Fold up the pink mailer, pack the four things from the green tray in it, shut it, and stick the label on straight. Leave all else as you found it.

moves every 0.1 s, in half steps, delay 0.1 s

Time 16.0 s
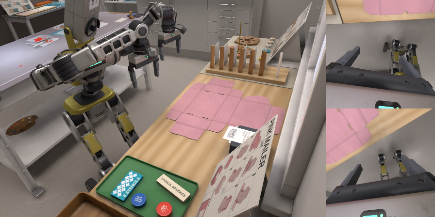C536 R473625470500600501428500430110e412587436 L500629542500600500429500430110e482588611

hold
B500500503
B500500510
B500500521
B500500532
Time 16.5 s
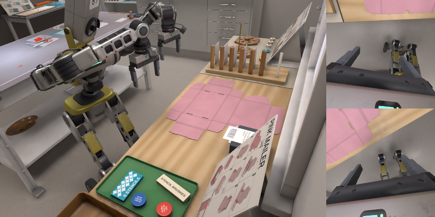C536 R474625472500600501430500429110e413587436 L499629544500600500430500429110e481588612

R502500501 L500500503 B500500541
B500500550
B500500558
R500500503 B500500566
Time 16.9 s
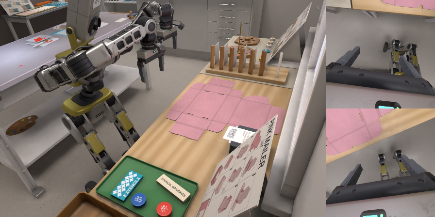C536 R480625481499600501438500422110e424587440 L497629556500600500438500421110e470588622

B500500572
L499500502 B500500576
B500500579
B500500581
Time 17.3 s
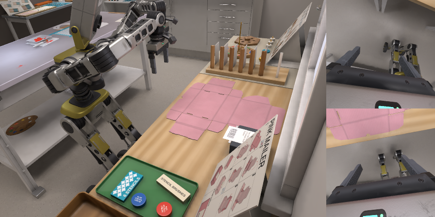C536 R488625504499600500458500409110e441587449 L487629581500600500459500409110e449588637

B500500582
B500500581
B500500578
B500500574
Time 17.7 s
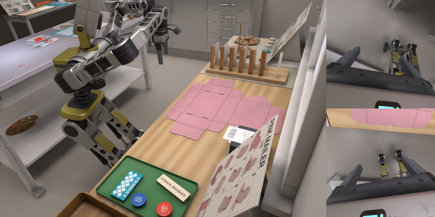C536 R491625528499600500481500402110e459587463 L471629602500600500482500402110e421588648

B500500569
B500500563
B500500556
B500500548
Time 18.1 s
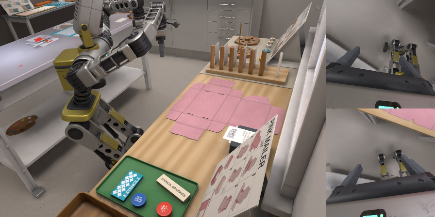C536 R489625546499600500499500400110e471587479 L456629616500600500499500400110e395588651

R501500498 L501500498 B500500538
B500500528
B500500517
R500500497 L503500500 B501500507
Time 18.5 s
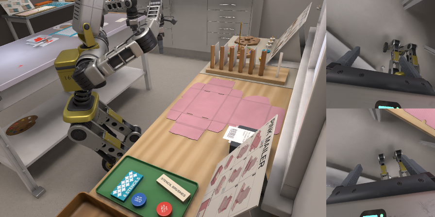C536 R486625558499600500511500401110e476587489 L445629623500600500512500401110e381588651

B508500501
B521500500
B536500500
B548500500
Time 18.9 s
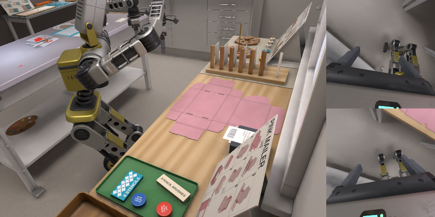C536 R491624559500600500512500401110e480587490 L450629624501600500513500401110e383588651

B557500500
B560500501
B559500501
B553500500
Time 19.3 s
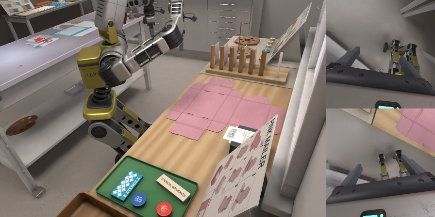C536 R516625562499600500512500401110e503587493 L474629627500600500513500401110e405588654

B544500500
B531500500
B516500500
B504500496
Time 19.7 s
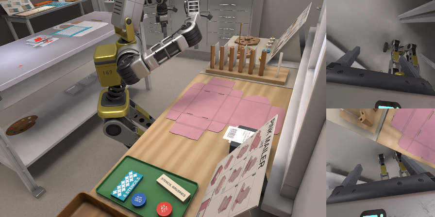C536 R533625565499600500512500401110e522587495 L491630629500600500513500401110e425588656

L496498499 B499500487
B498500474
B500500460
R503500497 L501500498 B500500448
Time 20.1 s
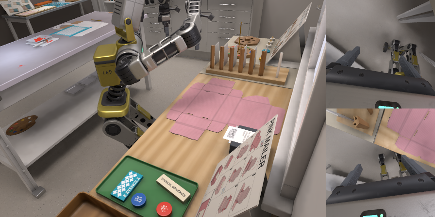C536 R534625560499600500507500400110e521587492 L496629626500600500508500400110e430588657

B501500439
L501500498 B501500432
B501500427
B500500423
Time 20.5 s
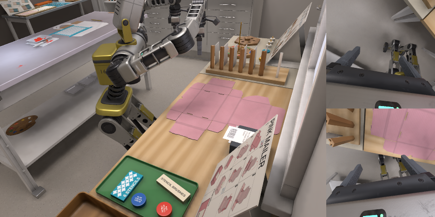C536 R537625541499600500488500401110e513587478 L512629614500600500489500401110e452588656

R498500499 L501500498 B500500423
B500500425
L500500500 B500500430
B500500437
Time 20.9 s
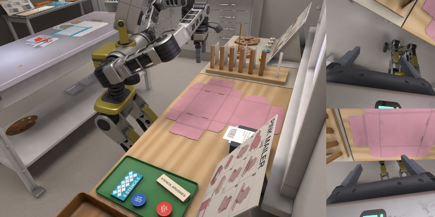C536 R536625518499600500466500406110e499587462 L529629594500600500467500406110e480587649

L499500502 B500500447
B500500458
R500500503 B500500470
L499500502 B500500482
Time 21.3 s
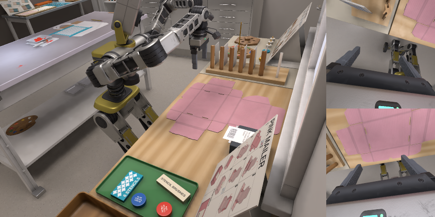C536 R533625503499600501453500412110e486587453 L537629580500600500453500412110e498588641

hold
R502500501 L500500503
hold
L500500500
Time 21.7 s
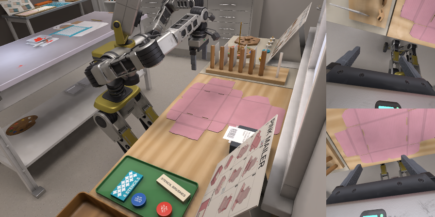C536 R533625502499600501451500413110e484587451 L538629579500600500452500413110e501588639

hold
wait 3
R499500504503500500500
R498500511507502501500
R497500519513504501500e497500495
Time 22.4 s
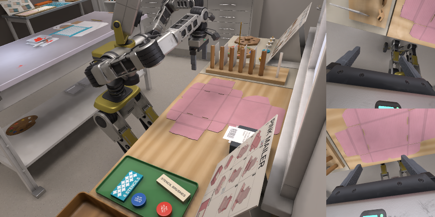C536 R533625502499600502451501413110e484587451 L538629578500600500451500413110e501588639

R495500527520508502500e495498490
R494498534524510503500e494498489
R492494543530512505500e495500488
R489488552534514506500e493500486
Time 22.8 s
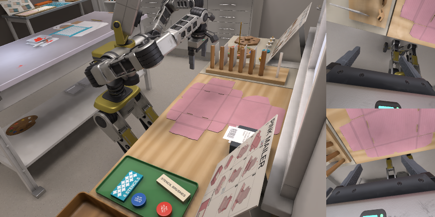C536 R531625509498599517445513417110e483587450 L538629578500600500451500413110e501588639

R487482558540518509500e492500482
R487474560546522511500e489500479
R486462565552526516500e489502477
R487450566555530522500e489502477
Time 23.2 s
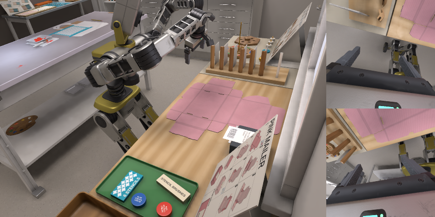C536 R529620521496588547433532433110e481587447 L538629578500600500451500413110e501588639

R492438564557534526500e487502475
R498426557560540531500e486502474
R506414548565544538500e483504471
R517404536568546544500e481504470
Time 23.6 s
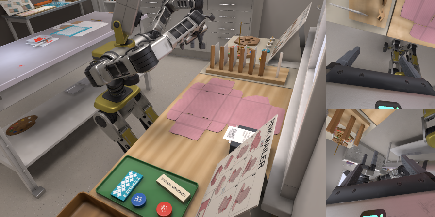C536 R528606534498560580412536470110e479587442 L538629578500600500451500413110e501588639

R528398519568548549500e481504470
R543398500569550555500e481506470
R555404479569552561500e479510469
R568416456569554563500e477508469
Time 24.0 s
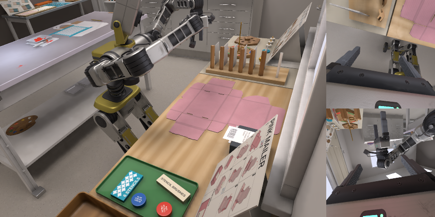C536 R535584537517517597401502517110e474587436 L538629578500600500452500413110e501588639

R578432432568556565500e475510468
R585452412568556568500e475512468
R587476395567556569500
R583506381564558572500
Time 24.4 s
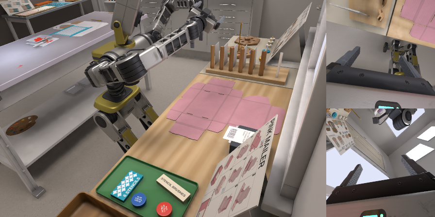C536 R552572521554488583428443539110e469589429 L538629578500600500451500413110e501588639

R572532369562558572500
R558558364557558571500e471512472
R539580367554558572500e473514473
R517602374550556573500e476516476
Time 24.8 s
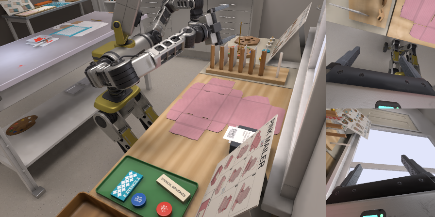C536 R566580494588498548485404522110e463591423 L538629578500600500451500413110e501588639

R495614381546556572500e473512476
R473622391540554572500e472510478
R453626405536550571500e472510481
R432624419534548570500e473512482
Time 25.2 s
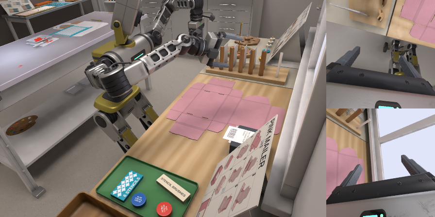C536 R563605469592537516539409484110e457594417 L538629578500600500451500413110e501588639

R416616432529546568500
R404604445523542565500
R397594457520538562500
R393580467517534560500
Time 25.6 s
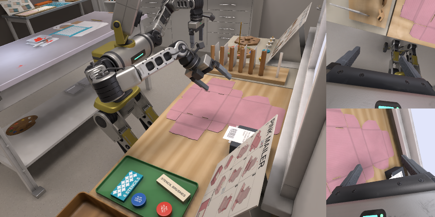C536 R544629456566575502566443451110e451597413 L538629578500600500452500413110e501588639

R395564474512528556500e482510490
R400550481509524550500e484512491
R404540485507522546500
R413530487506518542500
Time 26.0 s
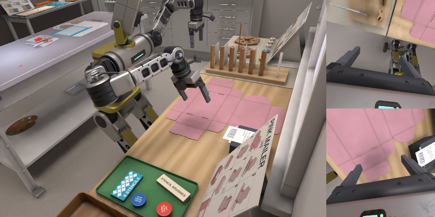C536 R522642451533594499570475433110e446599411 L538629578500600500451500413110e501588639

R426520491502514537500
R436514494502510531500
R447508496500508524500
R461506495500506518500
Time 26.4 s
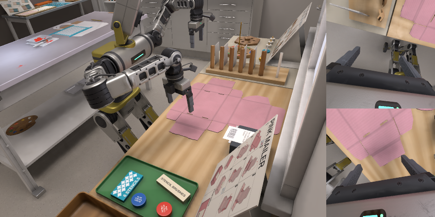C536 R506646449508600500566495425110e443599409 L538629578500600500451500413110e501588639

R474504496501504511500
R486502498502502507500
hold
hold
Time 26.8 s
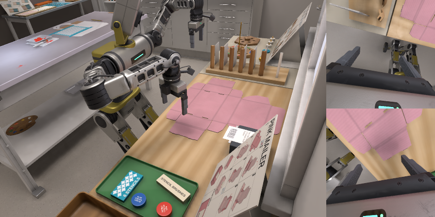C536 R501647449500600500565500424110e441600409 L538629578500600500451500413110e501588639

hold
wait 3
L502502501497502500500
L504502501493502502500
L507504501490504502500
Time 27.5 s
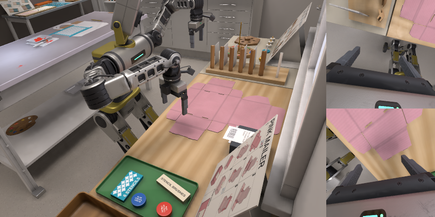C536 R501647449500600500565500424110e442600409 L538630579500600498451499413110e501589640

L507506501489506504500
L508508499489508504500
L511508496486510504500e511538509
L514510493483512504500e517550507
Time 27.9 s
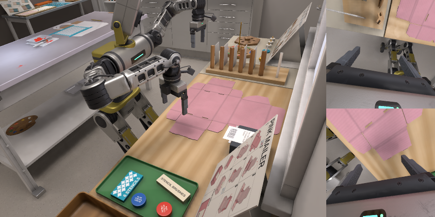C536 R501647449500600500565500424110e442600409 L540631579497599490447490416110e502594641

L513512488483516504500e523554504
L514514483483520504500e527554500
L515512476482524503500e532552494
L516512469483528501500e539546486
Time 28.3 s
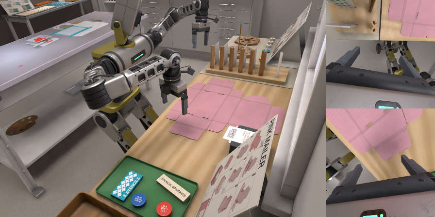C536 R501647449500600500565500424110e442600409 L543633576492597478437478426110e506605642

L516510464486530501500e545544479
L517506456487532499500e551542473
Re502504501 L517502451489536498500e553532467
L514500448491538495500e554518462
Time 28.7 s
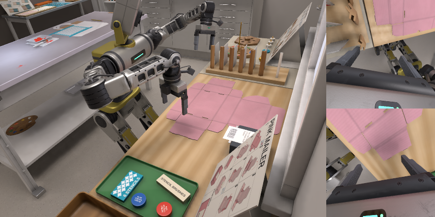C536 R501647449500600500565500424110e442599409 L546635567486594470422471445110e516615638

Re500502500 L514494441494544492500e558506452
L513488440497542492500e559494448
Re499496502 L510486443501540490500e552486447
Re503506500 L509486447505538488500e543476448
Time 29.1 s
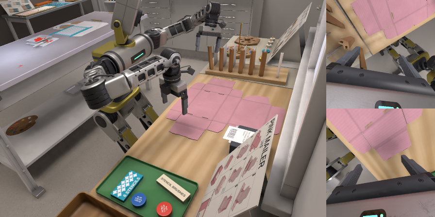C536 R501647449500600500565500424110e442600409 L549634556482594472408473471110e527617628

L508482454508536485500e538468451
L507478458509534484500e532460451
L506478463510530485500e525458456
L506476468512526486500e520456459
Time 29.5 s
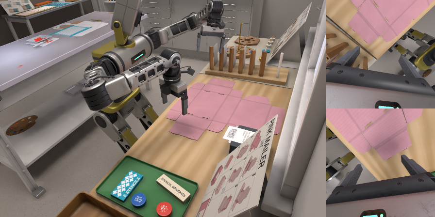C536 R501647449500600500565500424110e442601409 L551630546486597483401485495110e536610617

L507478474513522485500e514456462
L507478480513520485500e508458470
L506480484511516488500e504462474
L505482488509512489500e501466477
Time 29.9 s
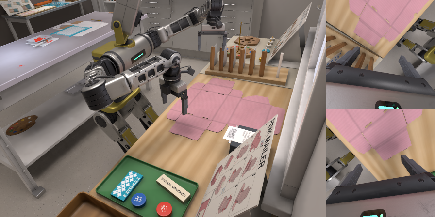C536 R501647449500600500565500424110e442600409 L552625541494600494401495510110e540601609

L504486493508510491500e500474482
L502490494507508492500e500480484
L503494497e499488492
L501496498
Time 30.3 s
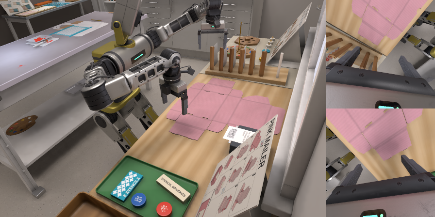C536 R501647449500600500565500424110e442601409 L553622539500600500401500517110e540595605

L500500500500500500500
L500500500
hold
R500502500500500500460 L500502500500500500460
R487522512500500500460 L493528502500500500460e494500513
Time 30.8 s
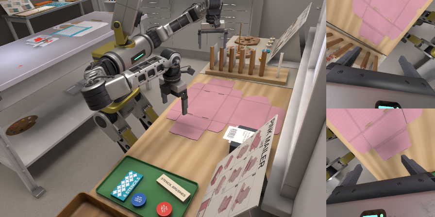C536 R501647449500600500565500424110e442601409 L553622539500600500401500517105e540594605

R469552529500500500460 L483568507500500500460e492514527
R463574536500500500460 L476590509500500500460e494528532
R468582530500500500460 L476596509500500500460e496534529
R480576520500500500468 L476596509500500500476e496536526
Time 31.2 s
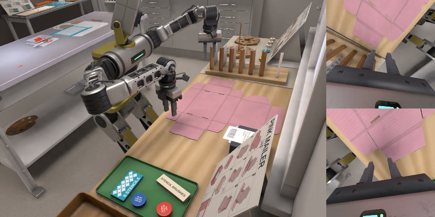C536 R496659454500600500565500424028e441604408 L549636541500600500401500517019e539597609

R489562509 L475596507e497538521
R496548505 L478598507
R499536502 L481596507
R500522500 L485584505
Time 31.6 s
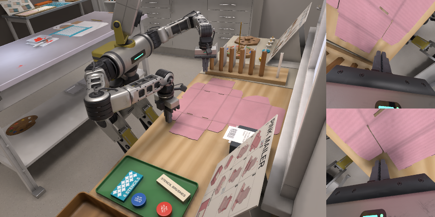C536 R493671456500600500565500424003e441610407 L545657542500600500401500517002e538605613

L490570502
L497552500
L500538500
L501522498
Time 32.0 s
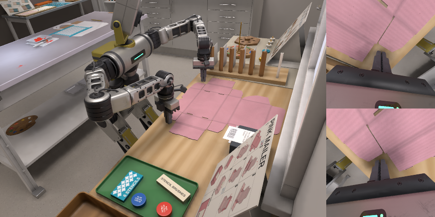C536 R493671456500600500565500424004e441610407 L543671543500600500401500517002e538611614

hold
hold
R503510505 L497510495
R508508509 L494508489
R511506515 L490506484
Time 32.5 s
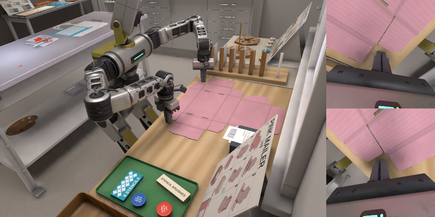C536 R493671456500600499565500424003e442610407 L543671543500600500401500517002e538612614

R512504513 L487506478499498502500
R509504492501494498500 L477504475499494502500
R506504468501488498500 L464504471499490502500
R504504456500486500500 L454504468497488500500
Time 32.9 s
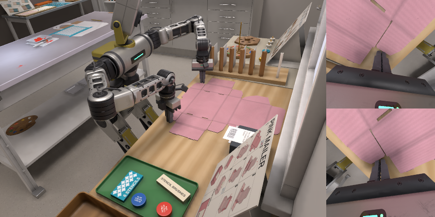C536 R495671458499600499565500424004e443611408 L541671540501600501401500515001e540611611

R501502456500488500500 L454504465497488500500
R502498470500492500500 L469500475497492503500
R502490489 L483492483
R503474505 L492474488
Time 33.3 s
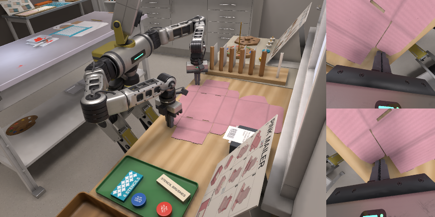C536 R495671449499600500572500431003e438611406 L533671535501600502400501507002e543611606

R505458515 L493458483
R510454522 L491454476e505472483
R515458529 L488458471
R517466536e528476511 L485464463
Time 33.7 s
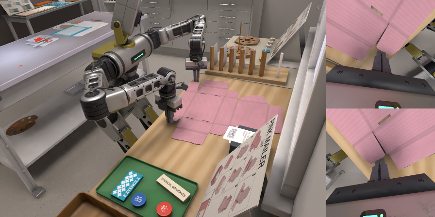C536 R496664450499600498572500431003e439608407 L532664533501600502400501506001e543607604

R520474541 L483474459
R523490547 L480490453
R523502547 L481502452
R519506546 L480506453
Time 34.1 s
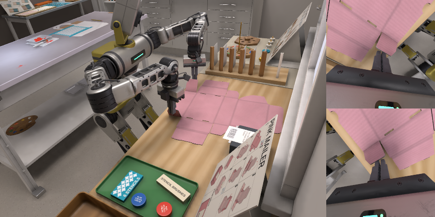C536 R499658457499600499573500431003e446604409 L529658526500600501400500506002e545603596

R517512544 L482510457
R520518541 L482518460
R518522537 L483522461
R515528532 L485528466
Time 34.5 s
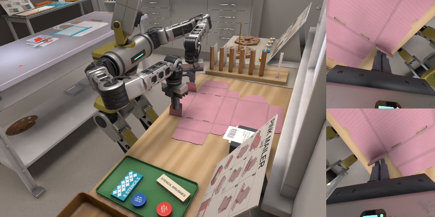C536 R503661467499600500572500431004e455604413 L525660517500600501400500506002e548603585

R512532529 L488532471e503506466
R508534521 L492534479
R504526511 L495526490
R495490488e487490494 L505492512
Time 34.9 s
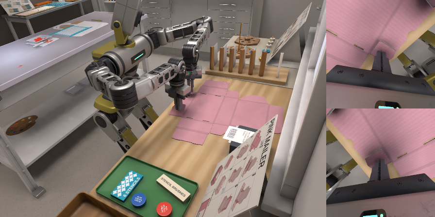C536 R506667473499600500572500431003e461607417 L522667510500600500400500506002e549605577

R486454467e463472481 L515454534
R478442449 L522442551
R473448442 L525446556
R478442449500500500500 L523442549
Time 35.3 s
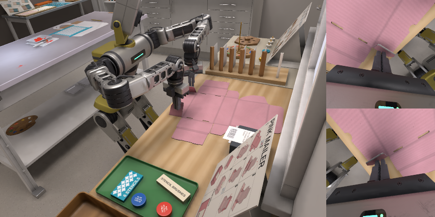C536 R503661467500600500572500431003e455604413 L525661516500600500400500506002e548603585

R483434464 L515434537
R492454482 L507456519
hold
R501500498 L503500500
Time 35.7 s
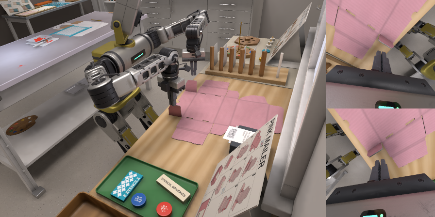C536 R499649459500600500572500431003e447600410 L528649524500600500400500506002e545599594

hold
hold
R531510474 L539510495
R562518448 L580518490
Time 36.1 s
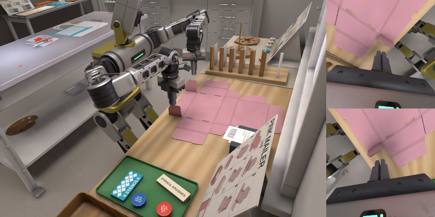C536 R500649459500600500572500431003e447600410 L528649524500600500400500506002e545599594

R575522435e522510506 L600522489e502514501
R574520437 L597520489
R574518437 L597518489
R575520435 L598520488
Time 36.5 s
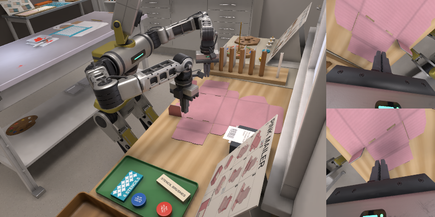C536 R514653447500600500572501431003e451603412 L547653522500600500400499506002e546602594

R575522435 L598520488
R574522437 L596522488
R568530443e546512527 L588530487e508510467
R562540453 L577542488
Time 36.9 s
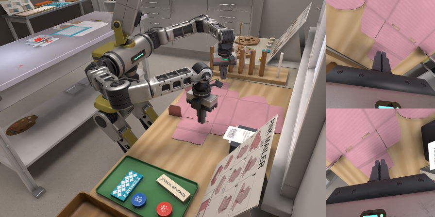C536 R527657435499600500572501431003e460606416 L565656520499600501400499506002e547606589

R543552472 L553552488
R526558486 L528558490
R512550495 L509548492
R503536500 L503534497
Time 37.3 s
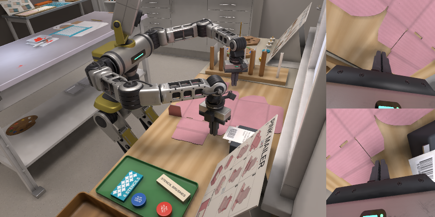C536 R539667426500600500572500431003e467611420 L579667518499600501400499506002e549610583

R500518500 L500518500
hold
hold
R503506505 L497506495
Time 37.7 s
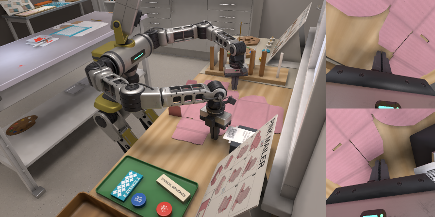C536 R539671426501600500572500431004e468613420 L579671517500600500400500506002e549612583

R505504510 L495506488
R508504515 L492504482
R510502516 L492504482
R509498514 L495498490
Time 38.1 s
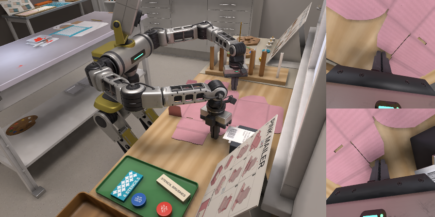C536 R540671428500600499572500431003e468613421 L578671515500600500400500506002e549612581

R505490510 L497490495
R505472510 L495474490
R505458515 L492458485
R510454525e511472512 L490452478e499472486
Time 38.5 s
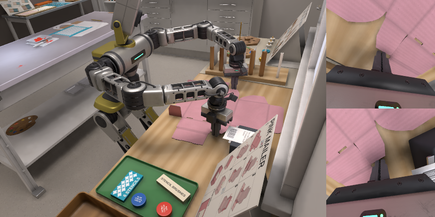C536 R541668429500600499572499431003e469612422 L578668515500600501400500506002e549611580

R513456530 L488456471497500500500
R517464539 L485462463
R518474543 L483474459
R520490547 L480488453
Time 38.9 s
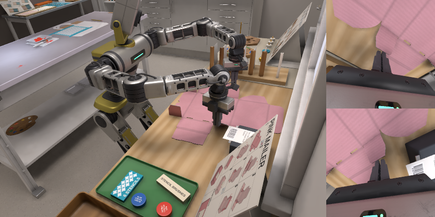C536 R543659434500600499572499431003e471607424 L576659510501600501400501506002e549606577

R523504549 L480504450
R521508545 L480508453
R520512544 L480512456
R517518541 L483516459
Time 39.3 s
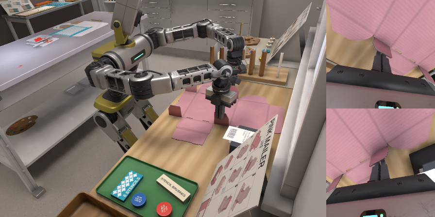C536 R547659444500600500572500431003e476607429 L572659500500600500400500506002e548606569

R517522539 L483522461
R515528534 L485528466
R513532527 L488534471
R510534519e509510514 L493534481e497506482
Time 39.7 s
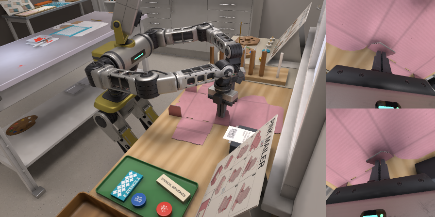C536 R551664452500600500572500431003e480609434 L568664492500600500400500506002e548609562

R505526510 L495526490e498504493
R494490489 L505490512
R484454467 L514454533
R478440449 L523440552
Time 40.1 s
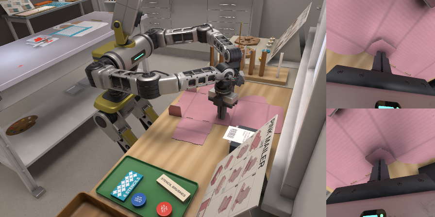C536 R551665451500600500572500431004e481611435 L568665492500600500400500506002e548609561

R476448442 L525446556
R478442449 L523442549
R482434463 L515436537
R490454481 L507454519
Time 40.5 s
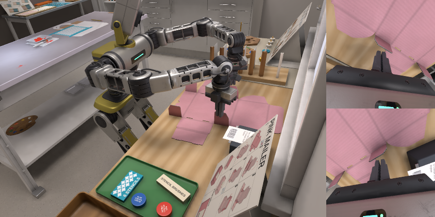C536 R546653441500600500573500431003e475605429 L573653503500600500400500506002e548605570

hold
L501500498
hold
hold
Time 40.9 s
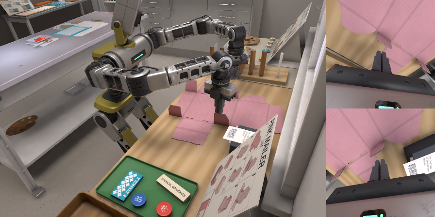C536 R545649439500600500572500431003e474603428 L574649505500600500400500506002e548602572

R464508477e465496467 L492508543500484500500e500496548
R426516454e431500437 L480516586500468500500e499500592
R408516444e412506428 L475518608500460500500e492508613
R410518445e411510438 L474518605500462500500e483512607
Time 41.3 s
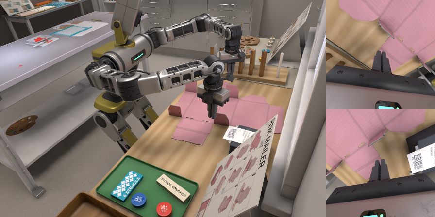C536 R535651433500600500572499431003e467603422 L571651516500600500400500491002e548602581

R410520445 L477520605500462500500e477514602
R411522446 L476522604502462501500e470516598
R422530453 L476530591502466501500
R435546465 L481544574502472501500
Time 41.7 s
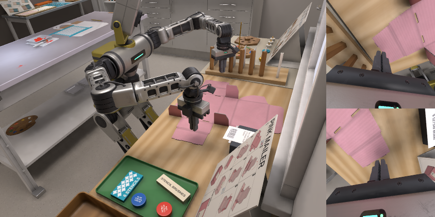C536 R517655421501600500572499431003e448605410 L566655538501600500407501464002e543605604

R460562481 L485562545502484501500
R483570495 L490572518
R496560502 L496560505
R499540502 L499540502500500500500
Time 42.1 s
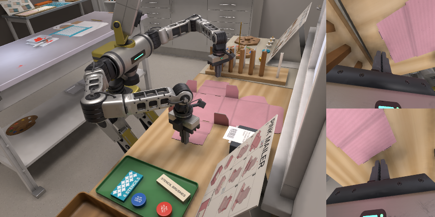C536 R509668418500600500572500431003e438611406 L563668546500600501411500455002e539610614

R500518500 L500520500
hold
hold
R503504505 L497504495
R506504511 L494504489
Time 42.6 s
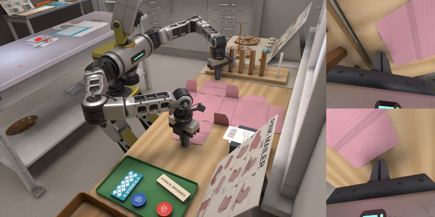C536 R509671418500600500572500431003e438613406 L563671546500600500411501455002e539612614

R508504518 L492504485
R508502518500498500500 L490502484499500502500
R507498514 L493498486
R505490507 L498490493
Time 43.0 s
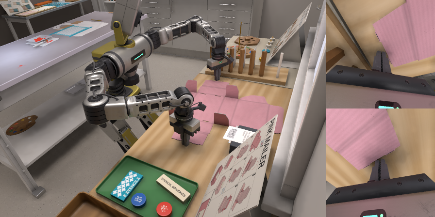C536 R510671420500600499573500431003e440613406 L562671544500600501411501455002e540612612

R505474510e506484502 L497474492
R507458514e507476504 L493458486
R510454522 L492454479
R513458527 L488458474e506478484
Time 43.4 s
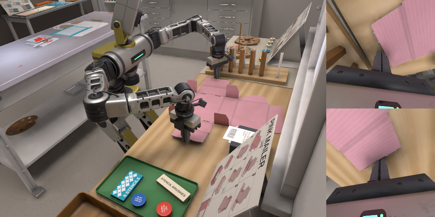C536 R511667421500600498573499431003e440610407 L561667543500600501411501455001e540610612

R515462534 L486462467
R517468539 L485468463
R520480544 L482480457
R520494547 L481492454
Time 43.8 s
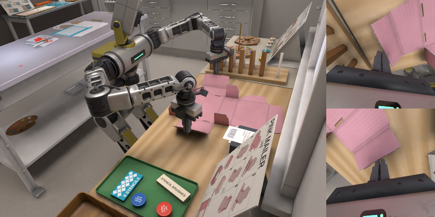C536 R513658426500600498573499431003e444607408 L559658538500600501411501455001e541606608

R520506547 L480504453
R521508545 L481508454
R520512544 L480512456
R518516543 L483516459
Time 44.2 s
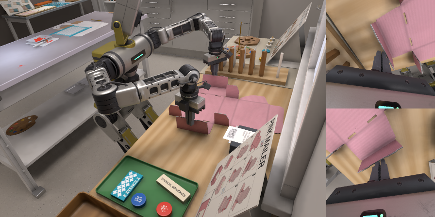C536 R516658434500600499573500431003e450606410 L556657530500600501411500455002e544605600

R517522539 L483522461
R515528534e526504512 L485528466
R512532529 L488532471
R510534522 L492534479
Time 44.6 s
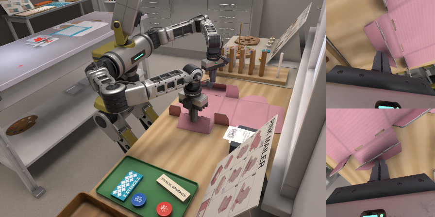C536 R520662444500600499573500431003e456607413 L551662521500600500411500455002e547606593

R507534514 L495534485
R503526508 L497526492e502504491
R497494495 L503494505
R492460479 L508460521
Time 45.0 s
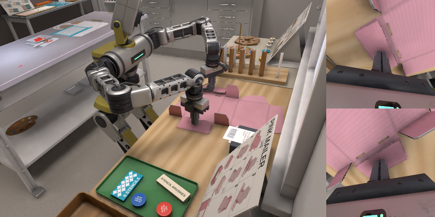C536 R522668447500600499573500431003e458610414 L550668517500600500411500455002e548608589

R483450461 L515450537
R478458452 L520456547
R478460449 L523462552
R480458450 L523458549
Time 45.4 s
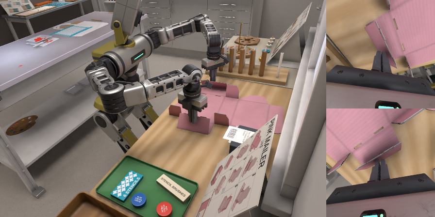C536 R519660440500600500573500431004e453607412 L553660524500600500411500455002e546606596

R485448463e476476495 L515448537
R490444475e484472500 L510444525
R495462488 L505462512
R498486496
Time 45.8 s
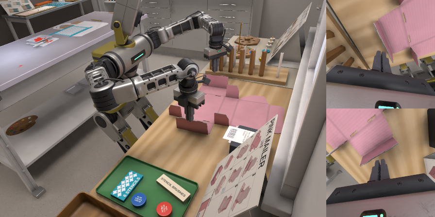C536 R515649432500600500573500431003e447602410 L556649532500600500411500455002e543603603

hold
hold
R473502534500492500500 L485500460500522500522e510486464
R446506567500482500500 L468500419500546500540
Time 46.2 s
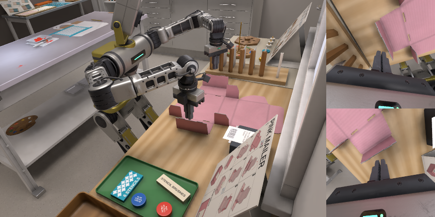C536 R515647432500600500573500432003e447602410 L557647533500600500411500455002e543603603

R433506580500478500500 L459500401501556498526
R435506581500478500500 L459502401500556500524
R435506584502476501500 L461502402500556500500
R433508582502476501500e494492500 L461500402499556502519e504492405
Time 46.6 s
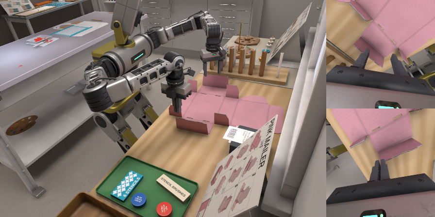C536 R504648445500600499581499441003e442602409 L550647517500600501401500485060e547600586

R436510579502478501500 L463504406497554500500e497494410
R444514576502480501500 L464514413498548499507e493500417
R467534562502486501500 L470538428498536499500
R490554545500492500500 L479560445500524500500
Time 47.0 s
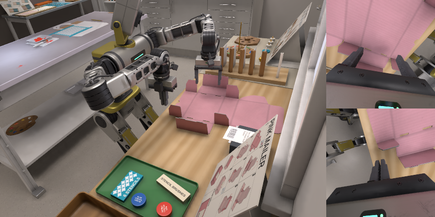C536 R490651464500600499590500457003e443600409 L541649494500600500404500529092e547599566

R507564525 L486576464
R512558511 L491578476
R509534502 L495568488498500499500
L497554495
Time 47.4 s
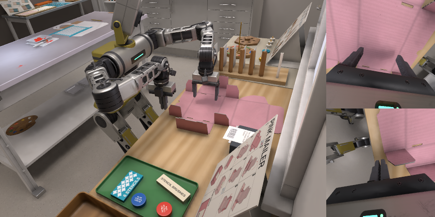C536 R489663470500600499592500460003e449605410 L538663485500600501408500539092e546607557

L498542499
R500500500 L500536500
L500528500
hold
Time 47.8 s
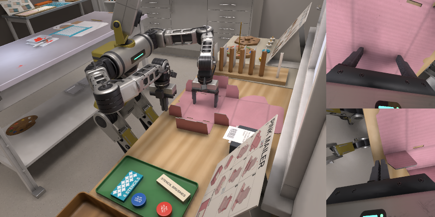C536 R490664470500600499592499460003e450606410 L537671485500600500408500540092e547611556

hold
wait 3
R503500497
R504500495
hold
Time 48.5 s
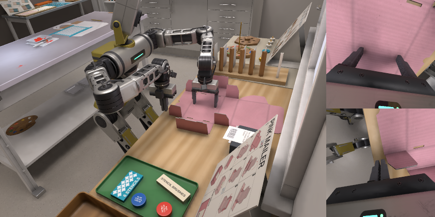C536 R490664470500600499592499460003e450606410 L537671485500600500408500540092e547611556

hold
hold
R517492496
R531480492
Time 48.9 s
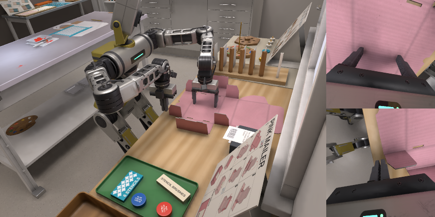C536 R490664470500600499592499460003e450606410 L537671484500600500408500540092e547611556

R536472489
R540468487501500498500
R546470484
R550476483
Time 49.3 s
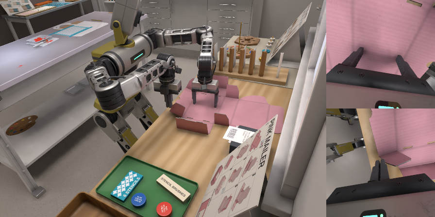C536 R496657468499600500592501460002e452604412 L537671484500600500408500540092e546611556

R552484479e513488509
R552492479
R552502479 L500528500500500500500
R552508479
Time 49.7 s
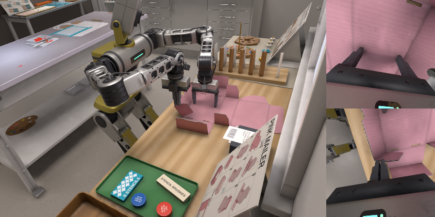C536 R506653465500600500592500460003e455602414 L537671484500600500408500540092e547611556

R550518480
R546524481
R529520488
hold
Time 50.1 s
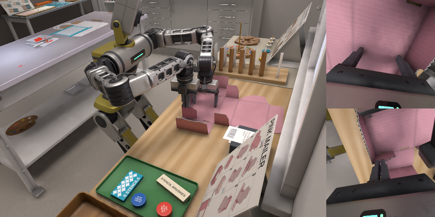C536 R515655461500600500592500460004e459603415 L537671484500600500408500540092e547611556

hold
R508484494
R515458489500500500540
R534454482500500500540
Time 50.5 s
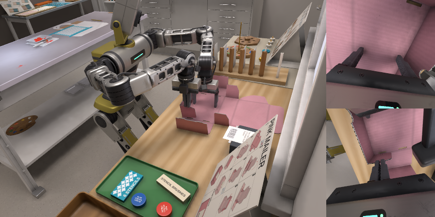C536 R515654461500600500592500460003e459603416 L537671484500600500408500540092e547611556

R555470474500500500540e521482518
R574490464500500500540
R586502456500500500540
R592508456500500500537
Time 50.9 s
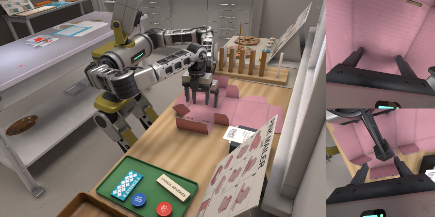C536 R528647454500600500592500460083e464600420 L537671484500600500408500540092e547611556

R591510454498500499525
R578520462
R559534469
R533554484e517522514
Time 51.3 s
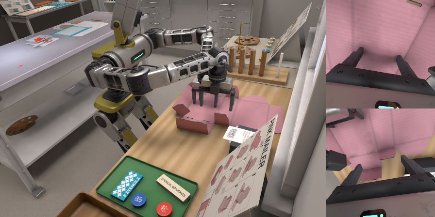C536 R545649446500600500592500460108e475602429 L537671484500600500408500540092e547611556

R508570494e505526497
R493568502500500500500e493526486
R486556504
R492534503
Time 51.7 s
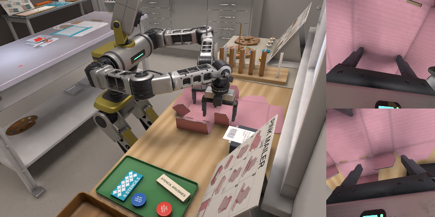C536 R546662445500600499592500460108e477608430 L537671484500600500408500540092e547611556

hold
hold
R501502498
R498500499
R489494506502500501500
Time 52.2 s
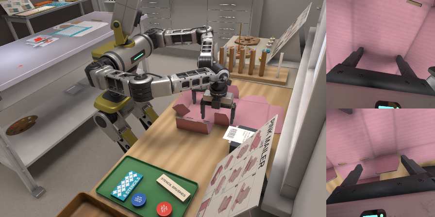C536 R545665446500600499592500460108e476609428 L537671484500600500408500540092e547611556

R481486513503500505500
R480476514505500510500
R477468514505500512500
R470466516505500515500
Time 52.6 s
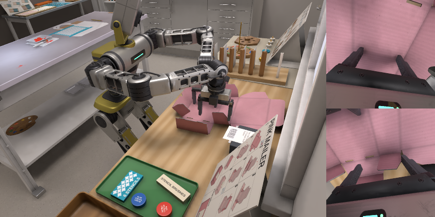C536 R542660448497600501592503460110e474608427 L537671484500600500408500540092e547611556

R466470518507498517500
R462476520508498518500
R457482518508500521500
R454490519508500521500
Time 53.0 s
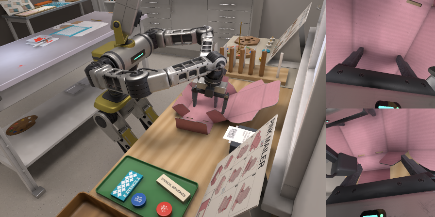C536 R537653451490599504591511461110e474605427 L537671484500600500408500540092e547611556

R453496520508500521500e492498493
R453506520508500518500e486500488
R456514520507500514500
R460520518
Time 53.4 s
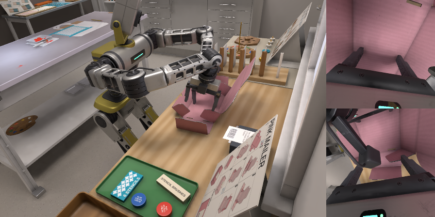C536 R526650455480598509589522461109e471603425 L537671484500600500408500540092e547611556

R464524517
R478520510
R492516503
hold
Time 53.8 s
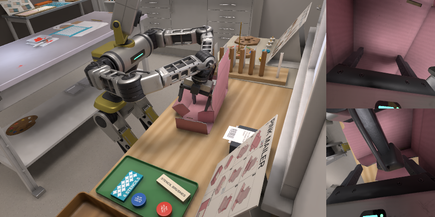C536 R521652458479597509589523461108e468604422 L537671484500600500408500540092e547611556

hold
L499484504500498500479e501482508
L496442510500498500460e499462513
L497406516e498452517
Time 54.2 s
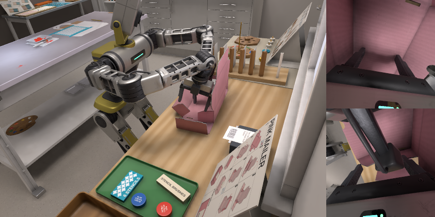C536 R521652458478597509589524461107e468604422 L537668485500600500408500540069e546610556

L494404522500500500481e497452521
L495420536e499458534
L493440550500500500485
L492462570
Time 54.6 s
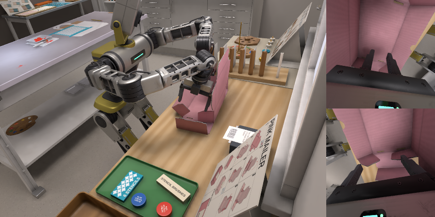C536 R521652458478597509589524461108e468604422 L535649491500600500408500540021e546600561

L490478584502500501488
L489492594502500501500
L491500593
L493516568
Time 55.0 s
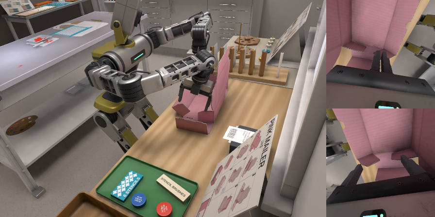C536 R521652458478597509589524461108e468604422 L533645510501600500408501539005e547598578

L495526536
L498522511
L502510501502500501504
L503504500502500501504
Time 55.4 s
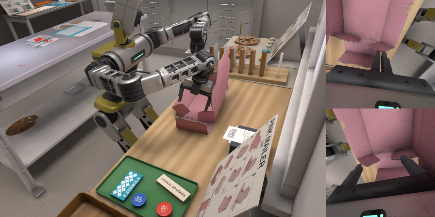C536 R521652458478597509589524461108e468604422 L532648517500600500408500540006e547601587

hold
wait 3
L501500498500500500503
L501500498500500500503
L503502497500500500503
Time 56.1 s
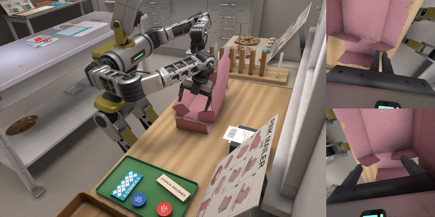C536 R521652458478597509589524461108e468604422 L532649517500600500408500540009e547601587

L503502497500500500495
hold
hold
hold
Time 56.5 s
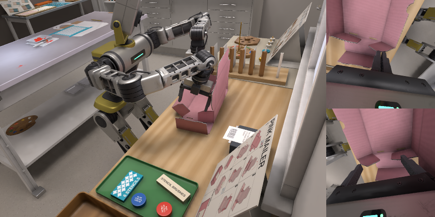C536 R521652458478597509589524461108e468604422 L532649517500600500408500540004e547601587

hold
R501512498502500504494 L503510497e499494502
R505514497502500504485 L508520494500502500500e500500497
R508514497 L516520488
R508512497502500504492 L524520484
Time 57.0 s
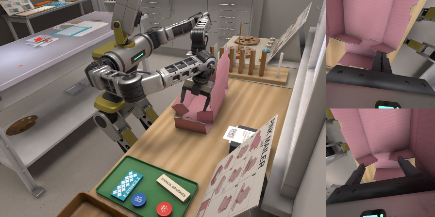C536 R521652458478597509589524461092e468605422 L534650516500600500408500540004e547601587

R510514495 L530524481
R510514495502500504493 L530526481
R510516495 L527528481
R507516495502500501500 L529530483
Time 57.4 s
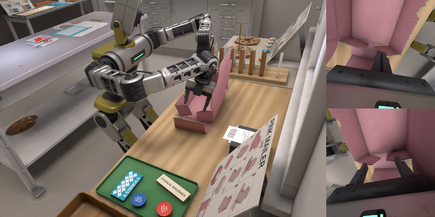C536 R523652457478597509589524461075e469605423 L540653512501600500408501540003e548602584

R505522497497500492500 L527536481
R504526498492500479500 L523536483
R501530498490500475500 L512530489
R504530498491500476491e475500480
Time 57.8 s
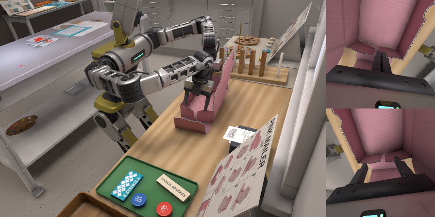C536 R524653457489599504591512460075e467605421 L545657508501600500408501540003e548605581

R508528499493500483500
R510528501497500495500
R509524502500500500500
hold
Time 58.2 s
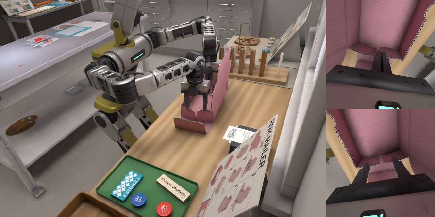C536 R524655457501600499591498459065e463604419 L545657508501600500408501540003e548605580

hold
hold
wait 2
L500480506502494501540
L502450513499484502540
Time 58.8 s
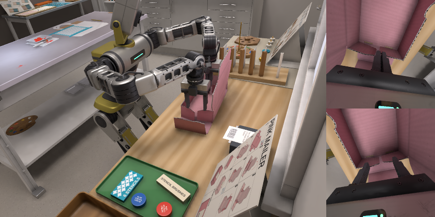C536 R525655457502600499591498459065e464604419 L545657508501600500408501540003e548605580

L501452514497464500540
L500478516496444502540e494484522
L500494516496434502540e495488524
L500496516496432502532e495490527
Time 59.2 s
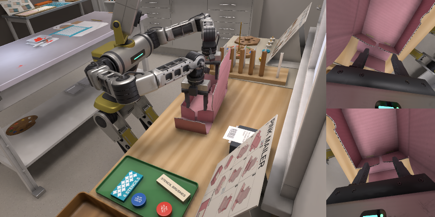C536 R525655457502600499591498459065e464604419 L545649511500600498401501516078e547602584

L498498514496432502500
L500498516496432502500
L500496516496434502500
L500496516496434502500
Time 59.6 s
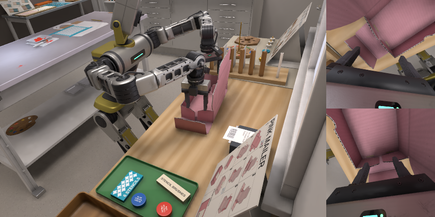C536 R525655457501600499591498459065e464604419 L544648514501600495404500473110e546600589

L500498516496432502500
L500500516496432502500e492490525
L502506513496438502500
L506518508496448502500
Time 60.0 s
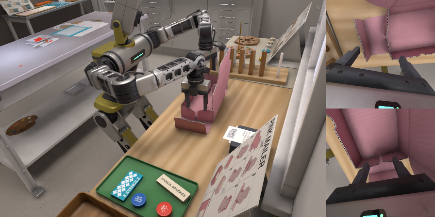C536 R525655457501600499591498459065e464604419 L544647519504600493433497426110e545599594

L514544499497464500500
L521568492499478502500
L523584486500490500500
L526584483500496500500
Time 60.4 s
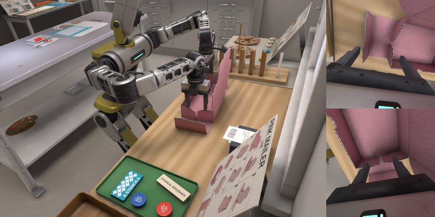C536 R525655457501600499591498459065e464604419 L546655519506599492457495410110e545602596

L520568486e506520487
L513548488e505514486
L508524494
L503510497
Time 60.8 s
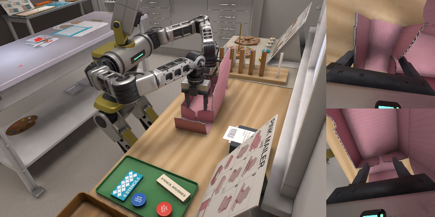C536 R525655457501600499591498459065e464604419 L550670516506600492459495409110e547607592

hold
hold
L498502485
L491498474
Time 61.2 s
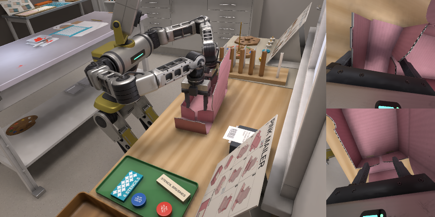C536 R525655457501600499591498459065e464604419 L550670516506600492459496409110e547608592

L491488474494500500500
L495476485489498501500
L496466489479500503500
L498462487471500506500
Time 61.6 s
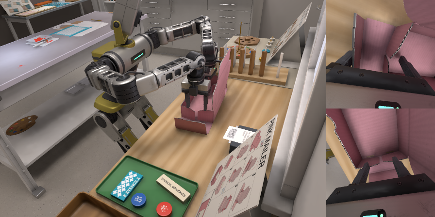C536 R525655457501600499591498459065e464604419 L548667513506599488460491409110e547607590

L496460486465500509500
L496460483465500509500
L492460479467500508500
L490464475469498508500
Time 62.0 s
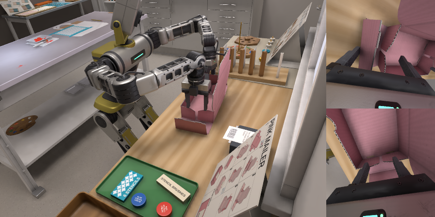C536 R525655457501600499591499459066e464604419 L548659511501594466461469413110e545609601

L488468471475498505500
L486472467479498503500e496492507
L483478461480498501500e500494497
L482486457483498501500
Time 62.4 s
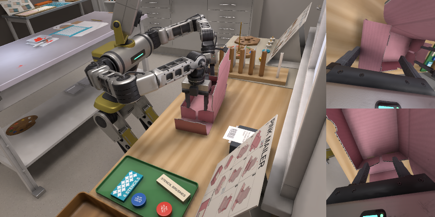C536 R525655457501600499591499460065e464604419 L546651507501588453464456418110e543608605

L480496456483498501500
L482506457483498501473
L491520474486498501500
L501532493492498501470
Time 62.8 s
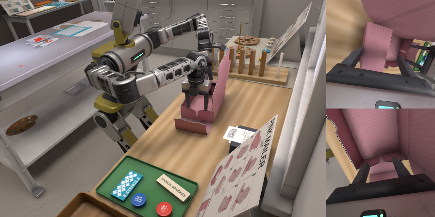C536 R525655457501600499591499460065e464604419 L543647500505584446464451421082e544607602

L509538508500496494500
L510536506508496488497
L513542503520496483500
L512532495524496479495
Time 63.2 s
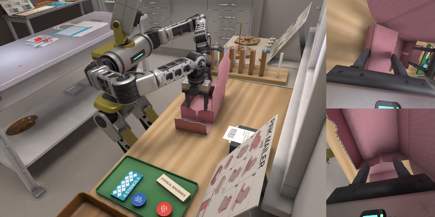C536 R525655457501600499591499460065e464604419 L544650502512585448463456419059e544607603

L515534495527496476500
L518536495525496474495
L517530496524496473500e508478443
L514518499524498470488
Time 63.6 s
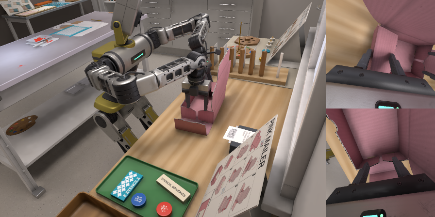C536 R525655457501600499591499459065e464604419 L546656502529589466460480411050e547604592

L518520500522498469500
L521524503519498469485
L524524505510500474500
L523524504500500479491
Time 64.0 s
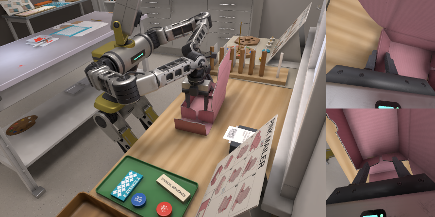C536 R525655457501600499591499459065e464604419 L550659502550584480459502409024e547600581

L521522510495498488500
L518526510495498496490
L516528512497498500491
L516528512499496502500
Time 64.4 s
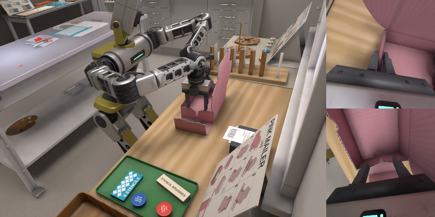C536 R525655457501600500591499459066e464604419 L551661503555579474458500409013e548602582

L515528510
L513528509
L511528509
L509534508
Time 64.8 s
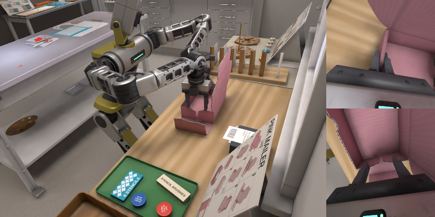C536 R525655457501600500591499459066e464604419 L552663503556579473458499409010e548604583

L508536509
L508538509505498504497
L508538509
L508542509e501510496
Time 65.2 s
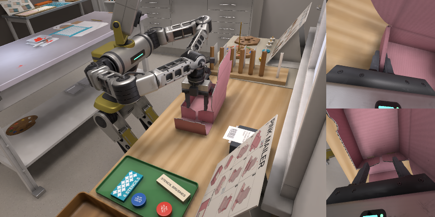C536 R525655457501600500591499459066e464604419 L552666503556578473458499409009e548605583

L506550511
L506554511
L506554511
hold
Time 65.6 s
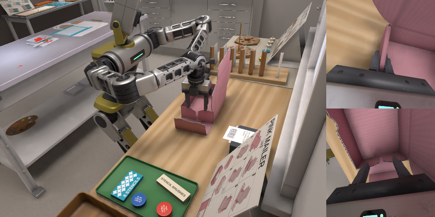C536 R525655457501600500591499459065e464604419 L552667503556579474458500409010e548605582

L508538509
L508528509
L508516509
L509508508
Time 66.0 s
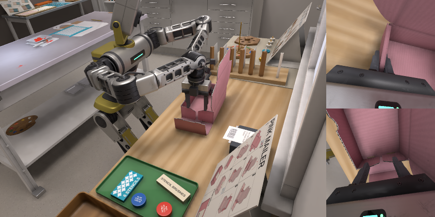C536 R525655457501600500591499459065e464604419 L552667503555580474458500409009e548605582

L509506508
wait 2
R492488501500506500540
R483460501500516500540
R480458498501538498533
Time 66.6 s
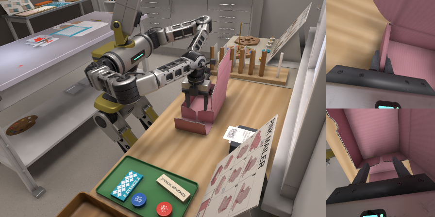C536 R524654457500600500591500458077e464603419 L552667504554580475458500409009e548605583

R483478493504558498500
R484494488505566497500e473490485
R485498487504568495500e472488486
R484498488504568495500
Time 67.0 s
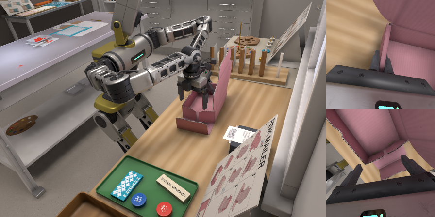C536 R520648456502600501570500428110e459600416 L553667504554580475459500409009e548605583

R484500488505568497500
R485498487505568497500
R483498486503570497500
R483498486503570497500e474490490
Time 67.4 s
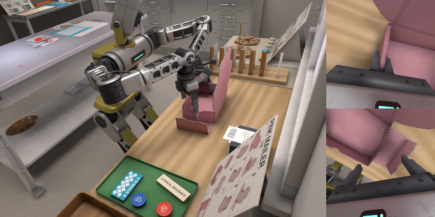C536 R517647453506600503526501403110e453600413 L553667504554580475459500409009e548605583

R484500488505568497500e474492490
R489506488505562497500e478496492
R493520486503556497500
R505542488501540498500
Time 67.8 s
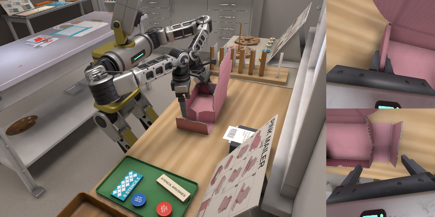C536 R514647450509600502477504403110e448598411 L553667504554580475459500409009e548605583

R515566489503524500500
R525582490503510500500
R528584492500504500500
R522570496
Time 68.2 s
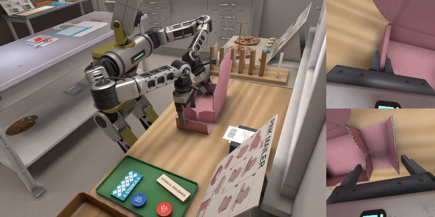C536 R516660448510599501457505410110e449604410 L553667504554580475459500409009e548605583

R517548499e513514503
R508526499
hold
hold
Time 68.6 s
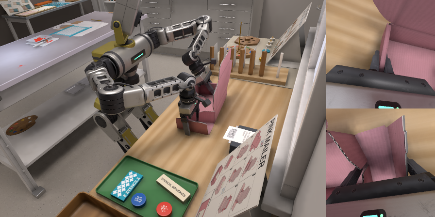C536 R520671447510600501456505410110e452607411 L553667504554580475459500409009e548605583

R512502511501498498500
R520500520501496498500
R521494524
R517486520504496495500
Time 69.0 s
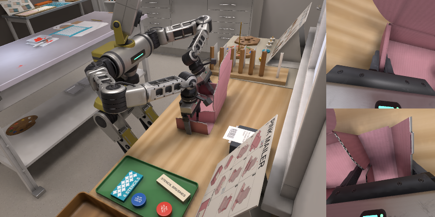C536 R522671449510599500457505410110e455608413 L553667504554580475459500409009e548605583

R511476512508498491500
R508466509516498488500
R506462511523500483500
R505462512527500481500
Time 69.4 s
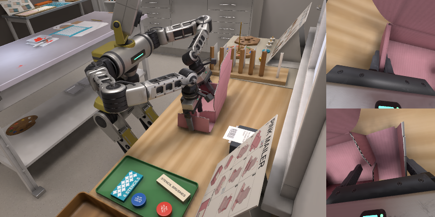C536 R524666451515599506459511410110e454607412 L553667505555580476459500409009e548605583

R505462515530500481500
R507462519530500481500
R510464525524500481500
R513468530520502483500
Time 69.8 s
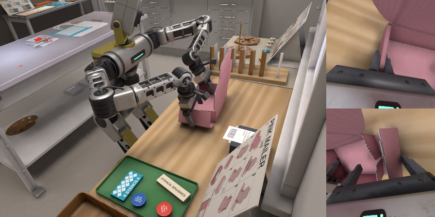C536 R524658452527593523461533414110e445609408 L553667505555580476460501409009e548605583

R515474537517502486500
R515480540516502488500e496498499
R517488544515500486500
R519496546513502488493
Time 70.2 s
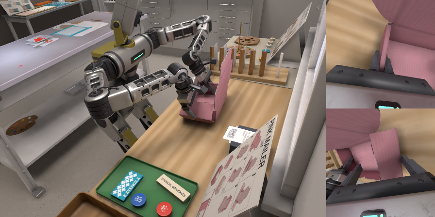C536 R526650457537588530463543418110e443608408 L553667505555580477460501408009e548605583

R516496533511504488500
R510494522508504488470
R505504504502502491500
R501510493497502495486 L498506496498500499500
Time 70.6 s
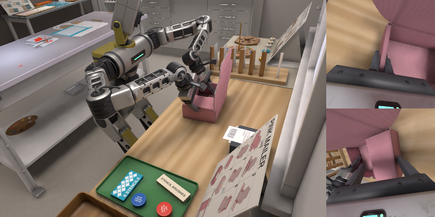C536 R529650463544583534464550421077e444609408 L553667505555580476459501409009e548605583

R501516487487504497500
R504516493480504498495
R505516494472504502500
R507516495466504502495
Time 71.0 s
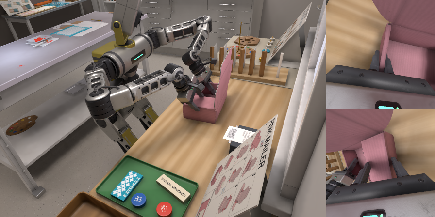C536 R529652461546585525464544418059e443608408 L553667505555580477460501408009e548605583

R507516492463504502500
R508516494465504501494
R509516489463504500500e540472524
R511518491464504498488
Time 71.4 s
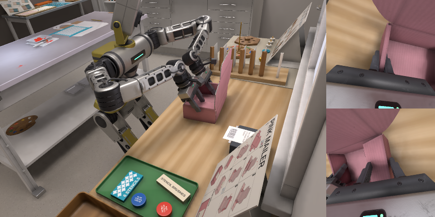C536 R530655460545589501460521411049e451604412 L553667505555580477460501408009e548605583

R510520485464502495500
R513524485467500492484
R513524479476500487500
R513528485489498485490
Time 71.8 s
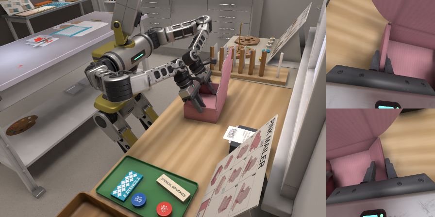C536 R531658457547585476459498409024e459600416 L554667505555580477461501408009e548605583

R508526485496500489500
R505530486501502496490
R503532484504502498491
R503534484503502500500
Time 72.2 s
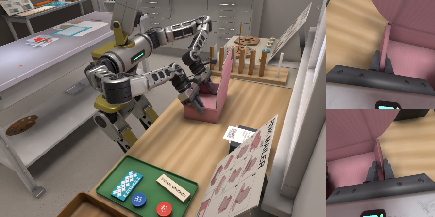C536 R532660455555579474460498408016e457602415 L554667505555580477461501408009e548605583

R505532486502504501494
R502524489500504503496
R502530491
R502538491
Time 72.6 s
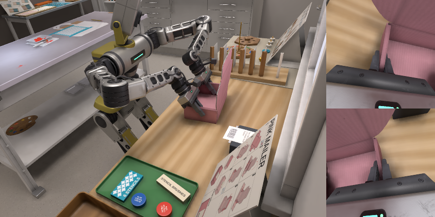C536 R532662454556579477460501408011e456604414 L554667505555580477461501408009e548605583

R502542491499502504497
R501540493
R501542496
R501546496
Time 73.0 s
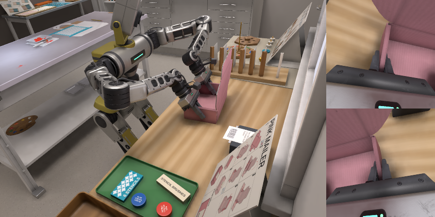C536 R533665454557579476460500408009e456606414 L553667505555580477461501408009e548605583

R498548496
R498552496e513514506
R498552496e513514506
R501546496e510520504
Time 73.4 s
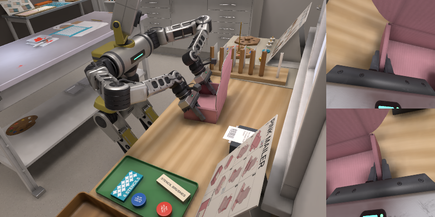C536 R533667454556579476460501408009e456606414 L553667505555580477461501408009e548605583

R501534496e507518501
R501524496e504512498
R501514496e504504501
R501506496
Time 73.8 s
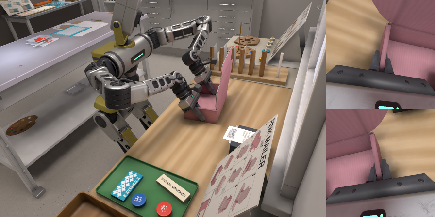C536 R533668454555580476460500408009e457606414 L553667505555580477461501408009e548605583

R501504496
hold
hold
L500500500500500500500
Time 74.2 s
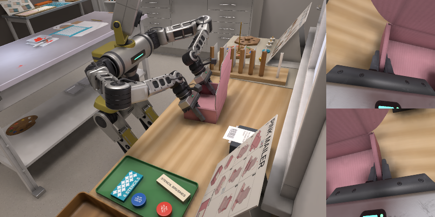C536 R533668454554581476460500408009e457606414 L553667505555580477461501408009e548605583

hold
hold
hold
R501502496498502499521 L501500498500500500521
hold
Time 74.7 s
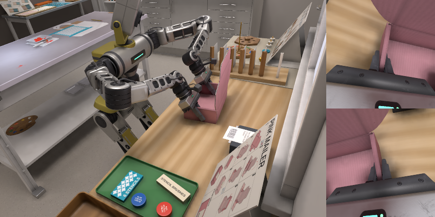C536 R532668454554580476460500408009e457606414 L553667505555581477461501408009e548605583

L500502500
R503506497498502499500
R494492500498502499503 L493488502498502499503
R478456507 L474454509497504497500
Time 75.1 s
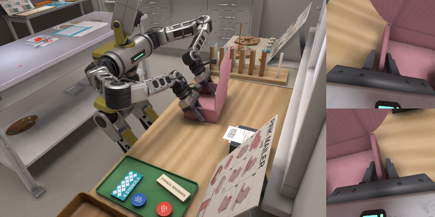C536 R533667454555580476460500408030e457606414 L553667505555581477461501408030e548605583

R460426510502504501505 L463428515500508497505
R451422502505512504500 L464426519501516498500
R449440482512524511510e461462493 L480442517503528500507
R446462461520536517500 L495464514503544503500
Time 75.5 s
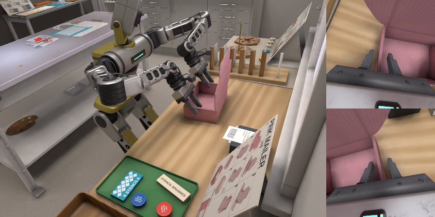C536 R525655455553581475456501410038e452600413 L547655507554580473455501411038e546599587

R441476446524546521509 L505482515506556502508e478506589
R439484439526552525500 L511490515506564502500e473516588
R441486437527556527509 L512492516506566502508e471520578
R440490435529556525500 L511492518506568502500
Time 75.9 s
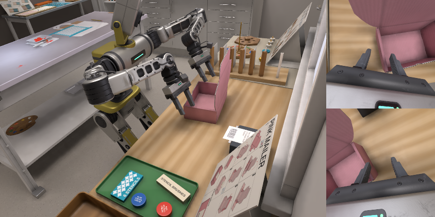C536 R515649447536590475434506425057e442596410 L547650510542582460429502430053e542600604

R439492430526552522506 L511492518504568501508
R437494426521550518500 L508492518504568501500
R437498423517550514500 L510492519506568500508
R435504416512548511500 L510492522507568501500
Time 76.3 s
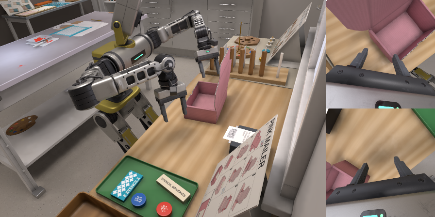C536 R500646430509599486408503462072e431599407 L549648514514584447402502478069e537605615

R433510409508546507500e429522493 L509494524506568502508
R433514404503544503500e425520498 L509492524506568502500
R431516400502544501503 L507492519504558501500
R429518398500542500500 L504496511503532500500
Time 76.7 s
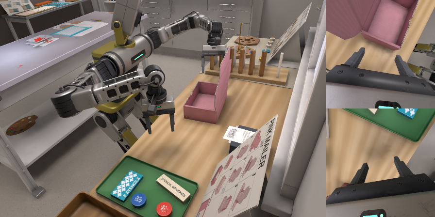C536 R488648414501600491400500491072e416604405 L551646519490586450402501521085e537607615

R429518398499542502500
R431516400499542502500
R431516400500542500500 L501502498500500500500
R432518398498542499500
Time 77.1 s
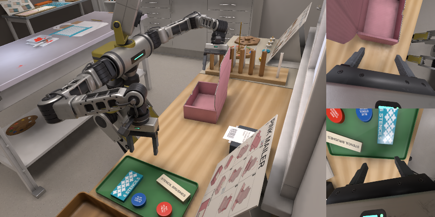C536 R472652390497600492404500527075e403610406 L552645521480587454409500541085e538607613

R442516415497536500500
R469508454499520502500
R492500488
hold
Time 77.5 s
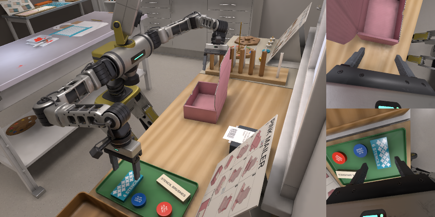C536 R460655373496600493413500549075e398612408 L552645521480587454409500541085e539607613

hold
hold
hold
L499500502
R500500503
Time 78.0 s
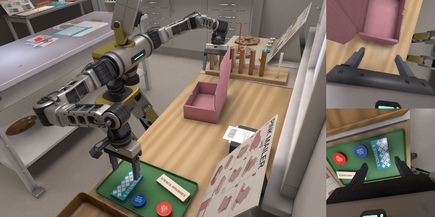C536 R460654373495600492413500549075e398612407 L552645521480587454409500541085e539607613

L499500502
hold
hold
R497526497
R495548496500502500500
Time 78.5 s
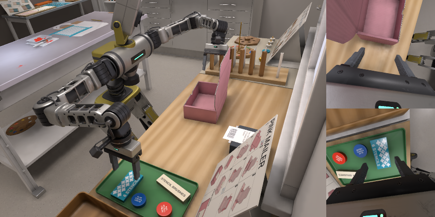C536 R460654373495600492413500549075e398612408 L552645521480587454409500541085e538607613

R495556496
R497548497
R498540499
R500534500
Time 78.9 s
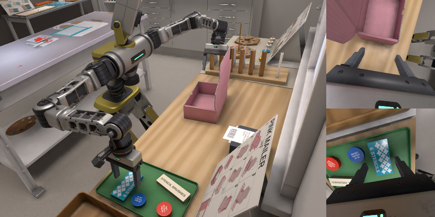C536 R459665373495600492413500550075e397614408 L552645521480587454409500541085e538607613

R500520500
hold
R500500500
R500500500500500500460
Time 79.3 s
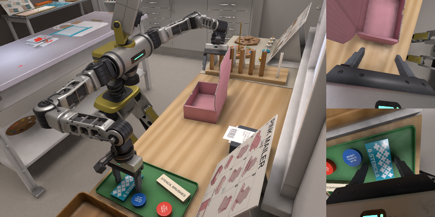C536 R459669373495600492413500550075e397615408 L552645521480587454409500541085e538607613

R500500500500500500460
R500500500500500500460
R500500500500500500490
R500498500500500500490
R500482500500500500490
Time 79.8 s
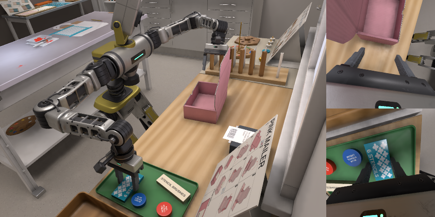C536 R459669373495600492413500550053e397615408 L552645521480587454409500541085e538607613

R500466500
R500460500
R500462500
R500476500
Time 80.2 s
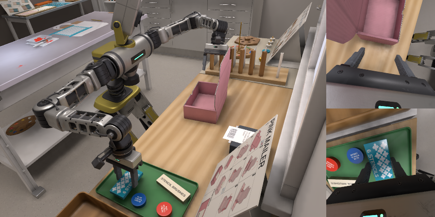C536 R459664372496600492413500550054e397614408 L552645521480587454409500541085e538607613

hold
R500500500500500500490
R500500500500500500490
R500500500500500500490
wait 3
R533488542500482500500e508488499
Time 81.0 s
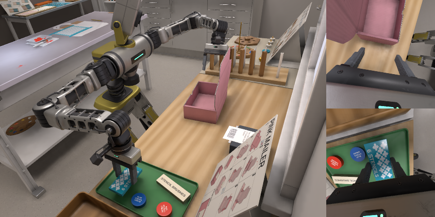C536 R459661372496600492413500550053e397614408 L552645521480587454409500541085e538607613

R564476585500464500500e524480494
R579470604499454502500
R576472601500454500500
R576472601501456498500
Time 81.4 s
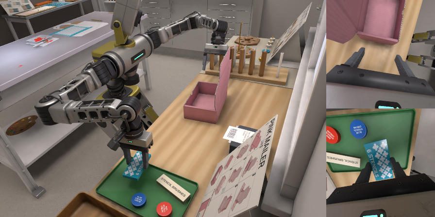C536 R470657387497600491405500531053e402611407 L552645521480587454409500541085e538607613

R576472604503456500500
R578472603502454501500e573466495
R576474601500452500500e581460502
R577474597500452500500
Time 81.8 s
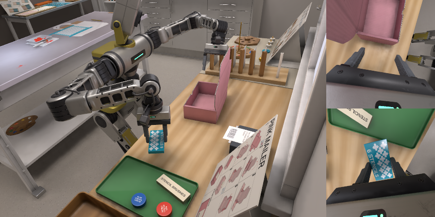C536 R486651408500600491400500498053e415605405 L552645521480587455409500541085e538607613

R577478594500450500500
R578482587503446500500
R576486583503442500500
R579490577501438498500e584478528
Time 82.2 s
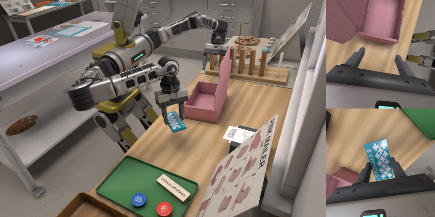C536 R502646428503600491408499461053e434599407 L552645521480587454409500541085e538607613

R580494573500436500500e583484533
R578494571500438500500e582490537
R573496575500442500500
R566496579500452497500
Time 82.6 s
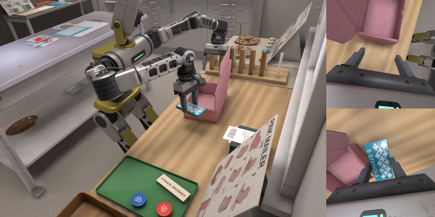C536 R519644444506600494435499424053e452595414 L552645521480587455409500541085e538607613

R562498584500464500500
R555498588500476500500
R550500594501484498500e565492562
R546500599
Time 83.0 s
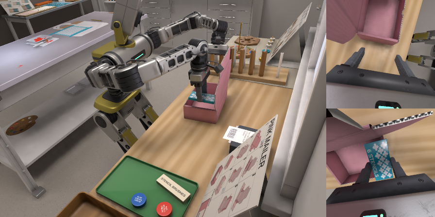C536 R533644462507600496459499409053e469595425 L552645521480587455409500541085e538607613

R542500601
R537508594
R532518581
R525532562
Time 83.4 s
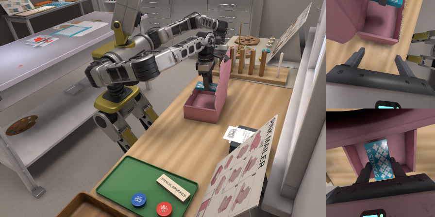C536 R542644483508600497462500407053e481595440 L552645521480587454409500541085e538607613

R518546543e524516534
R511564523
R505574510
R500572503
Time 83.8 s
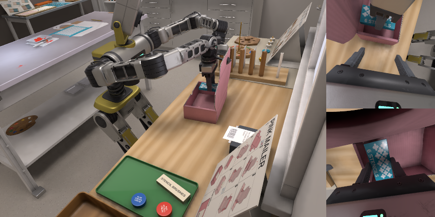C536 R546654493508600497462500408053e487599448 L552645521480587454409500541085e538607613

R498562499
R498548499
R500536500
R500520500
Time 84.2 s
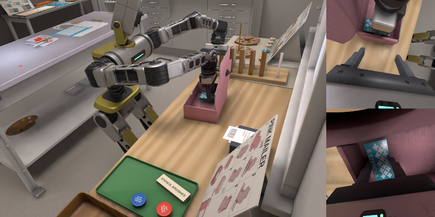C536 R546667493508600497462500408053e488606447 L552645521480587454409500541085e538607613

hold
hold
R500500500
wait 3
R500500500500500500510
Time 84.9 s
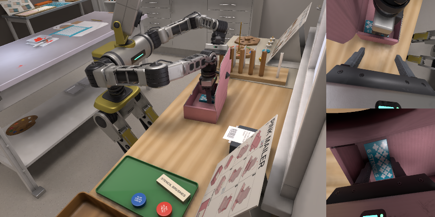C536 R546670493508600497462500408053e488607447 L552645521480587454409500541085e538607613

R500500500500500500508
R500498500
R500466500
R500424500
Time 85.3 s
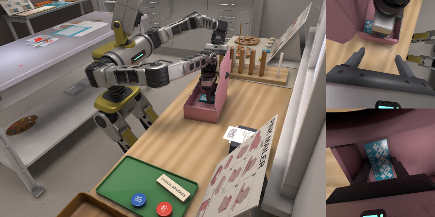C536 R546669494508600497462500408061e488607447 L552645521480587454409500541085e538607613

R497402495
R493404486497502500500
R485422468497508500500e478454483
R474444451498512499503
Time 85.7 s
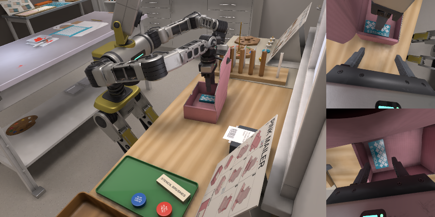C536 R545649492508600496461499408061e486599447 L552645521480587454409500541085e538607613

R461468426498516496500
R451486407498520496500
R446496394497524497500e431494418
R443502389495524496500e424496423
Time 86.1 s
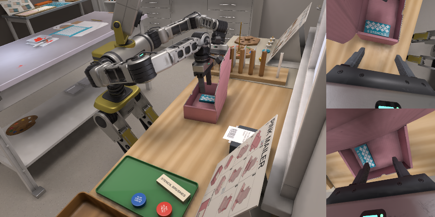C536 R536643475511599493449500414064e477594435 L552645521479587454409500541085e538607613

R441504388495524496500e419502426
R441504388495524496500e415506433
R441504388497526497503e413508442
R441506388497526497500
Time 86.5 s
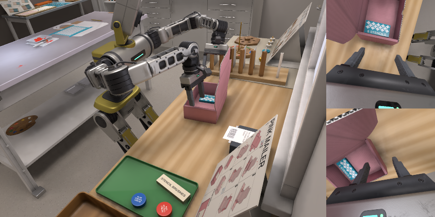C536 R524644451512599489435499424064e460594419 L552645521480587454409500541085e538607613

R446506386497524497500
R448506386497524497500
R453508384497524497500
R457510382496524499500e429514481
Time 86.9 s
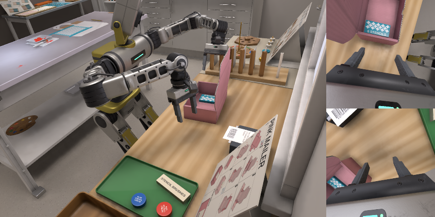C536 R512645426512598485422500438067e441598409 L552645521479587454409500541085e538607613

R461512381497524500500
R464512381500524500500
R467514380500524500500
R468514379497524500500
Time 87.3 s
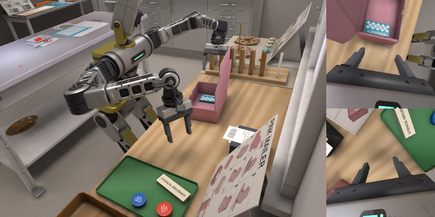C536 R504648401510598482412500453067e428602406 L552645521480587454409500541085e538607613

R468514379499524502500e483506498
R468514379500524500500
R469512380498524499500
R469516380498524499500
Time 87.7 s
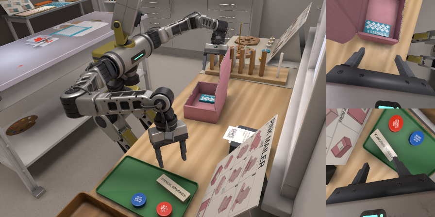C536 R497651375506598481405500469067e425604405 L552645521480587454409500541085e538607613

R471514379499524502500
R471514381499522502500
R482508420498516499500
hold
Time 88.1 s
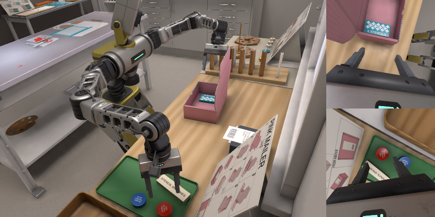C536 R490654350503598480401500485067e431607405 L552645521480587454409500541085e538607613

R503498497
hold
R503502500
R503520500
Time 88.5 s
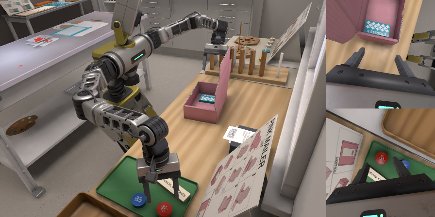C536 R490654349503598479401500487067e433607406 L552645521480587454409500541085e538607613

R504544501e503510497
R503554500
R503548500
R502540501
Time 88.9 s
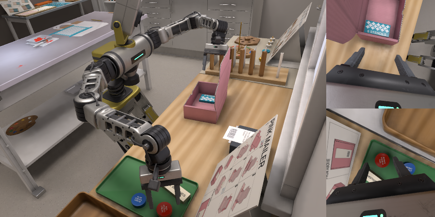C536 R491663348503598479401500487067e433609405 L552645521480587454409500541085e538607613

R500534500
R500524500
hold
hold
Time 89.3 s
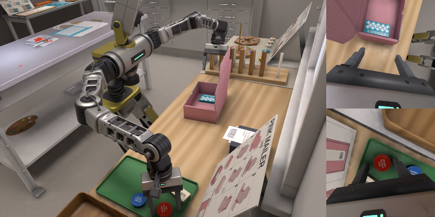C536 R491669348503598479401500487067e433612405 L552645521480587454409500541085e538607613

R500498500500500500460
R500500500500500500460
R500500500500500500460
R500500500500500500490
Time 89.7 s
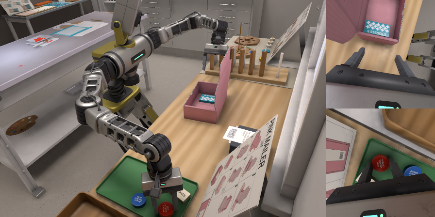C536 R491669349503598479401500487045e433612405 L552645521480587454409500541085e538607613

R500498500500500500490
R500486500500500500490
R500470500
R500460500
R500458500
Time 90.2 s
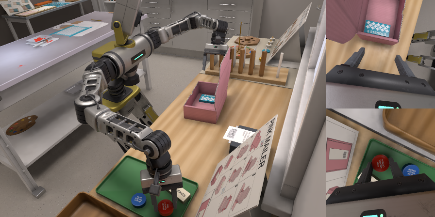C536 R491665349503598479401500487045e433611405 L552645521480587454409500541085e538607613

R500472500
hold
hold
R500500500
hold
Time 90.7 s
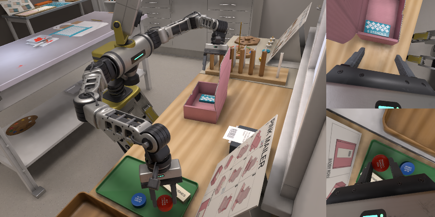C536 R491660349503598479401500487045e433609405 L552645521480587454409500541085e538607613

hold
R498500499
hold
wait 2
R513490549500490500500
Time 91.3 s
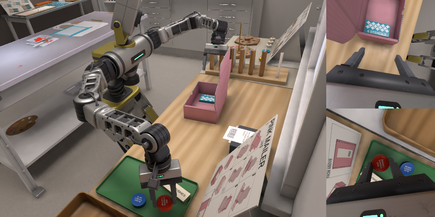C536 R491660348503598479401500487045e433609405 L552645521480587454409500541085e538607613

R526480597500480500500e456482496
R531474620500476500500
R529476621502478501500
R531478620502476501500
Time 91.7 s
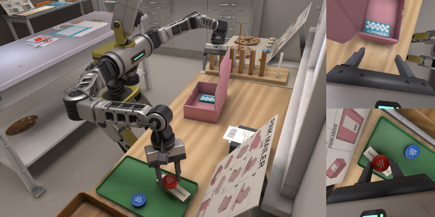C536 R495657365506598479403500476045e426607405 L552645521479587454409500541085e538607613

R531476620502476501500
R531476620502476501500e510482504
R532476621503476500500
R531476620501476498500
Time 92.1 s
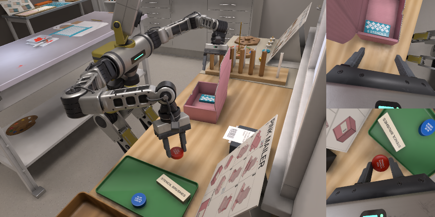C536 R501652390508598480409500459045e425604405 L552645521480587454409500541085e538607613

R533476620500476500500
R538478618502474501500
R543482615502470501500e558474516
R552486607500464500500e567474521
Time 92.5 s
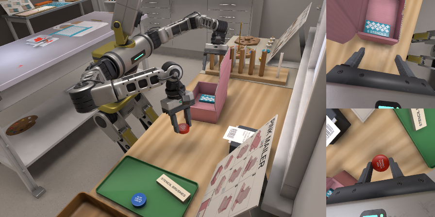C536 R510647418512598483419500441045e433601407 L552645521480587454409500541085e538607613

R562486605500456500500e575480526
R572490600502450501500e581486531
R577494597502450501500e583490538
R576494596501456498500e581492544
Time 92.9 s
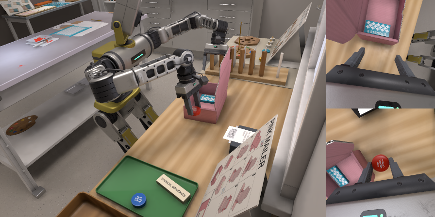C536 R523644440516598487443499418045e448596412 L552645521480587454409500541085e538607613

R567498596501464498500e577494549
R554502590501478498500
R539514580
R523534552498498499500
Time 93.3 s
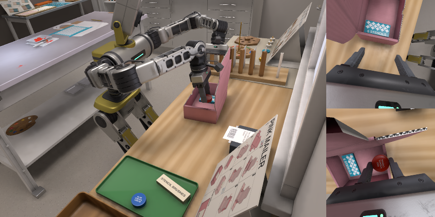C536 R536644460519598492462500408045e465595422 L552645521480587454409500541085e538607613

R512556526
R503570508
R500576503
R500568500e502528494
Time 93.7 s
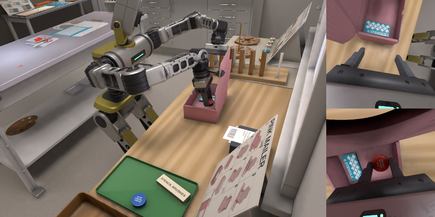C536 R539657465519598491462499407045e471600426 L552645521480587454409500541085e538607613

R498558499e503520497
R498544499
R500534500
R500518500
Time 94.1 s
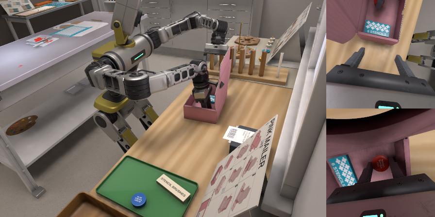C536 R539668465519598491462499408045e472605425 L552645521480587454409500541085e538607613

hold
hold
R500504500502500501510
R500504500502500501508
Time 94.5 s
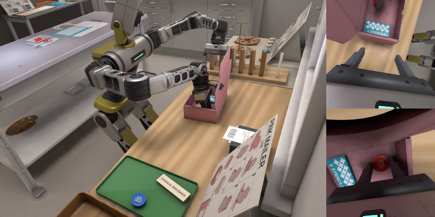C536 R539669465520598491462499408046e472606425 L552645521480587454409500541085e538607613

hold
hold
R500490500
R500454500
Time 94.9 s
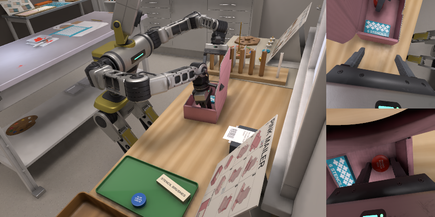C536 R539670465519598492462500408053e472607425 L552645521480587454409500541085e538607613

R498416499
R495400493500498500500
R489408488499494502503e481456497
R476428473500488503500e468464485
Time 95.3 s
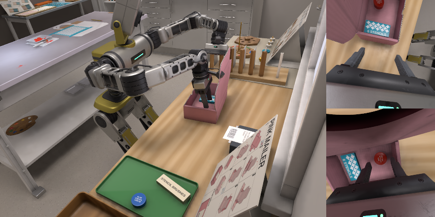C536 R538653464519598492463500407053e470600425 L552645521480587454409500541085e538607613

R459448456500482506503
R440472435501474508500
R427492420501468508503
R419504410501466508500
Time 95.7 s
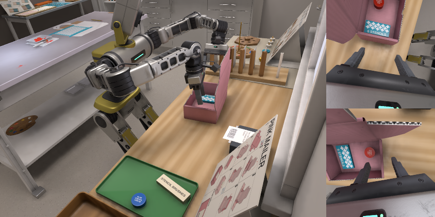C536 R528643453516599495478499402062e461596419 L552645521479587454409500541085e538607613

R417508409501464508503e403518453
R420510406501466508500
R423510403501466508500
R427510399501468508500
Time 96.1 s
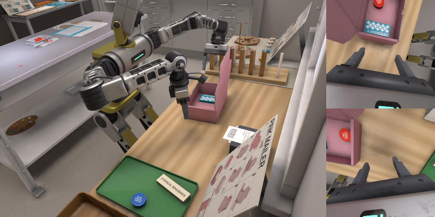C536 R511645434512599500504499400065e440600408 L552645521479587454409500541085e538607613

R432512395500470506500
R439512394499472504500
R440514392497474503500e437516496
R445514390499476502500e445512499
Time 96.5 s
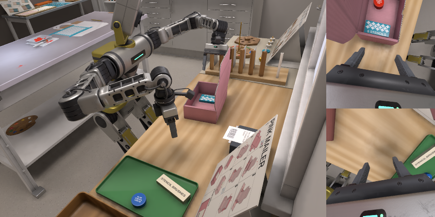C536 R497647411509600502525500403065e423606405 L552645521480587454409500541085e538607613

R446516389500476500500e453510502
R447516387500474500500
R446516389499474502500
R446516389499476502500
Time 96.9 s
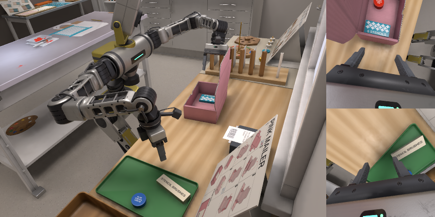C536 R485651387508600504542500409065e413609405 L552645521480587454409500541085e538607613

R446514389499476502500
R447516387499476502500
R451514396497476500500
R469510435
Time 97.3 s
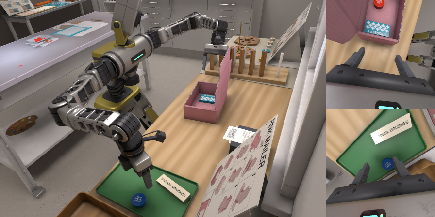C536 R473654364507600506557501418065e413611405 L552645521480587454409500541085e538607613

R491502476497494500500
hold
R503500500500500500500
hold
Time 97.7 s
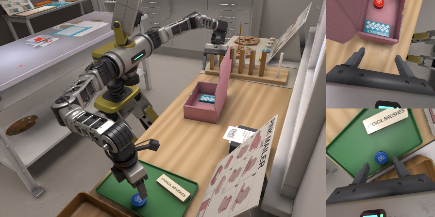C536 R471655358507600505561500421065e415611404 L552645521480587454409500541085e538607613

R502500501
R502504501
R498524499
R497546497
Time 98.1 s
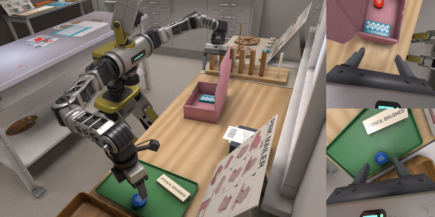C536 R471655358507600505561500421065e415611404 L552645521480587454409500541085e538607613

R496552499e492508501
R496548499
R498538499
R500534500
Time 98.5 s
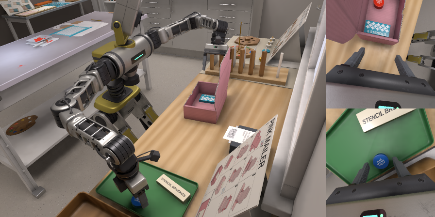C536 R470666358507600505561500421065e414613404 L552645521480587454409500541085e538607613

R500520500
hold
hold
R501500498500500500460
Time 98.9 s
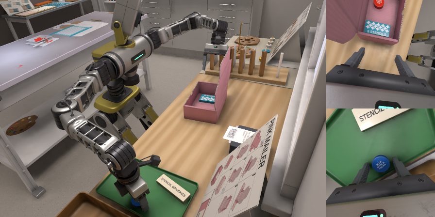C536 R470669358507600505561500421065e414614404 L552645521480587454409500541085e538607613

R501500498500500500460
R502500501500500500460
R502500501500500500490
R500496500500500500490
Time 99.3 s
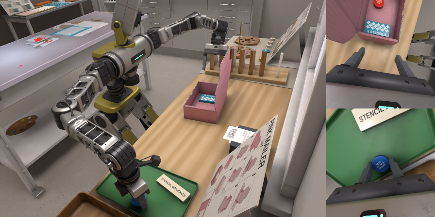C536 R470669358507600505561500421045e414614404 L552645521480587454409500541085e538607613

R500482500500500500490
R500468500
R500460500
R500460500
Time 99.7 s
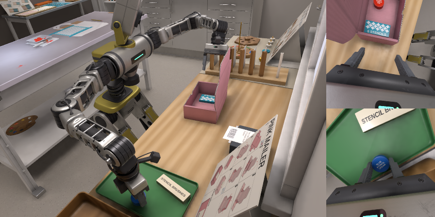C536 R470665358507600505561500421045e414614404 L552645521480587454409500541085e538607613

R500474500
hold
hold
hold
R521490545500510500500
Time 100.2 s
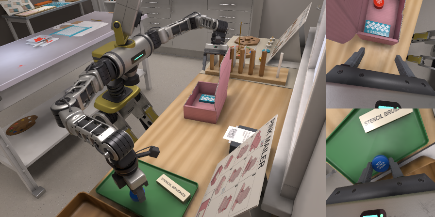C536 R470660358507600505561500421045e414612404 L552645521480587454409500541085e538607613

R544480589500518500500
R554474608500522500500
R551476609500524500500e493490502
R551476609500524500500e506488500
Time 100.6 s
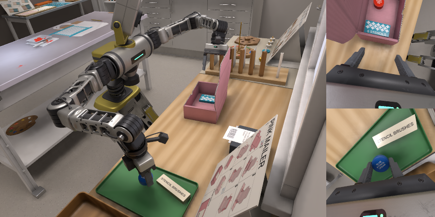C536 R478657372507600504552500415045e411612405 L552645521480587454409500541085e538607613

R553476610501524498500e517486499
R554476611501524498500
R554476608501524498500
R554476608503522500500
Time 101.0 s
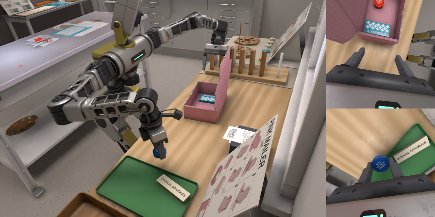C536 R488652395508600502537499407045e414609405 L552645521480587455409500541085e538607613

R553478610502524501500
R554478608500528500500e564470506
R555480607501530498500
R555484607501536498500
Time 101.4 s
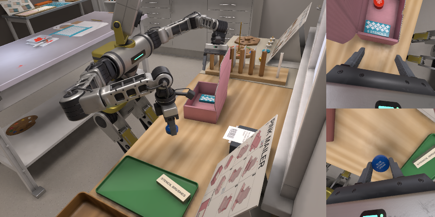C536 R498648416508600501522499402045e426605405 L552645521480587455409500541085e538607613

R558488607501544498500
R561490606501550498500
R561492604501552498500e592468541
R556496603501546498500e590466549
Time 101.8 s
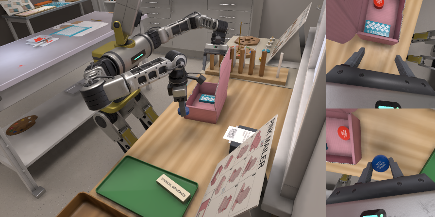C536 R512644441508600499488500401045e444600410 L552645521480587455409500541085e538607613

R553498600501536498500
R546504593501520498500
R535514578500508500500
R521536552
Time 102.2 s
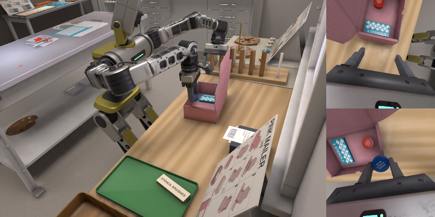C536 R523644463508600497463500407045e462594420 L552645521480587454409500541085e538607613

R512556526
R505572510501500498500
R500574503
R498568499e504526495
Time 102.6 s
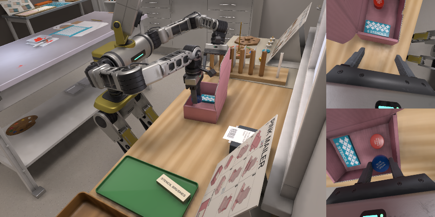C536 R526655470508600496462500408045e469599424 L552645521480587454409500541085e538607613

R498556499
R500544500
R500534500
R500518500
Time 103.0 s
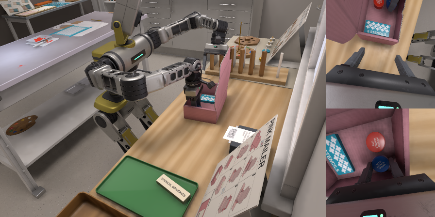C536 R526668470508600496462500408045e470604423 L552645521480587454409500541085e538607613

hold
R500502500
hold
R500502500500500500510
R500502500500500500508
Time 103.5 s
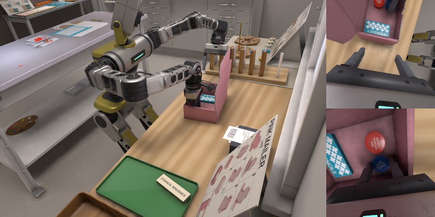C536 R526670470508600497462500408045e470606423 L552645521480587454409500541085e538607613

hold
hold
R500492500
R500454500
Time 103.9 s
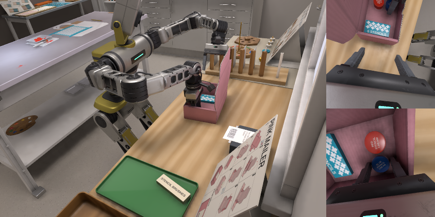C536 R526670470508600497462500408053e470606423 L552645521480587454409500541085e538607613

R500412497
R497396492e486448504
R493406481499502502500
R485428460499506502500
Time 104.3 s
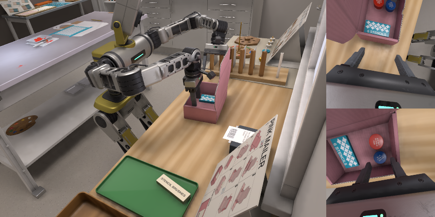C536 R526652469508600497462500408053e468599423 L552645521480587454409500541085e538607613

R476452436500510500500
R467476410500512500500
R460494391500514500497e425508453
R458506381500516500500e418512454
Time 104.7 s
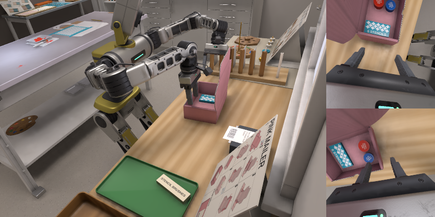C536 R520644454508600496455500411052e458595418 L552645521480587454409500541085e538607613

R458508378500516500500
R459510377499514502500
R461514375499514502500
R465516373499514502500
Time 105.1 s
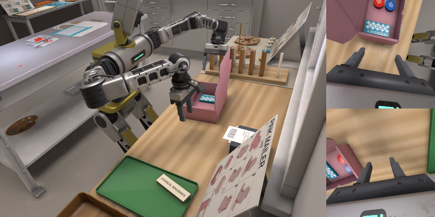C536 R512645427507600495446500416050e441599409 L552645521480587454409500541085e538607613

R469516375500514500500e452514488
R472518374500514500500e463514491
R472520374500514500500e474516493
R472522374499514502500e484512497
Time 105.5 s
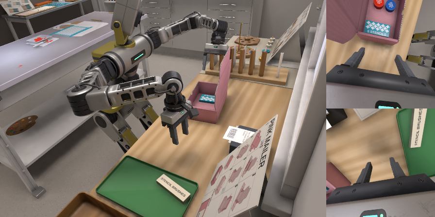C536 R505649401507600495437501422050e430603406 L552645521480587454409500541085e538607613

R473520376497514500500
R473520376497512500500
R475520383498512499500
R485512426
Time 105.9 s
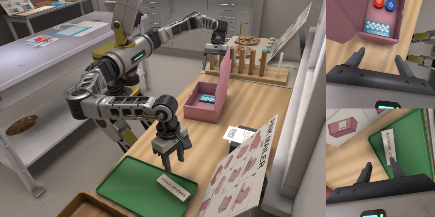C536 R499654374506600494430500429050e429606405 L552645521480587454409500541085e538607613

hold
R504498498
hold
hold
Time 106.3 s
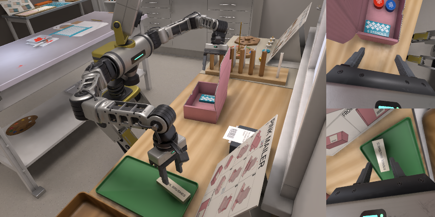C536 R498655367506600494429500430050e431607405 L552645521480587454409500541085e538607613

hold
hold
R502500501
hold
R502500501
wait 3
R500524500
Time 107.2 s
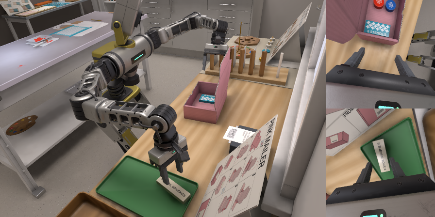C536 R498655368506600493429500430050e431607405 L552645521480587454409500541085e538607613

R500548500500498500500
R498556499
R498546499500498500500e496510499
R498540499
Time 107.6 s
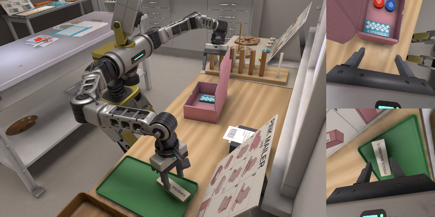C536 R498663368506600494429500429050e431610405 L552645521480587454409500541085e538607613

R500534500
R500522500
hold
hold
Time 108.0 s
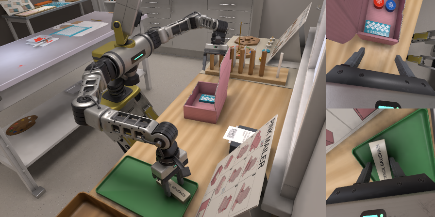C536 R498670367506600494430500429050e431612405 L552645521480587454409500541085e538607613

R500498500500500500460
R500500500500500500460
R500500500500500500460
R500500500500500500490
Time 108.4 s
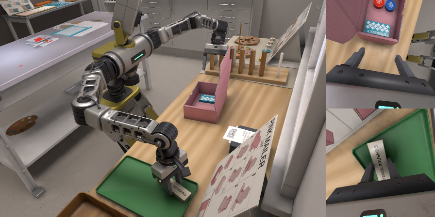C536 R498669367506600493430500429034e431612405 L552645521480587454409500541085e538607613

R500498500500500500490
R500484500500500500490
R500466500
R500458500
R500460500
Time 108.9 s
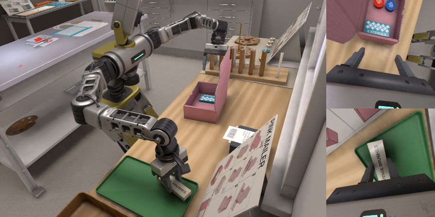C536 R498665367506600493430500429034e431611405 L552645521480587454409500541085e538607613

R500476500
hold
hold
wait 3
R498500499
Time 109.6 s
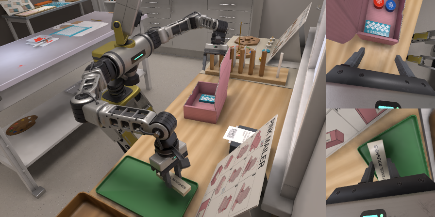C536 R498661367506600493430500429034e431609405 L552645521480587454409500541085e538607613

hold
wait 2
R511486552500494500500
R522474602500490500500e479482500
R528464626500488500500
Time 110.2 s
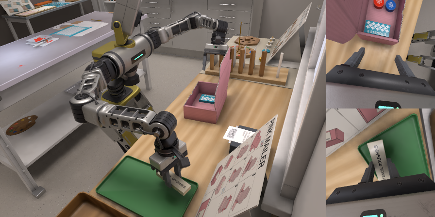C536 R498660371506600494431500428034e430609405 L552645521480587455409500541085e538607613

R527466624502488501500
R527468624502488501500
R528466626500488500500
R531466625500488500500e535476509
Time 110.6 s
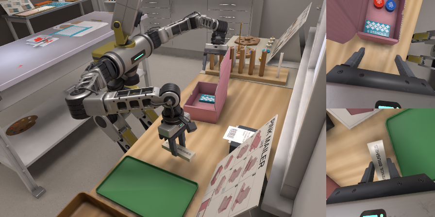C536 R504653397507600494437499422034e429605405 L552645521479587454409500541085e538607613

R535470624503486500500e545472513
R541476621503484500500
R549480617500482500500
R560486614500482500500
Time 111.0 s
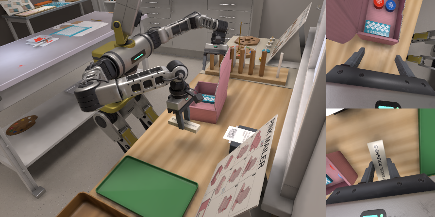C536 R511647423507600495445500416034e438600408 L552645521480587454409500541085e538607613

R565490610500480500500e591480542
R565494608501482498500e587480549
R562496608501486498500e583484554
R555498607501490498500e579490559
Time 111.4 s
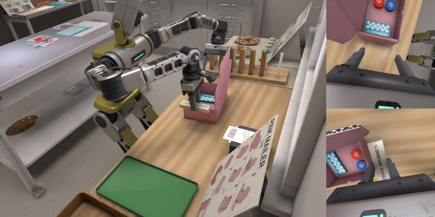C536 R523644444507600495456499410034e457596416 L552645521480587455409500541085e538607613

R551500603501494498500e574492562
R543506594
R535516584
R526532565
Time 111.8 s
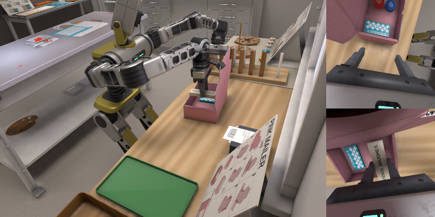C536 R535644469508600496462500408034e472594429 L552645521480587454409500541085e538607613

R519546546
R511564523
R505574510e511532502
R500572503e507528498
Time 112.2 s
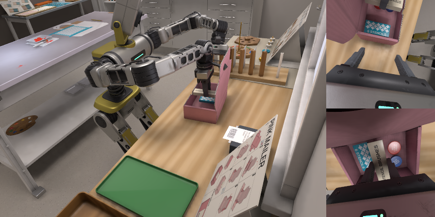C536 R540654479508600496462500408034e479599436 L552645521480587454409500541085e538607613

R500562500
R500550500
R500538500
R500520500
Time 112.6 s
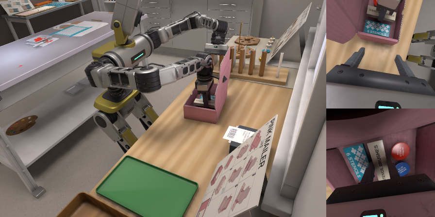C536 R540668480508600496462500408034e481605435 L552645521480587454409500541085e538607613

hold
R498504499
hold
R500500500
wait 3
R500500500500500500510 L529470507497498500460
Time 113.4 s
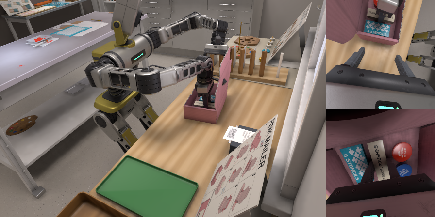C536 R540670480508600496462500408034e481606435 L552645521480587454409500541085e538607613

R500494500500500500508 L560444510496494502460
R500458500 L580446503496494502460
R498418499500498500500 L584466492496498502460
R498400496500496500500 L585486479497500500460
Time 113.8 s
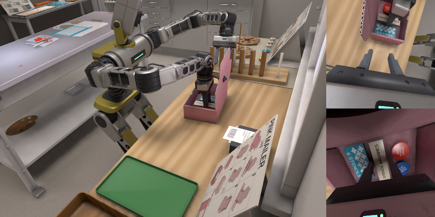C536 R540664480508600496462500408042e481605435 L565636522480585451407500538029e540605611

R495406496499490502500 L580496469496500502486e524492439
R491426495500478503500 L557502459490498502500e521496446
R487446491500466503503e485474492 L527502451482498505500
R479470484499454504500 L493502444475500510500
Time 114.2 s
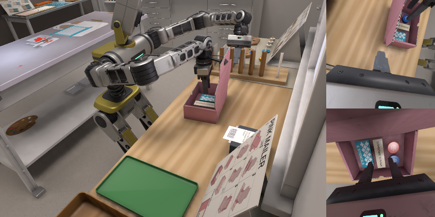C536 R538646479508600497473500404042e478596435 L579635515478582447407500538000e545604599

R475486480497442503500 L476500442472500510500
R472498478499436504500 L479502460481498507500
R472500478498434506500
R469502478498432506500
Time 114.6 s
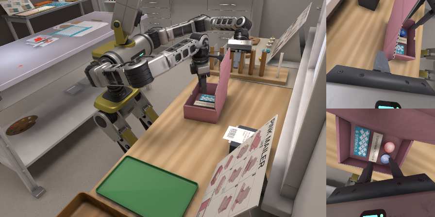C536 R533643475506600499516498401045e474596431 L575635505474571435407500537000e546608597

R470500479499432504503e476502476
R470500476499432504500e477504477
R470500476496432505500e477506477
R470500476496432505500
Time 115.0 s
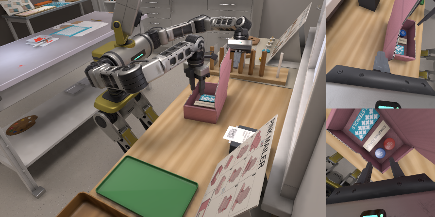C536 R526643470503600501562498421048e470597425 L575635505474571435407500537000e546608597

R473502476498434506510
R481514470499444504500
R492528464499456504512
R506542460500476503500
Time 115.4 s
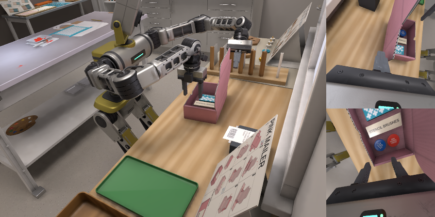C536 R522644465501600500588499452058e465600421 L575635505474571435407500537000e546608597

R516550464
R513544476500498500500
R505532491
R500528500
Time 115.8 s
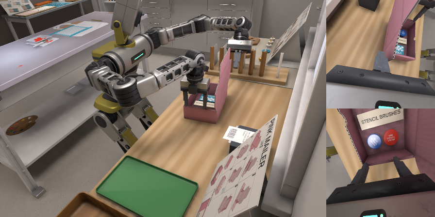C536 R524654458500600500593500462070e464606418 L575635505474571435407500537000e546608597

R500534500
R498536499 L501502498
hold
hold
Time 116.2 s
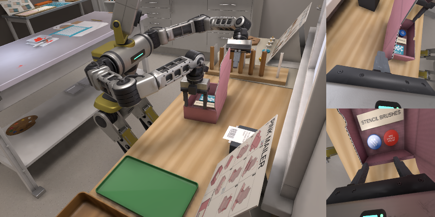C536 R524654458500600500593500462070e464606418 L575635506474571434407500537000e546608597

hold
hold
L504502495
L505502494
hold
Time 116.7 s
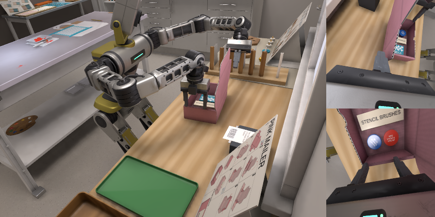C536 R524654458500600500593500462070e464607418 L575635505474571434407500537000e546608597

hold
hold
L486502507500492500500
L470502513500480500500
L466500515500472500500
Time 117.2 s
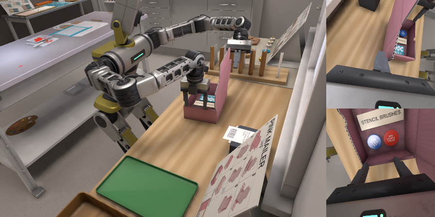C536 R524654458500600500593500462070e464607418 L574635506475571434406500535000e545608599

L468500509500468500500
L469500505500466500500
L470502501500464503500
L470502495500462503500e482484527
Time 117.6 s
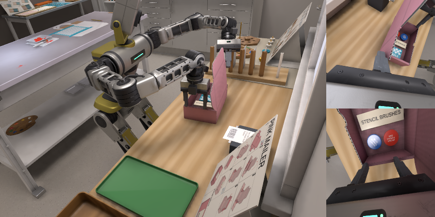C536 R524654458500600500593500462070e464607418 L567635509492571430401501513000e540608611

L470502489500462500500e486480519
L470500482500462500500
L472502478500464503500
L476504473500464503500
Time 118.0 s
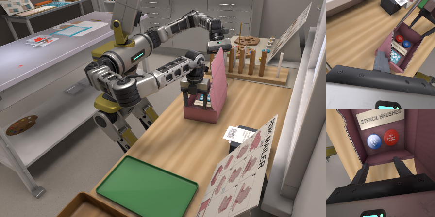C536 R524654458500600500593500463070e464606418 L560635507512571430401501484000e537605615

L479504469500462500500
L486502464500462500500
L492502461502462501500
L498502456502462501500e521464431
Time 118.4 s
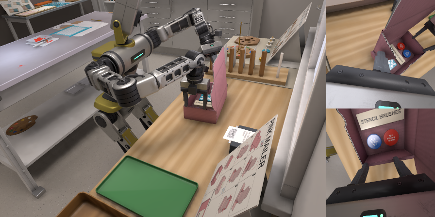C536 R524654458500600500593500463070e464606418 L556635502531570436409501458000e539600609

L504502453502462501500
L515504452500462500500
L525504456500462500500
L533504462500462500500
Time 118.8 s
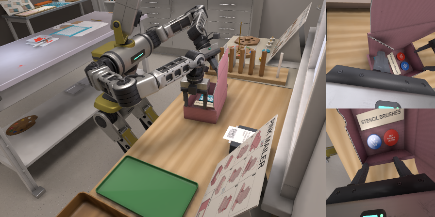C536 R524654458500600500593500463070e464607418 L556635493547570447425501434000e543593593

L529502470500466500500
L490502494500478500500
L443502519e493480496
L420500534e491478508
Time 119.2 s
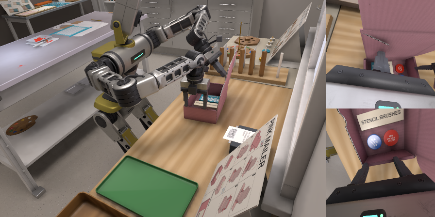C536 R524654458500600500593500462070e464607418 L559635488558570459442500419000e545591581

L423502533e492480506
L452504522
L483504507
hold
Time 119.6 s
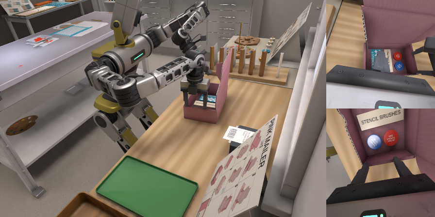C536 R524654458500600500593500462070e464607418 L544635495558570459442500418000e543587582

hold
hold
hold
hold
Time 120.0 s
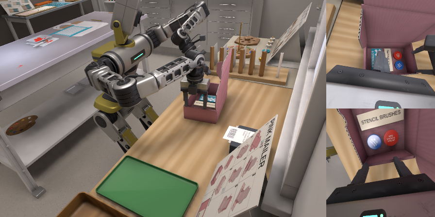C536 R524654458500600500593500462070e464607418 L544635495558570459442500419000e543587582

R496498483512502495497e473500482 L508506509506528502500
R494462468526504488471 L511510521512556505510
R497436449537504482500 L512510532514568505507
R502434440541500480472 L508508533514570505500
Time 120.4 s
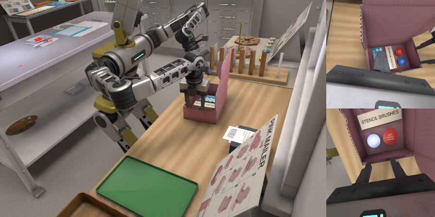C536 R523651455503600509592501461041e459606415 L545636497548573452427503431006e543590591

R509448429543500482500 L509512532514570505500
R519456426541500483487 L512512532513570503505
R535468430533500486500 L511510533514570502500
R552478437524500491500 L509510535514570502500
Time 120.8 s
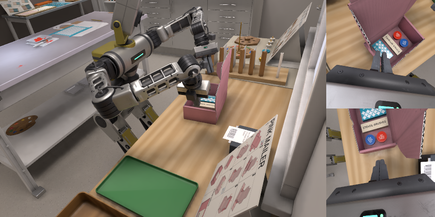C536 R524640442515592535592500461000e448610409 L547638503522579443405504470006e540599608

R569490449512500495500 L510512538514570505500e502516504
R575498462507500495500 L508516536513568503540e505510494
R566502491510500495500 L501540517510550501540
R551502518517500493500 L494564495507530501540
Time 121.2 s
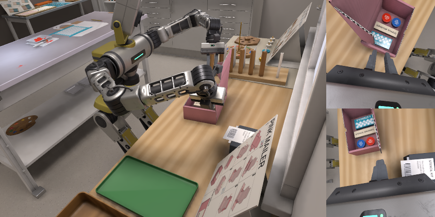C536 R538635429521584550592500461000e459610415 L549640512488585449403502526038e540603609

R536502544522500490500 L490568481504512501537
R525500559526502488500e498524496 L489558477500504500500
R513500543518502492500 L492546485
R502500515508500497500 L497534495
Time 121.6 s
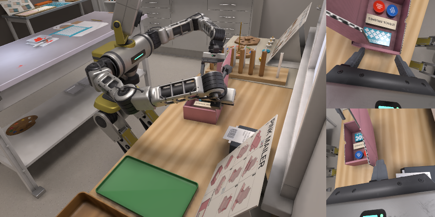C536 R547635437526573562592500461000e464613418 L547653509480587454408500539085e543607605

L502522501
hold
hold
R503502500
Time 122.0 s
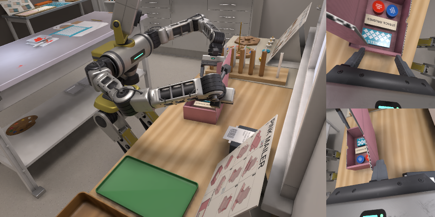C536 R547635439528571565592500461000e464614417 L547655508480586452408500539085e543608605

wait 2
R504502498
R506504500 L502522501
hold
R503502500
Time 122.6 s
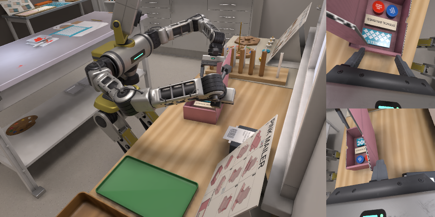C536 R547635439527571565592500461000e464614418 L547655508480585452408500539085e543608605

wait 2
R486502501500512500500
R470502503500524500500
R463502505500532500500
R471500512500534500500
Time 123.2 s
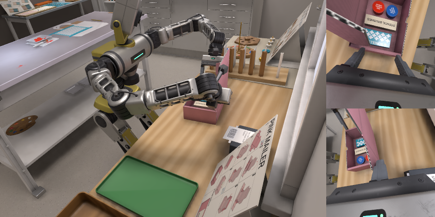C536 R544635439533571562588500453000e457616413 L547655508480585452408500539085e543608605

R474502517500536500500
R479502521500536500500e442494478
R483502525500536500500e449488485
R488500529500536500500
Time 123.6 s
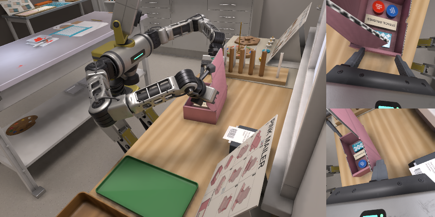C536 R538636442548571551573499432000e443616407 L547655508480586452408500539085e543608605

R491500532502538501500
R495500536503536500500
R502502537501536498500
R508504536500536500500
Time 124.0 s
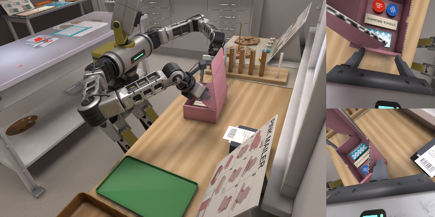C536 R536635447559571538554499416000e436614406 L547655508480586452408500539085e543608605

R515502534502536501500
R521502534502536501500
R529500531500536500500e548476515
R536502529500536500500e560474523
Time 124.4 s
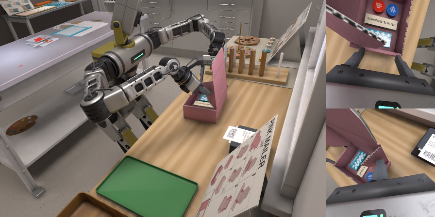C536 R538635455568571518526500403000e441610407 L547655508480586452408500539085e543608605

R544500523500536500500
R548500512500536500500
R548502502500538500500
R540502497500536500500
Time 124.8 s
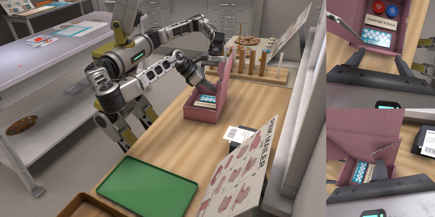C536 R545635460571571500500500400000e453606412 L547655508480585452408500539085e543608605

R495502509500522500500
R446500525
R419500532e472490486
R421502532500500500500e474486488
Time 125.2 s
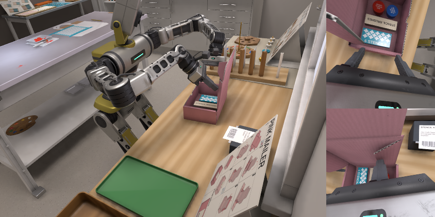C536 R544635462570571488483500401000e459604415 L547655508480585452408500539085e543608605

R450504520
hold
hold
R500502500
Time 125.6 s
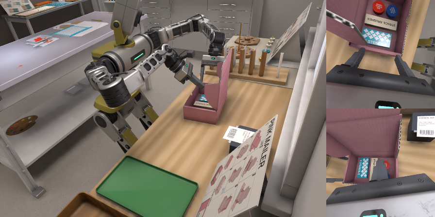C536 R533635467570570487483499401000e455602414 L547655508480585452408500539085e543608605

R500502500
hold
hold
R507484504486480509512
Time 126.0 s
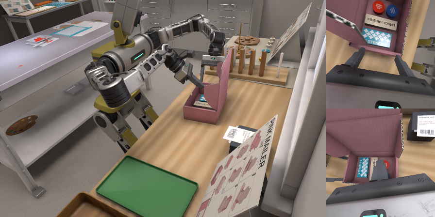C536 R533635467570571488483499401000e455602414 L547655508480585452408500539085e543608605

R512466511471460517523
R515458513465452522500
R514460512462454522512
R514458512462454522500
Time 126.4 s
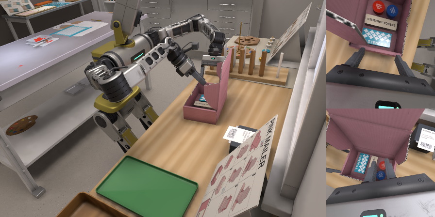C536 R534631468566575491502486401023e457597416 L547655508480585452408500539085e543608605

R514458512465452522511
R515458510465452522500
R513460509465452522512
R513460509463452521500
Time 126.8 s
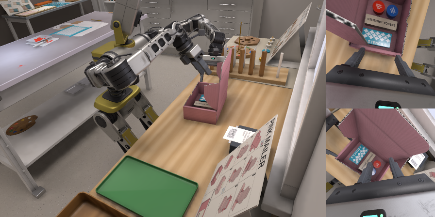C536 R537620471555583491543462418046e462589422 L547655508480586452408500539085e543608605

R515458508463452521510
R516456506465454522500
R521456503469460521500
R542454492478472513500
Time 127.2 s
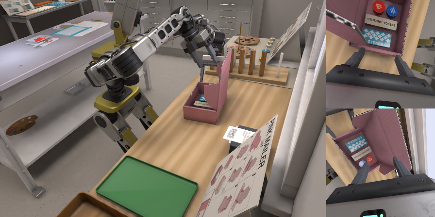C536 R539612473547587487571454446068e467583431 L547655508480585452408500539085e543608605

R557456481489486506500
R543474484496494502500
R518492492497498500503
R505500497498500499500
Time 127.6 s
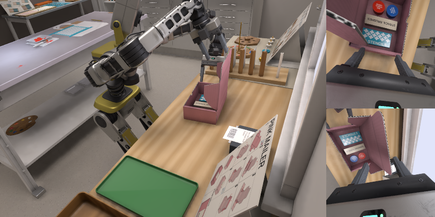C536 R548602471542589483583455466068e472579439 L547655508480585452408500539085e543608605

hold
hold
R501502498
hold
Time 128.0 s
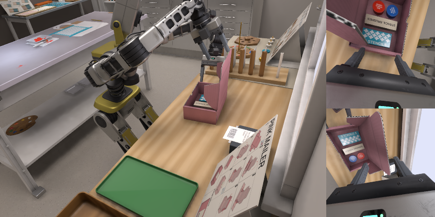C536 R549602471542589482582454467071e472579439 L547655508480585452408500539085e543608605

hold
hold
R521504492500500497500e500494506
R537506485498502496490e509500511
R540510485498502496500e512508511
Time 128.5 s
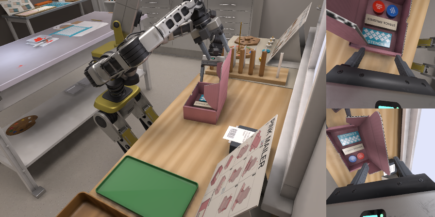C536 R550602470543589482582453467071e472579440 L547655508480585452408500539085e543608605

R532516488498500496479
R521524492
R508530497498500499480
R493528502
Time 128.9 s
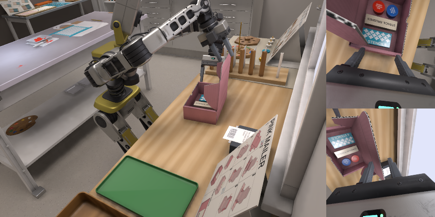C536 R556605468545587481581451467040e475581441 L547655508480585452408500539085e543608605

R481520507500500500480
R475518510
R476520509500500497500
R483518507493500481500
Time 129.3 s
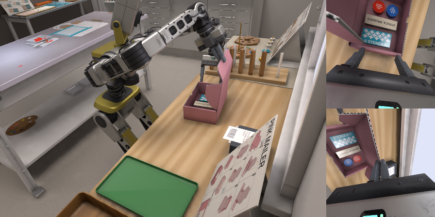C536 R553609469545587480580451467004e473582438 L547655508480585452408500539085e543608605

R489524504485500466500
R492526503480498459500e471500469
R492526503480498459500
R496524502482498460500
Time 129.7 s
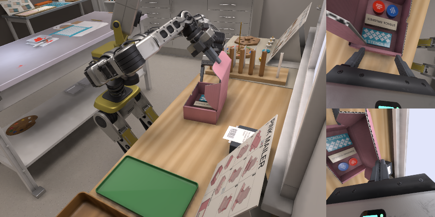C536 R549612471564572473566430472002e468582432 L547655508480585452408500539085e543608605

R501524498482498460500
R510524495482498460500
R518526492482498460500
R525526490482500460500
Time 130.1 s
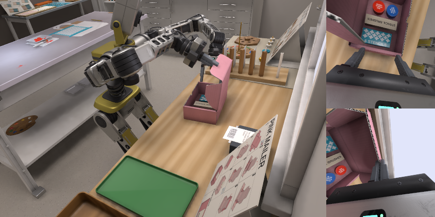C536 R548615471583543464540410483002e466584429 L547655508480585452408500539085e543608605

R530526487483500459500
R537528485482500460500e529536509
R541530483482500460500e534540516
R546534481482500460500e537548519
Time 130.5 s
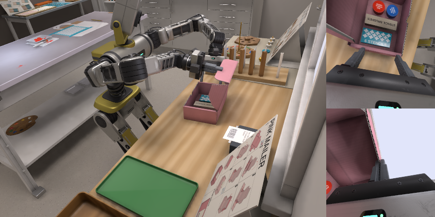C536 R553619469591515461513401494002e471592429 L547655508480585452408500539085e543608605

R539530483485500466510 L499522502
R505504497497500495508 L499522502
R468480512509502526506
R446466522515502537500
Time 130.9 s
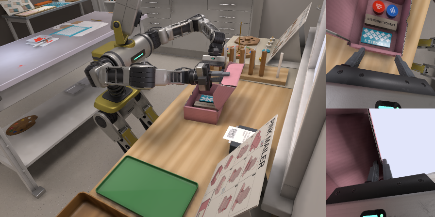C536 R560624466592488462489401504010e476599432 L547655508480585452408500538085e543608605

R441470525514500536510e467448489
R437474527510500528500e473454495
R435474528508500521510e479462500
R445474524508500521500
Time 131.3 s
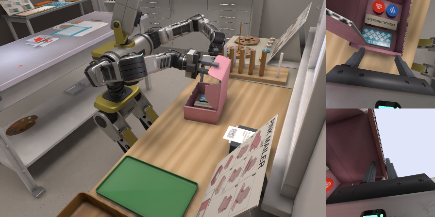C536 R547617471591513462512401495028e470589429 L547655508480585452408500538084e543608605

R460468515509502524513
R481462507510502528500
R499456502513500530513
R512450495514500533500
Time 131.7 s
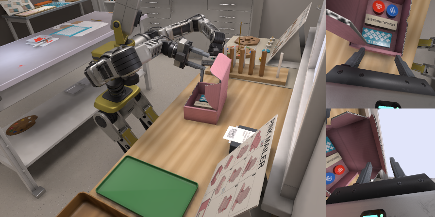C536 R538610475587531463529405488051e465582429 L547655508480585452408500539084e543608605

R522450490515500534509
R532458488514500533500
R537470485512500529500
R546486481510500525500
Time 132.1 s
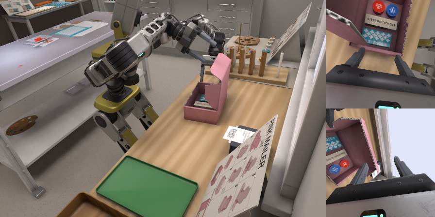C536 R542600474577555467551417479073e463578430 L547655508480585452408500539084e543608605

R552500477508500521500
R561514473507500517500
R559518475507500514503
R539512483503500508500
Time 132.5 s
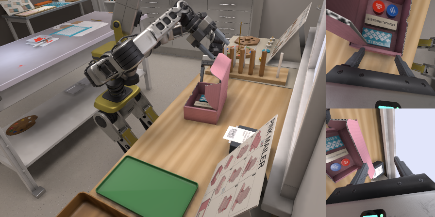C536 R552599469567569471564428474073e468580434 L547655508480585452408500539084e543608605

R514506493
hold
hold
hold
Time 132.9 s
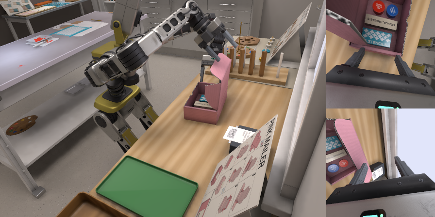C536 R557600468564572473566430473076e471581436 L547655508480585452408500539084e543608605

hold
R503526500505500507500e501504498
R501550498507500514500
R496556502505500515500
R488552505505500515500
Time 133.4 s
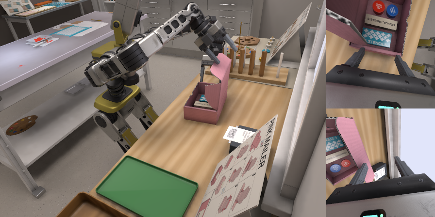C536 R557604468562574474568433471076e471582435 L547655508480585452408500539085e543608605

R475548510507500517500
R467546514510500519495
R460546515511500523500
R457548518510500528492
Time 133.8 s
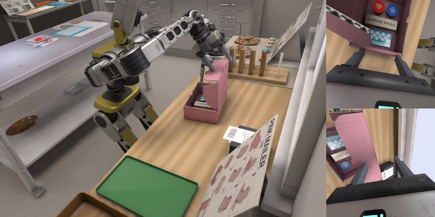C536 R551615470551583478577444468070e472586434 L547655508480585452408500539085e543608605

R457550518512500529500
R459552517512500529489e505516497
R463554515510500528500e504516495
R466556515509500524492
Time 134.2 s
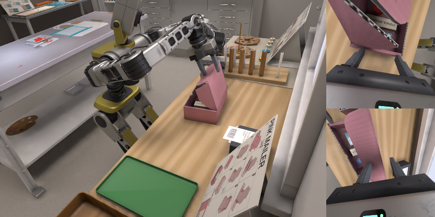C536 R542624474533593486586464464051e473589433 L547655508480585452408500539085e543608605

R468556512507500517500
R471556512
R475560510500500500500
R485558505497500492500
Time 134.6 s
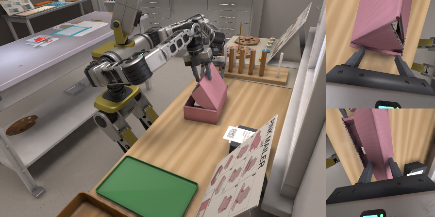C536 R534634477522597490590476463044e473593431 L547655508480585452408501539084e543608605

R490548502493500483500
R493542502492500479506
R493540502492500479500
R492534503493500483506
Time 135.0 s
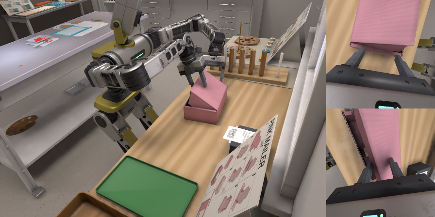C536 R530644478532594486587465464050e471597427 L547655508480586452408501539084e543608605

R481524507500500503500e498500499
R472514510509500524500
R472514510514500533500
R477520511514500533500
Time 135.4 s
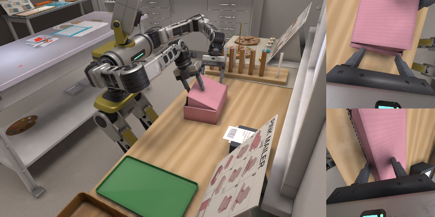C536 R526648480532594486587466464056e471598426 L547655508480586452408500539085e543608605

R485524508510500525500
R493526505507498514500
R497530503503498508500
R499528502
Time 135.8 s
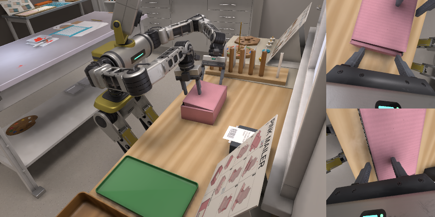C536 R523653481515599493591484462056e472601427 L547655508479586453408499539085e543608605

R499518502500500503503
hold
hold
R501506498502500501500
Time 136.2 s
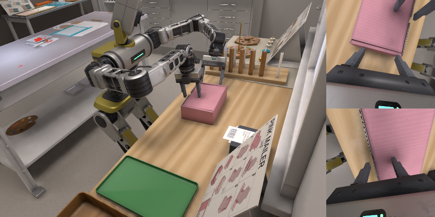C536 R522656482513599494591485462059e473603427 L547655508479586453408499539084e543608605

hold
hold
R502468494500500500500 L504484511505500494497
R506434484497502497495 L511452521509500492475
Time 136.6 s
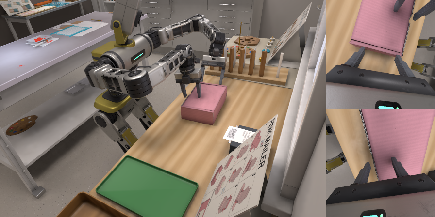C536 R522656482513599494591485462059e473603426 L547655508479586453408499539085e543608605

R514436454493502486500 L527436529520500486500e497458492
R519466424490504478496 L542450540536504481471e501448472
R523486401487506473500e442494454 L554464545547508477500e504448456
R526492395484506470496e438500456 L555472546548508478500e505454451
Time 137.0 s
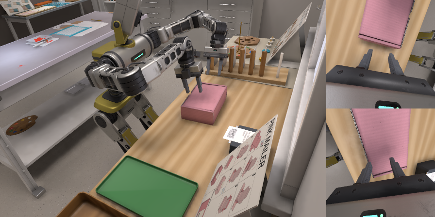C536 R525645472522597490589476461050e467599423 L552645514486593467408501540031e543601603

R527494393484504467500e436506457 L536482532532504485500
R527494393485504468496
R524492394485506468500 L503500503
R523494395484506470496
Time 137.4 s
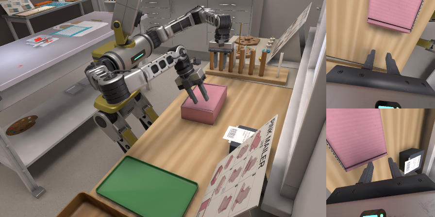C536 R531644450542588478579452462042e454600414 L560641521495599489410501543030e543595596

R524496396484506470500
R526498400485506471500
R527508415489504477500
R530524433492502482500
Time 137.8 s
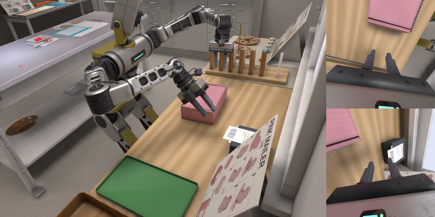C536 R536642428559574467565432465038e442605408 L560641521495599489410501543030e543595596

R535544454495502490500
R535552469498502496497
R523536486
hold
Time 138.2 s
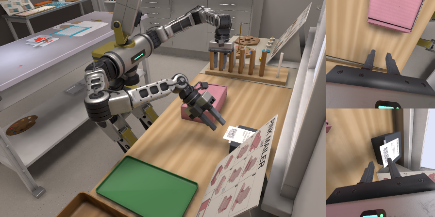C536 R543650416564567463559426467035e442611407 L560641521495599489410501543030e543595596

hold
hold
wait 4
R497500500 L499500502
hold
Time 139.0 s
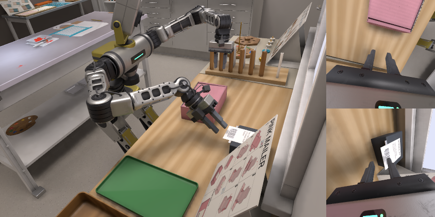C536 R544652416565567463558426467035e442612407 L560641521495599489410501543030e543595596

L499500502
hold
hold
R511500494e506490502
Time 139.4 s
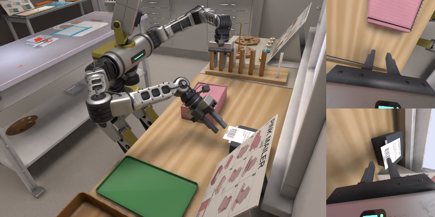C536 R544652416565567463558426467035e442612407 L560641521495599489410501543030e543595596

R523502489e514494505
R529502485
R527502484
R527502484
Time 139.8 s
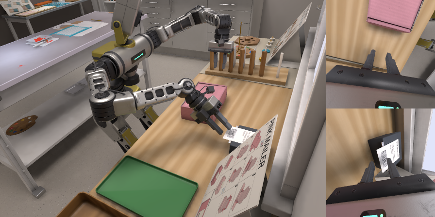C536 R548652414564567463558426467035e445611408 L560641521495599489410501543030e543595596

R525502487500500500465
R514502493
R501498498498500499500
R496484502497500495500
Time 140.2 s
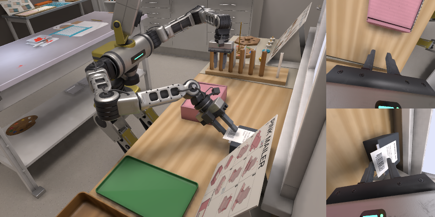C536 R552653411564567463559426467035e448612409 L560641521495599489410501543030e543595596

R496470502495500490500
R500456500492498485500
R493462505492498485500
R491450508489498479500
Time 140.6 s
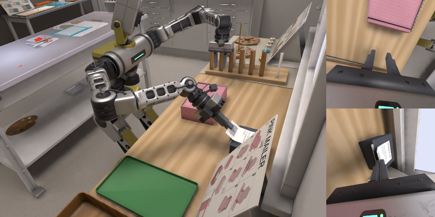C536 R551646412569560461553420471000e446611408 L560641521495599489410500543030e543595596

R489446506486500474500
R489448506484500473500e478496494
R489450506486500474500
R493466505490500484500
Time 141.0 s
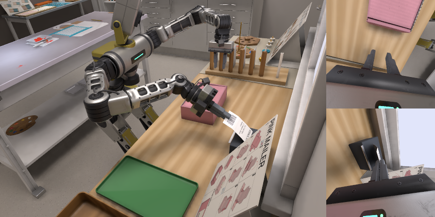C536 R549635413579542455537409480000e441611407 L560641521495599489410501543030e543595596

hold
hold
hold
R480496538503498503500
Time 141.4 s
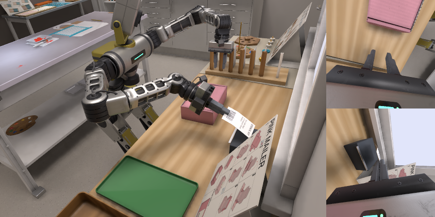C536 R548632413581537454533407482000e439611406 L560641521495599489410501543030e543595596

R458490578503498505500
R448486596502498504500
R450488597500496503500
R452490594e525482508
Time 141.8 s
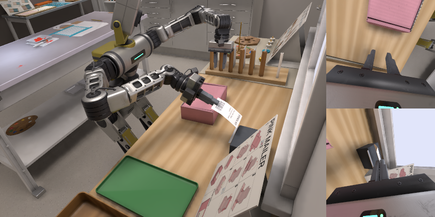C536 R540630429581540456535408481000e440609407 L560641521495599489410501543030e543595596

R455492594502498501500e535478512
R467496593503498503500e552480522
R478500592502498504500e567482530
R490506590502498504500e578486539
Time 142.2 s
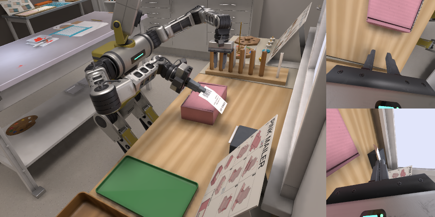C536 R532629446581541458536409481000e447606409 L560641521495599489410501543030e543595596

R500510591502498504500e582488546
R505512589502498504500
R506512590503498505500
R506512590503496505500e572492563
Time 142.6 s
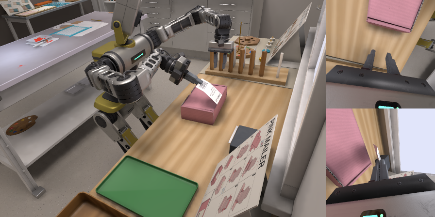C536 R531631468580544460540410481000e464603419 L560641521495599489410501543030e543595596

R504512583502496504500e560472568
R502508552500498503500e534472546
Re510484516
hold
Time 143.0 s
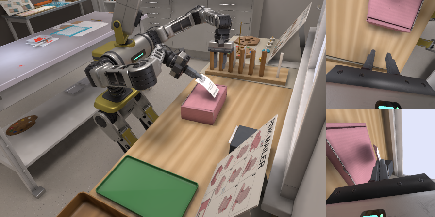C536 R532633482580546462542411481000e477599432 L560641521495599489410501543030e543595596

hold
R500512503 L496500486
R500524503 L491500471
R497530500500502500500 L489502461
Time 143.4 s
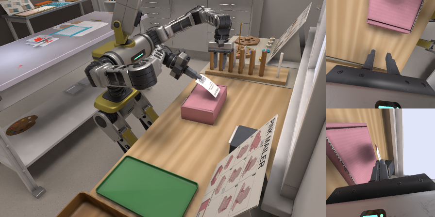C536 R532635482580547462543412481000e477599432 L559641519495599489410501543030e543595596

R496530502 L490500462
R493530505e508504509 L489500464
R489528506e505486510 L489500464
R488526505e505490510 L488500463
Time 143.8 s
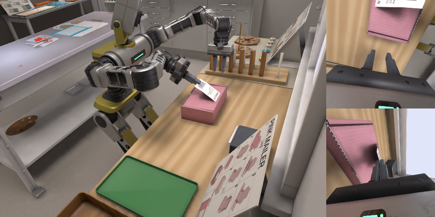C536 R531641482579547461542412480000e479602433 L557641511495599489410500543030e545594588

R488526505 L489500464
R490528505 L489500464
R490528505 L491500465
R490528505 L493500478
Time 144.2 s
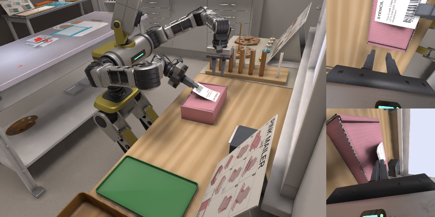C536 R529646483579547461542412480000e480602435 L555641504495599489410501543030e545593581

R492526503
R496518502
hold
hold
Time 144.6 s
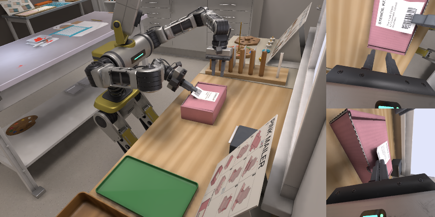C536 R527651484579547461542412480000e481605436 L554641502495599489410501543030e546593579

hold
L482506463e499494462
L464512423e495490427
L454516404
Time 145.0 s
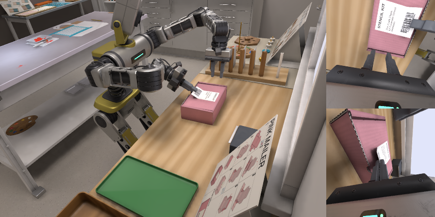C536 R527651484579547461542412480000e481605436 L553642499495599489410501543030e545592576

L457520409
L465536427500500500500
L474554448
L487552473
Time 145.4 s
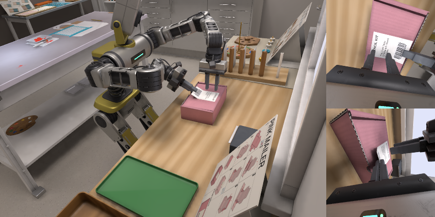C536 R527651484579547461542412480000e481605436 L543648479495599490410500543030e544593558

R500500500500500500512 L495534490e501510493
R500498500 L500516500
R497494503502500501500
R485486505505500510500e494476500
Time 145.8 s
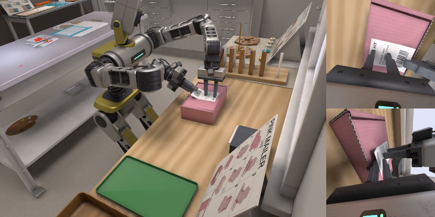C536 R527651484579547461542412480012e481605436 L542653477495599489410501543030e544596555

R472478505510498519500e481454491
R470470489513500525500e464458468
R470466468516500530500e444472448
R471460442517500536500
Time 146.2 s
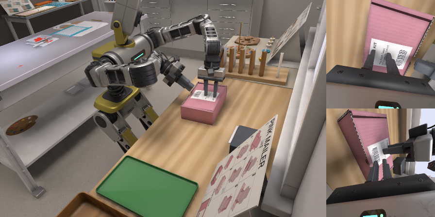C536 R522646483572560465554420474012e477598433 L542653477495599489410500543030e543596555

R471456424520500538516
R472460414528498538500
R474468411533494535540 L500508500
R478480406542492531500 L493492505
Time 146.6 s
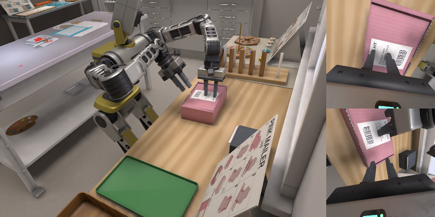C536 R516638470555580476572440464028e457596417 L542653477495599489410501543030e543596555

R482488405547490528528 L485472508500500500492
R481490403550488528500 L471466515
R481490403551488526528 L462478520500500500494
R482490405553488525500 L459496520e500484518
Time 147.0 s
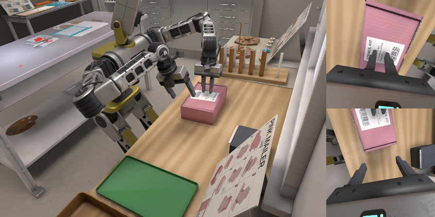C536 R512634450537593509584471455082e435605406 L539649478496599489410501543022e543594557

R484490412548490524500 L462506520
R489492445532492515500 L471516515
R497498482 L482524508
R500500500 L490528505
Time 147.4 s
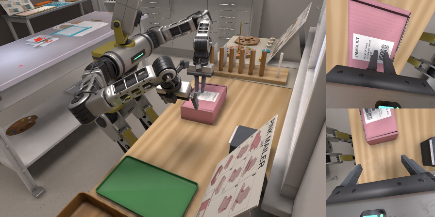C536 R509631432521588543590500457110e430610405 L531651482496599490410501543016e543592560

L493530505
L497520503
hold
hold
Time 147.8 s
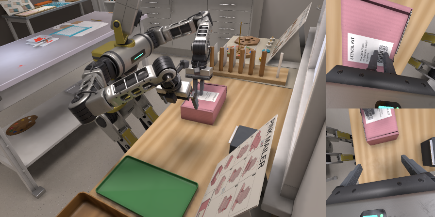C536 R509631432521588542590500457110e431610405 L530654483496599489410501543017e544594560

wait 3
R503500500
hold
R501502498
hold
hold
L500470506500500503514
L504434517499500504530e495472524
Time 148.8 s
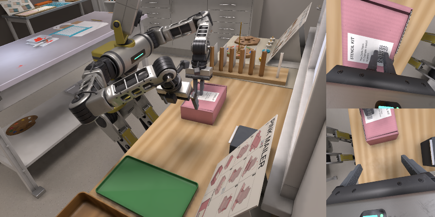C536 R509631432521588542590500457110e431610405 L530654483496599489410501543016e544594560

R500498500 L521428540490500505500e501476562
L536452566486500507516e509498596
L549470583485500508500e511516616
L551476587484502510516e502524619
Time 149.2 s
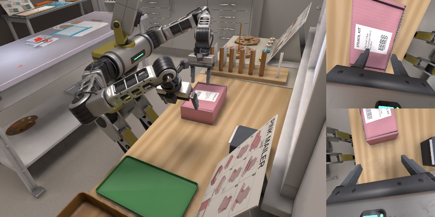C536 R509631432521588542590500457110e431610405 L533642491493598483410501543062e545590572

L550478589482502508500e494530617
L551476590482500508516e485532609
L551476590484500510500e477528599
L551478587484500510516
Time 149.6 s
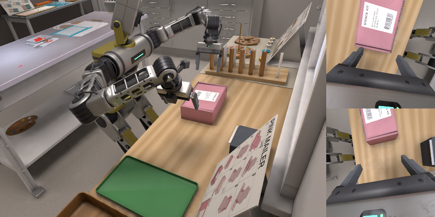C536 R509631432521588542590500457110e431610405 L544637510487595471410501543094e543596597

L551478587482500508500
L549480583485500508500
L530486553490500505500
hold
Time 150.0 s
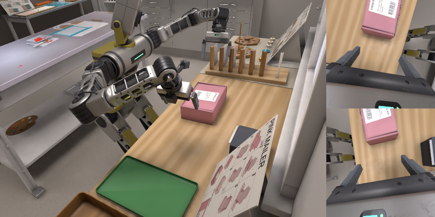C536 R509631432521588542590500457110e431610405 L554632527481590460410501543110e537603615

L500500500
hold
hold
hold
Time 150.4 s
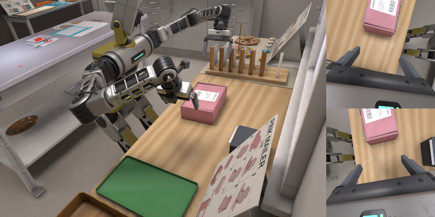C536 R509631432521588542590500457110e431610405 L556631531480588457410500544110e536604616

hold
hold
hold
hold
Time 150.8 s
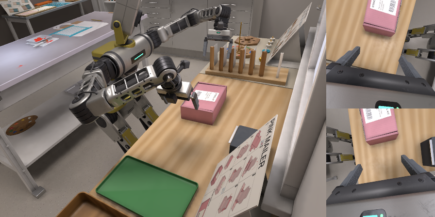C536 R509631432521588542590500457110e431610405 L556631531480588458410500544110e536604616

hold
hold
hold
hold
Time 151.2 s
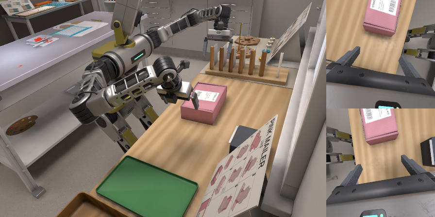C536 R509631432521588542590500457110e431610405 L556631531480588458410500544110e536604616

done
